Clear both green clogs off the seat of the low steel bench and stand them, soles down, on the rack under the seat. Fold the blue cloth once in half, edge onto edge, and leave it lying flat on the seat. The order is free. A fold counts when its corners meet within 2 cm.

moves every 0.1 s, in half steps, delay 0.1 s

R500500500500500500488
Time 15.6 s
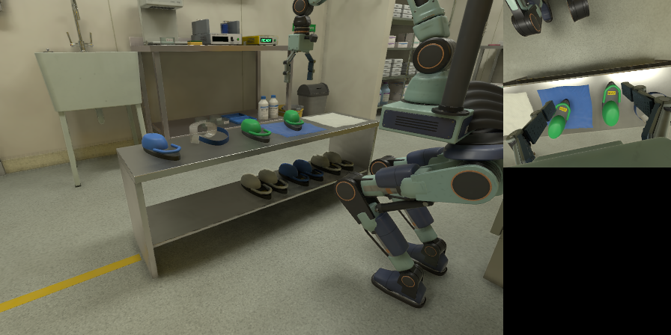C523 R553530560500600500425500434138e620423518

R501504504501502502500
R501510514504504502500
R504522530511508504500
R506534546518514506500
R509542559523518510500
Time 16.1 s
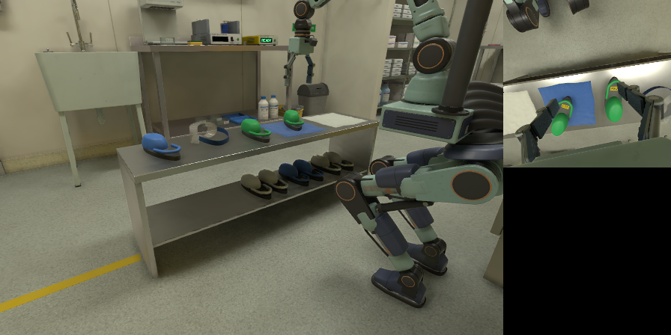C523 R553533565498600506422502438126e620423518

R510546567524520511500
R511548568526522510500
R511552571526522510500
R510548569526520510500
R511550571527520511500
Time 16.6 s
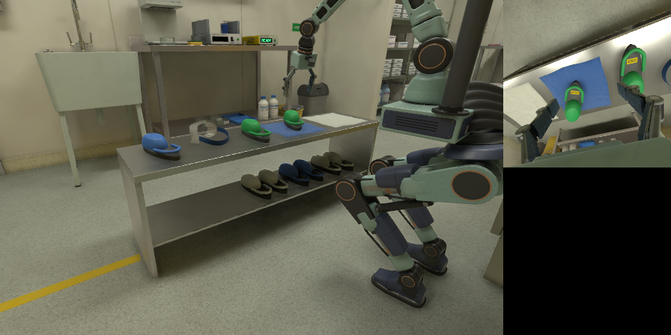C523 R556546584492596529411506455126e616425519

R510548567527520511500
R511550568526522510500
R511550568526522510500
R511550568526522510500
R510546567526520510500
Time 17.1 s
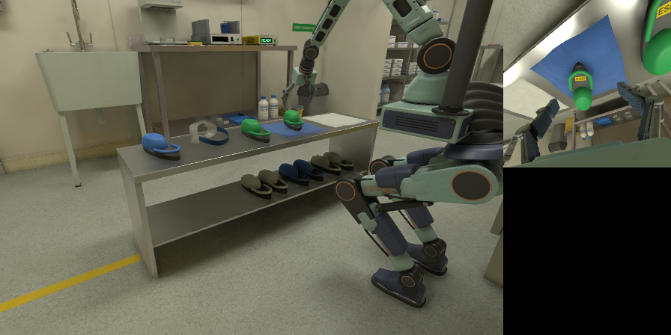C523 R559560602491585552403505475126e600433518

R509542565526520510500
R508538558525518508500
R505528547521514506500
R503518536514510504500
R502514522510506502500
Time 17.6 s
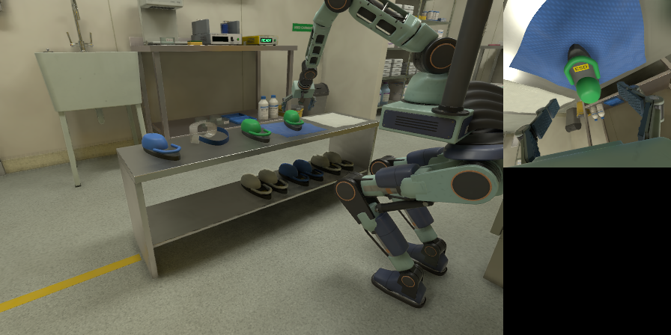C523 R561570617494573568400501491126e575456508

R502506509
R501502504
hold
hold
R500502500
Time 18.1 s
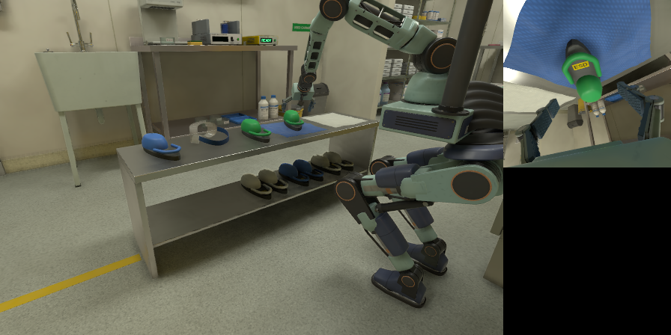C523 R561572619495571570400500493126e571462506

R500508503
R499518508
R499534518
R500550526500502500500
R500554528
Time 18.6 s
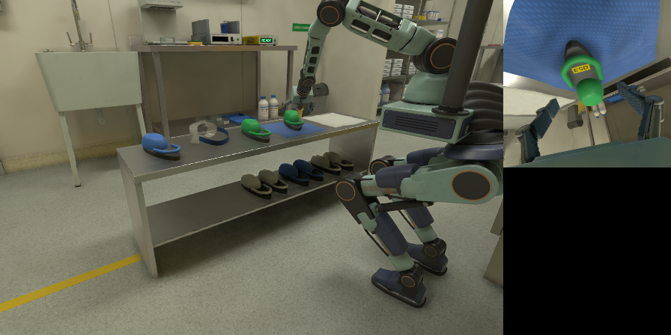C523 R561576621495571570400500493126e570466508

R500550528
R499540521
R500526513
R499512506
hold
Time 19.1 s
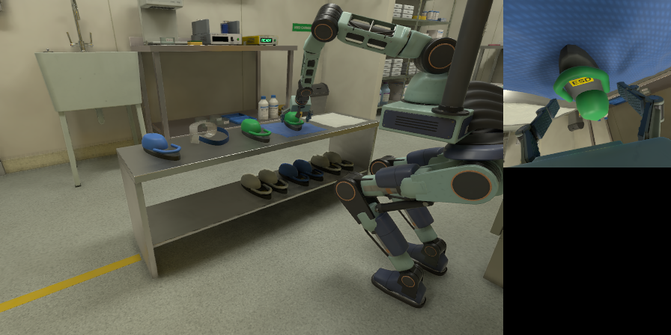C523 R561588628496571570400500494126e567477515

hold
hold
R500498500500500500460
R500498500500500500460
R500500500500500500460
R500500500500500500460
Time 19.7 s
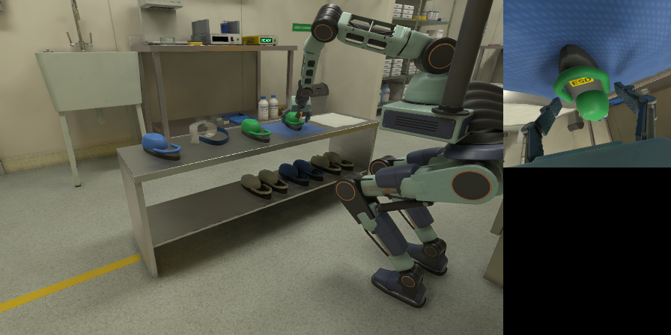C523 R561588628496571570400500494111e567478515

R500500500500500500460
R500500500500500500490
R500502500500500500490
R500502500500500500490
R500502500500500500490
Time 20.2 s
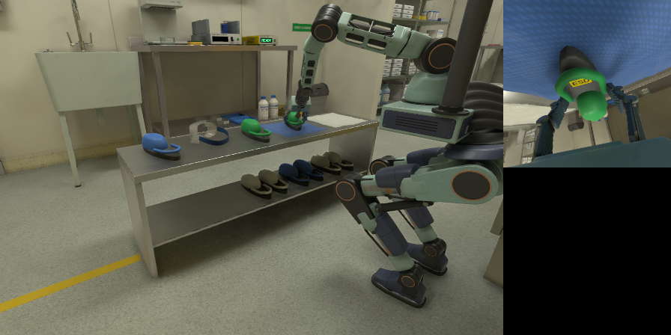C523 R561588628496571570400500494086e567478515

R500502500500500500490
R500502500500500500490
R500500500500500500490
R500500500500500500490
R500500500500500500490
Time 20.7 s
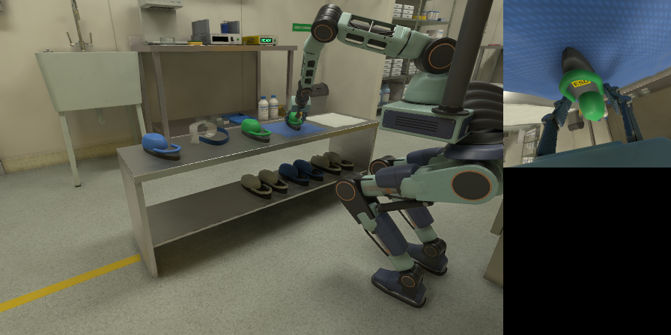C523 R561588628496571570400500494074e567478515

R500502500500500500490
R500500500500498500490
R500500500500500500490e503496507
R500500500500500500490e505494509
R500502500500500500490e506492511
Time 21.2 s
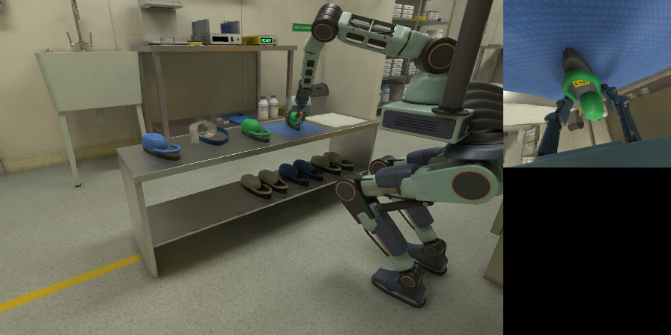C523 R560588628496571570400500494066e567477515

R501502502500500500490e507492512
R501500502500500500490e507490512
Re507490512
Re507490512
hold
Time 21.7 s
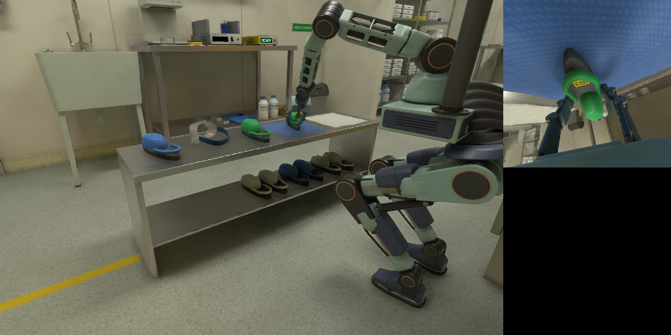C523 R561588628496571571400500494064e569475517

Re510488512
hold
Re512488518
Re513486520
Re516484523
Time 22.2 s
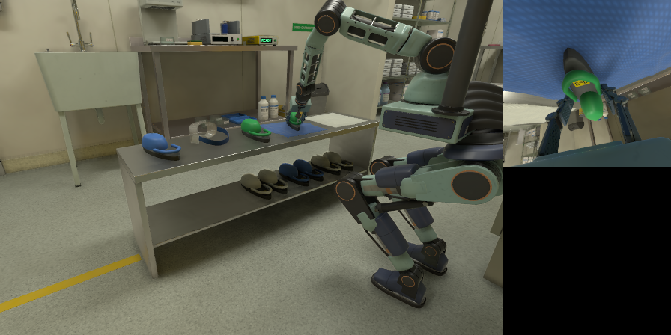C523 R561588628496571571400500494064e571472521

R500494500
R500484500
R502462499
R503442495
R504430489
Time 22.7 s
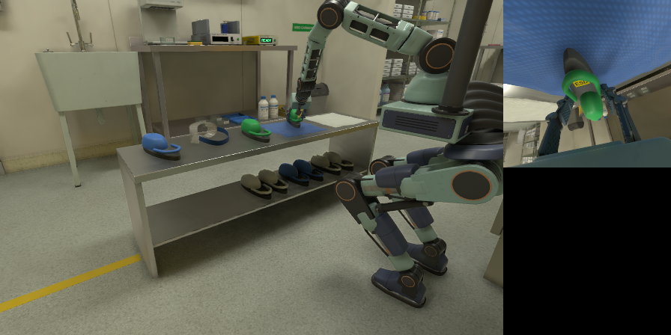C523 R561584628496571570400500494064e574467522

R502428483502498499500
R499436473
R496450460502496499500
R491466441503494500500
R488476425501492502500
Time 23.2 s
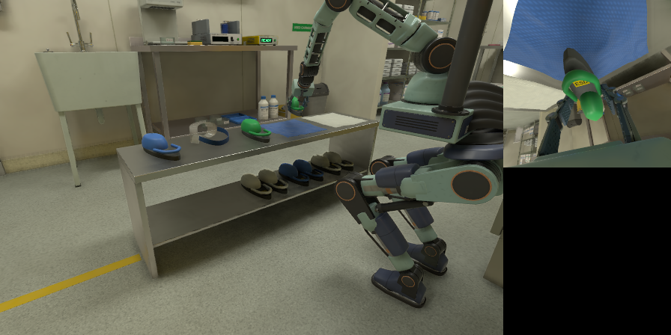C523 R561567621494571570400500492064e577455511

R483488411500490500500e518460452
R479496401499488498500e517464448
R481500400500488500500e513474443
R480500398500488500500e514478440
R478500397500488500500
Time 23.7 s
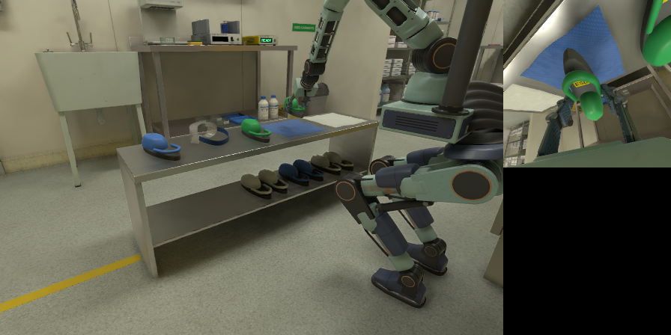C523 R557564597487571569402500482064e582444498

R480500398500488500500
R478500397500488500500
R478500397500488500500
R478500397500488500500
R481500397500488500500
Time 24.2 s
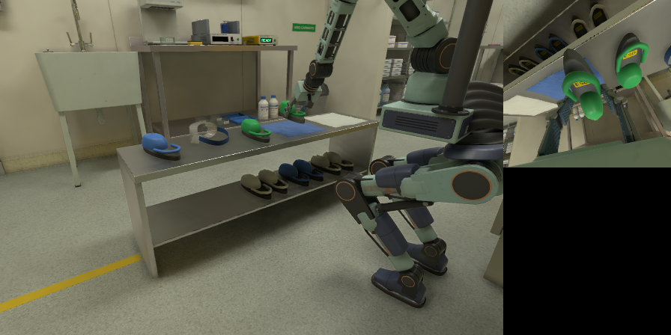C523 R551564566478571567405499470064e586440480

R480500398500486500500
R478500397500486500500
R478500397502488499500
R480500398502488499500
R480500398500488500500
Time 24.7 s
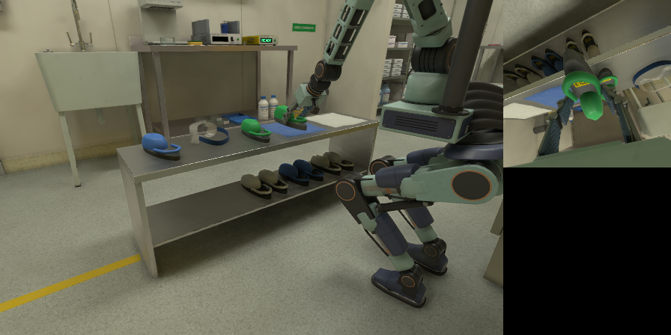C523 R546564537471571564409500458064e594439459

R480498395500488500500
R480498398500488500500
R479500401500488500500
R481500413498488501500e525494480
R486498432498490501500e520498484
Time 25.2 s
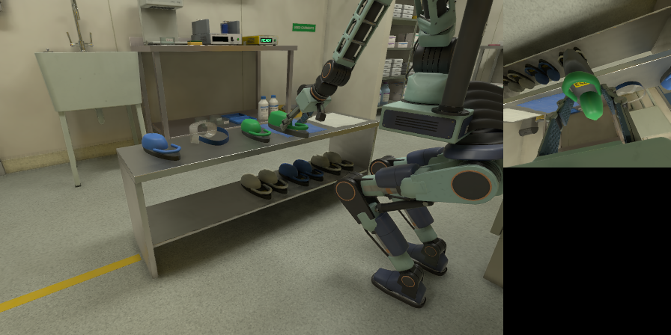C523 R541564510464571561414500449064e603438448

R490498452500494500500
R494498467
R496500483500498500500
hold
hold
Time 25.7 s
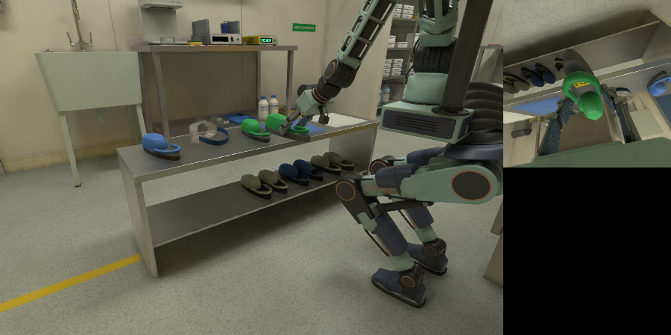C523 R539564500461571559417500445064e606437446

R501498502501500502500
hold
R500500500
R500510500e500512500
R500526500e500528500
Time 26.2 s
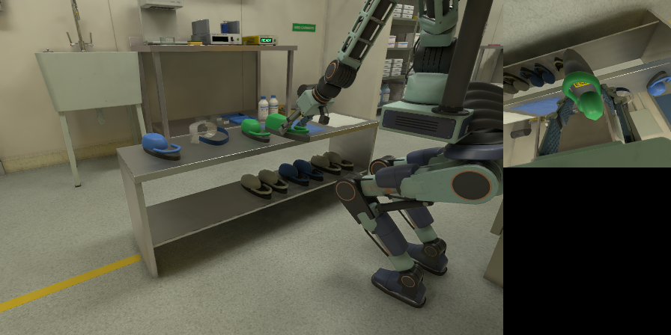C523 R539565500461571559417500445064e606437445

R500540500e499542496
R500548500e497548493
R500546500e498548494
R500542500e502544499
R500528500e508532507
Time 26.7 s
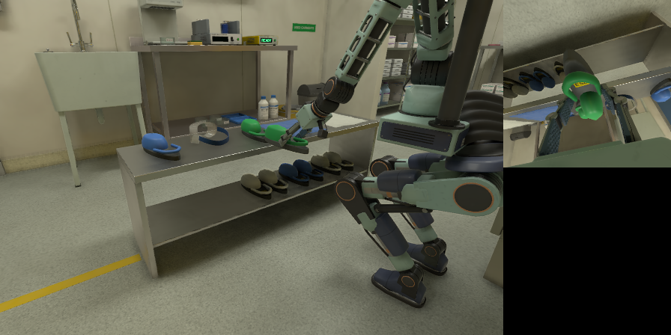C523 R539577500461571559417500445064e605448444

R500514500e506518508
hold
hold
R498514501
R497532503
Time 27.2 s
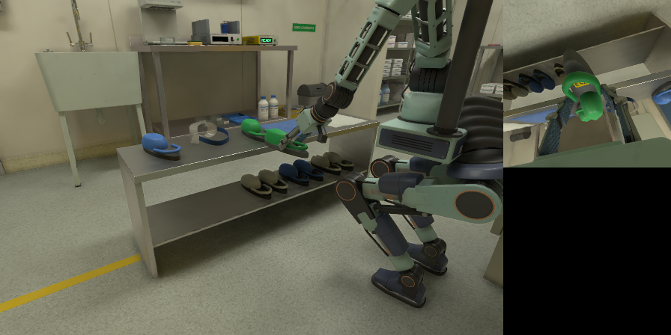C523 R539580500461571559417500445064e606452446

R495558504501498502500
R495580504501496502500e468588431
R494594505501496502500e463604432
R494598505501496502500
R493600508500494500500
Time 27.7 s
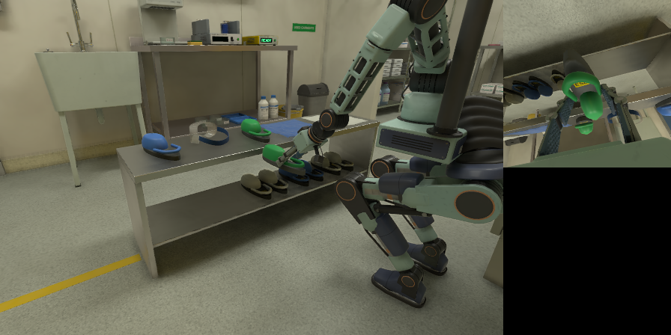C523 R537600501459570558418500443064e598471433

R490600510
R484592518500496500500
R477582526
R470576537498498501500
R465566546498498501500
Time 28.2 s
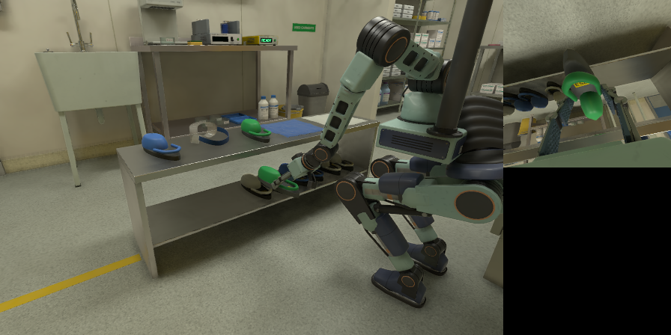C523 R533625507458570557420501440064e582494434

R458556557
R452548564500498500500
R447540568
R442538575
R443538576
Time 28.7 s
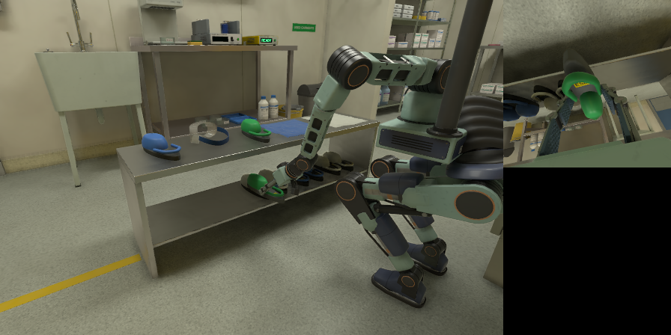C523 R520640524457571556421500439064e569510450

R442536578
R442536578
R442536578
R443536576
R442534575
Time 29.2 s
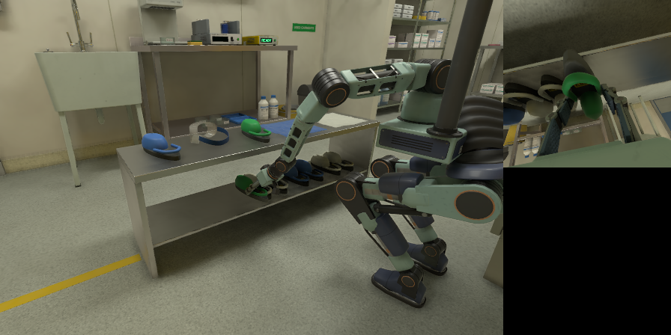C523 R504652545457571556421500439064e562525467

R447534571501500502500
R454532560
R462530549
R468526536
R474522526
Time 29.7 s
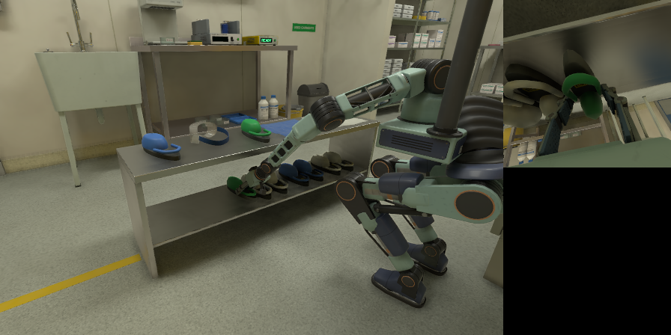C523 R492661561458571556420501439064e565547478

R478520518
R484512513
R491508508
R494502502
hold
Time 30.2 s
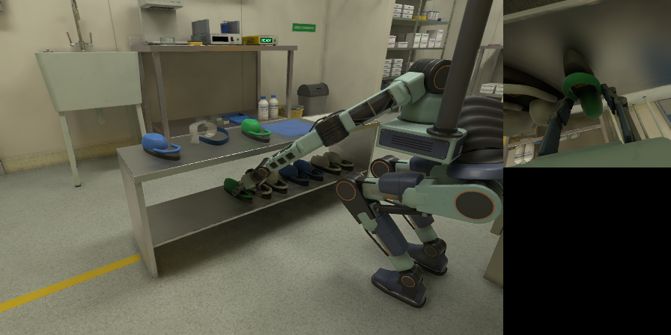C523 R488666565457571556421500439064e571562481

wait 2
R500500500
R500504500
R500508500
R500510500e502504512
R500512500e498498517
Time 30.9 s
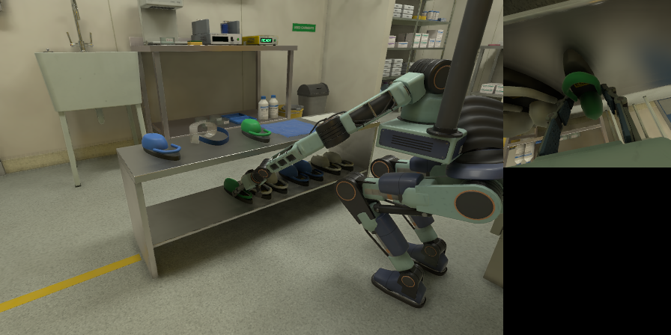C523 R488666565457570556421500439064e572564481

R498512501e498498517
R500498500500500500500e502502496
Re502504493
hold
R500500500
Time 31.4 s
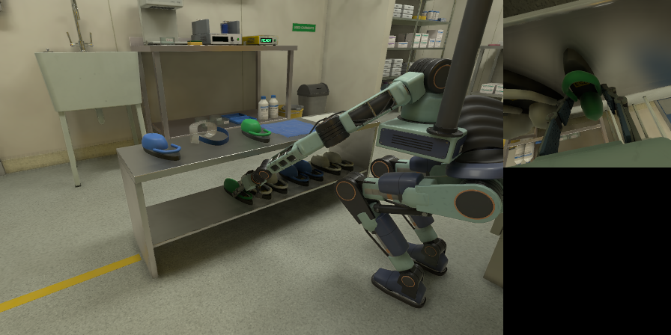C523 R488667565457570556421500439064e572563483

hold
hold
R499500498500500500540
hold
hold
R500500500
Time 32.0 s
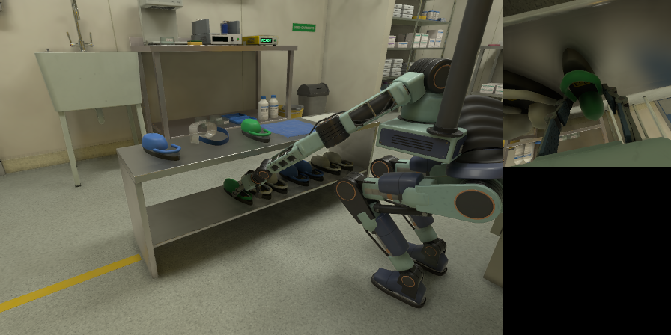C523 R488667565457570556421500439071e572564483

hold
hold
R502498499
R507490492
R515478483
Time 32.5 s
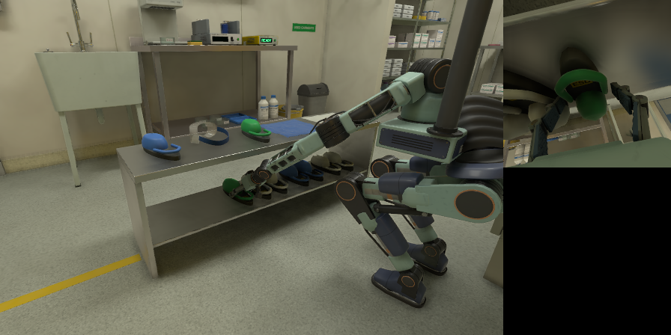C523 R488667565457570556421500439104e572564482

R525462470
R535452454
R542446441
R548446436
R553446432
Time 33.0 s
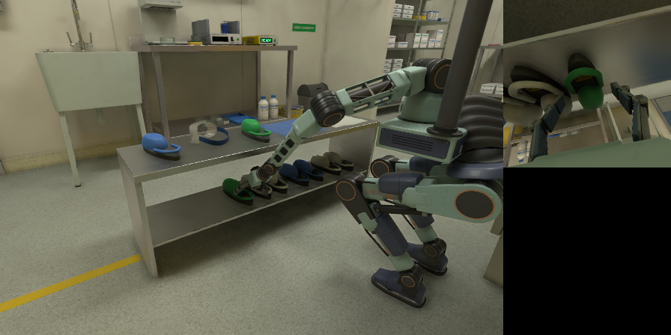C523 R495657556456570556421500439104e563539475

R554446431499502498500
R556446429
R558446428
R556446429
R553448435
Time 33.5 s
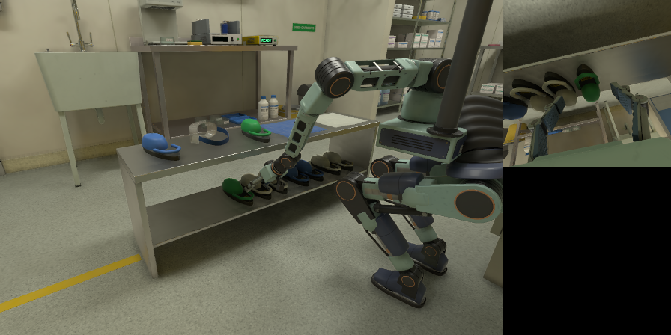C523 R510642536456570556421499438104e564515462

R543456448
R534466460
R524478476
R514488486
R505494493
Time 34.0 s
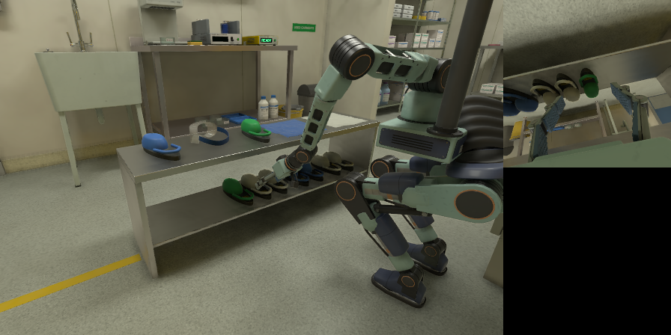C523 R521631522456570556421500439104e570503450

hold
hold
R498486501500500500522
R498466501
R498438504
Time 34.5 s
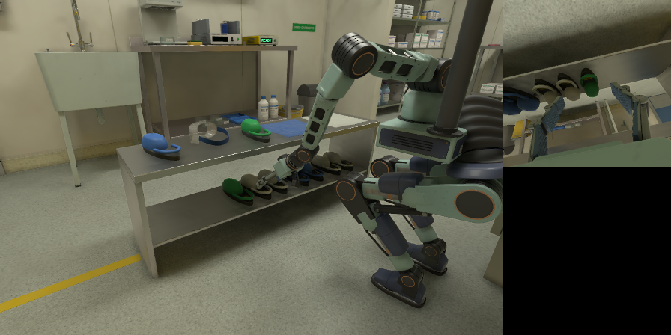C523 R521630522457570556421500439107e571501449

R498414504
R498398504e538418487
R498396504
R497392505
R497396505
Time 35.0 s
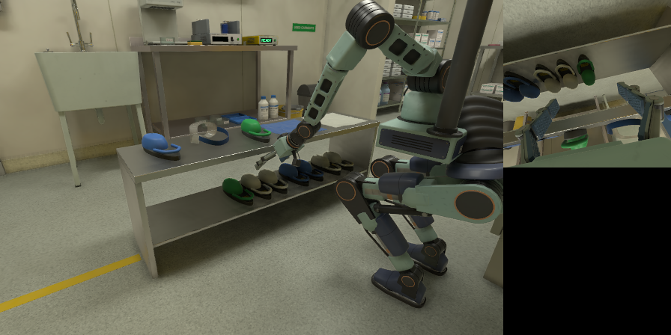C523 R521606522456570556421499439126e579481447

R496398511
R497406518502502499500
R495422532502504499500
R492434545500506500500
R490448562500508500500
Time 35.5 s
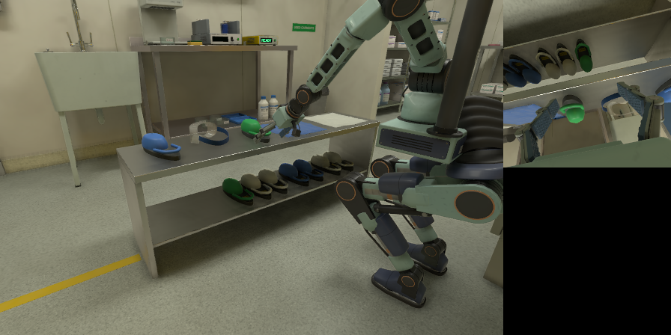C523 R520580526457571556420500440126e591467443

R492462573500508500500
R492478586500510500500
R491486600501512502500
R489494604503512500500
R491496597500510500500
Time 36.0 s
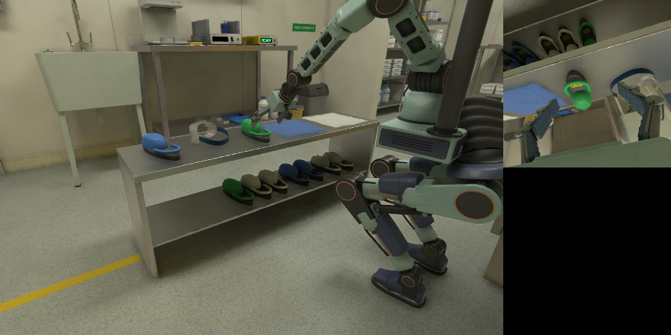C523 R517571548463571560415500447126e586465454

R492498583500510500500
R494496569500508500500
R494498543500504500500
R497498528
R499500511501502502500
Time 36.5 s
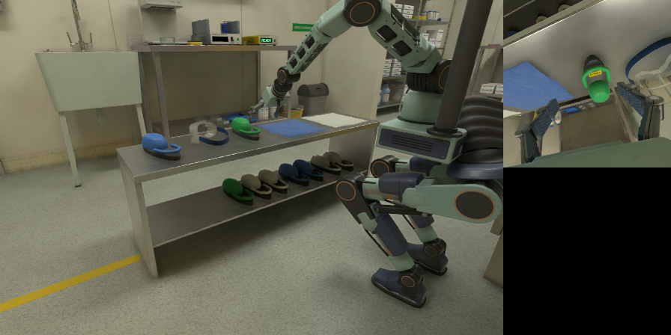C523 R514570569468571562411500454126e578469466

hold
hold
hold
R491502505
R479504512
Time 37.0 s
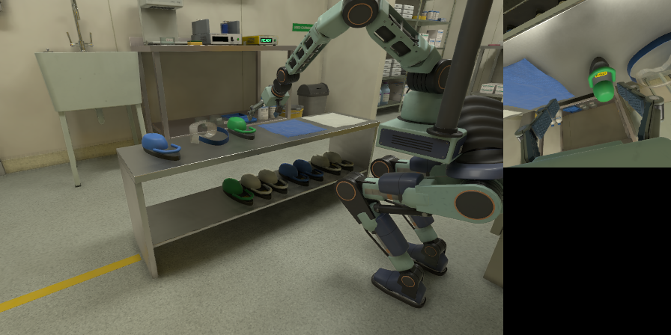C523 R514570570468571563411500455126e577469467

R464508522500498500500
R450512530
R449520533500498500500
R455530534
R465540533
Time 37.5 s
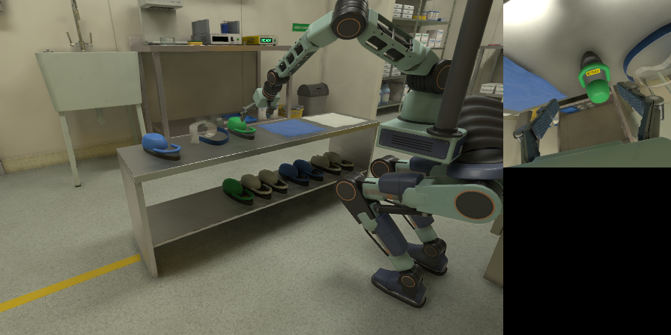C523 R504573576468571562411500454126e571478471

R475548530
R483550529
R487546526
R491536520
R493522511
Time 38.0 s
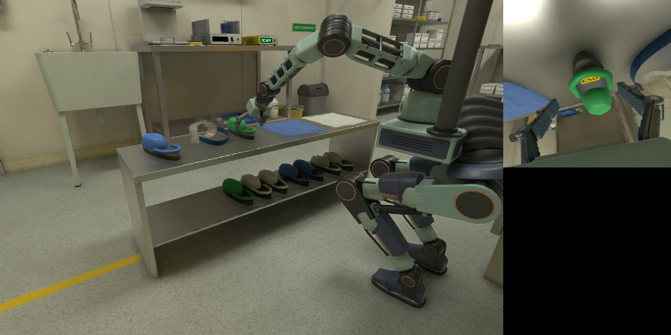C523 R497585584468571562411500454126e565490480

R497508505
hold
hold
hold
R500500500500500500460
R500500500500500500460
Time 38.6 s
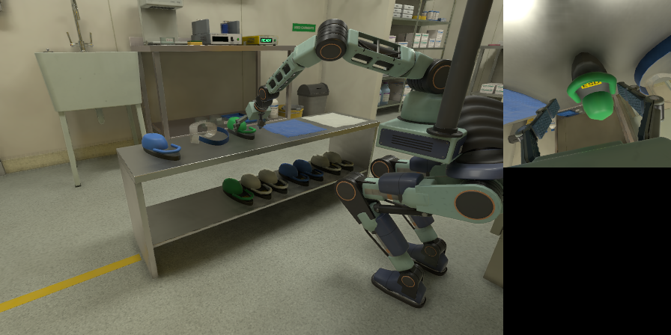C523 R497588586467571562411500454126e564492483

R500500500500500500460
R503502500500500500460
R505504503499500498460
R507504505500502497460
R504504505500502497490
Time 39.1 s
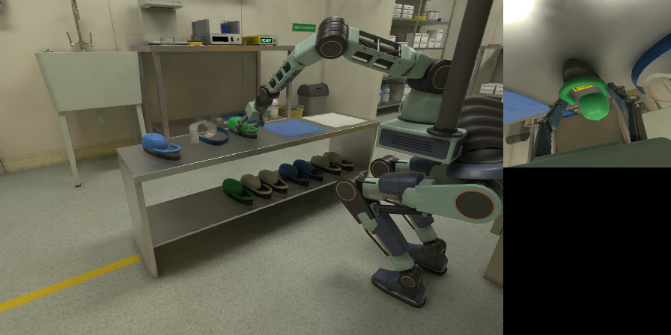C523 R496588585466571562412499453091e564490483

R503504503500502497490
R503504503502500499490
R503504503502500499490
R503504503499502498490
hold
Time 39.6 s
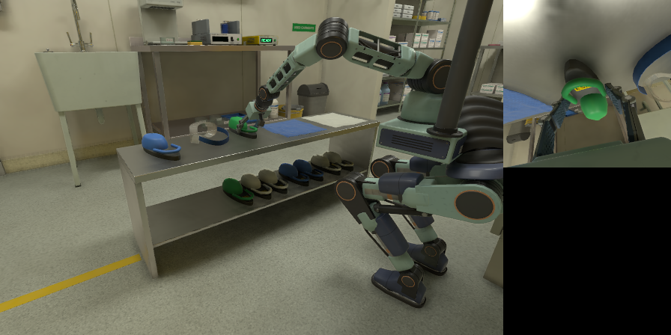C523 R496588586466571562412500453083e564491483

hold
hold
R501504502500500500490
R501504502500500500490
R501506502500500500490
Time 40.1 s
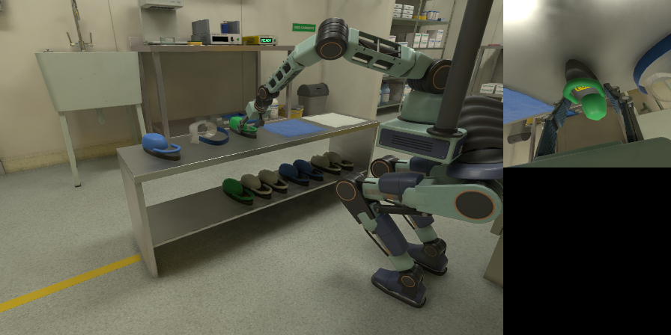C523 R497588586467571562412500453076e564491483

R501506502500500500490
R501506502499500498490
R501506502499500498490
R501506502500500500490
R501506502500500500490
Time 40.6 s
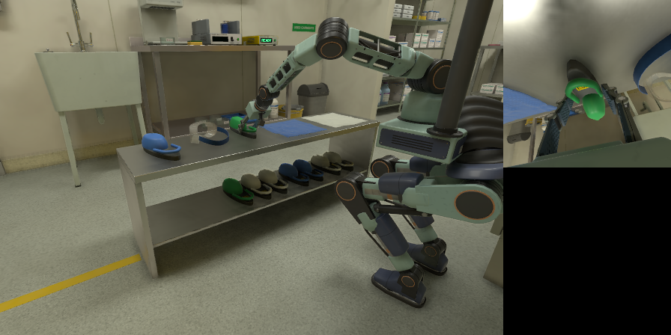C523 R497587586467571562412500453067e564491483

R500506503499500498490
R500506503499500498490
R500506503500500500490
hold
hold
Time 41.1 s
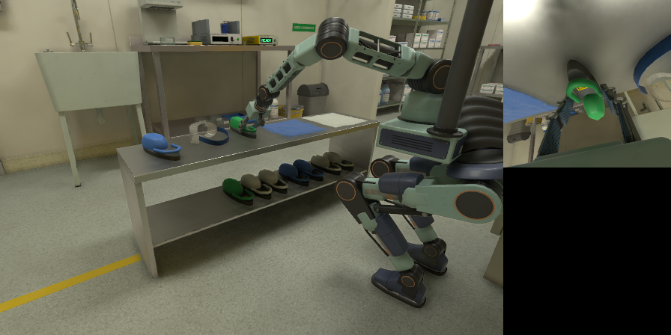C523 R497587586467571562412500453063e564491483

R500496500
R502482499
R503456495
R506436488500500500500
R510436477500498500500
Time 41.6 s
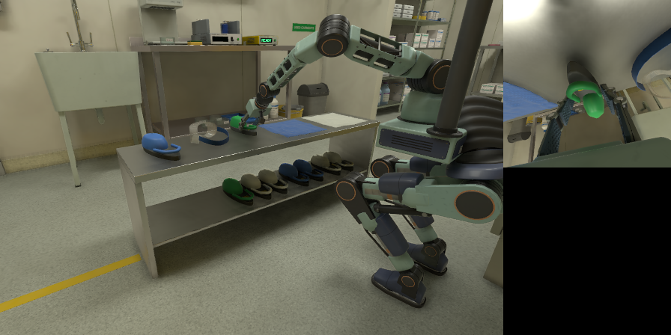C523 R497583585467571562412500453063e565488482

R514448463500494500500
R520462448503490500500
R524476432502488499500
R529490415500486500500
R531500408500484500500
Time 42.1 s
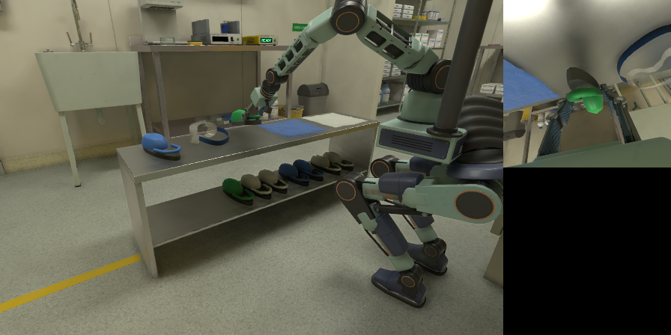C523 R502571573463571560415500447063e574472475

R533504404500482500500
R536506402500482500500
R536506402500482500500e547450491
R533506401499482498500e544458491
R535506400499482498500e541464487
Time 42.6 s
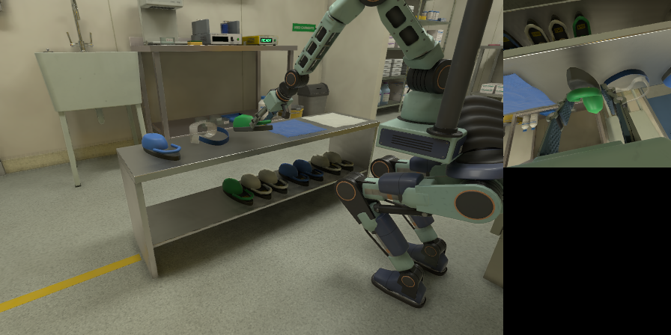C523 R512572547453571553425500433063e587456472

R533506401500482500500e540472483
R535506400500482500500e538476480
R533508404500484500500
R533512404500484500500
R531520414500484500500
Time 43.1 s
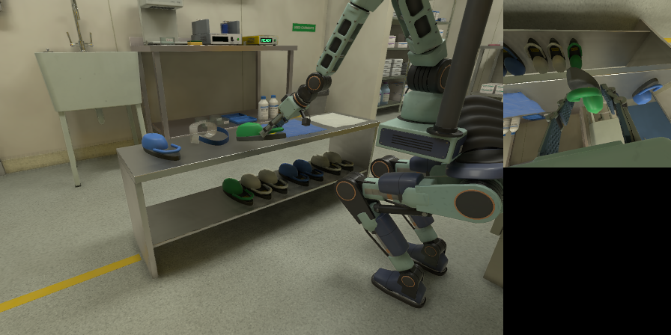C523 R521573520445571544438500422063e598448467

R526532430500486500500
R522544444500488500500
R517558461500492500500
R511572473497492500500
R506584488
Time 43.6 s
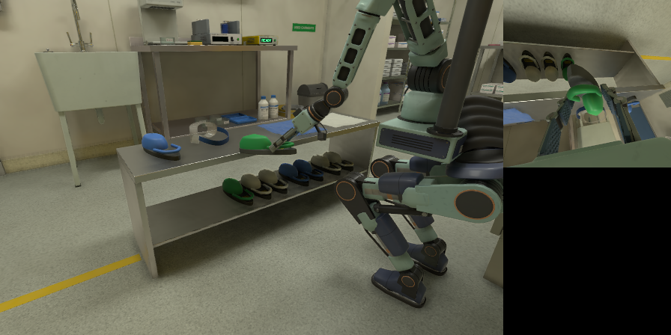C523 R529584503440570538447501415063e596451461

R502594499
R499602506499498498500
R499602511
R493598516
R485590520e453590505
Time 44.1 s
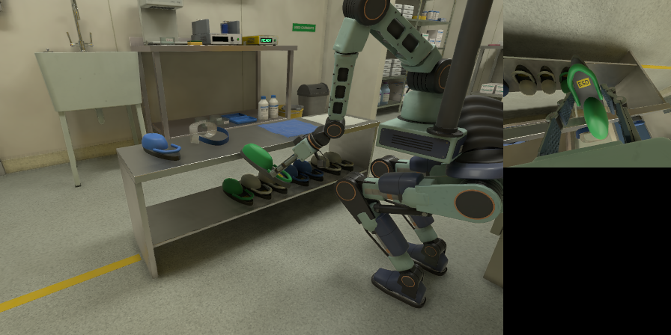C523 R529610502439571535450500414063e576474461

R473582527e461584509
R463574530500500500460e466576522
R464552526500500500460
R483522511500500500460
R497500503500500500460
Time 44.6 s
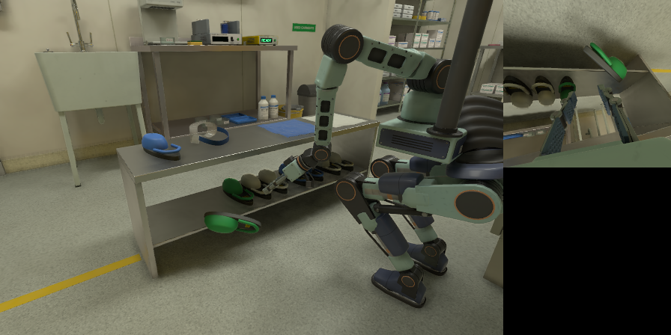C523 R522630508439571536449500414051e566495465

R502498499500500500466
hold
R500500500
hold
hold
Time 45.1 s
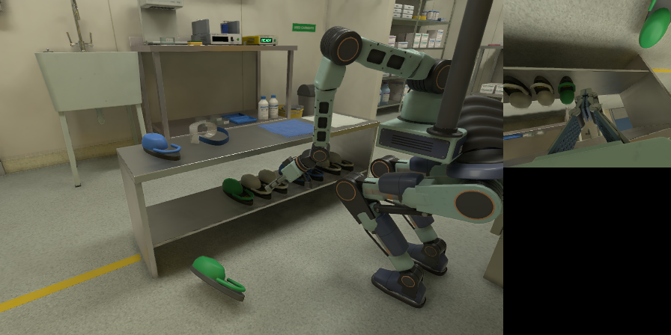C523 R521631509439571536449500414000e566496465

hold
hold
hold
hold
hold
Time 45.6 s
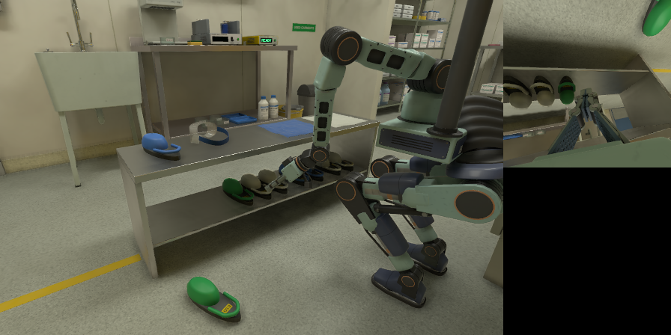C523 R521631509439571536449500414000e566496465

R495506509501502502540
R489514524503506503540
R478526546504512505540
R469534563506516508540
R464542573509520508540
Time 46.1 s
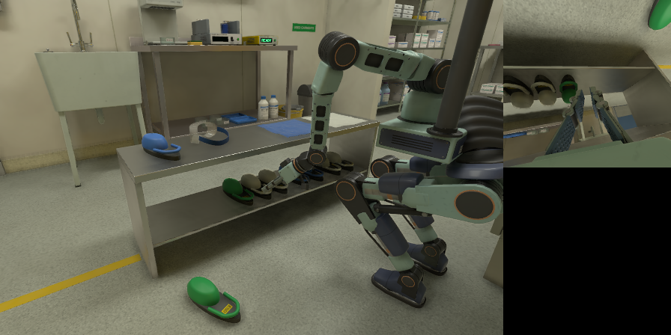C523 R518634514439569540445500417024e564500466

R462544577509520508540
R460546581509520508540
R461544583508522509532
R463544579508522509500
R465538572508518509500
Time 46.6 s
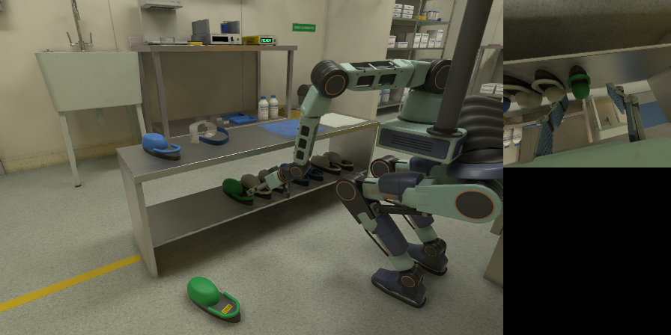C523 R508645533443561555432501427088e561521471

R471534562508516507500
R476526550507512505500
R484518531504508505500
R489510519
R496504508e501512502
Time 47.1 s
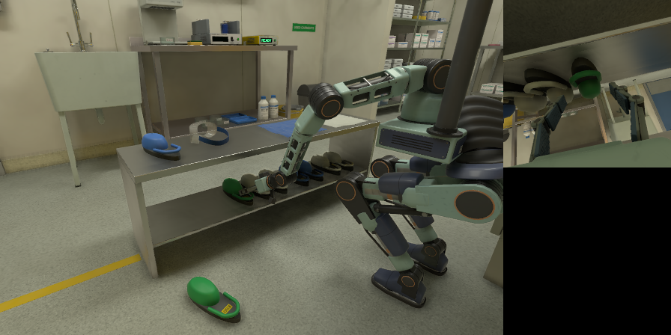C523 R500655550449553567421500439098e562537477

Re500506497
R500500500500500500500
R500500500
hold
R500502500
R495504504
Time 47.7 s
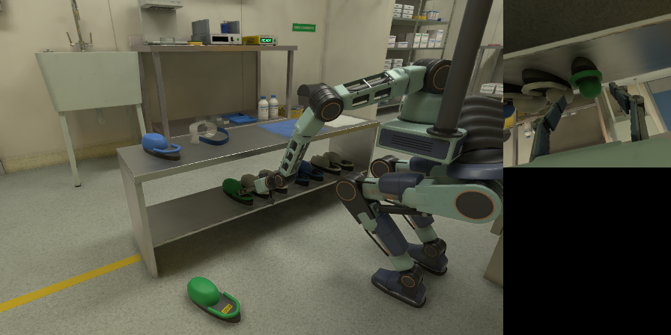C523 R499655551449553567421500439098e562539477

R493510511
R485520520
R479530528
R475532533
R475534536500500500500
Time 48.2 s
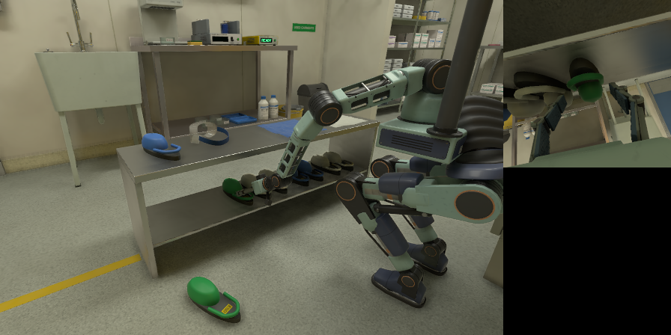C523 R496660555449553567420500439098e563544482

R474534534
R475532530
R482522522
R488514514
hold
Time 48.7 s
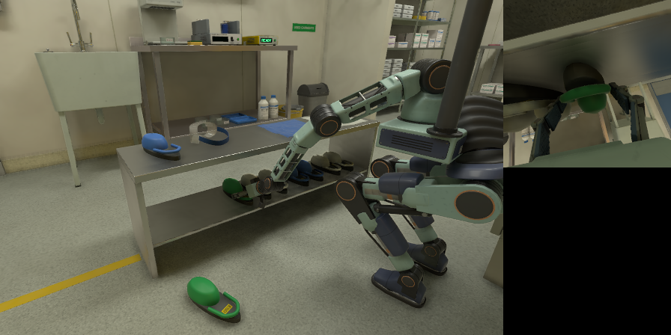C523 R490668563449553568420500440098e568557494

hold
hold
R501502502500500500460
R501502502500500500460
R501500502500500500460
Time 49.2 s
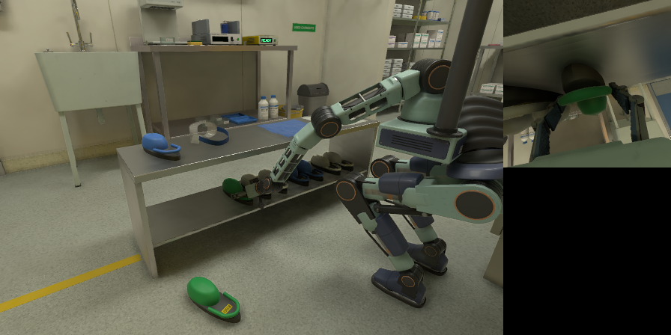C523 R489669564449553568420500439098e569558495

R501500502500502500490
R500502500500502500490
R500502500500500500490
R500502500500500500490
R500502500500500500490
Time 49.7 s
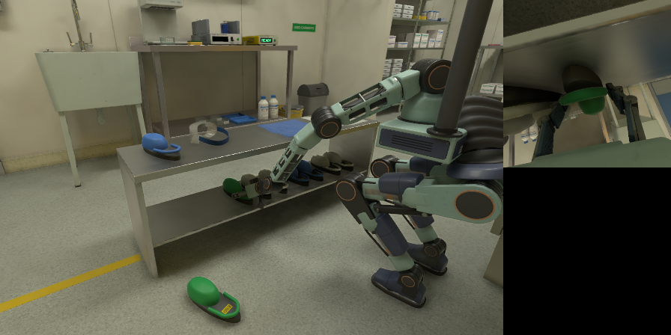C523 R489669564449553568420500440086e569559495

R500502500500500500490
R500502500500500500490
R500502500499500498490
R500502500499500498490
R500502503500500500490
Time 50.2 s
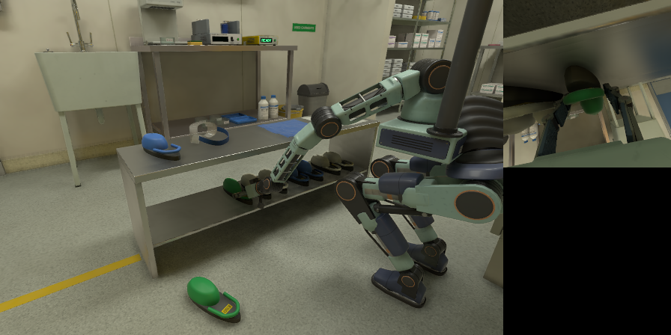C523 R489668564449553568420500440074e569558495

R500502503500500500490
R500502503500500500490
R500502503500500500490
R500502503500500500490
R500502503498500501490
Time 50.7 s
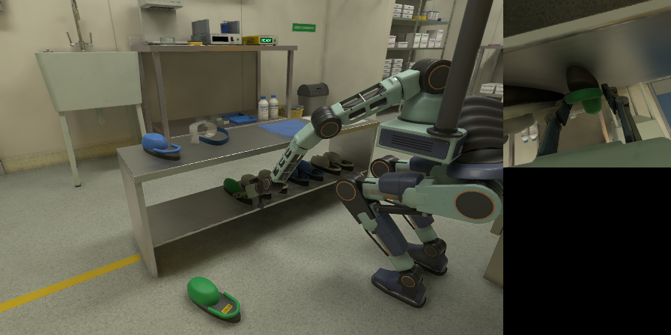C523 R489668564449553568420500440067e569558495

R500502503498500501490
hold
R502496499
R503482495
R506466485499498498500
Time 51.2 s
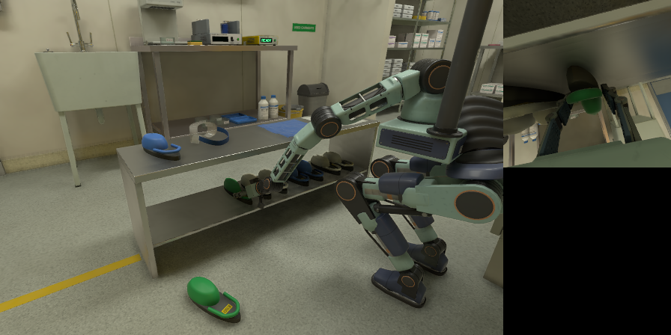C523 R489668564449553568420500440065e569558495

R509456470499496498500
R516458446499492498500e479440435
R518468424497486497500
R521476408498482494500
R522484400496480495500
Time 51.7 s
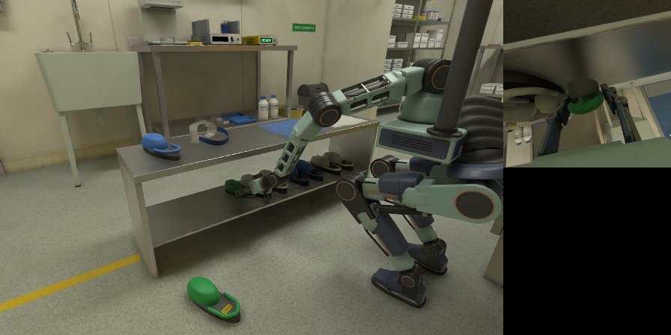C523 R493659553445556562425500434065e563543481

R520486397495478494500
R521486396495478494500
R520486397495476494500
R515490398495476494500
R510492397495474491500
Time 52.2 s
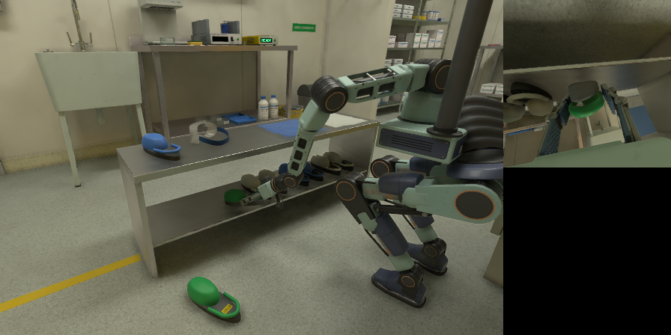C523 R500655526437562547440501420065e562529469

R504494399497472490500
R498496402495470491500
R493500403495468491500
R490502405496468488500
R488502402497466487500e502480483
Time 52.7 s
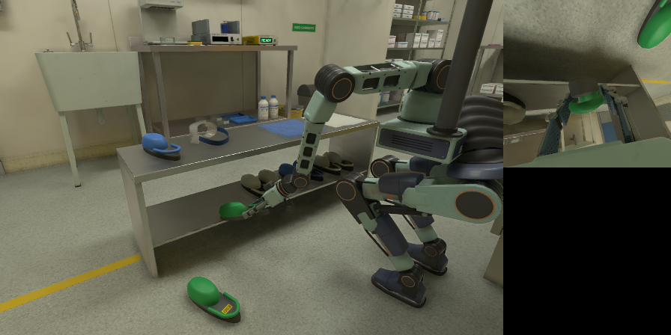C523 R501654499433569528463502407065e564521462

R489500406497468487500e504482486
R486500403496468488500
R488502405497466487500
R488504409498468488500
R486508406497468487500
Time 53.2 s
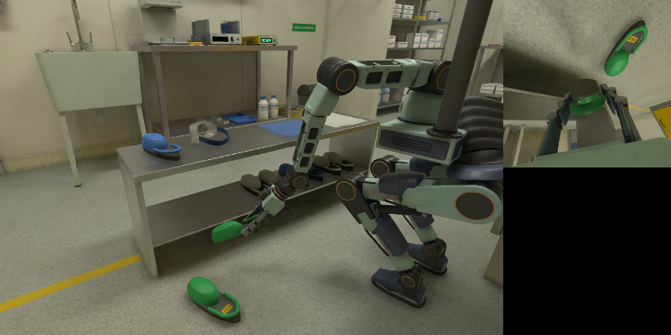C523 R498655472438578505494502400065e564515460

R486516403499468486500
R486522409502470483500
R484530407503472482500
R482528417502474483500
R486526429502478486500
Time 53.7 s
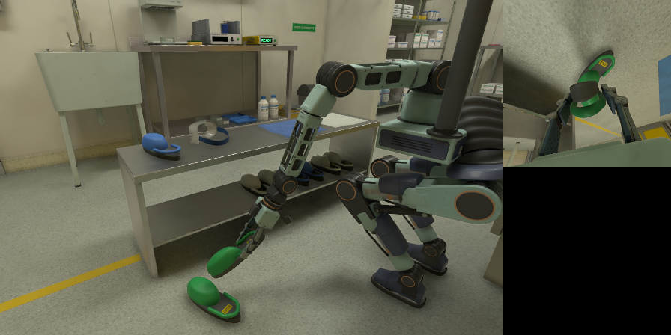C523 R494660447452587490523501403065e564519460

R489518448501484492500
R494512467501490494500
R496506483
R499502496
hold
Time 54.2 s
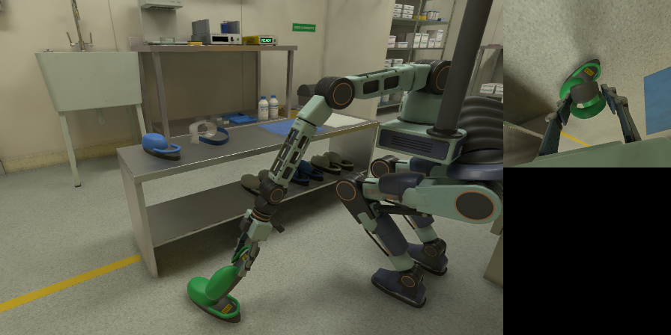C523 R492665434463592486536500407065e564528462

hold
R499498498
R502492499
R506480501
R508468504501496502500
R512460506501494502500
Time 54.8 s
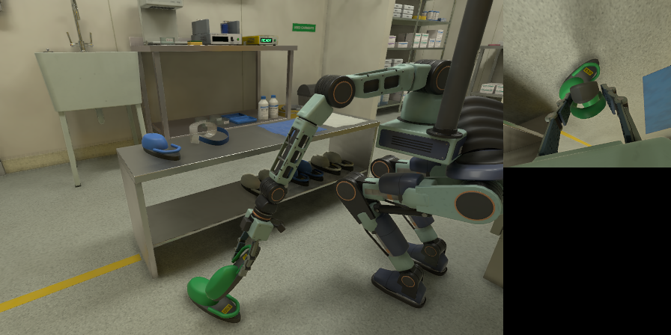C523 R493664434462591485536500407065e564525462

R509464508503488500500
R499476508506478501500
R493490508507470502500
R492498506507466502500
R491500508507464502500
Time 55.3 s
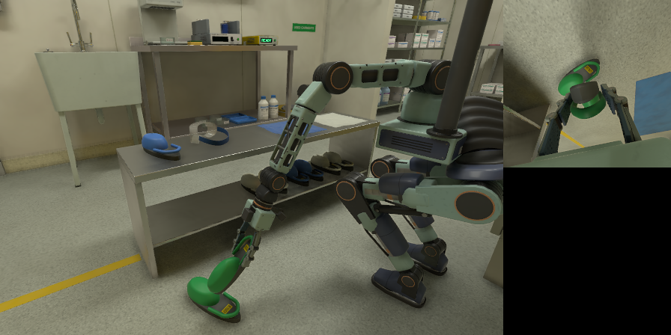C523 R494656436464592483551504414065e562518467

R491498508507466502500
R491498508508466504500
R491498508507466505500
R491498508507466505500
R491498508508466504500
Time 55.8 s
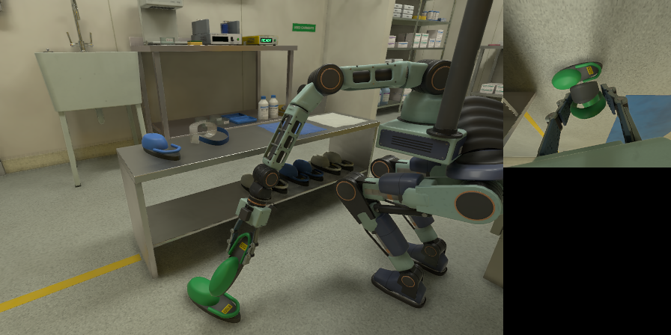C523 R491657438469592479576511436065e560521478

R491498508507466502500
R491498508507464502500
R489498506508466504500
R491500508508466504500
R489498509505466503500
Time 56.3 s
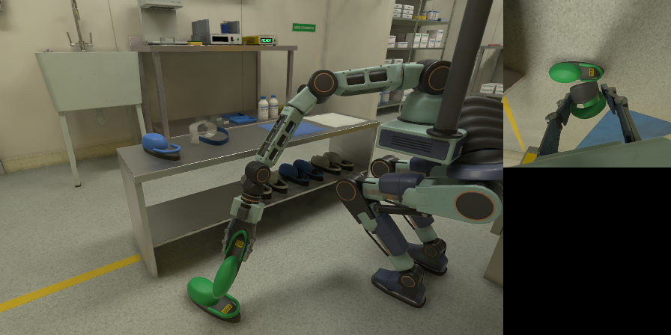C523 R489656439474594476591516462065e560527487

R491498508505466503500
R491498508508466504500
R492498506508466504500
R491498508508466504500
R491500508508466504500
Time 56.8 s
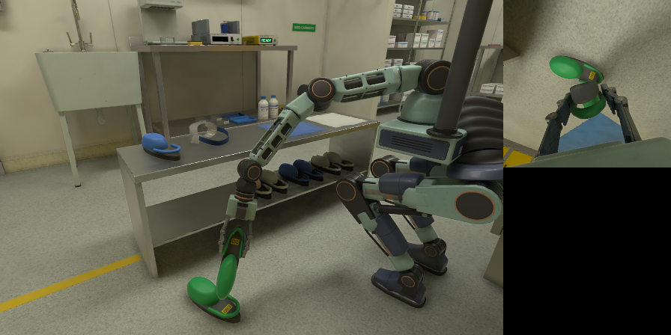C523 R486656442480595475598520498065e561534491

R489498506507468502500
R492498506505472503500
R494498505504478502500
R497498503503486500500
R497498500501494502500
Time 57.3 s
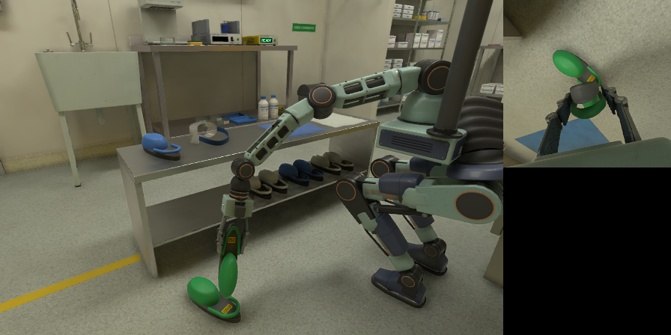C523 R484656444485596477594521526065e562540489

R497500500501498502500
hold
R500498500
hold
hold
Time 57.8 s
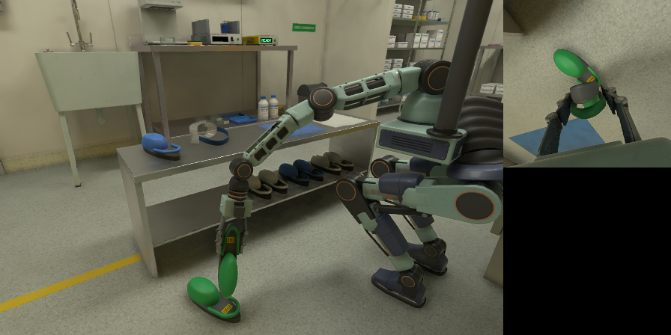C523 R484656443486596477593521530065e562541488

R500504500
R498510501
R497520503
R494526505
R495526504
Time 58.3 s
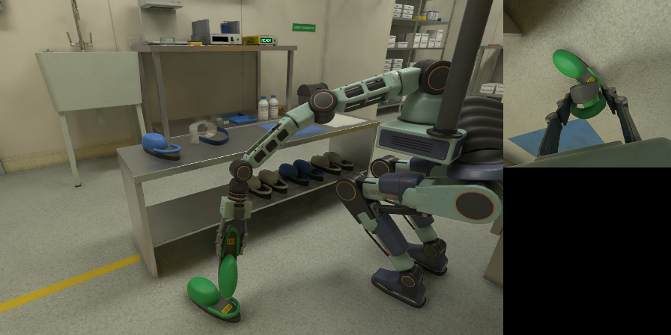C523 R484659444486596477593520530065e563544487

R497518503e515540470
R497508503e511526478
Re502508493
Re497500503
Re497498503
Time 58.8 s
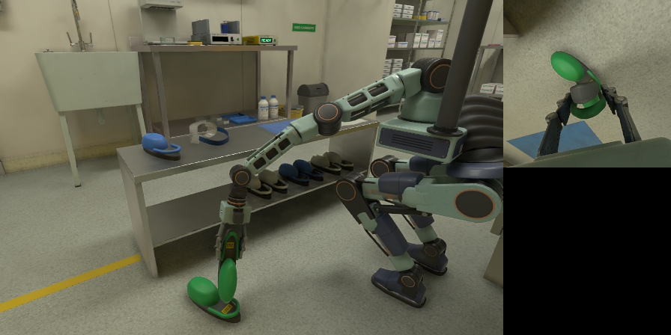C523 R483663445486596477593520530065e566552481

Re497500503
Re498502501
Re498502501
Re497500503
R500500500
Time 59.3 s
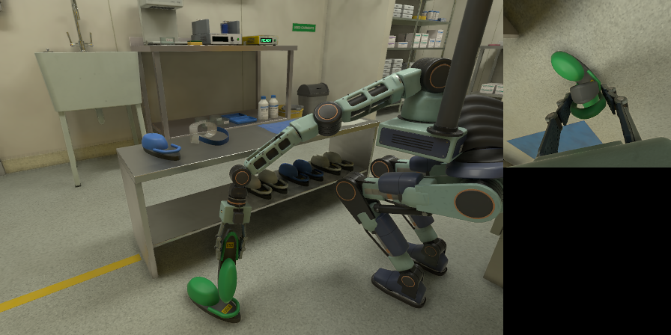C523 R483663445486596477593521530065e566552481

R500502500
R499506498
R499508498e524542453
R500508500e525540452
R505506506500500500500e511522476
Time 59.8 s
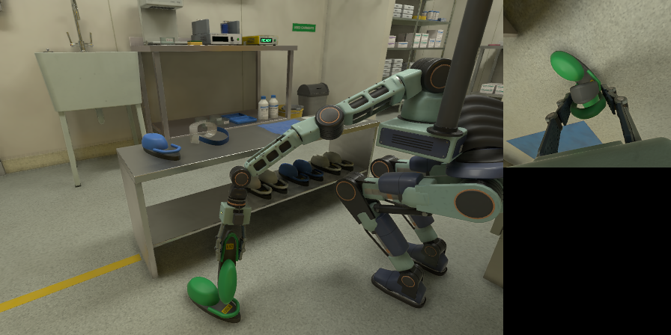C523 R483664444486596477593521530065e569556477

Re501506494
hold
hold
hold
R496502498501502504500e474470547
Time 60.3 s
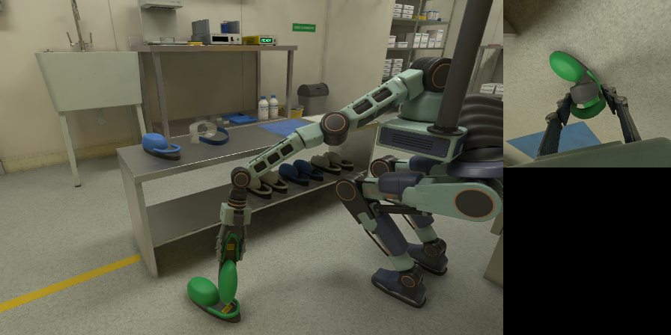C523 R483665445486596477593521530065e571559474

R503504500501502507500e460440591
R509496498496500508500
R518500503496500508500
R514500502
hold
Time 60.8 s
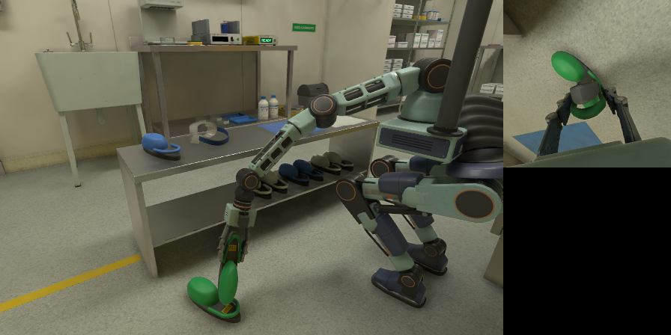C523 R485666445479595477592527529065e564547490

hold
hold
R500500500
hold
R500504500
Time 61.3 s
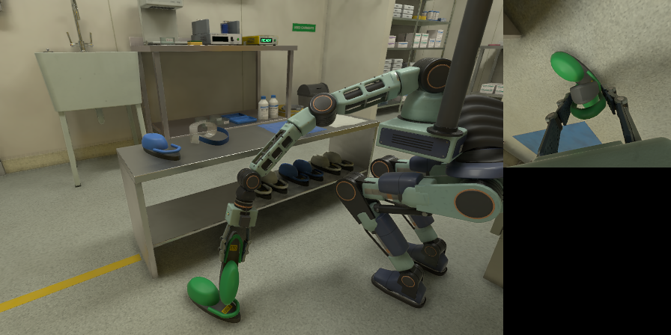C523 R486666445480595477592527529065e564547491

R500506500
R500510500
R500510500
R500510500
R498508501
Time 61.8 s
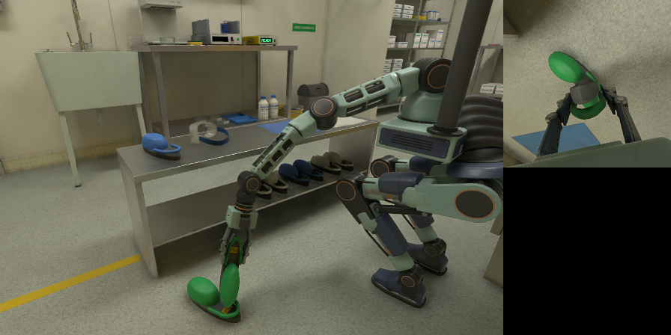C523 R486669445480595476592527529065e565549490

R500510500
R500510500
hold
R499500498
hold
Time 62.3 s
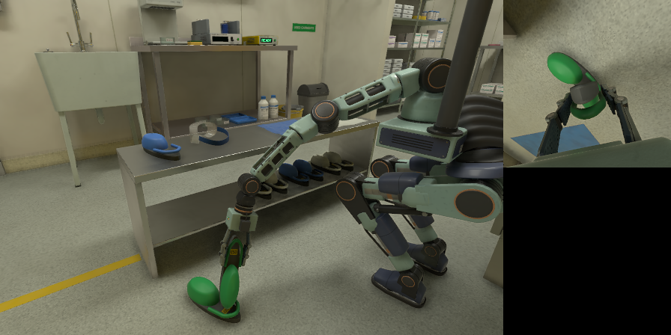C523 R486671445480595477592527529065e566552488

hold
R500498500
hold
hold
hold
hold
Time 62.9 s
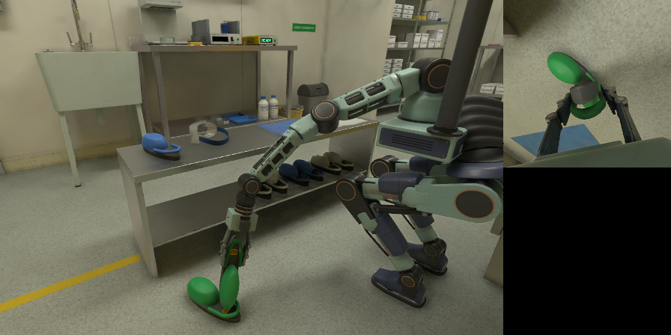C523 R486671445480595477592527529065e566552488

hold
R504498502
R508498504
R515498506500500497500
R522496508501500494500
R526496510502500493500
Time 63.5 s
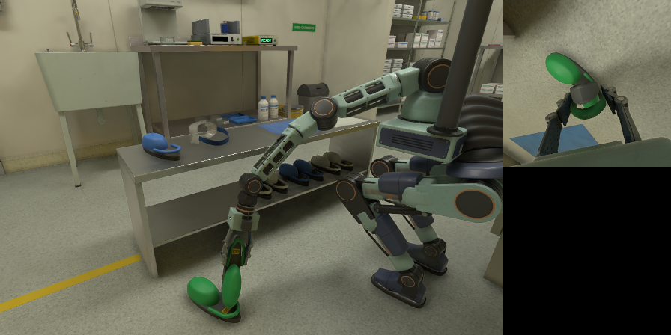C523 R488670446480595477592526529065e565550490

R532498511502498490500
R534498511502498490500
R533498512502498493500
R530496512502498493500
R532498511504498489500
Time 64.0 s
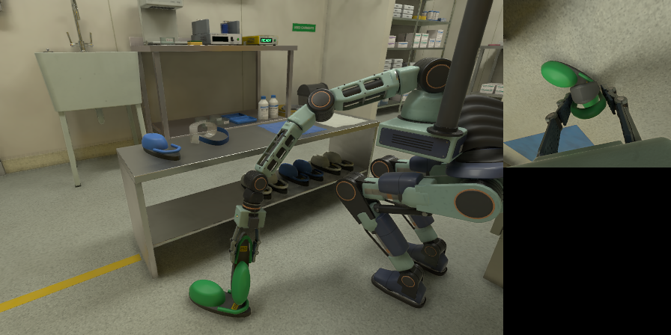C523 R495670449484596478593522529065e563544496

R532496511504498489500
R533498509502498490500
R532498511502498490500
R526498507504498492500
R522498508502498493500
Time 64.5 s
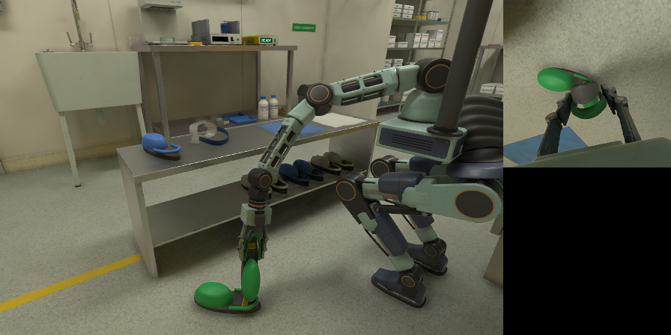C523 R503669451490597480594516531065e562539499

R515500506504498492500
R507500502
hold
hold
hold
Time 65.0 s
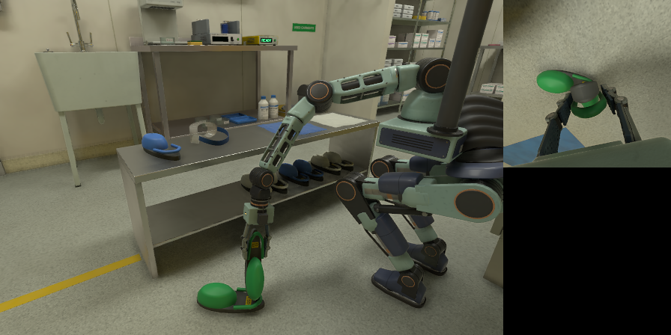C523 R505669452492598481594514531065e562537500

R507502502
R514502504500500497500
R525502508
R534502511502498493500
R543500515
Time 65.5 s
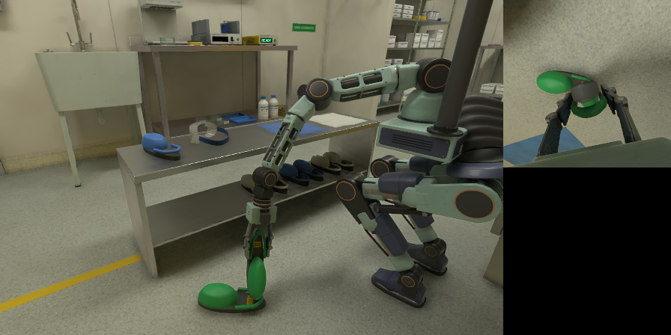C523 R508669453492598480594514531065e562535502

R543500515
R543500515502500496500
R545500515
R547502516504498492500
R545502515504498492500
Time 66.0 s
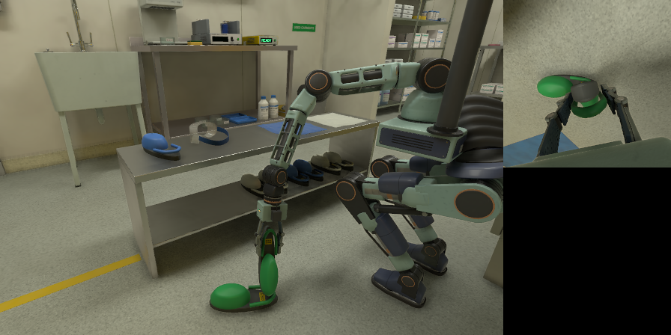C523 R519668457493598480594513531065e561528505

R547502514
R544502513
R545502515503498495500
R547502516506496488500
R544502516
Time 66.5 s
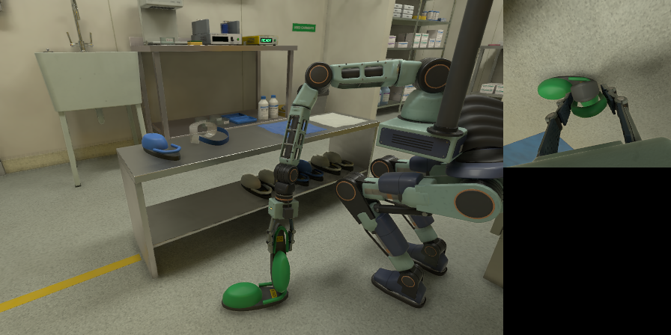C523 R530668461496598481594510532065e561522505

R545502515
R545502515505498491500
R537502511
R530500509
R522500505
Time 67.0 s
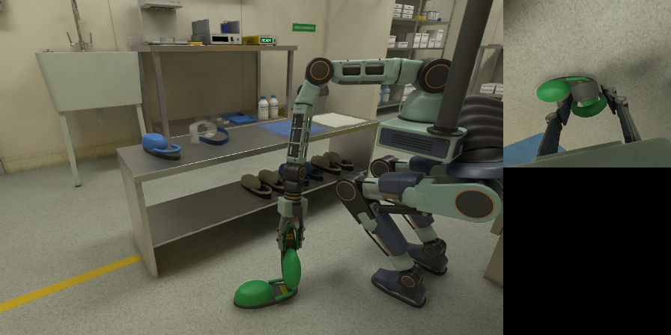C523 R540668464497598481595509531065e560517503

R513502503505498493500
hold
hold
R507504502502498496500
hold
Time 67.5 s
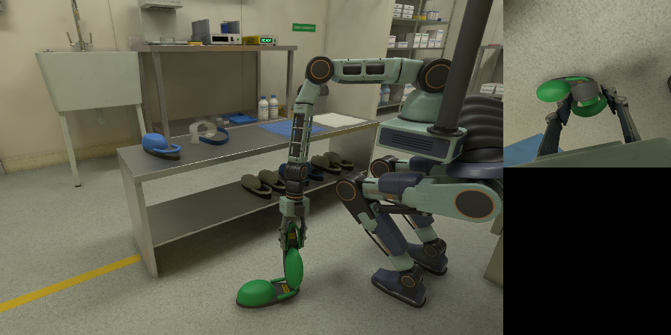C523 R541668465498598482594507532065e560516502

hold
R506494501
R503484500
R496468498
R489452496
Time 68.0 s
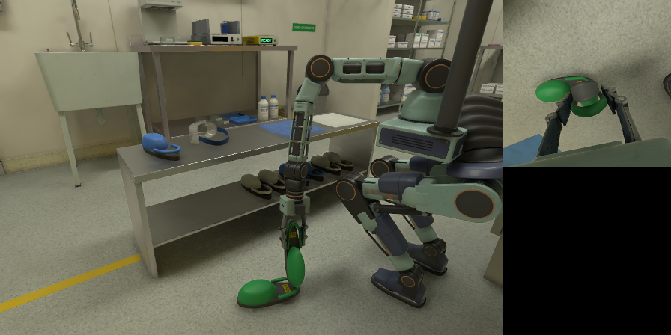C523 R542666465501599484594505533065e560515502

R487444497
R490446498497502500500e508458519
R489450499497508500500e508466519
R490460503497516500500e508468517
R492470506496524501500e507474512
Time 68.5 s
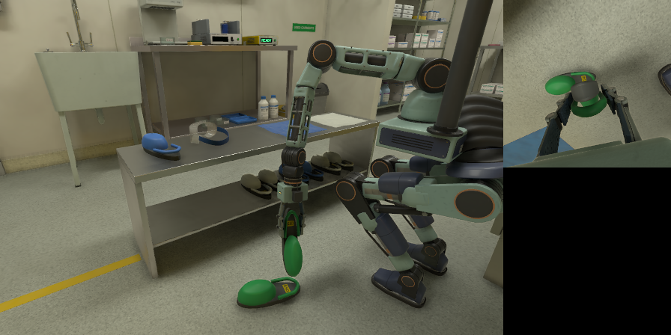C523 R538652464500598483596506529065e562504506

R492476512494530502500
R492482512493534501500
R492484512494534499500
R494486512494536499500
R492484512493536501500
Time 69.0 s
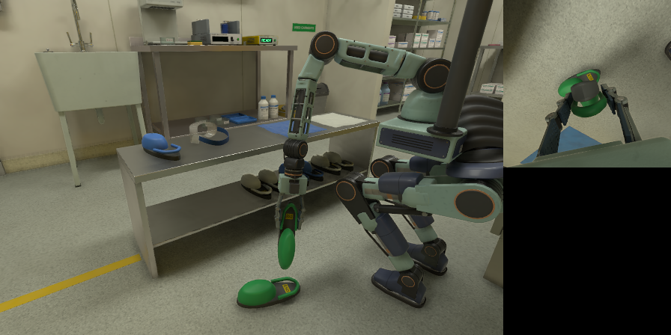C523 R536647467493597479600507499065e564498507

R493484513493536501500
R493484513494534502500
R494484512494534502500
R493484513494536499500
R493486513494536499500
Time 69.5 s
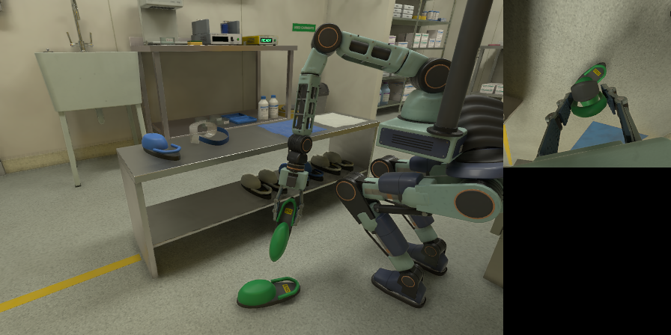C523 R534643471484596477594508468065e565492504

R493486511493534501500
R494484512493534501500
R493484513494536502500
R493484513494536502500
R493484513493534501500
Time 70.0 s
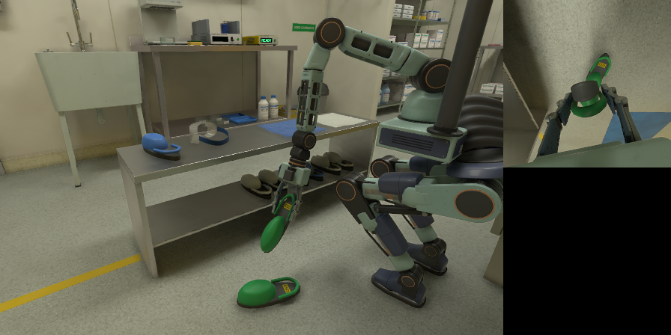C523 R532639474475594479576505435065e566487502

R493484513493534501500
R493486513494536502500
R494490515495534504500
R492492519495534507500
R492494522498534510500
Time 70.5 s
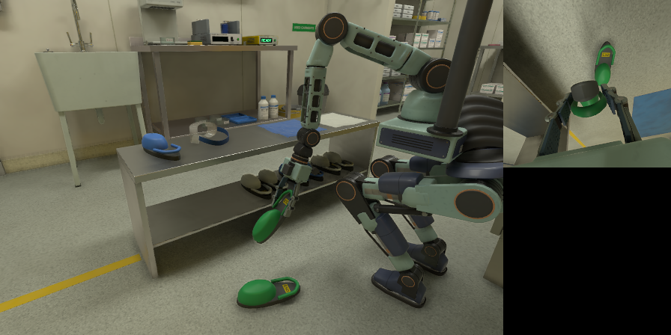C523 R530636478466593483550502413065e567484499

R493496523500534510500
R493500526500532513500
R493502529501532514500
R492504532503532516500
R492504532504532515500
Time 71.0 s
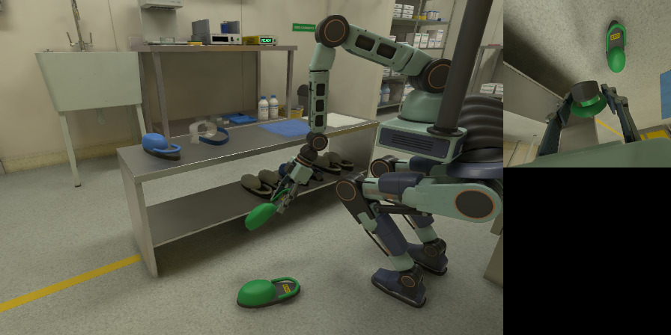C523 R528636486452588496520506402065e565485492

R494506533505532516500
R492504532505532516500
R494506531503532516500
R492504532504532517500e492532471
R494504533504532517500
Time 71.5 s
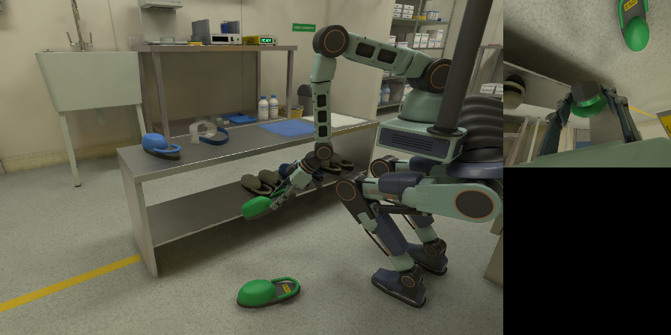C523 R526637495442580516487510401065e563492485

R492504532504532517500
R492504532504532517500
R494504531504532515500
R492506532504532515500
R492504532504532517500
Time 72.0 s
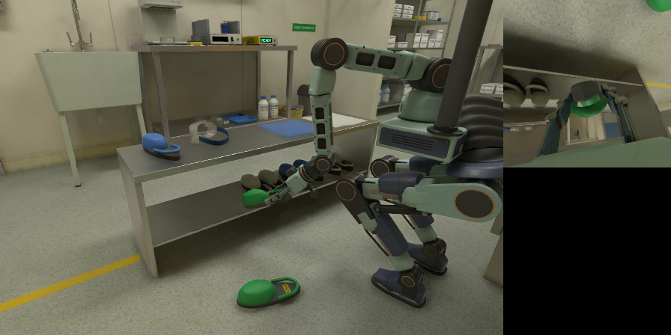C523 R524639503438570536459510409065e561501479

R495504532504532517500
R494504533504532517500
R492504532505532516500
R494504528504528515500
R496504524503524513500
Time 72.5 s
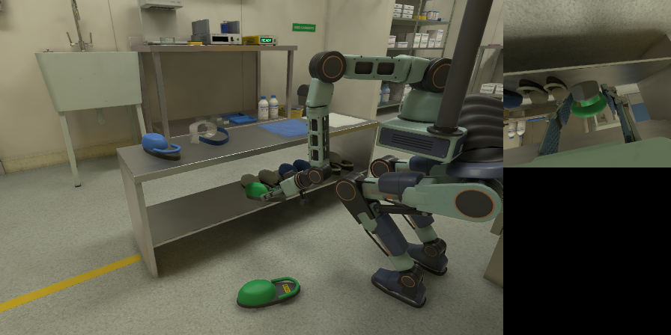C523 R522640512444558559430504429065e561510477

R499502521504520512500
R498502514503514507500
R498500507501508504500
R498498504
R500498500501500502500
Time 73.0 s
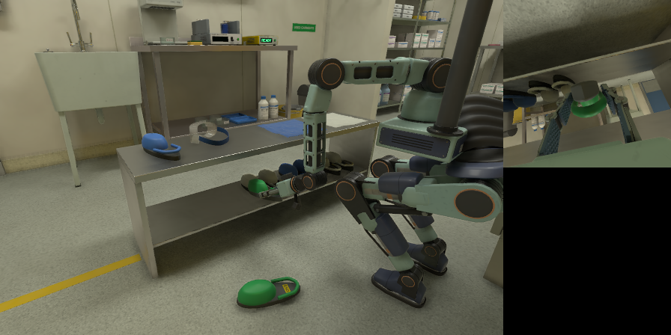C523 R521641517449554567420500439065e560516477

R500500500
hold
R498500501
R493502511501500502500
R483508527
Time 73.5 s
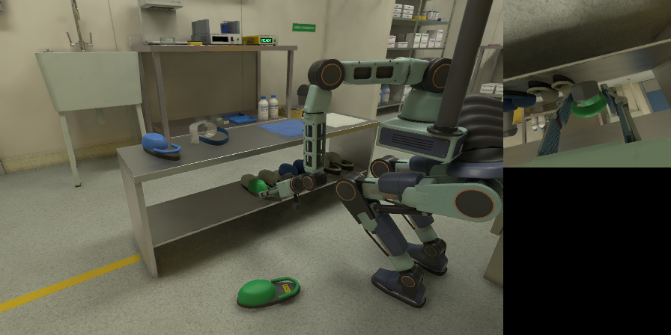C523 R521641517448553567421500439065e560516477

R469518551501500502500
R456524569504500502500
R448528583
R446528582503500503500
R445528585503500503500
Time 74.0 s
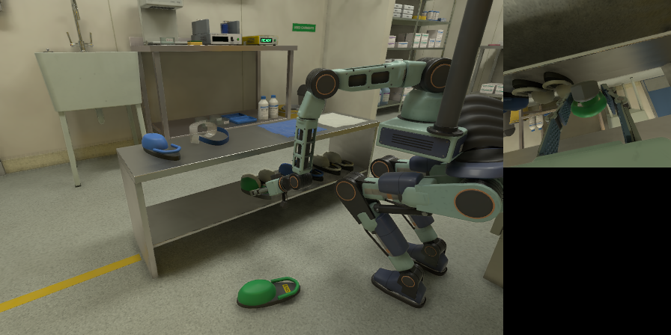C523 R511647531448552568420500439065e560523485

R447528584503498503500
R450528579503498503500
R455530572503500503500
R461532560
R468532546
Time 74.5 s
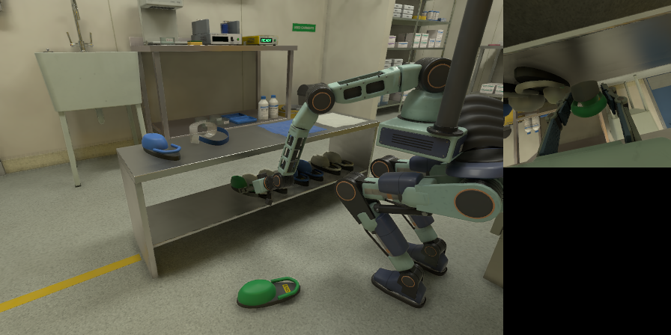C523 R496656555448549570420500440065e562537497

R475530533
R482528522
R488522514
R493516508501498502500
hold
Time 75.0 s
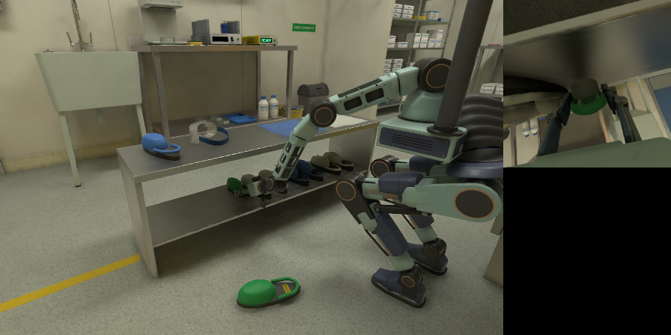C523 R491664562447548570420500440065e567551502

R498502501
hold
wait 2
R500504500
R500506500
R500510500
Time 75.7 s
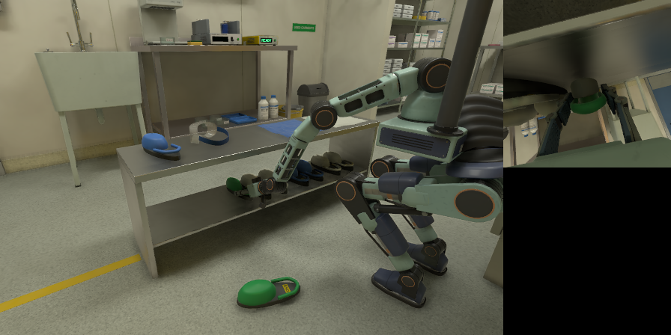C523 R491664562446547570421500439065e568553502

R500512500
R500500500500500500500
R498492501500500500500
hold
hold
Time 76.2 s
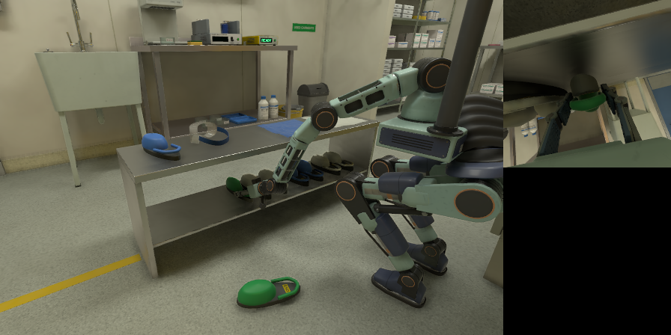C523 R491665562447548570421500439065e568554502

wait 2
R500500500500500500500
R500506500
R500510500500500500500
R500512500
R500512500499500498539
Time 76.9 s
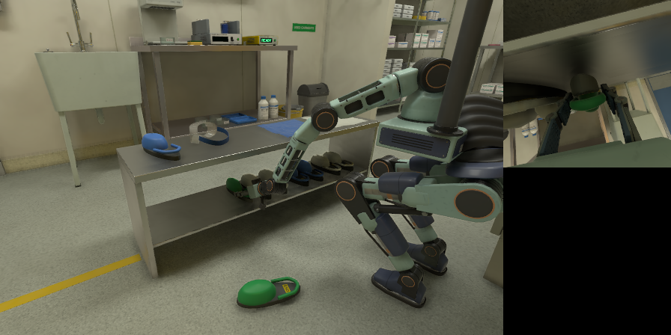C523 R491666562447548570420500439065e569555502

hold
hold
hold
R502502499
hold
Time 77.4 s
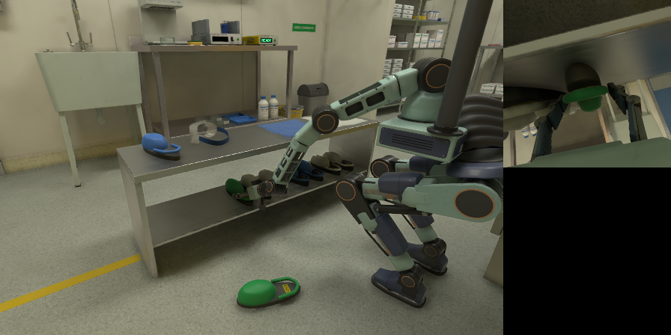C523 R491668562447548570420500439099e570557503

hold
R500502500
hold
hold
hold
R505494493
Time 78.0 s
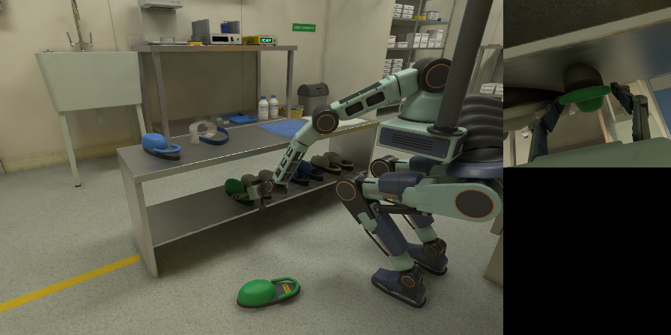C523 R490668562447548570420500439104e570557503

R512484483
R519470469
R527462460497500500500
R533458448496498498500
R535456438496496495500
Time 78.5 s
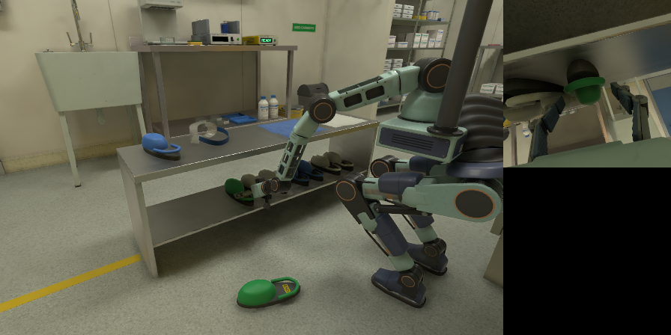C523 R495662556447549569421500439104e565546499

R535458428494494492500
R534460424490494490500
R533462422487494490500
R529468425488494489500
R525474436491494492500
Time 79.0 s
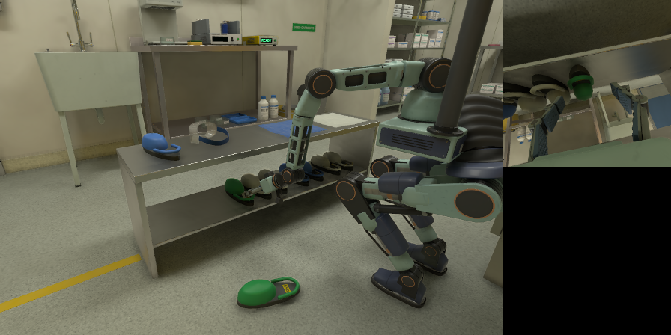C523 R506650535447559560425500434104e560524492

R520478445492494493500
R512484464493496495500
R506492479
R504498492499500498500
hold
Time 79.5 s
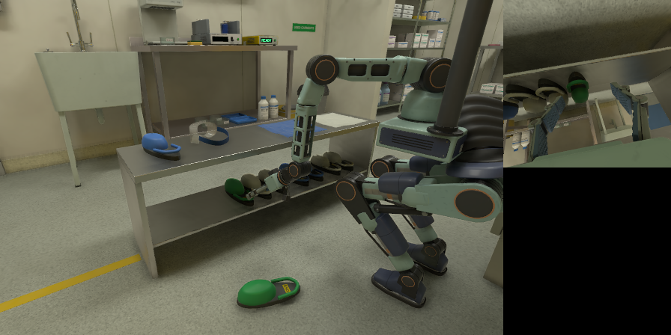C523 R510646525447565555427499431104e559513488

hold
hold
R502506486499494498500
R505512468497488497500
R509522441498480494500
R510532417498474494500
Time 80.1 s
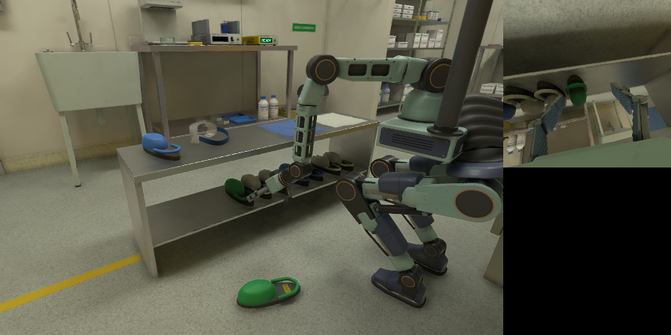C523 R510647521446566552430500428104e560513487

R512536403495468494500
R514538396494466492500
R513538398494466492500
R515542401495466494500
R516542405495464494500
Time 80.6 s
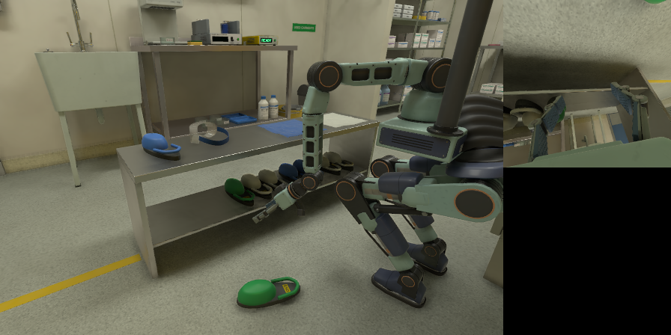C523 R514657496438572532454501411104e560518479

R523544404495464494522
R525544413496464495500
R529550415497462497500
R531552421499462498500
R535552426499464498500
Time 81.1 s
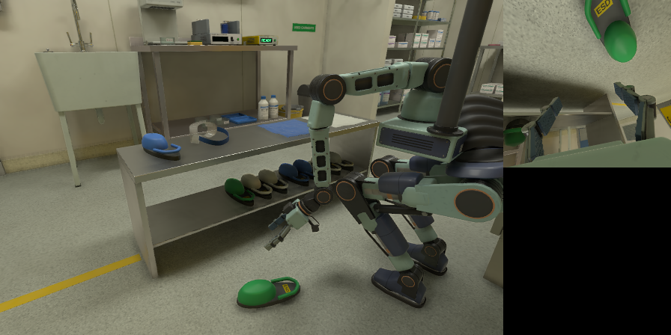C523 R521669471435575509486500401122e562528472

R537552431499464498500
R535550436500464500500
R533546445498470501500
R525536457498476501500
R517524471499484498500
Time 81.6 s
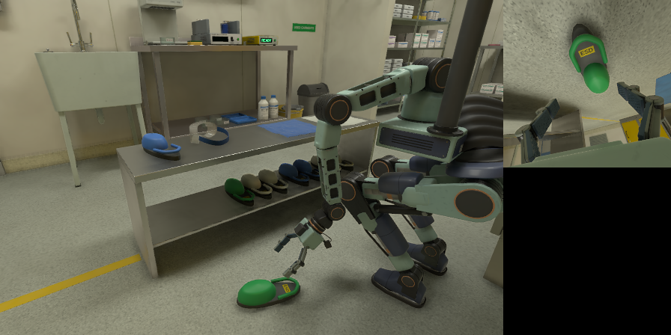C523 R530682454436576489516500401126e566542467

R510514484499490498500
R504506492
hold
hold
hold
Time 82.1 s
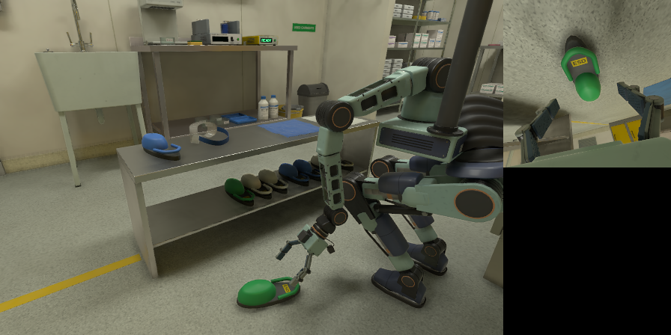C523 R533686449437576482527499404126e567546466

Re498500507
Re494506531
Re490504554
Re492508560
Re495510561
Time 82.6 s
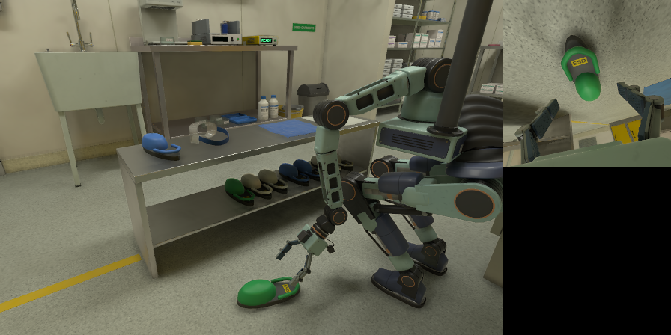C523 R533686449437576482527499404126e566546472

R498506501
R496512498e503514513
R491526495502500499500e508522501
R485538494500500497500e513530494
R484548493501500494500e517538492
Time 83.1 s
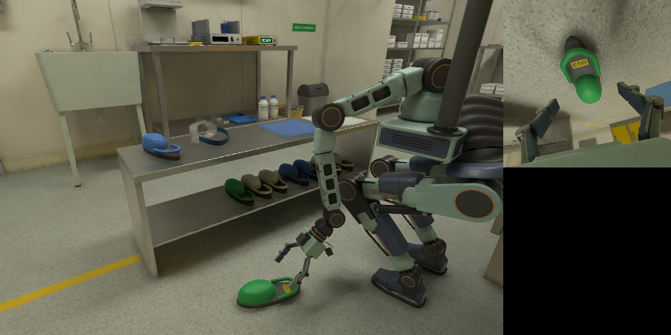C523 R531690448438576482526499404126e566550480

R481552492502502496500e521542491
R481550492500502497500e523544487
R485546494500502497500e524540488
R488534494500500497500
R492522496500500497500
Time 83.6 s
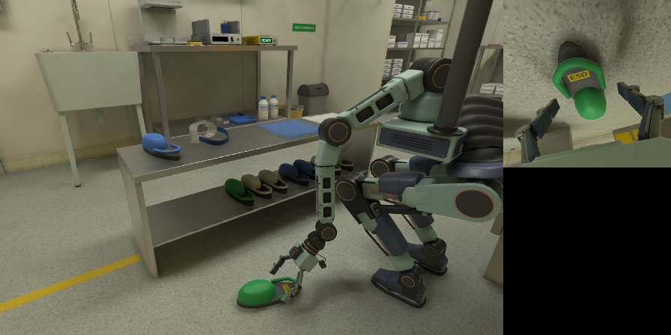C523 R527704446440578484525499403126e572562477

R494510499
hold
hold
R500500500500500500460
R500500500500500500460
R500500500500500500460
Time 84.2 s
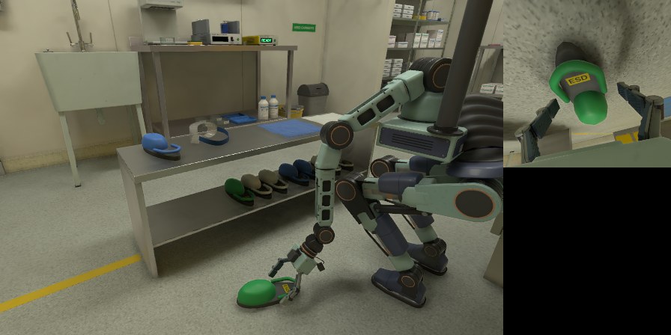C523 R526706446441579484525499403124e574564476

R501500502500500500460
R500500500500500500460
R502500496500500500460
R500502497500500500490
R500502500500500500490
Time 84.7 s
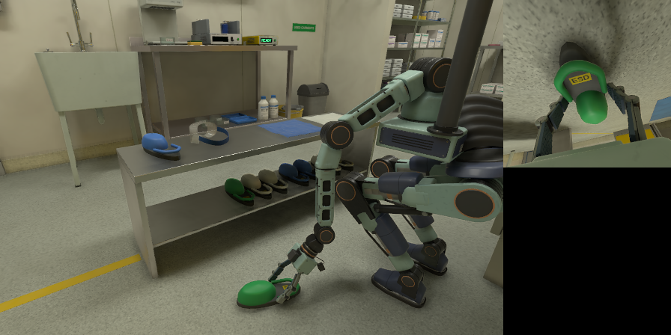C523 R526705446441579484525499403087e573564476

R500502500500500500490
R500502500500500500490
R500502500500500500490
R500502500500500500490
R498502501500500500490
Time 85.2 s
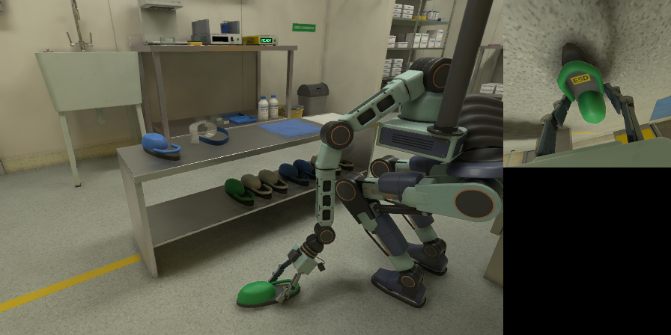C523 R526705446440579484525499403077e573564476

R498504501499500498490
R498504501499500498490
R497504500500500500490
R497504500500500500490
R497504500500500500490
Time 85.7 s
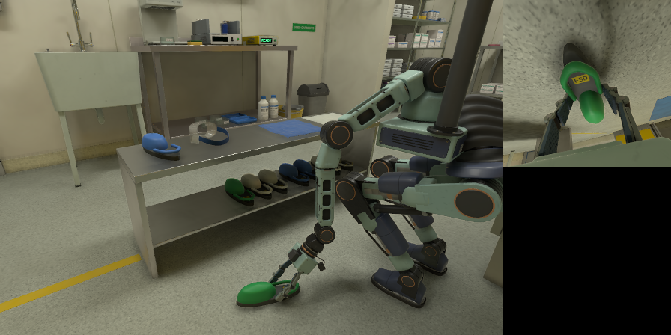C523 R526705446441579484525499403068e573564477

R497504500500500500490
R497504500500500500490
R497504500502500499490
hold
hold
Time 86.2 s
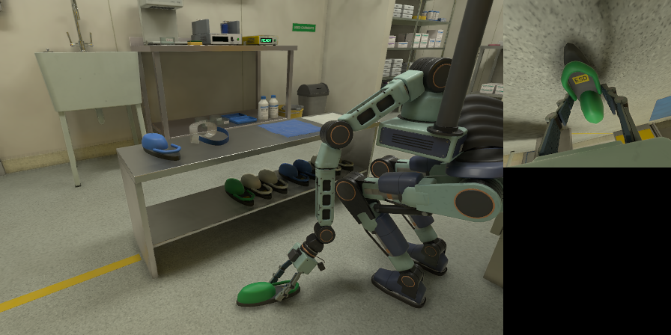C523 R526705446441579484525499403065e573564477

R496494501
R494478502
R491452502
R488432504
R485424517498504501500
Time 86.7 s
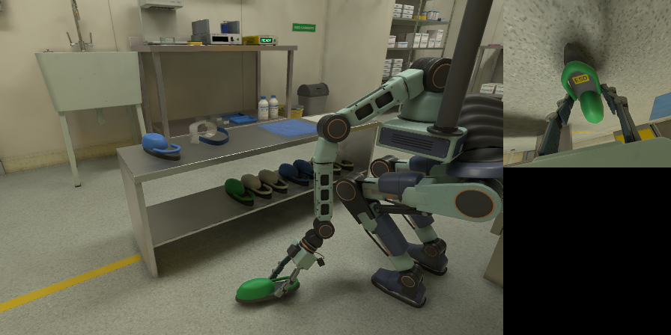C523 R525698446441579484525499403064e570559477

R485428530498508501500
R485432548500512503500
R485438564501516502500
R481444582500520500500
R480448590500524500500
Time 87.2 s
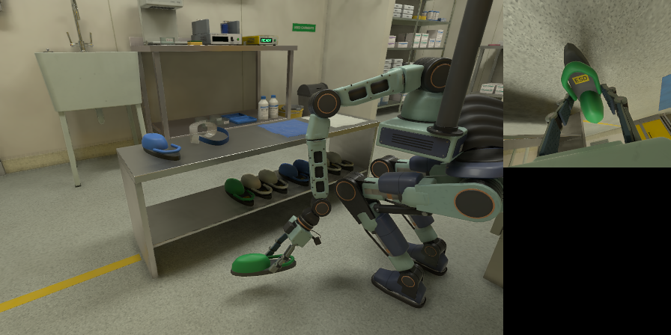C523 R521680458440579490515499401064e562540483

R482450596501524502500
R484450595501524502500
R481448598501526502500
R481450595501526502500
R481450595501524502500
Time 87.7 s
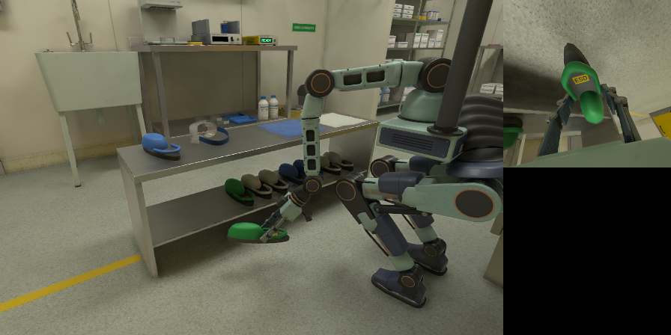C523 R516666484439579505491500400064e560525496

R482448596500524500500
R484450592500524500500
R483452588501524502500
R486460575501520502500
R488466561501516502500
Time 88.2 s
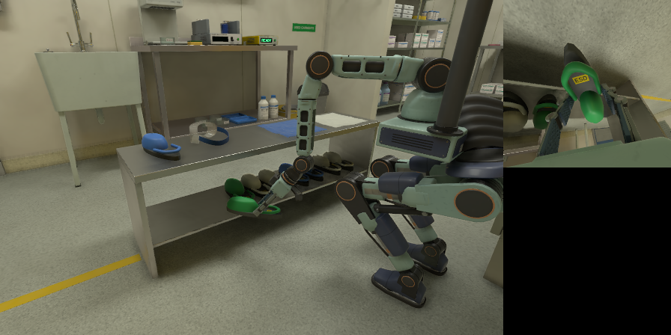C523 R511653509442579519469500405064e561511507

R493478542501510502500
R494486525503506500500
R499494511
R498496501501502502500
R500498500
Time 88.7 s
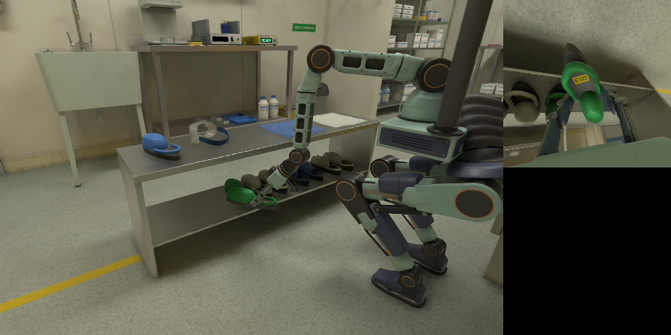C523 R509649518444579523462501407064e562506510

hold
R498500501
R489502506
R474504513500502503500
R452508526501504504500
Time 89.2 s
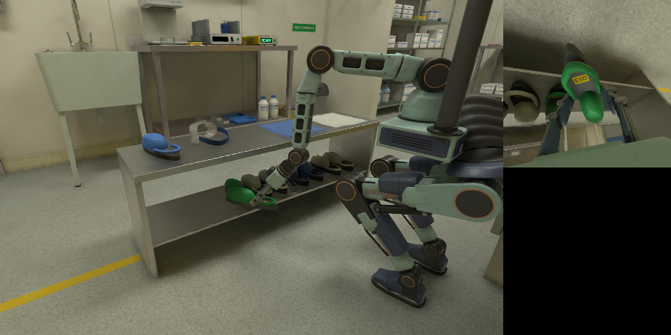C523 R507649518443579524462500408064e562507509

R432514537504504505500
R419516542502506506500
R414516543502506506500
R412518547503506507500
R415518545503506507500
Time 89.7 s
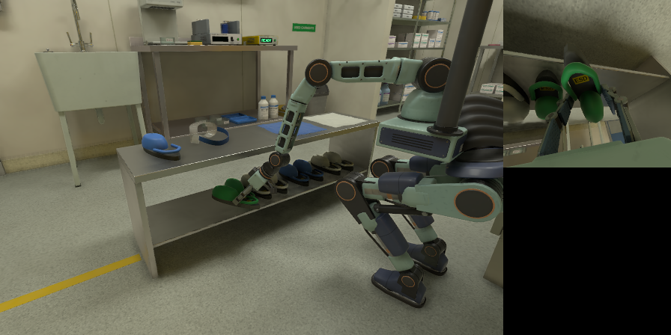C523 R489653528442577528457500410065e561517508

R420518544503506507500
R430518538504506505500
R445520534
R460520524503502503500
R473518517
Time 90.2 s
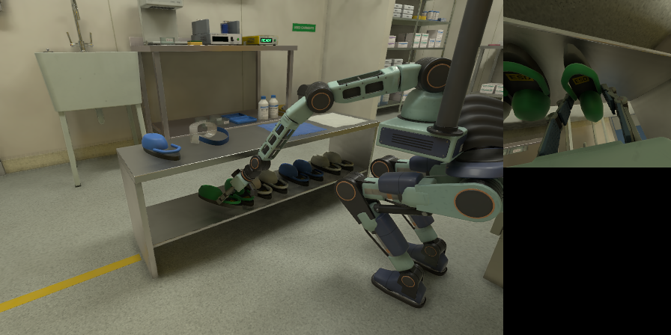C523 R470659538441574532453501412065e562537500

R483516514
R484512513
R485508507
R486506498
hold
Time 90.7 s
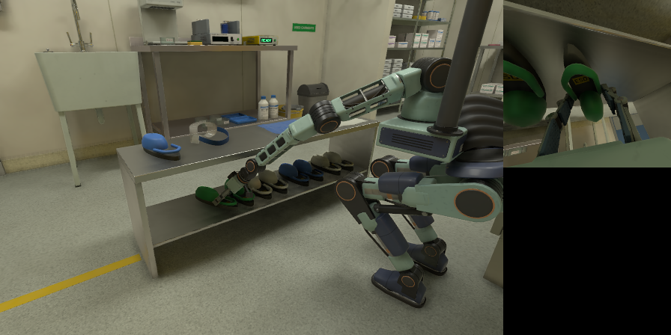C523 R464663542441574532453500412064e567553493

R497502500
hold
R500500503501500502500
hold
hold
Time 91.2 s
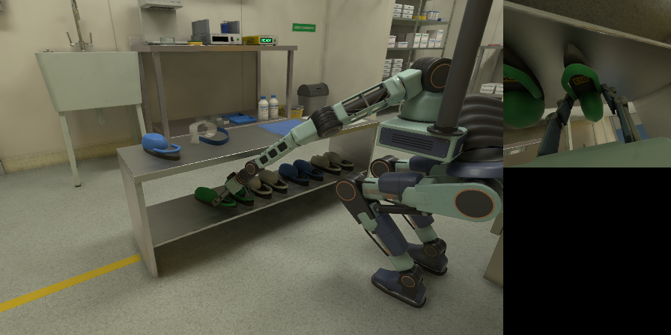C523 R464664542440573533453501412064e569557492

hold
hold
hold
R498498501
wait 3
R500502500
R498504501
R497506503
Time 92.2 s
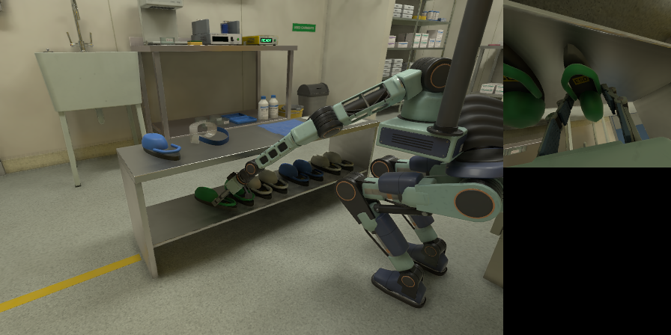C523 R464664542440573533452501412064e569558492

R496508501
R500510500
R503514497
R503516497e510516522
R499512498e508510532
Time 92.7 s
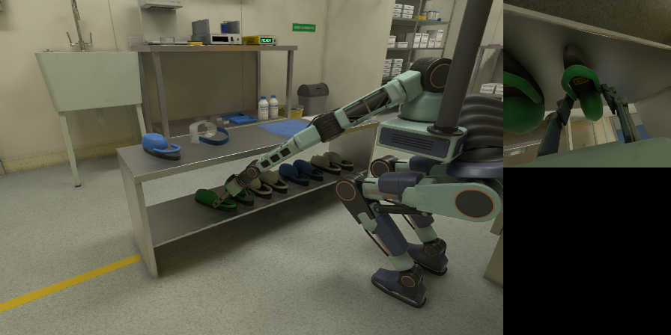C523 R464667542440573533453501412065e572563494

R500498500e498498491
Re497500480
hold
R499496498
hold
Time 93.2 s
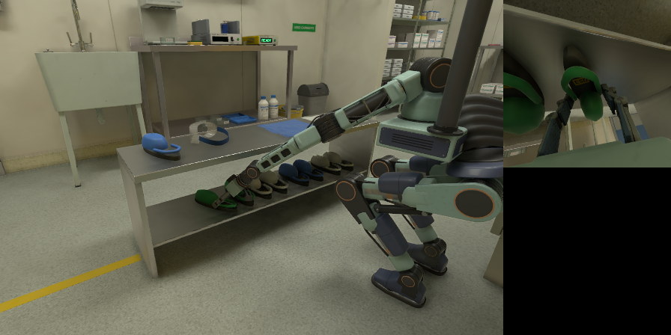C523 R464667542440573533453501412064e572563495

hold
R497500500500500500540
hold
hold
hold
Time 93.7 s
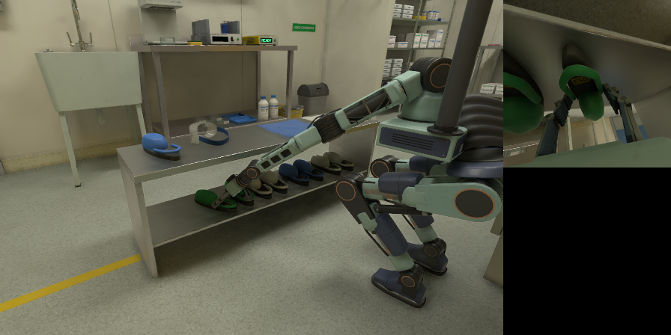C523 R464667542441573533453501412078e572564495

hold
hold
R501496502
R507490499498500501500
R512488496
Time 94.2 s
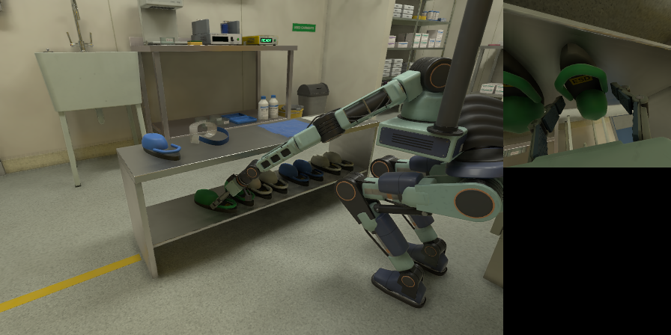C523 R464666542440573533453501412105e572563495

R524496498502502499500e469434507
R531500506502502496500e475434536
R515490483499498498500e481436553
R507482477e487444544
R504480479e491458528
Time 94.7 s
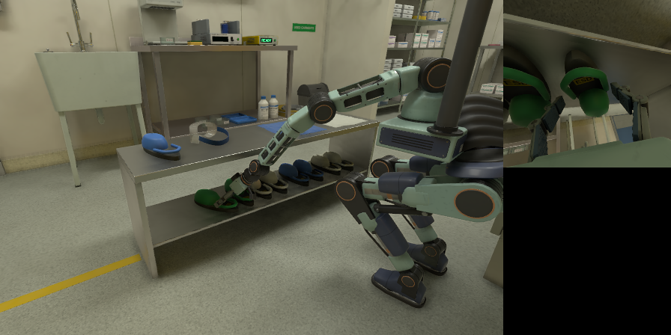C523 R468663541440573533452501412105e565546500

R512486486e494464518
R512486490e495466517
R515486490e494466512
R533476484e494442518
R553456470e493412523
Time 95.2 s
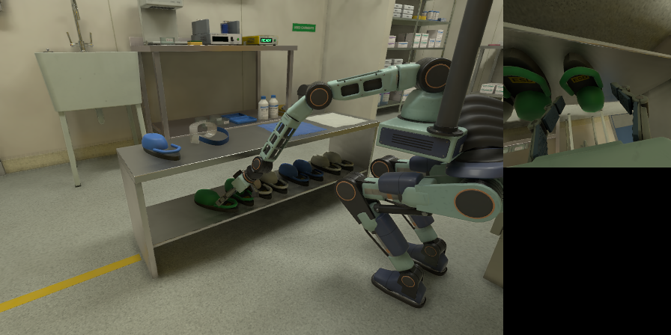C523 R472659537440573533452501412105e563536505

R568446460e496400521
R576446457
R582446455
R581446458
R580450456499500498500
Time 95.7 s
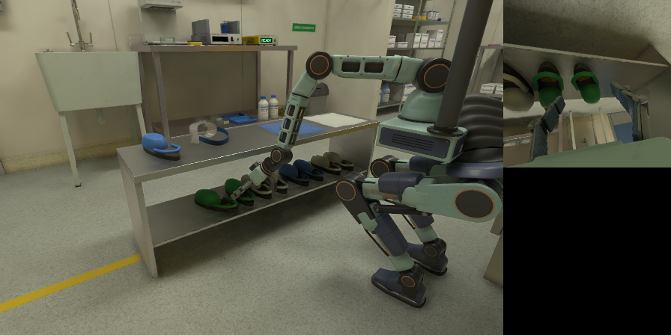C523 R492644526440573533453500412105e562512510

R579450457
R571456464
R557466472
R541478480
R526486487
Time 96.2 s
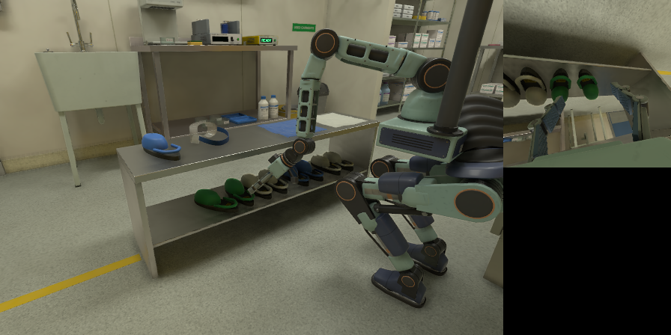C523 R510632516440573532453500412105e564495509

R512494496
R504498499
hold
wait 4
R502502499
hold
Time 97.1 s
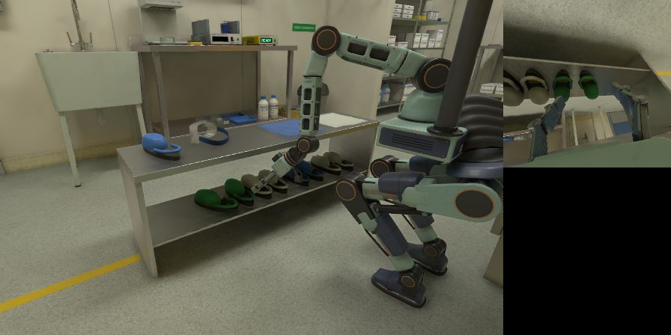C523 R512630515440573532453500412105e565493508

hold
hold
R503486503500500500464
R504468505
R505440509
R510418512
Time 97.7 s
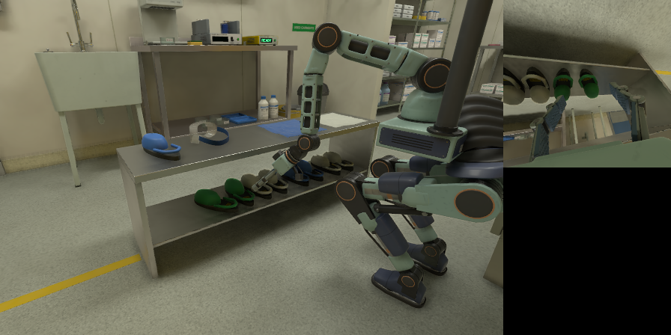C523 R513627516440573532453500412095e566489508

R511400517
R511402514
R510398515
R511398517
R512402518
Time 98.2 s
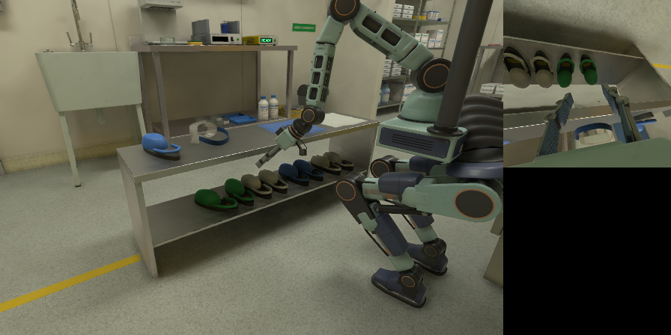C523 R515605519440573532453500412069e579465507

R512404524
R514418533499504498500
R515432544497506497500
R517448556496506495500
R518460567495508494500
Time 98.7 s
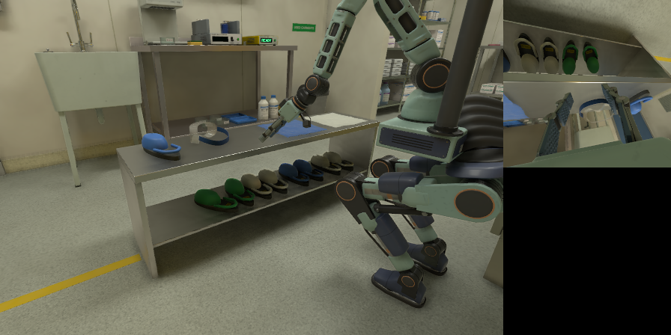C523 R519578527442574532451500413069e597446504

R518474580495510494500
R519488590494512492500
R523498599491512492500
R523500605491512492500
R524502606492514491500
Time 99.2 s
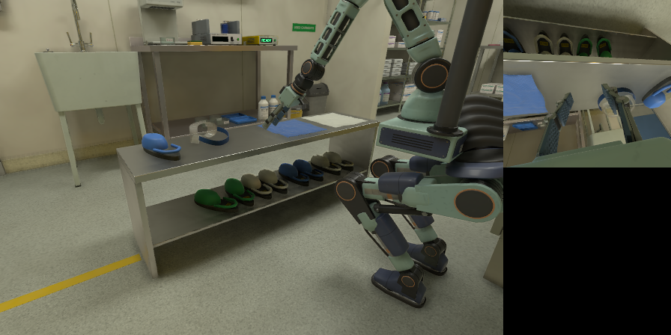C523 R524572550450580532443498418069e605442509

R522502598492514491500
R522502601492512491500
R523504602492512491500
R524502604491514492500
R523502605492514493500
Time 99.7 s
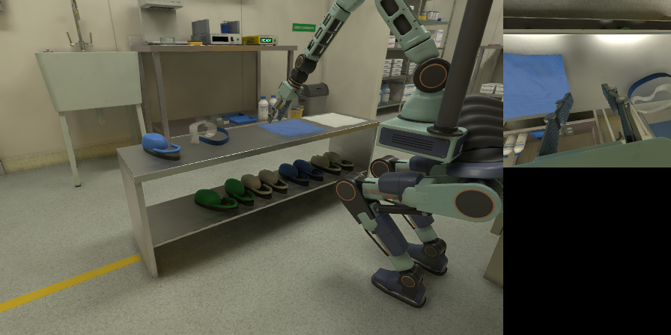C523 R530572578461587531434497425069e601447515

R523502605494514492500
R523502605492514491500e466544535
R523502602492514491500e467550539
R522504601492512491500e475554548
R523502602494512492500e481560556
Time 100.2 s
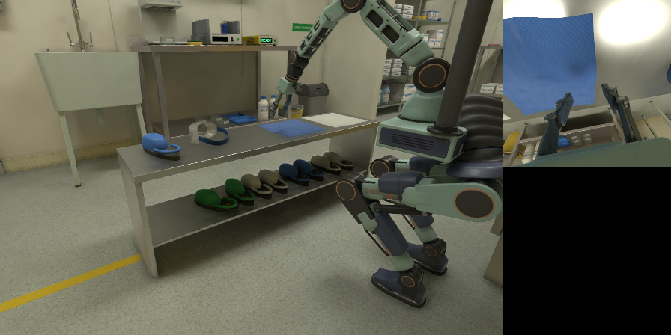C523 R536573606472592528424497435069e593458526

R523502602492514493500
R519504597492512493500
R518508596494512492500
R511518581496510495500
R505530563497506497500
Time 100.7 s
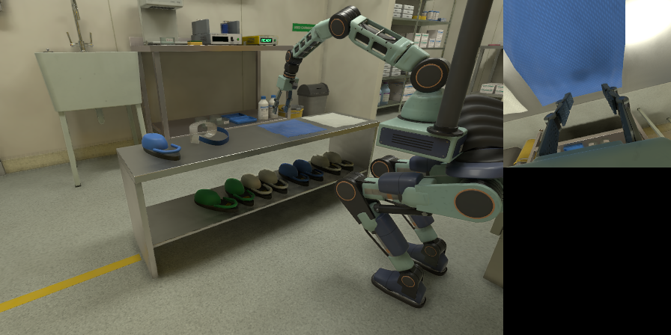C523 R542574634484596522417499444069e590478543

R496540547
R491546530502502499500
R489536519
R493526511501500502500
R497512505
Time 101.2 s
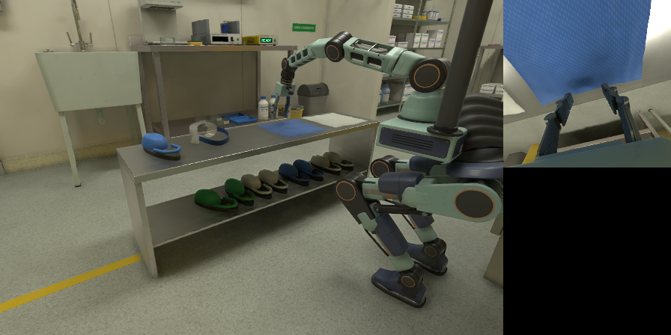C523 R541585645487597521415500447069e591497554

hold
hold
hold
R499502498
R500506497500498500500
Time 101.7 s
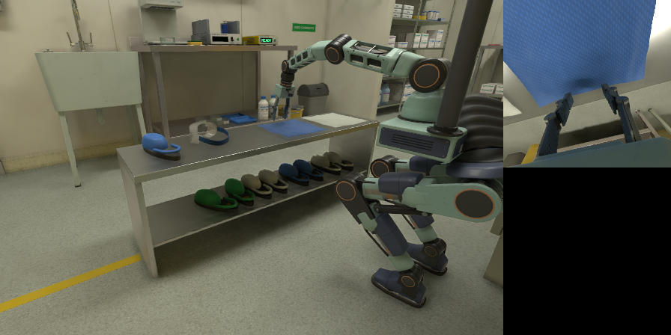C523 R541586645486597522415499447069e591498555

R502510499
R502510499500498500500
R502510499500496500500
R502510499
R502512499
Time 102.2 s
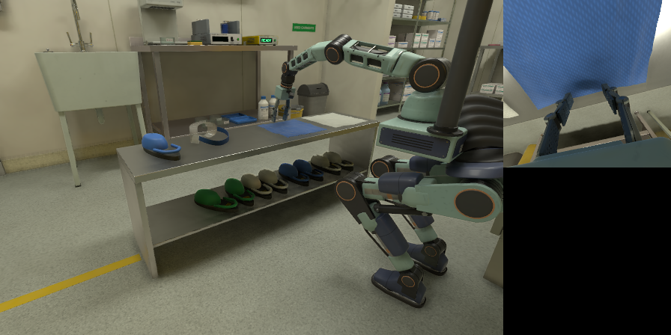C523 R541589645485597521416499445069e591498555

R502514499
R500512500
R500512500
R500510500
R500500500
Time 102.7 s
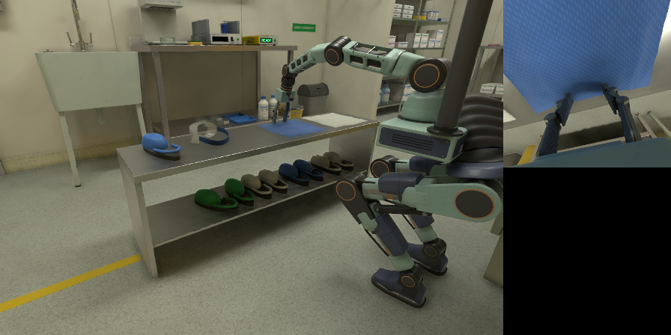C523 R541592645485597521416499445069e591500555

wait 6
R500502500
R500504500500500500460
R500504500500500500460
R500504500500500500460
R499504498500500500460
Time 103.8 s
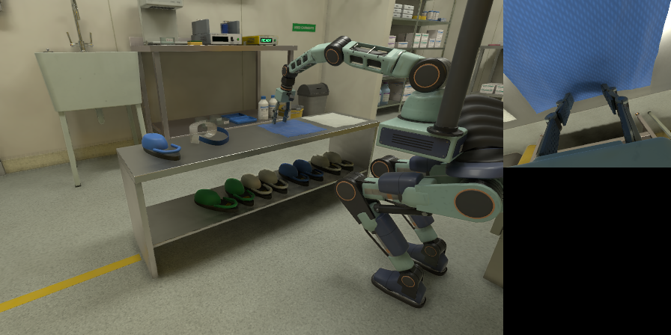C523 R541592645486597521416500445062e591500555

R499506498500500500490
R502506499500500500490
R502506499498500501490
R500506497498500501490
R499506498500500500490
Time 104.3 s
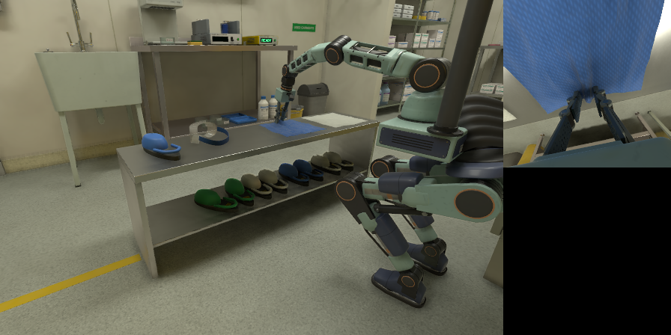C523 R541591645485597522416500445022e591499555

R499506498499500498490
R500506500499500498490
R500504500500500500493
R500504500500500500494
hold
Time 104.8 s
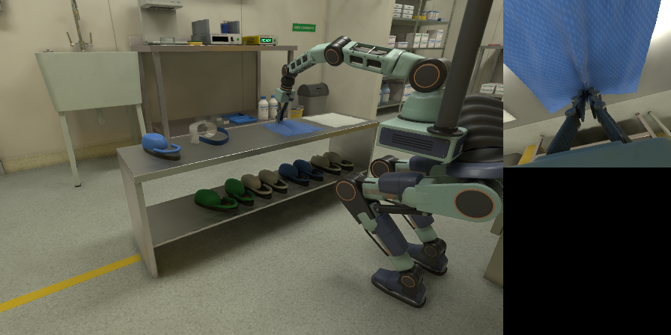C523 R541592645486597521416500445007e591500555

hold
hold
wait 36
R500492500505500503500
R500482503511500507500
R497462503517498512500
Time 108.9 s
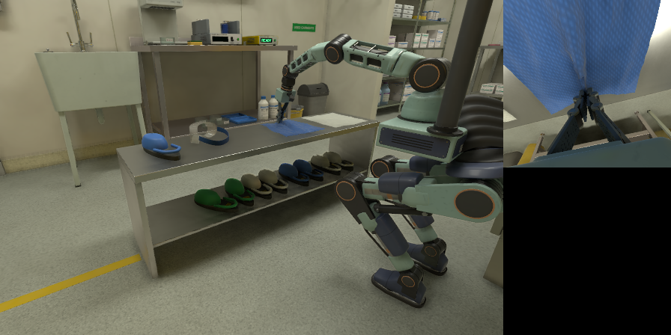C523 R541592645485596523416500445003e591498554

R497448503525500516500
R497436503531500519500
R497436503532500521500
R499434506532500521500
R498434507531500519500
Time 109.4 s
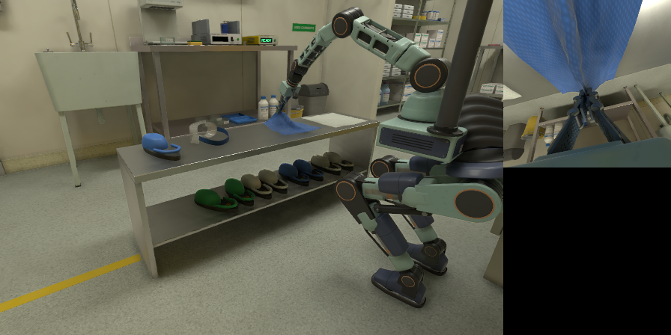C523 R540578646470585544417499445003e594475546

R495428509529498520500
R494424512529496520500
R493418516529496520500
R485410520530494522500
R476408527529488520500
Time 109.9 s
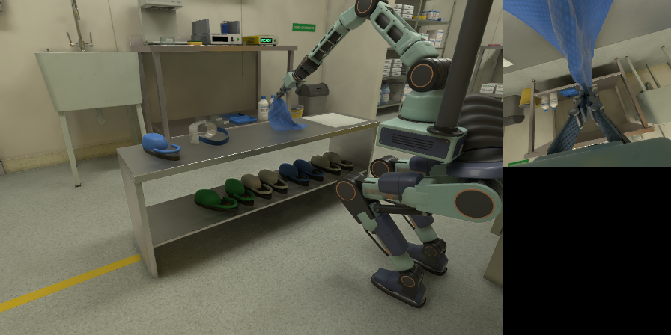C523 R539556649454559566418499443003e615460550

R469416535522484518500
R462424546518478516500
R456434554513474513500
R452442564508470509500
R447446571506466508500
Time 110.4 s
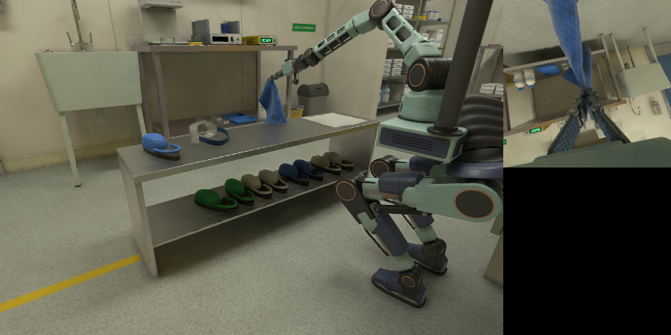C523 R528534661434540564430500428003e634466562

R453458569504468505500
R461466560503472503500
R468476544503480503500
R482492525501488504500
R489498509
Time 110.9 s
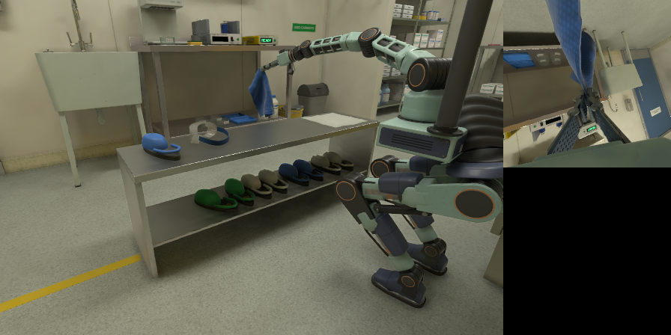C523 R518524676420536547449500414003e630492573

R495500504501498502500
hold
hold
hold
hold
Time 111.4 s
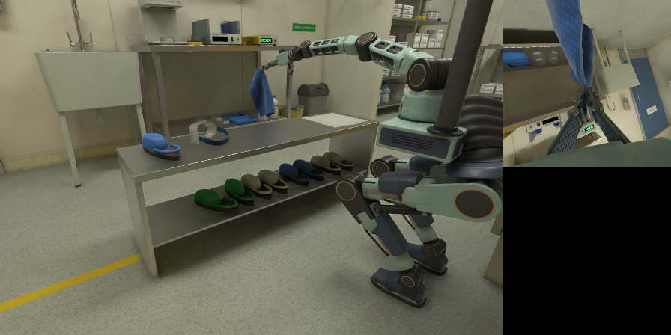C523 R517523677418535546451499413003e627496574

hold
hold
hold
hold
hold
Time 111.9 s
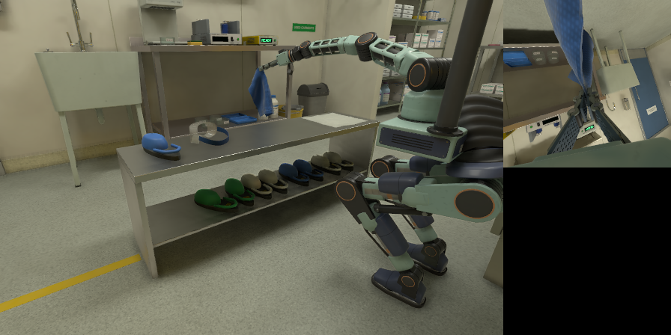C523 R517523677418535546451499413003e627496574

hold
hold
hold
hold
hold
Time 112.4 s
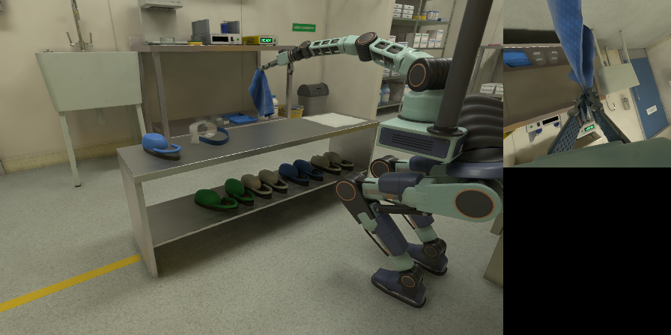C523 R517523677418535546451499413003e627496574

hold
hold
hold
hold
hold
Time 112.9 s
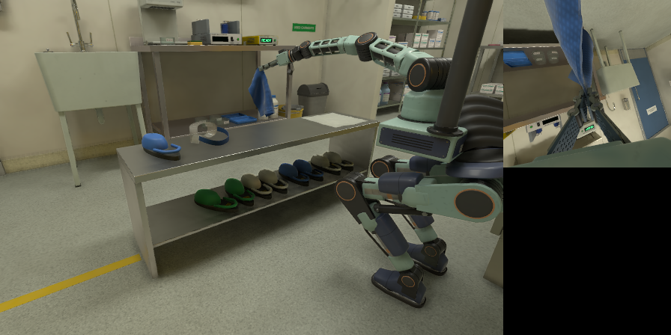C523 R517523677418535546451499413003e627496574

hold
hold
hold
hold
hold
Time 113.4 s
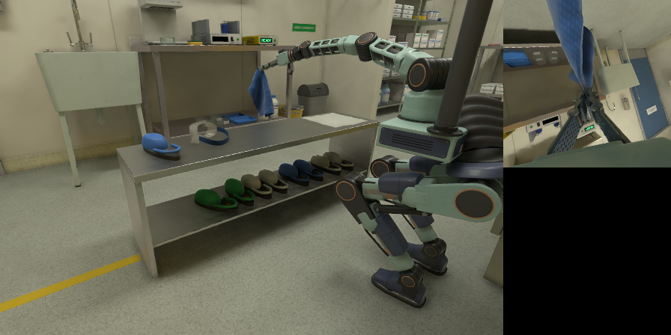C523 R517523677418535546451499413003e627496574

hold
hold
hold
hold
R498502504501502502500
R493502508501504502500
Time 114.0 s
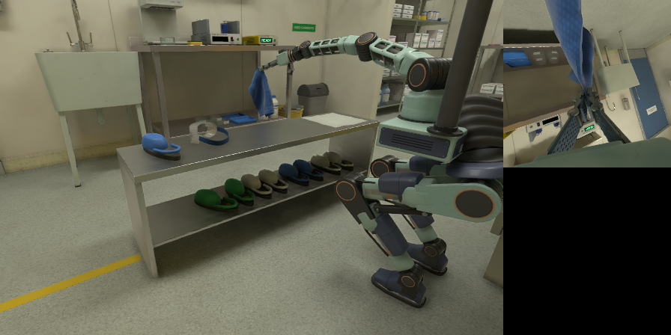C523 R517523677418535546450499413003e627496574

R487504513504508505500
R483504517505512506500
R482510519506514508500
R482514519506512508500
R488532514502508506500
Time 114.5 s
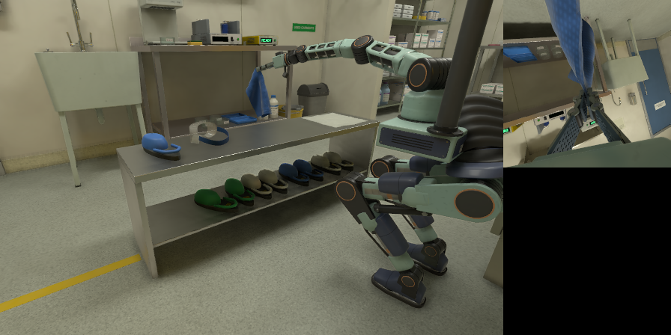C523 R513525681421529555443500418003e623499573

R493550508
R499568498499500498500
R505584493499496496500
R512594486496492495500
R518596481496488495500
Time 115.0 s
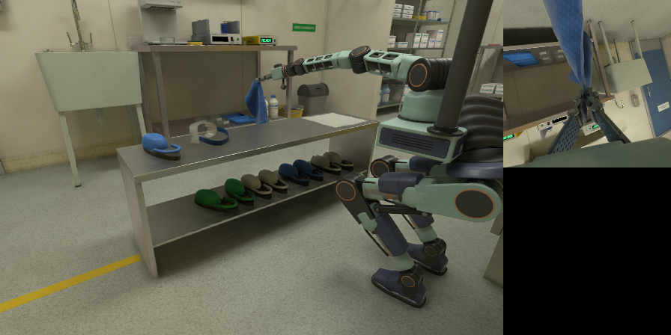C523 R512543681422529555442500418003e622509575

R523596474496484495500
R524594473497484493500
R527590470498484494500
R525580467497482497500
R529570469500480497500
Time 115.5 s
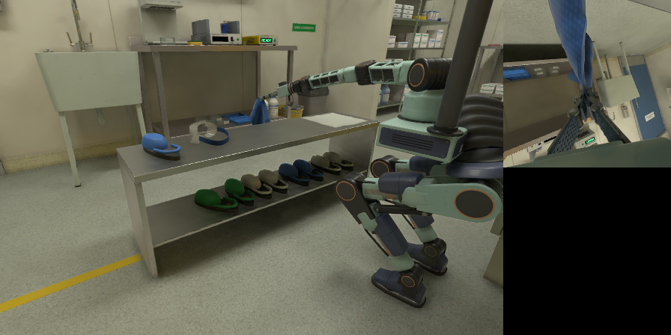C523 R519568674417535543454500411003e631522577

R526558469504480499500
R528546467510478497500
R525532467516476495500
R526518469519476492500
R525516467522474492500
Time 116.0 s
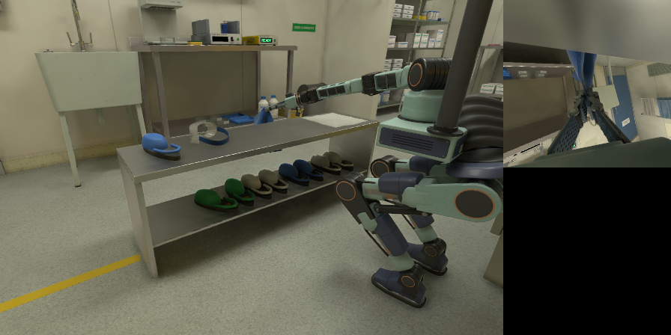C523 R526580666411534530471508405003e640533578

R525510470525476493500
R519512469527476491500
R512508467528478490500
R507508471529482492500
R505506471532482492500
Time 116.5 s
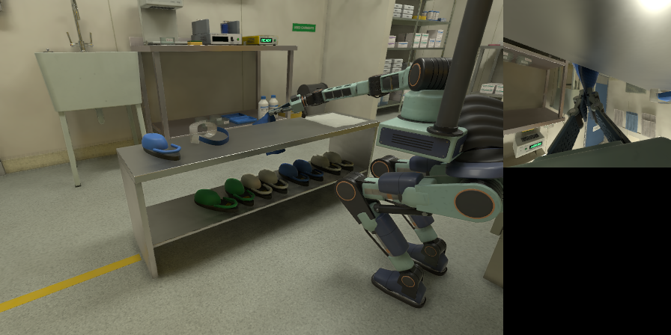C523 R532584656408536518496535407003e648536578

R503506472531484491500
R502506470531484491500
R502506470532482492500
R502506470532482492500
R502506470531484491500
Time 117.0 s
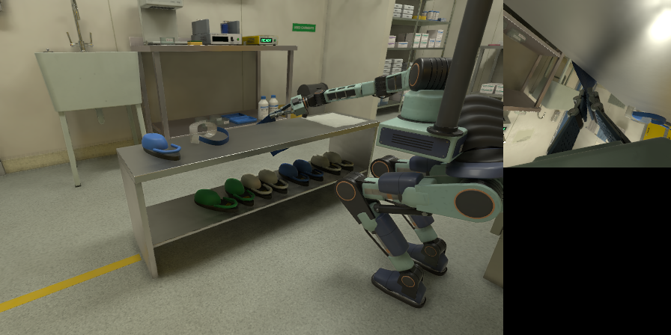C523 R532586648408537514513562422003e655536577

R501506469531484491500
R502506470531484493500
R500506464529484492500
R496508460527488491500
R488506450524492491500
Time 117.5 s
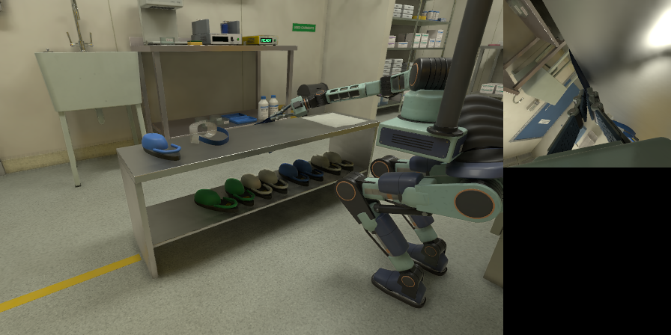C523 R533587640410541513528579446003e661536577

R481506441519494492500
R473504432517498492500
R469506427514500492500
R468506425514500492500
R471506426514502492500
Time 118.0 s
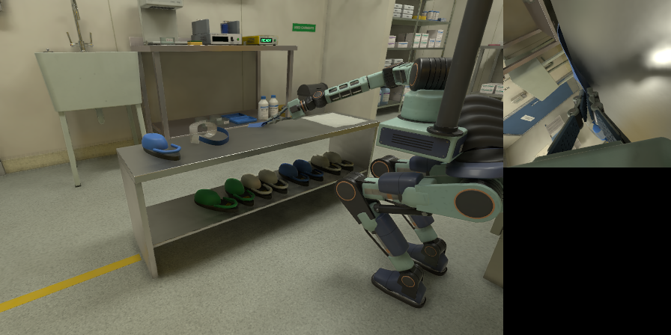C523 R526589622412545518535585461003e663525578

R470506424514502492500
R471504426512502493500e431412497
R471504429508504494500e428426491
R469502427506506495500e426440488
R468502425505506496500e425448483
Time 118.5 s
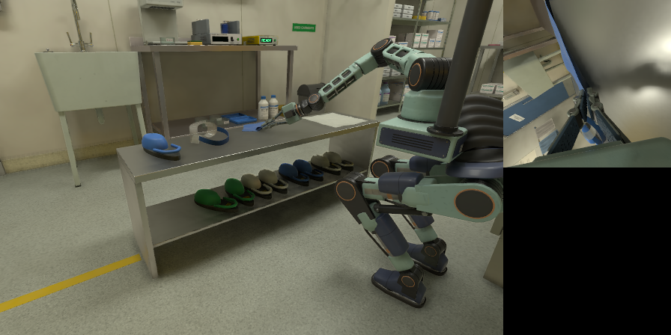C523 R519590602416548525540587470003e648502578

R471500426502506499500e429460482
R470500424502508499500e431470481
R468500425500508500500
R471502426499508498500
R471498426499508498500
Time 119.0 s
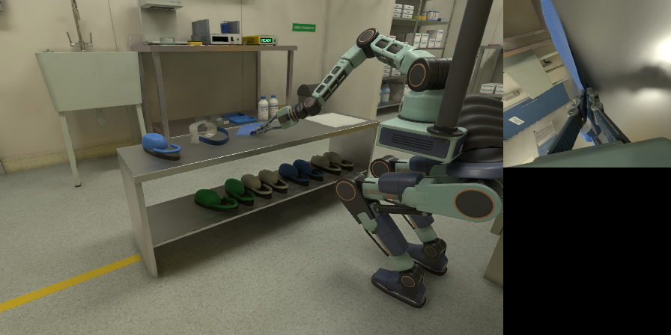C523 R511590581418548532538587468003e629492573

R474498436500506500500e445496480
R477500446500506500500e456504484
R483500460
R490500475500502500500
R497500490
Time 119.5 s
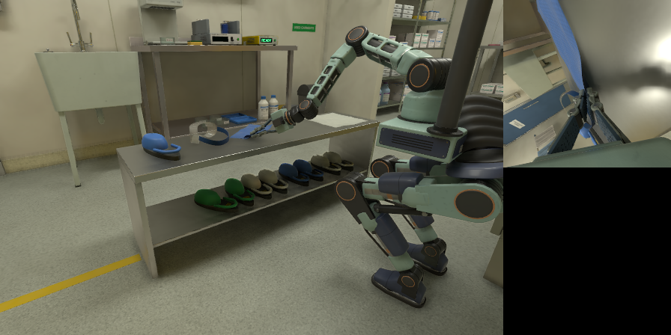C523 R505590567420548537537587466003e615491568

R499500496
hold
hold
R501500494
R503500487
R506500475
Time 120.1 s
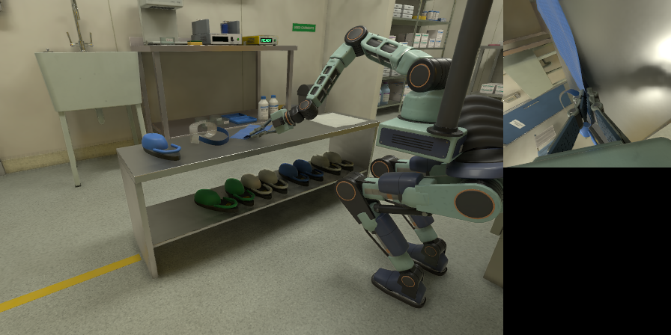C523 R505590565420548537537587466003e613491567

R509500467
R511500463e489504496
R511500463e494504499
R506500472
R503500485
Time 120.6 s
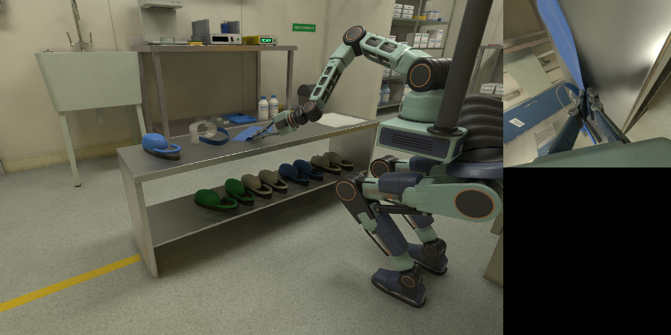C523 R508590556420548537537587466003e611490566

R501500492
R500500497
hold
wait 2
R500492500500500500522
R500486500
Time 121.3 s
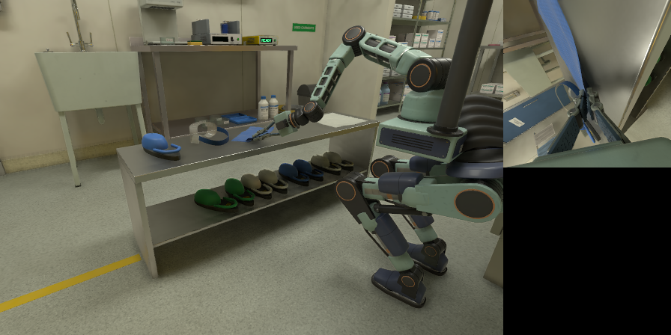C523 R508590554420548537537587466003e610491566

hold
R503496500
R506496498
R513492494
R524486488
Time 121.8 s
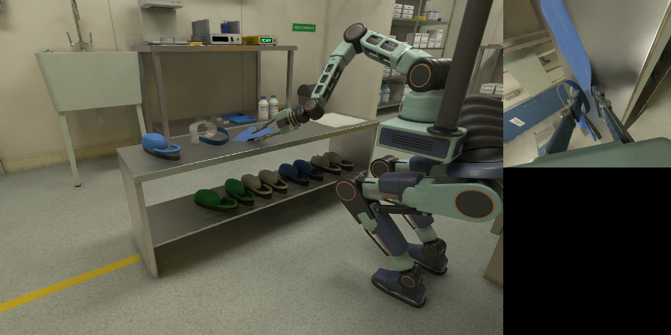C523 R509587554420548537537587466025e611488565

R533478484e518480501
R535470480e522474498
R532462476500500500540e519464492
R523448471500500500540e516448482
R512432470500500500540e515436470
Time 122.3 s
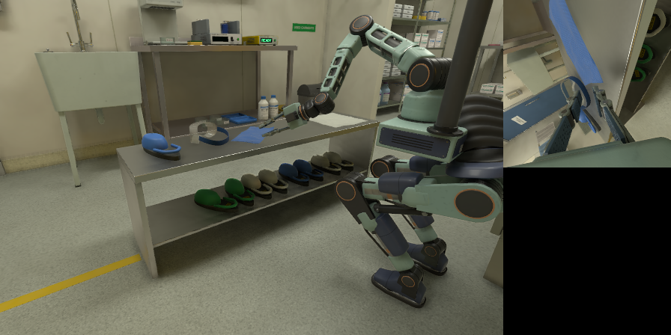C523 R518579549420548537537587466032e616481564

R502418468500500500540e516424459
R498414466500500500539e517420451
R496422467e517428451
R496438475e516444459
R497460484e510464471
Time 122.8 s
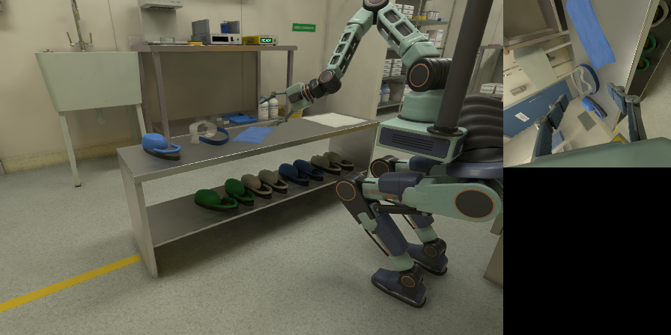C523 R518558540420548537537587466090e621461554

R497476490e506478482
R497490497e504492492
R499496498e502498499
Re501502502
R500500500
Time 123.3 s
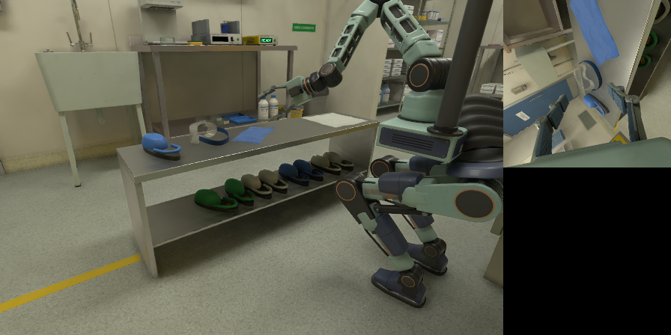C523 R518553538420548537537587466090e623456549

hold
hold
hold
hold
hold
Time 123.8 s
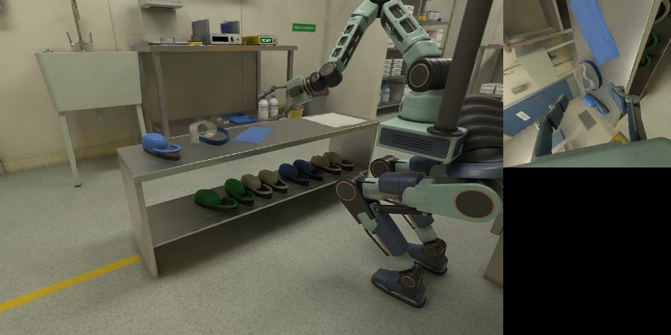C523 R518553538420548537537587466090e623456549

hold
hold
hold
hold
hold
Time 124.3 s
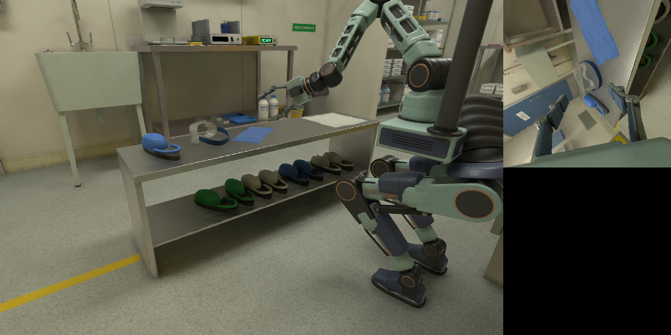C523 R518553538420548537537587466090e623456549

done
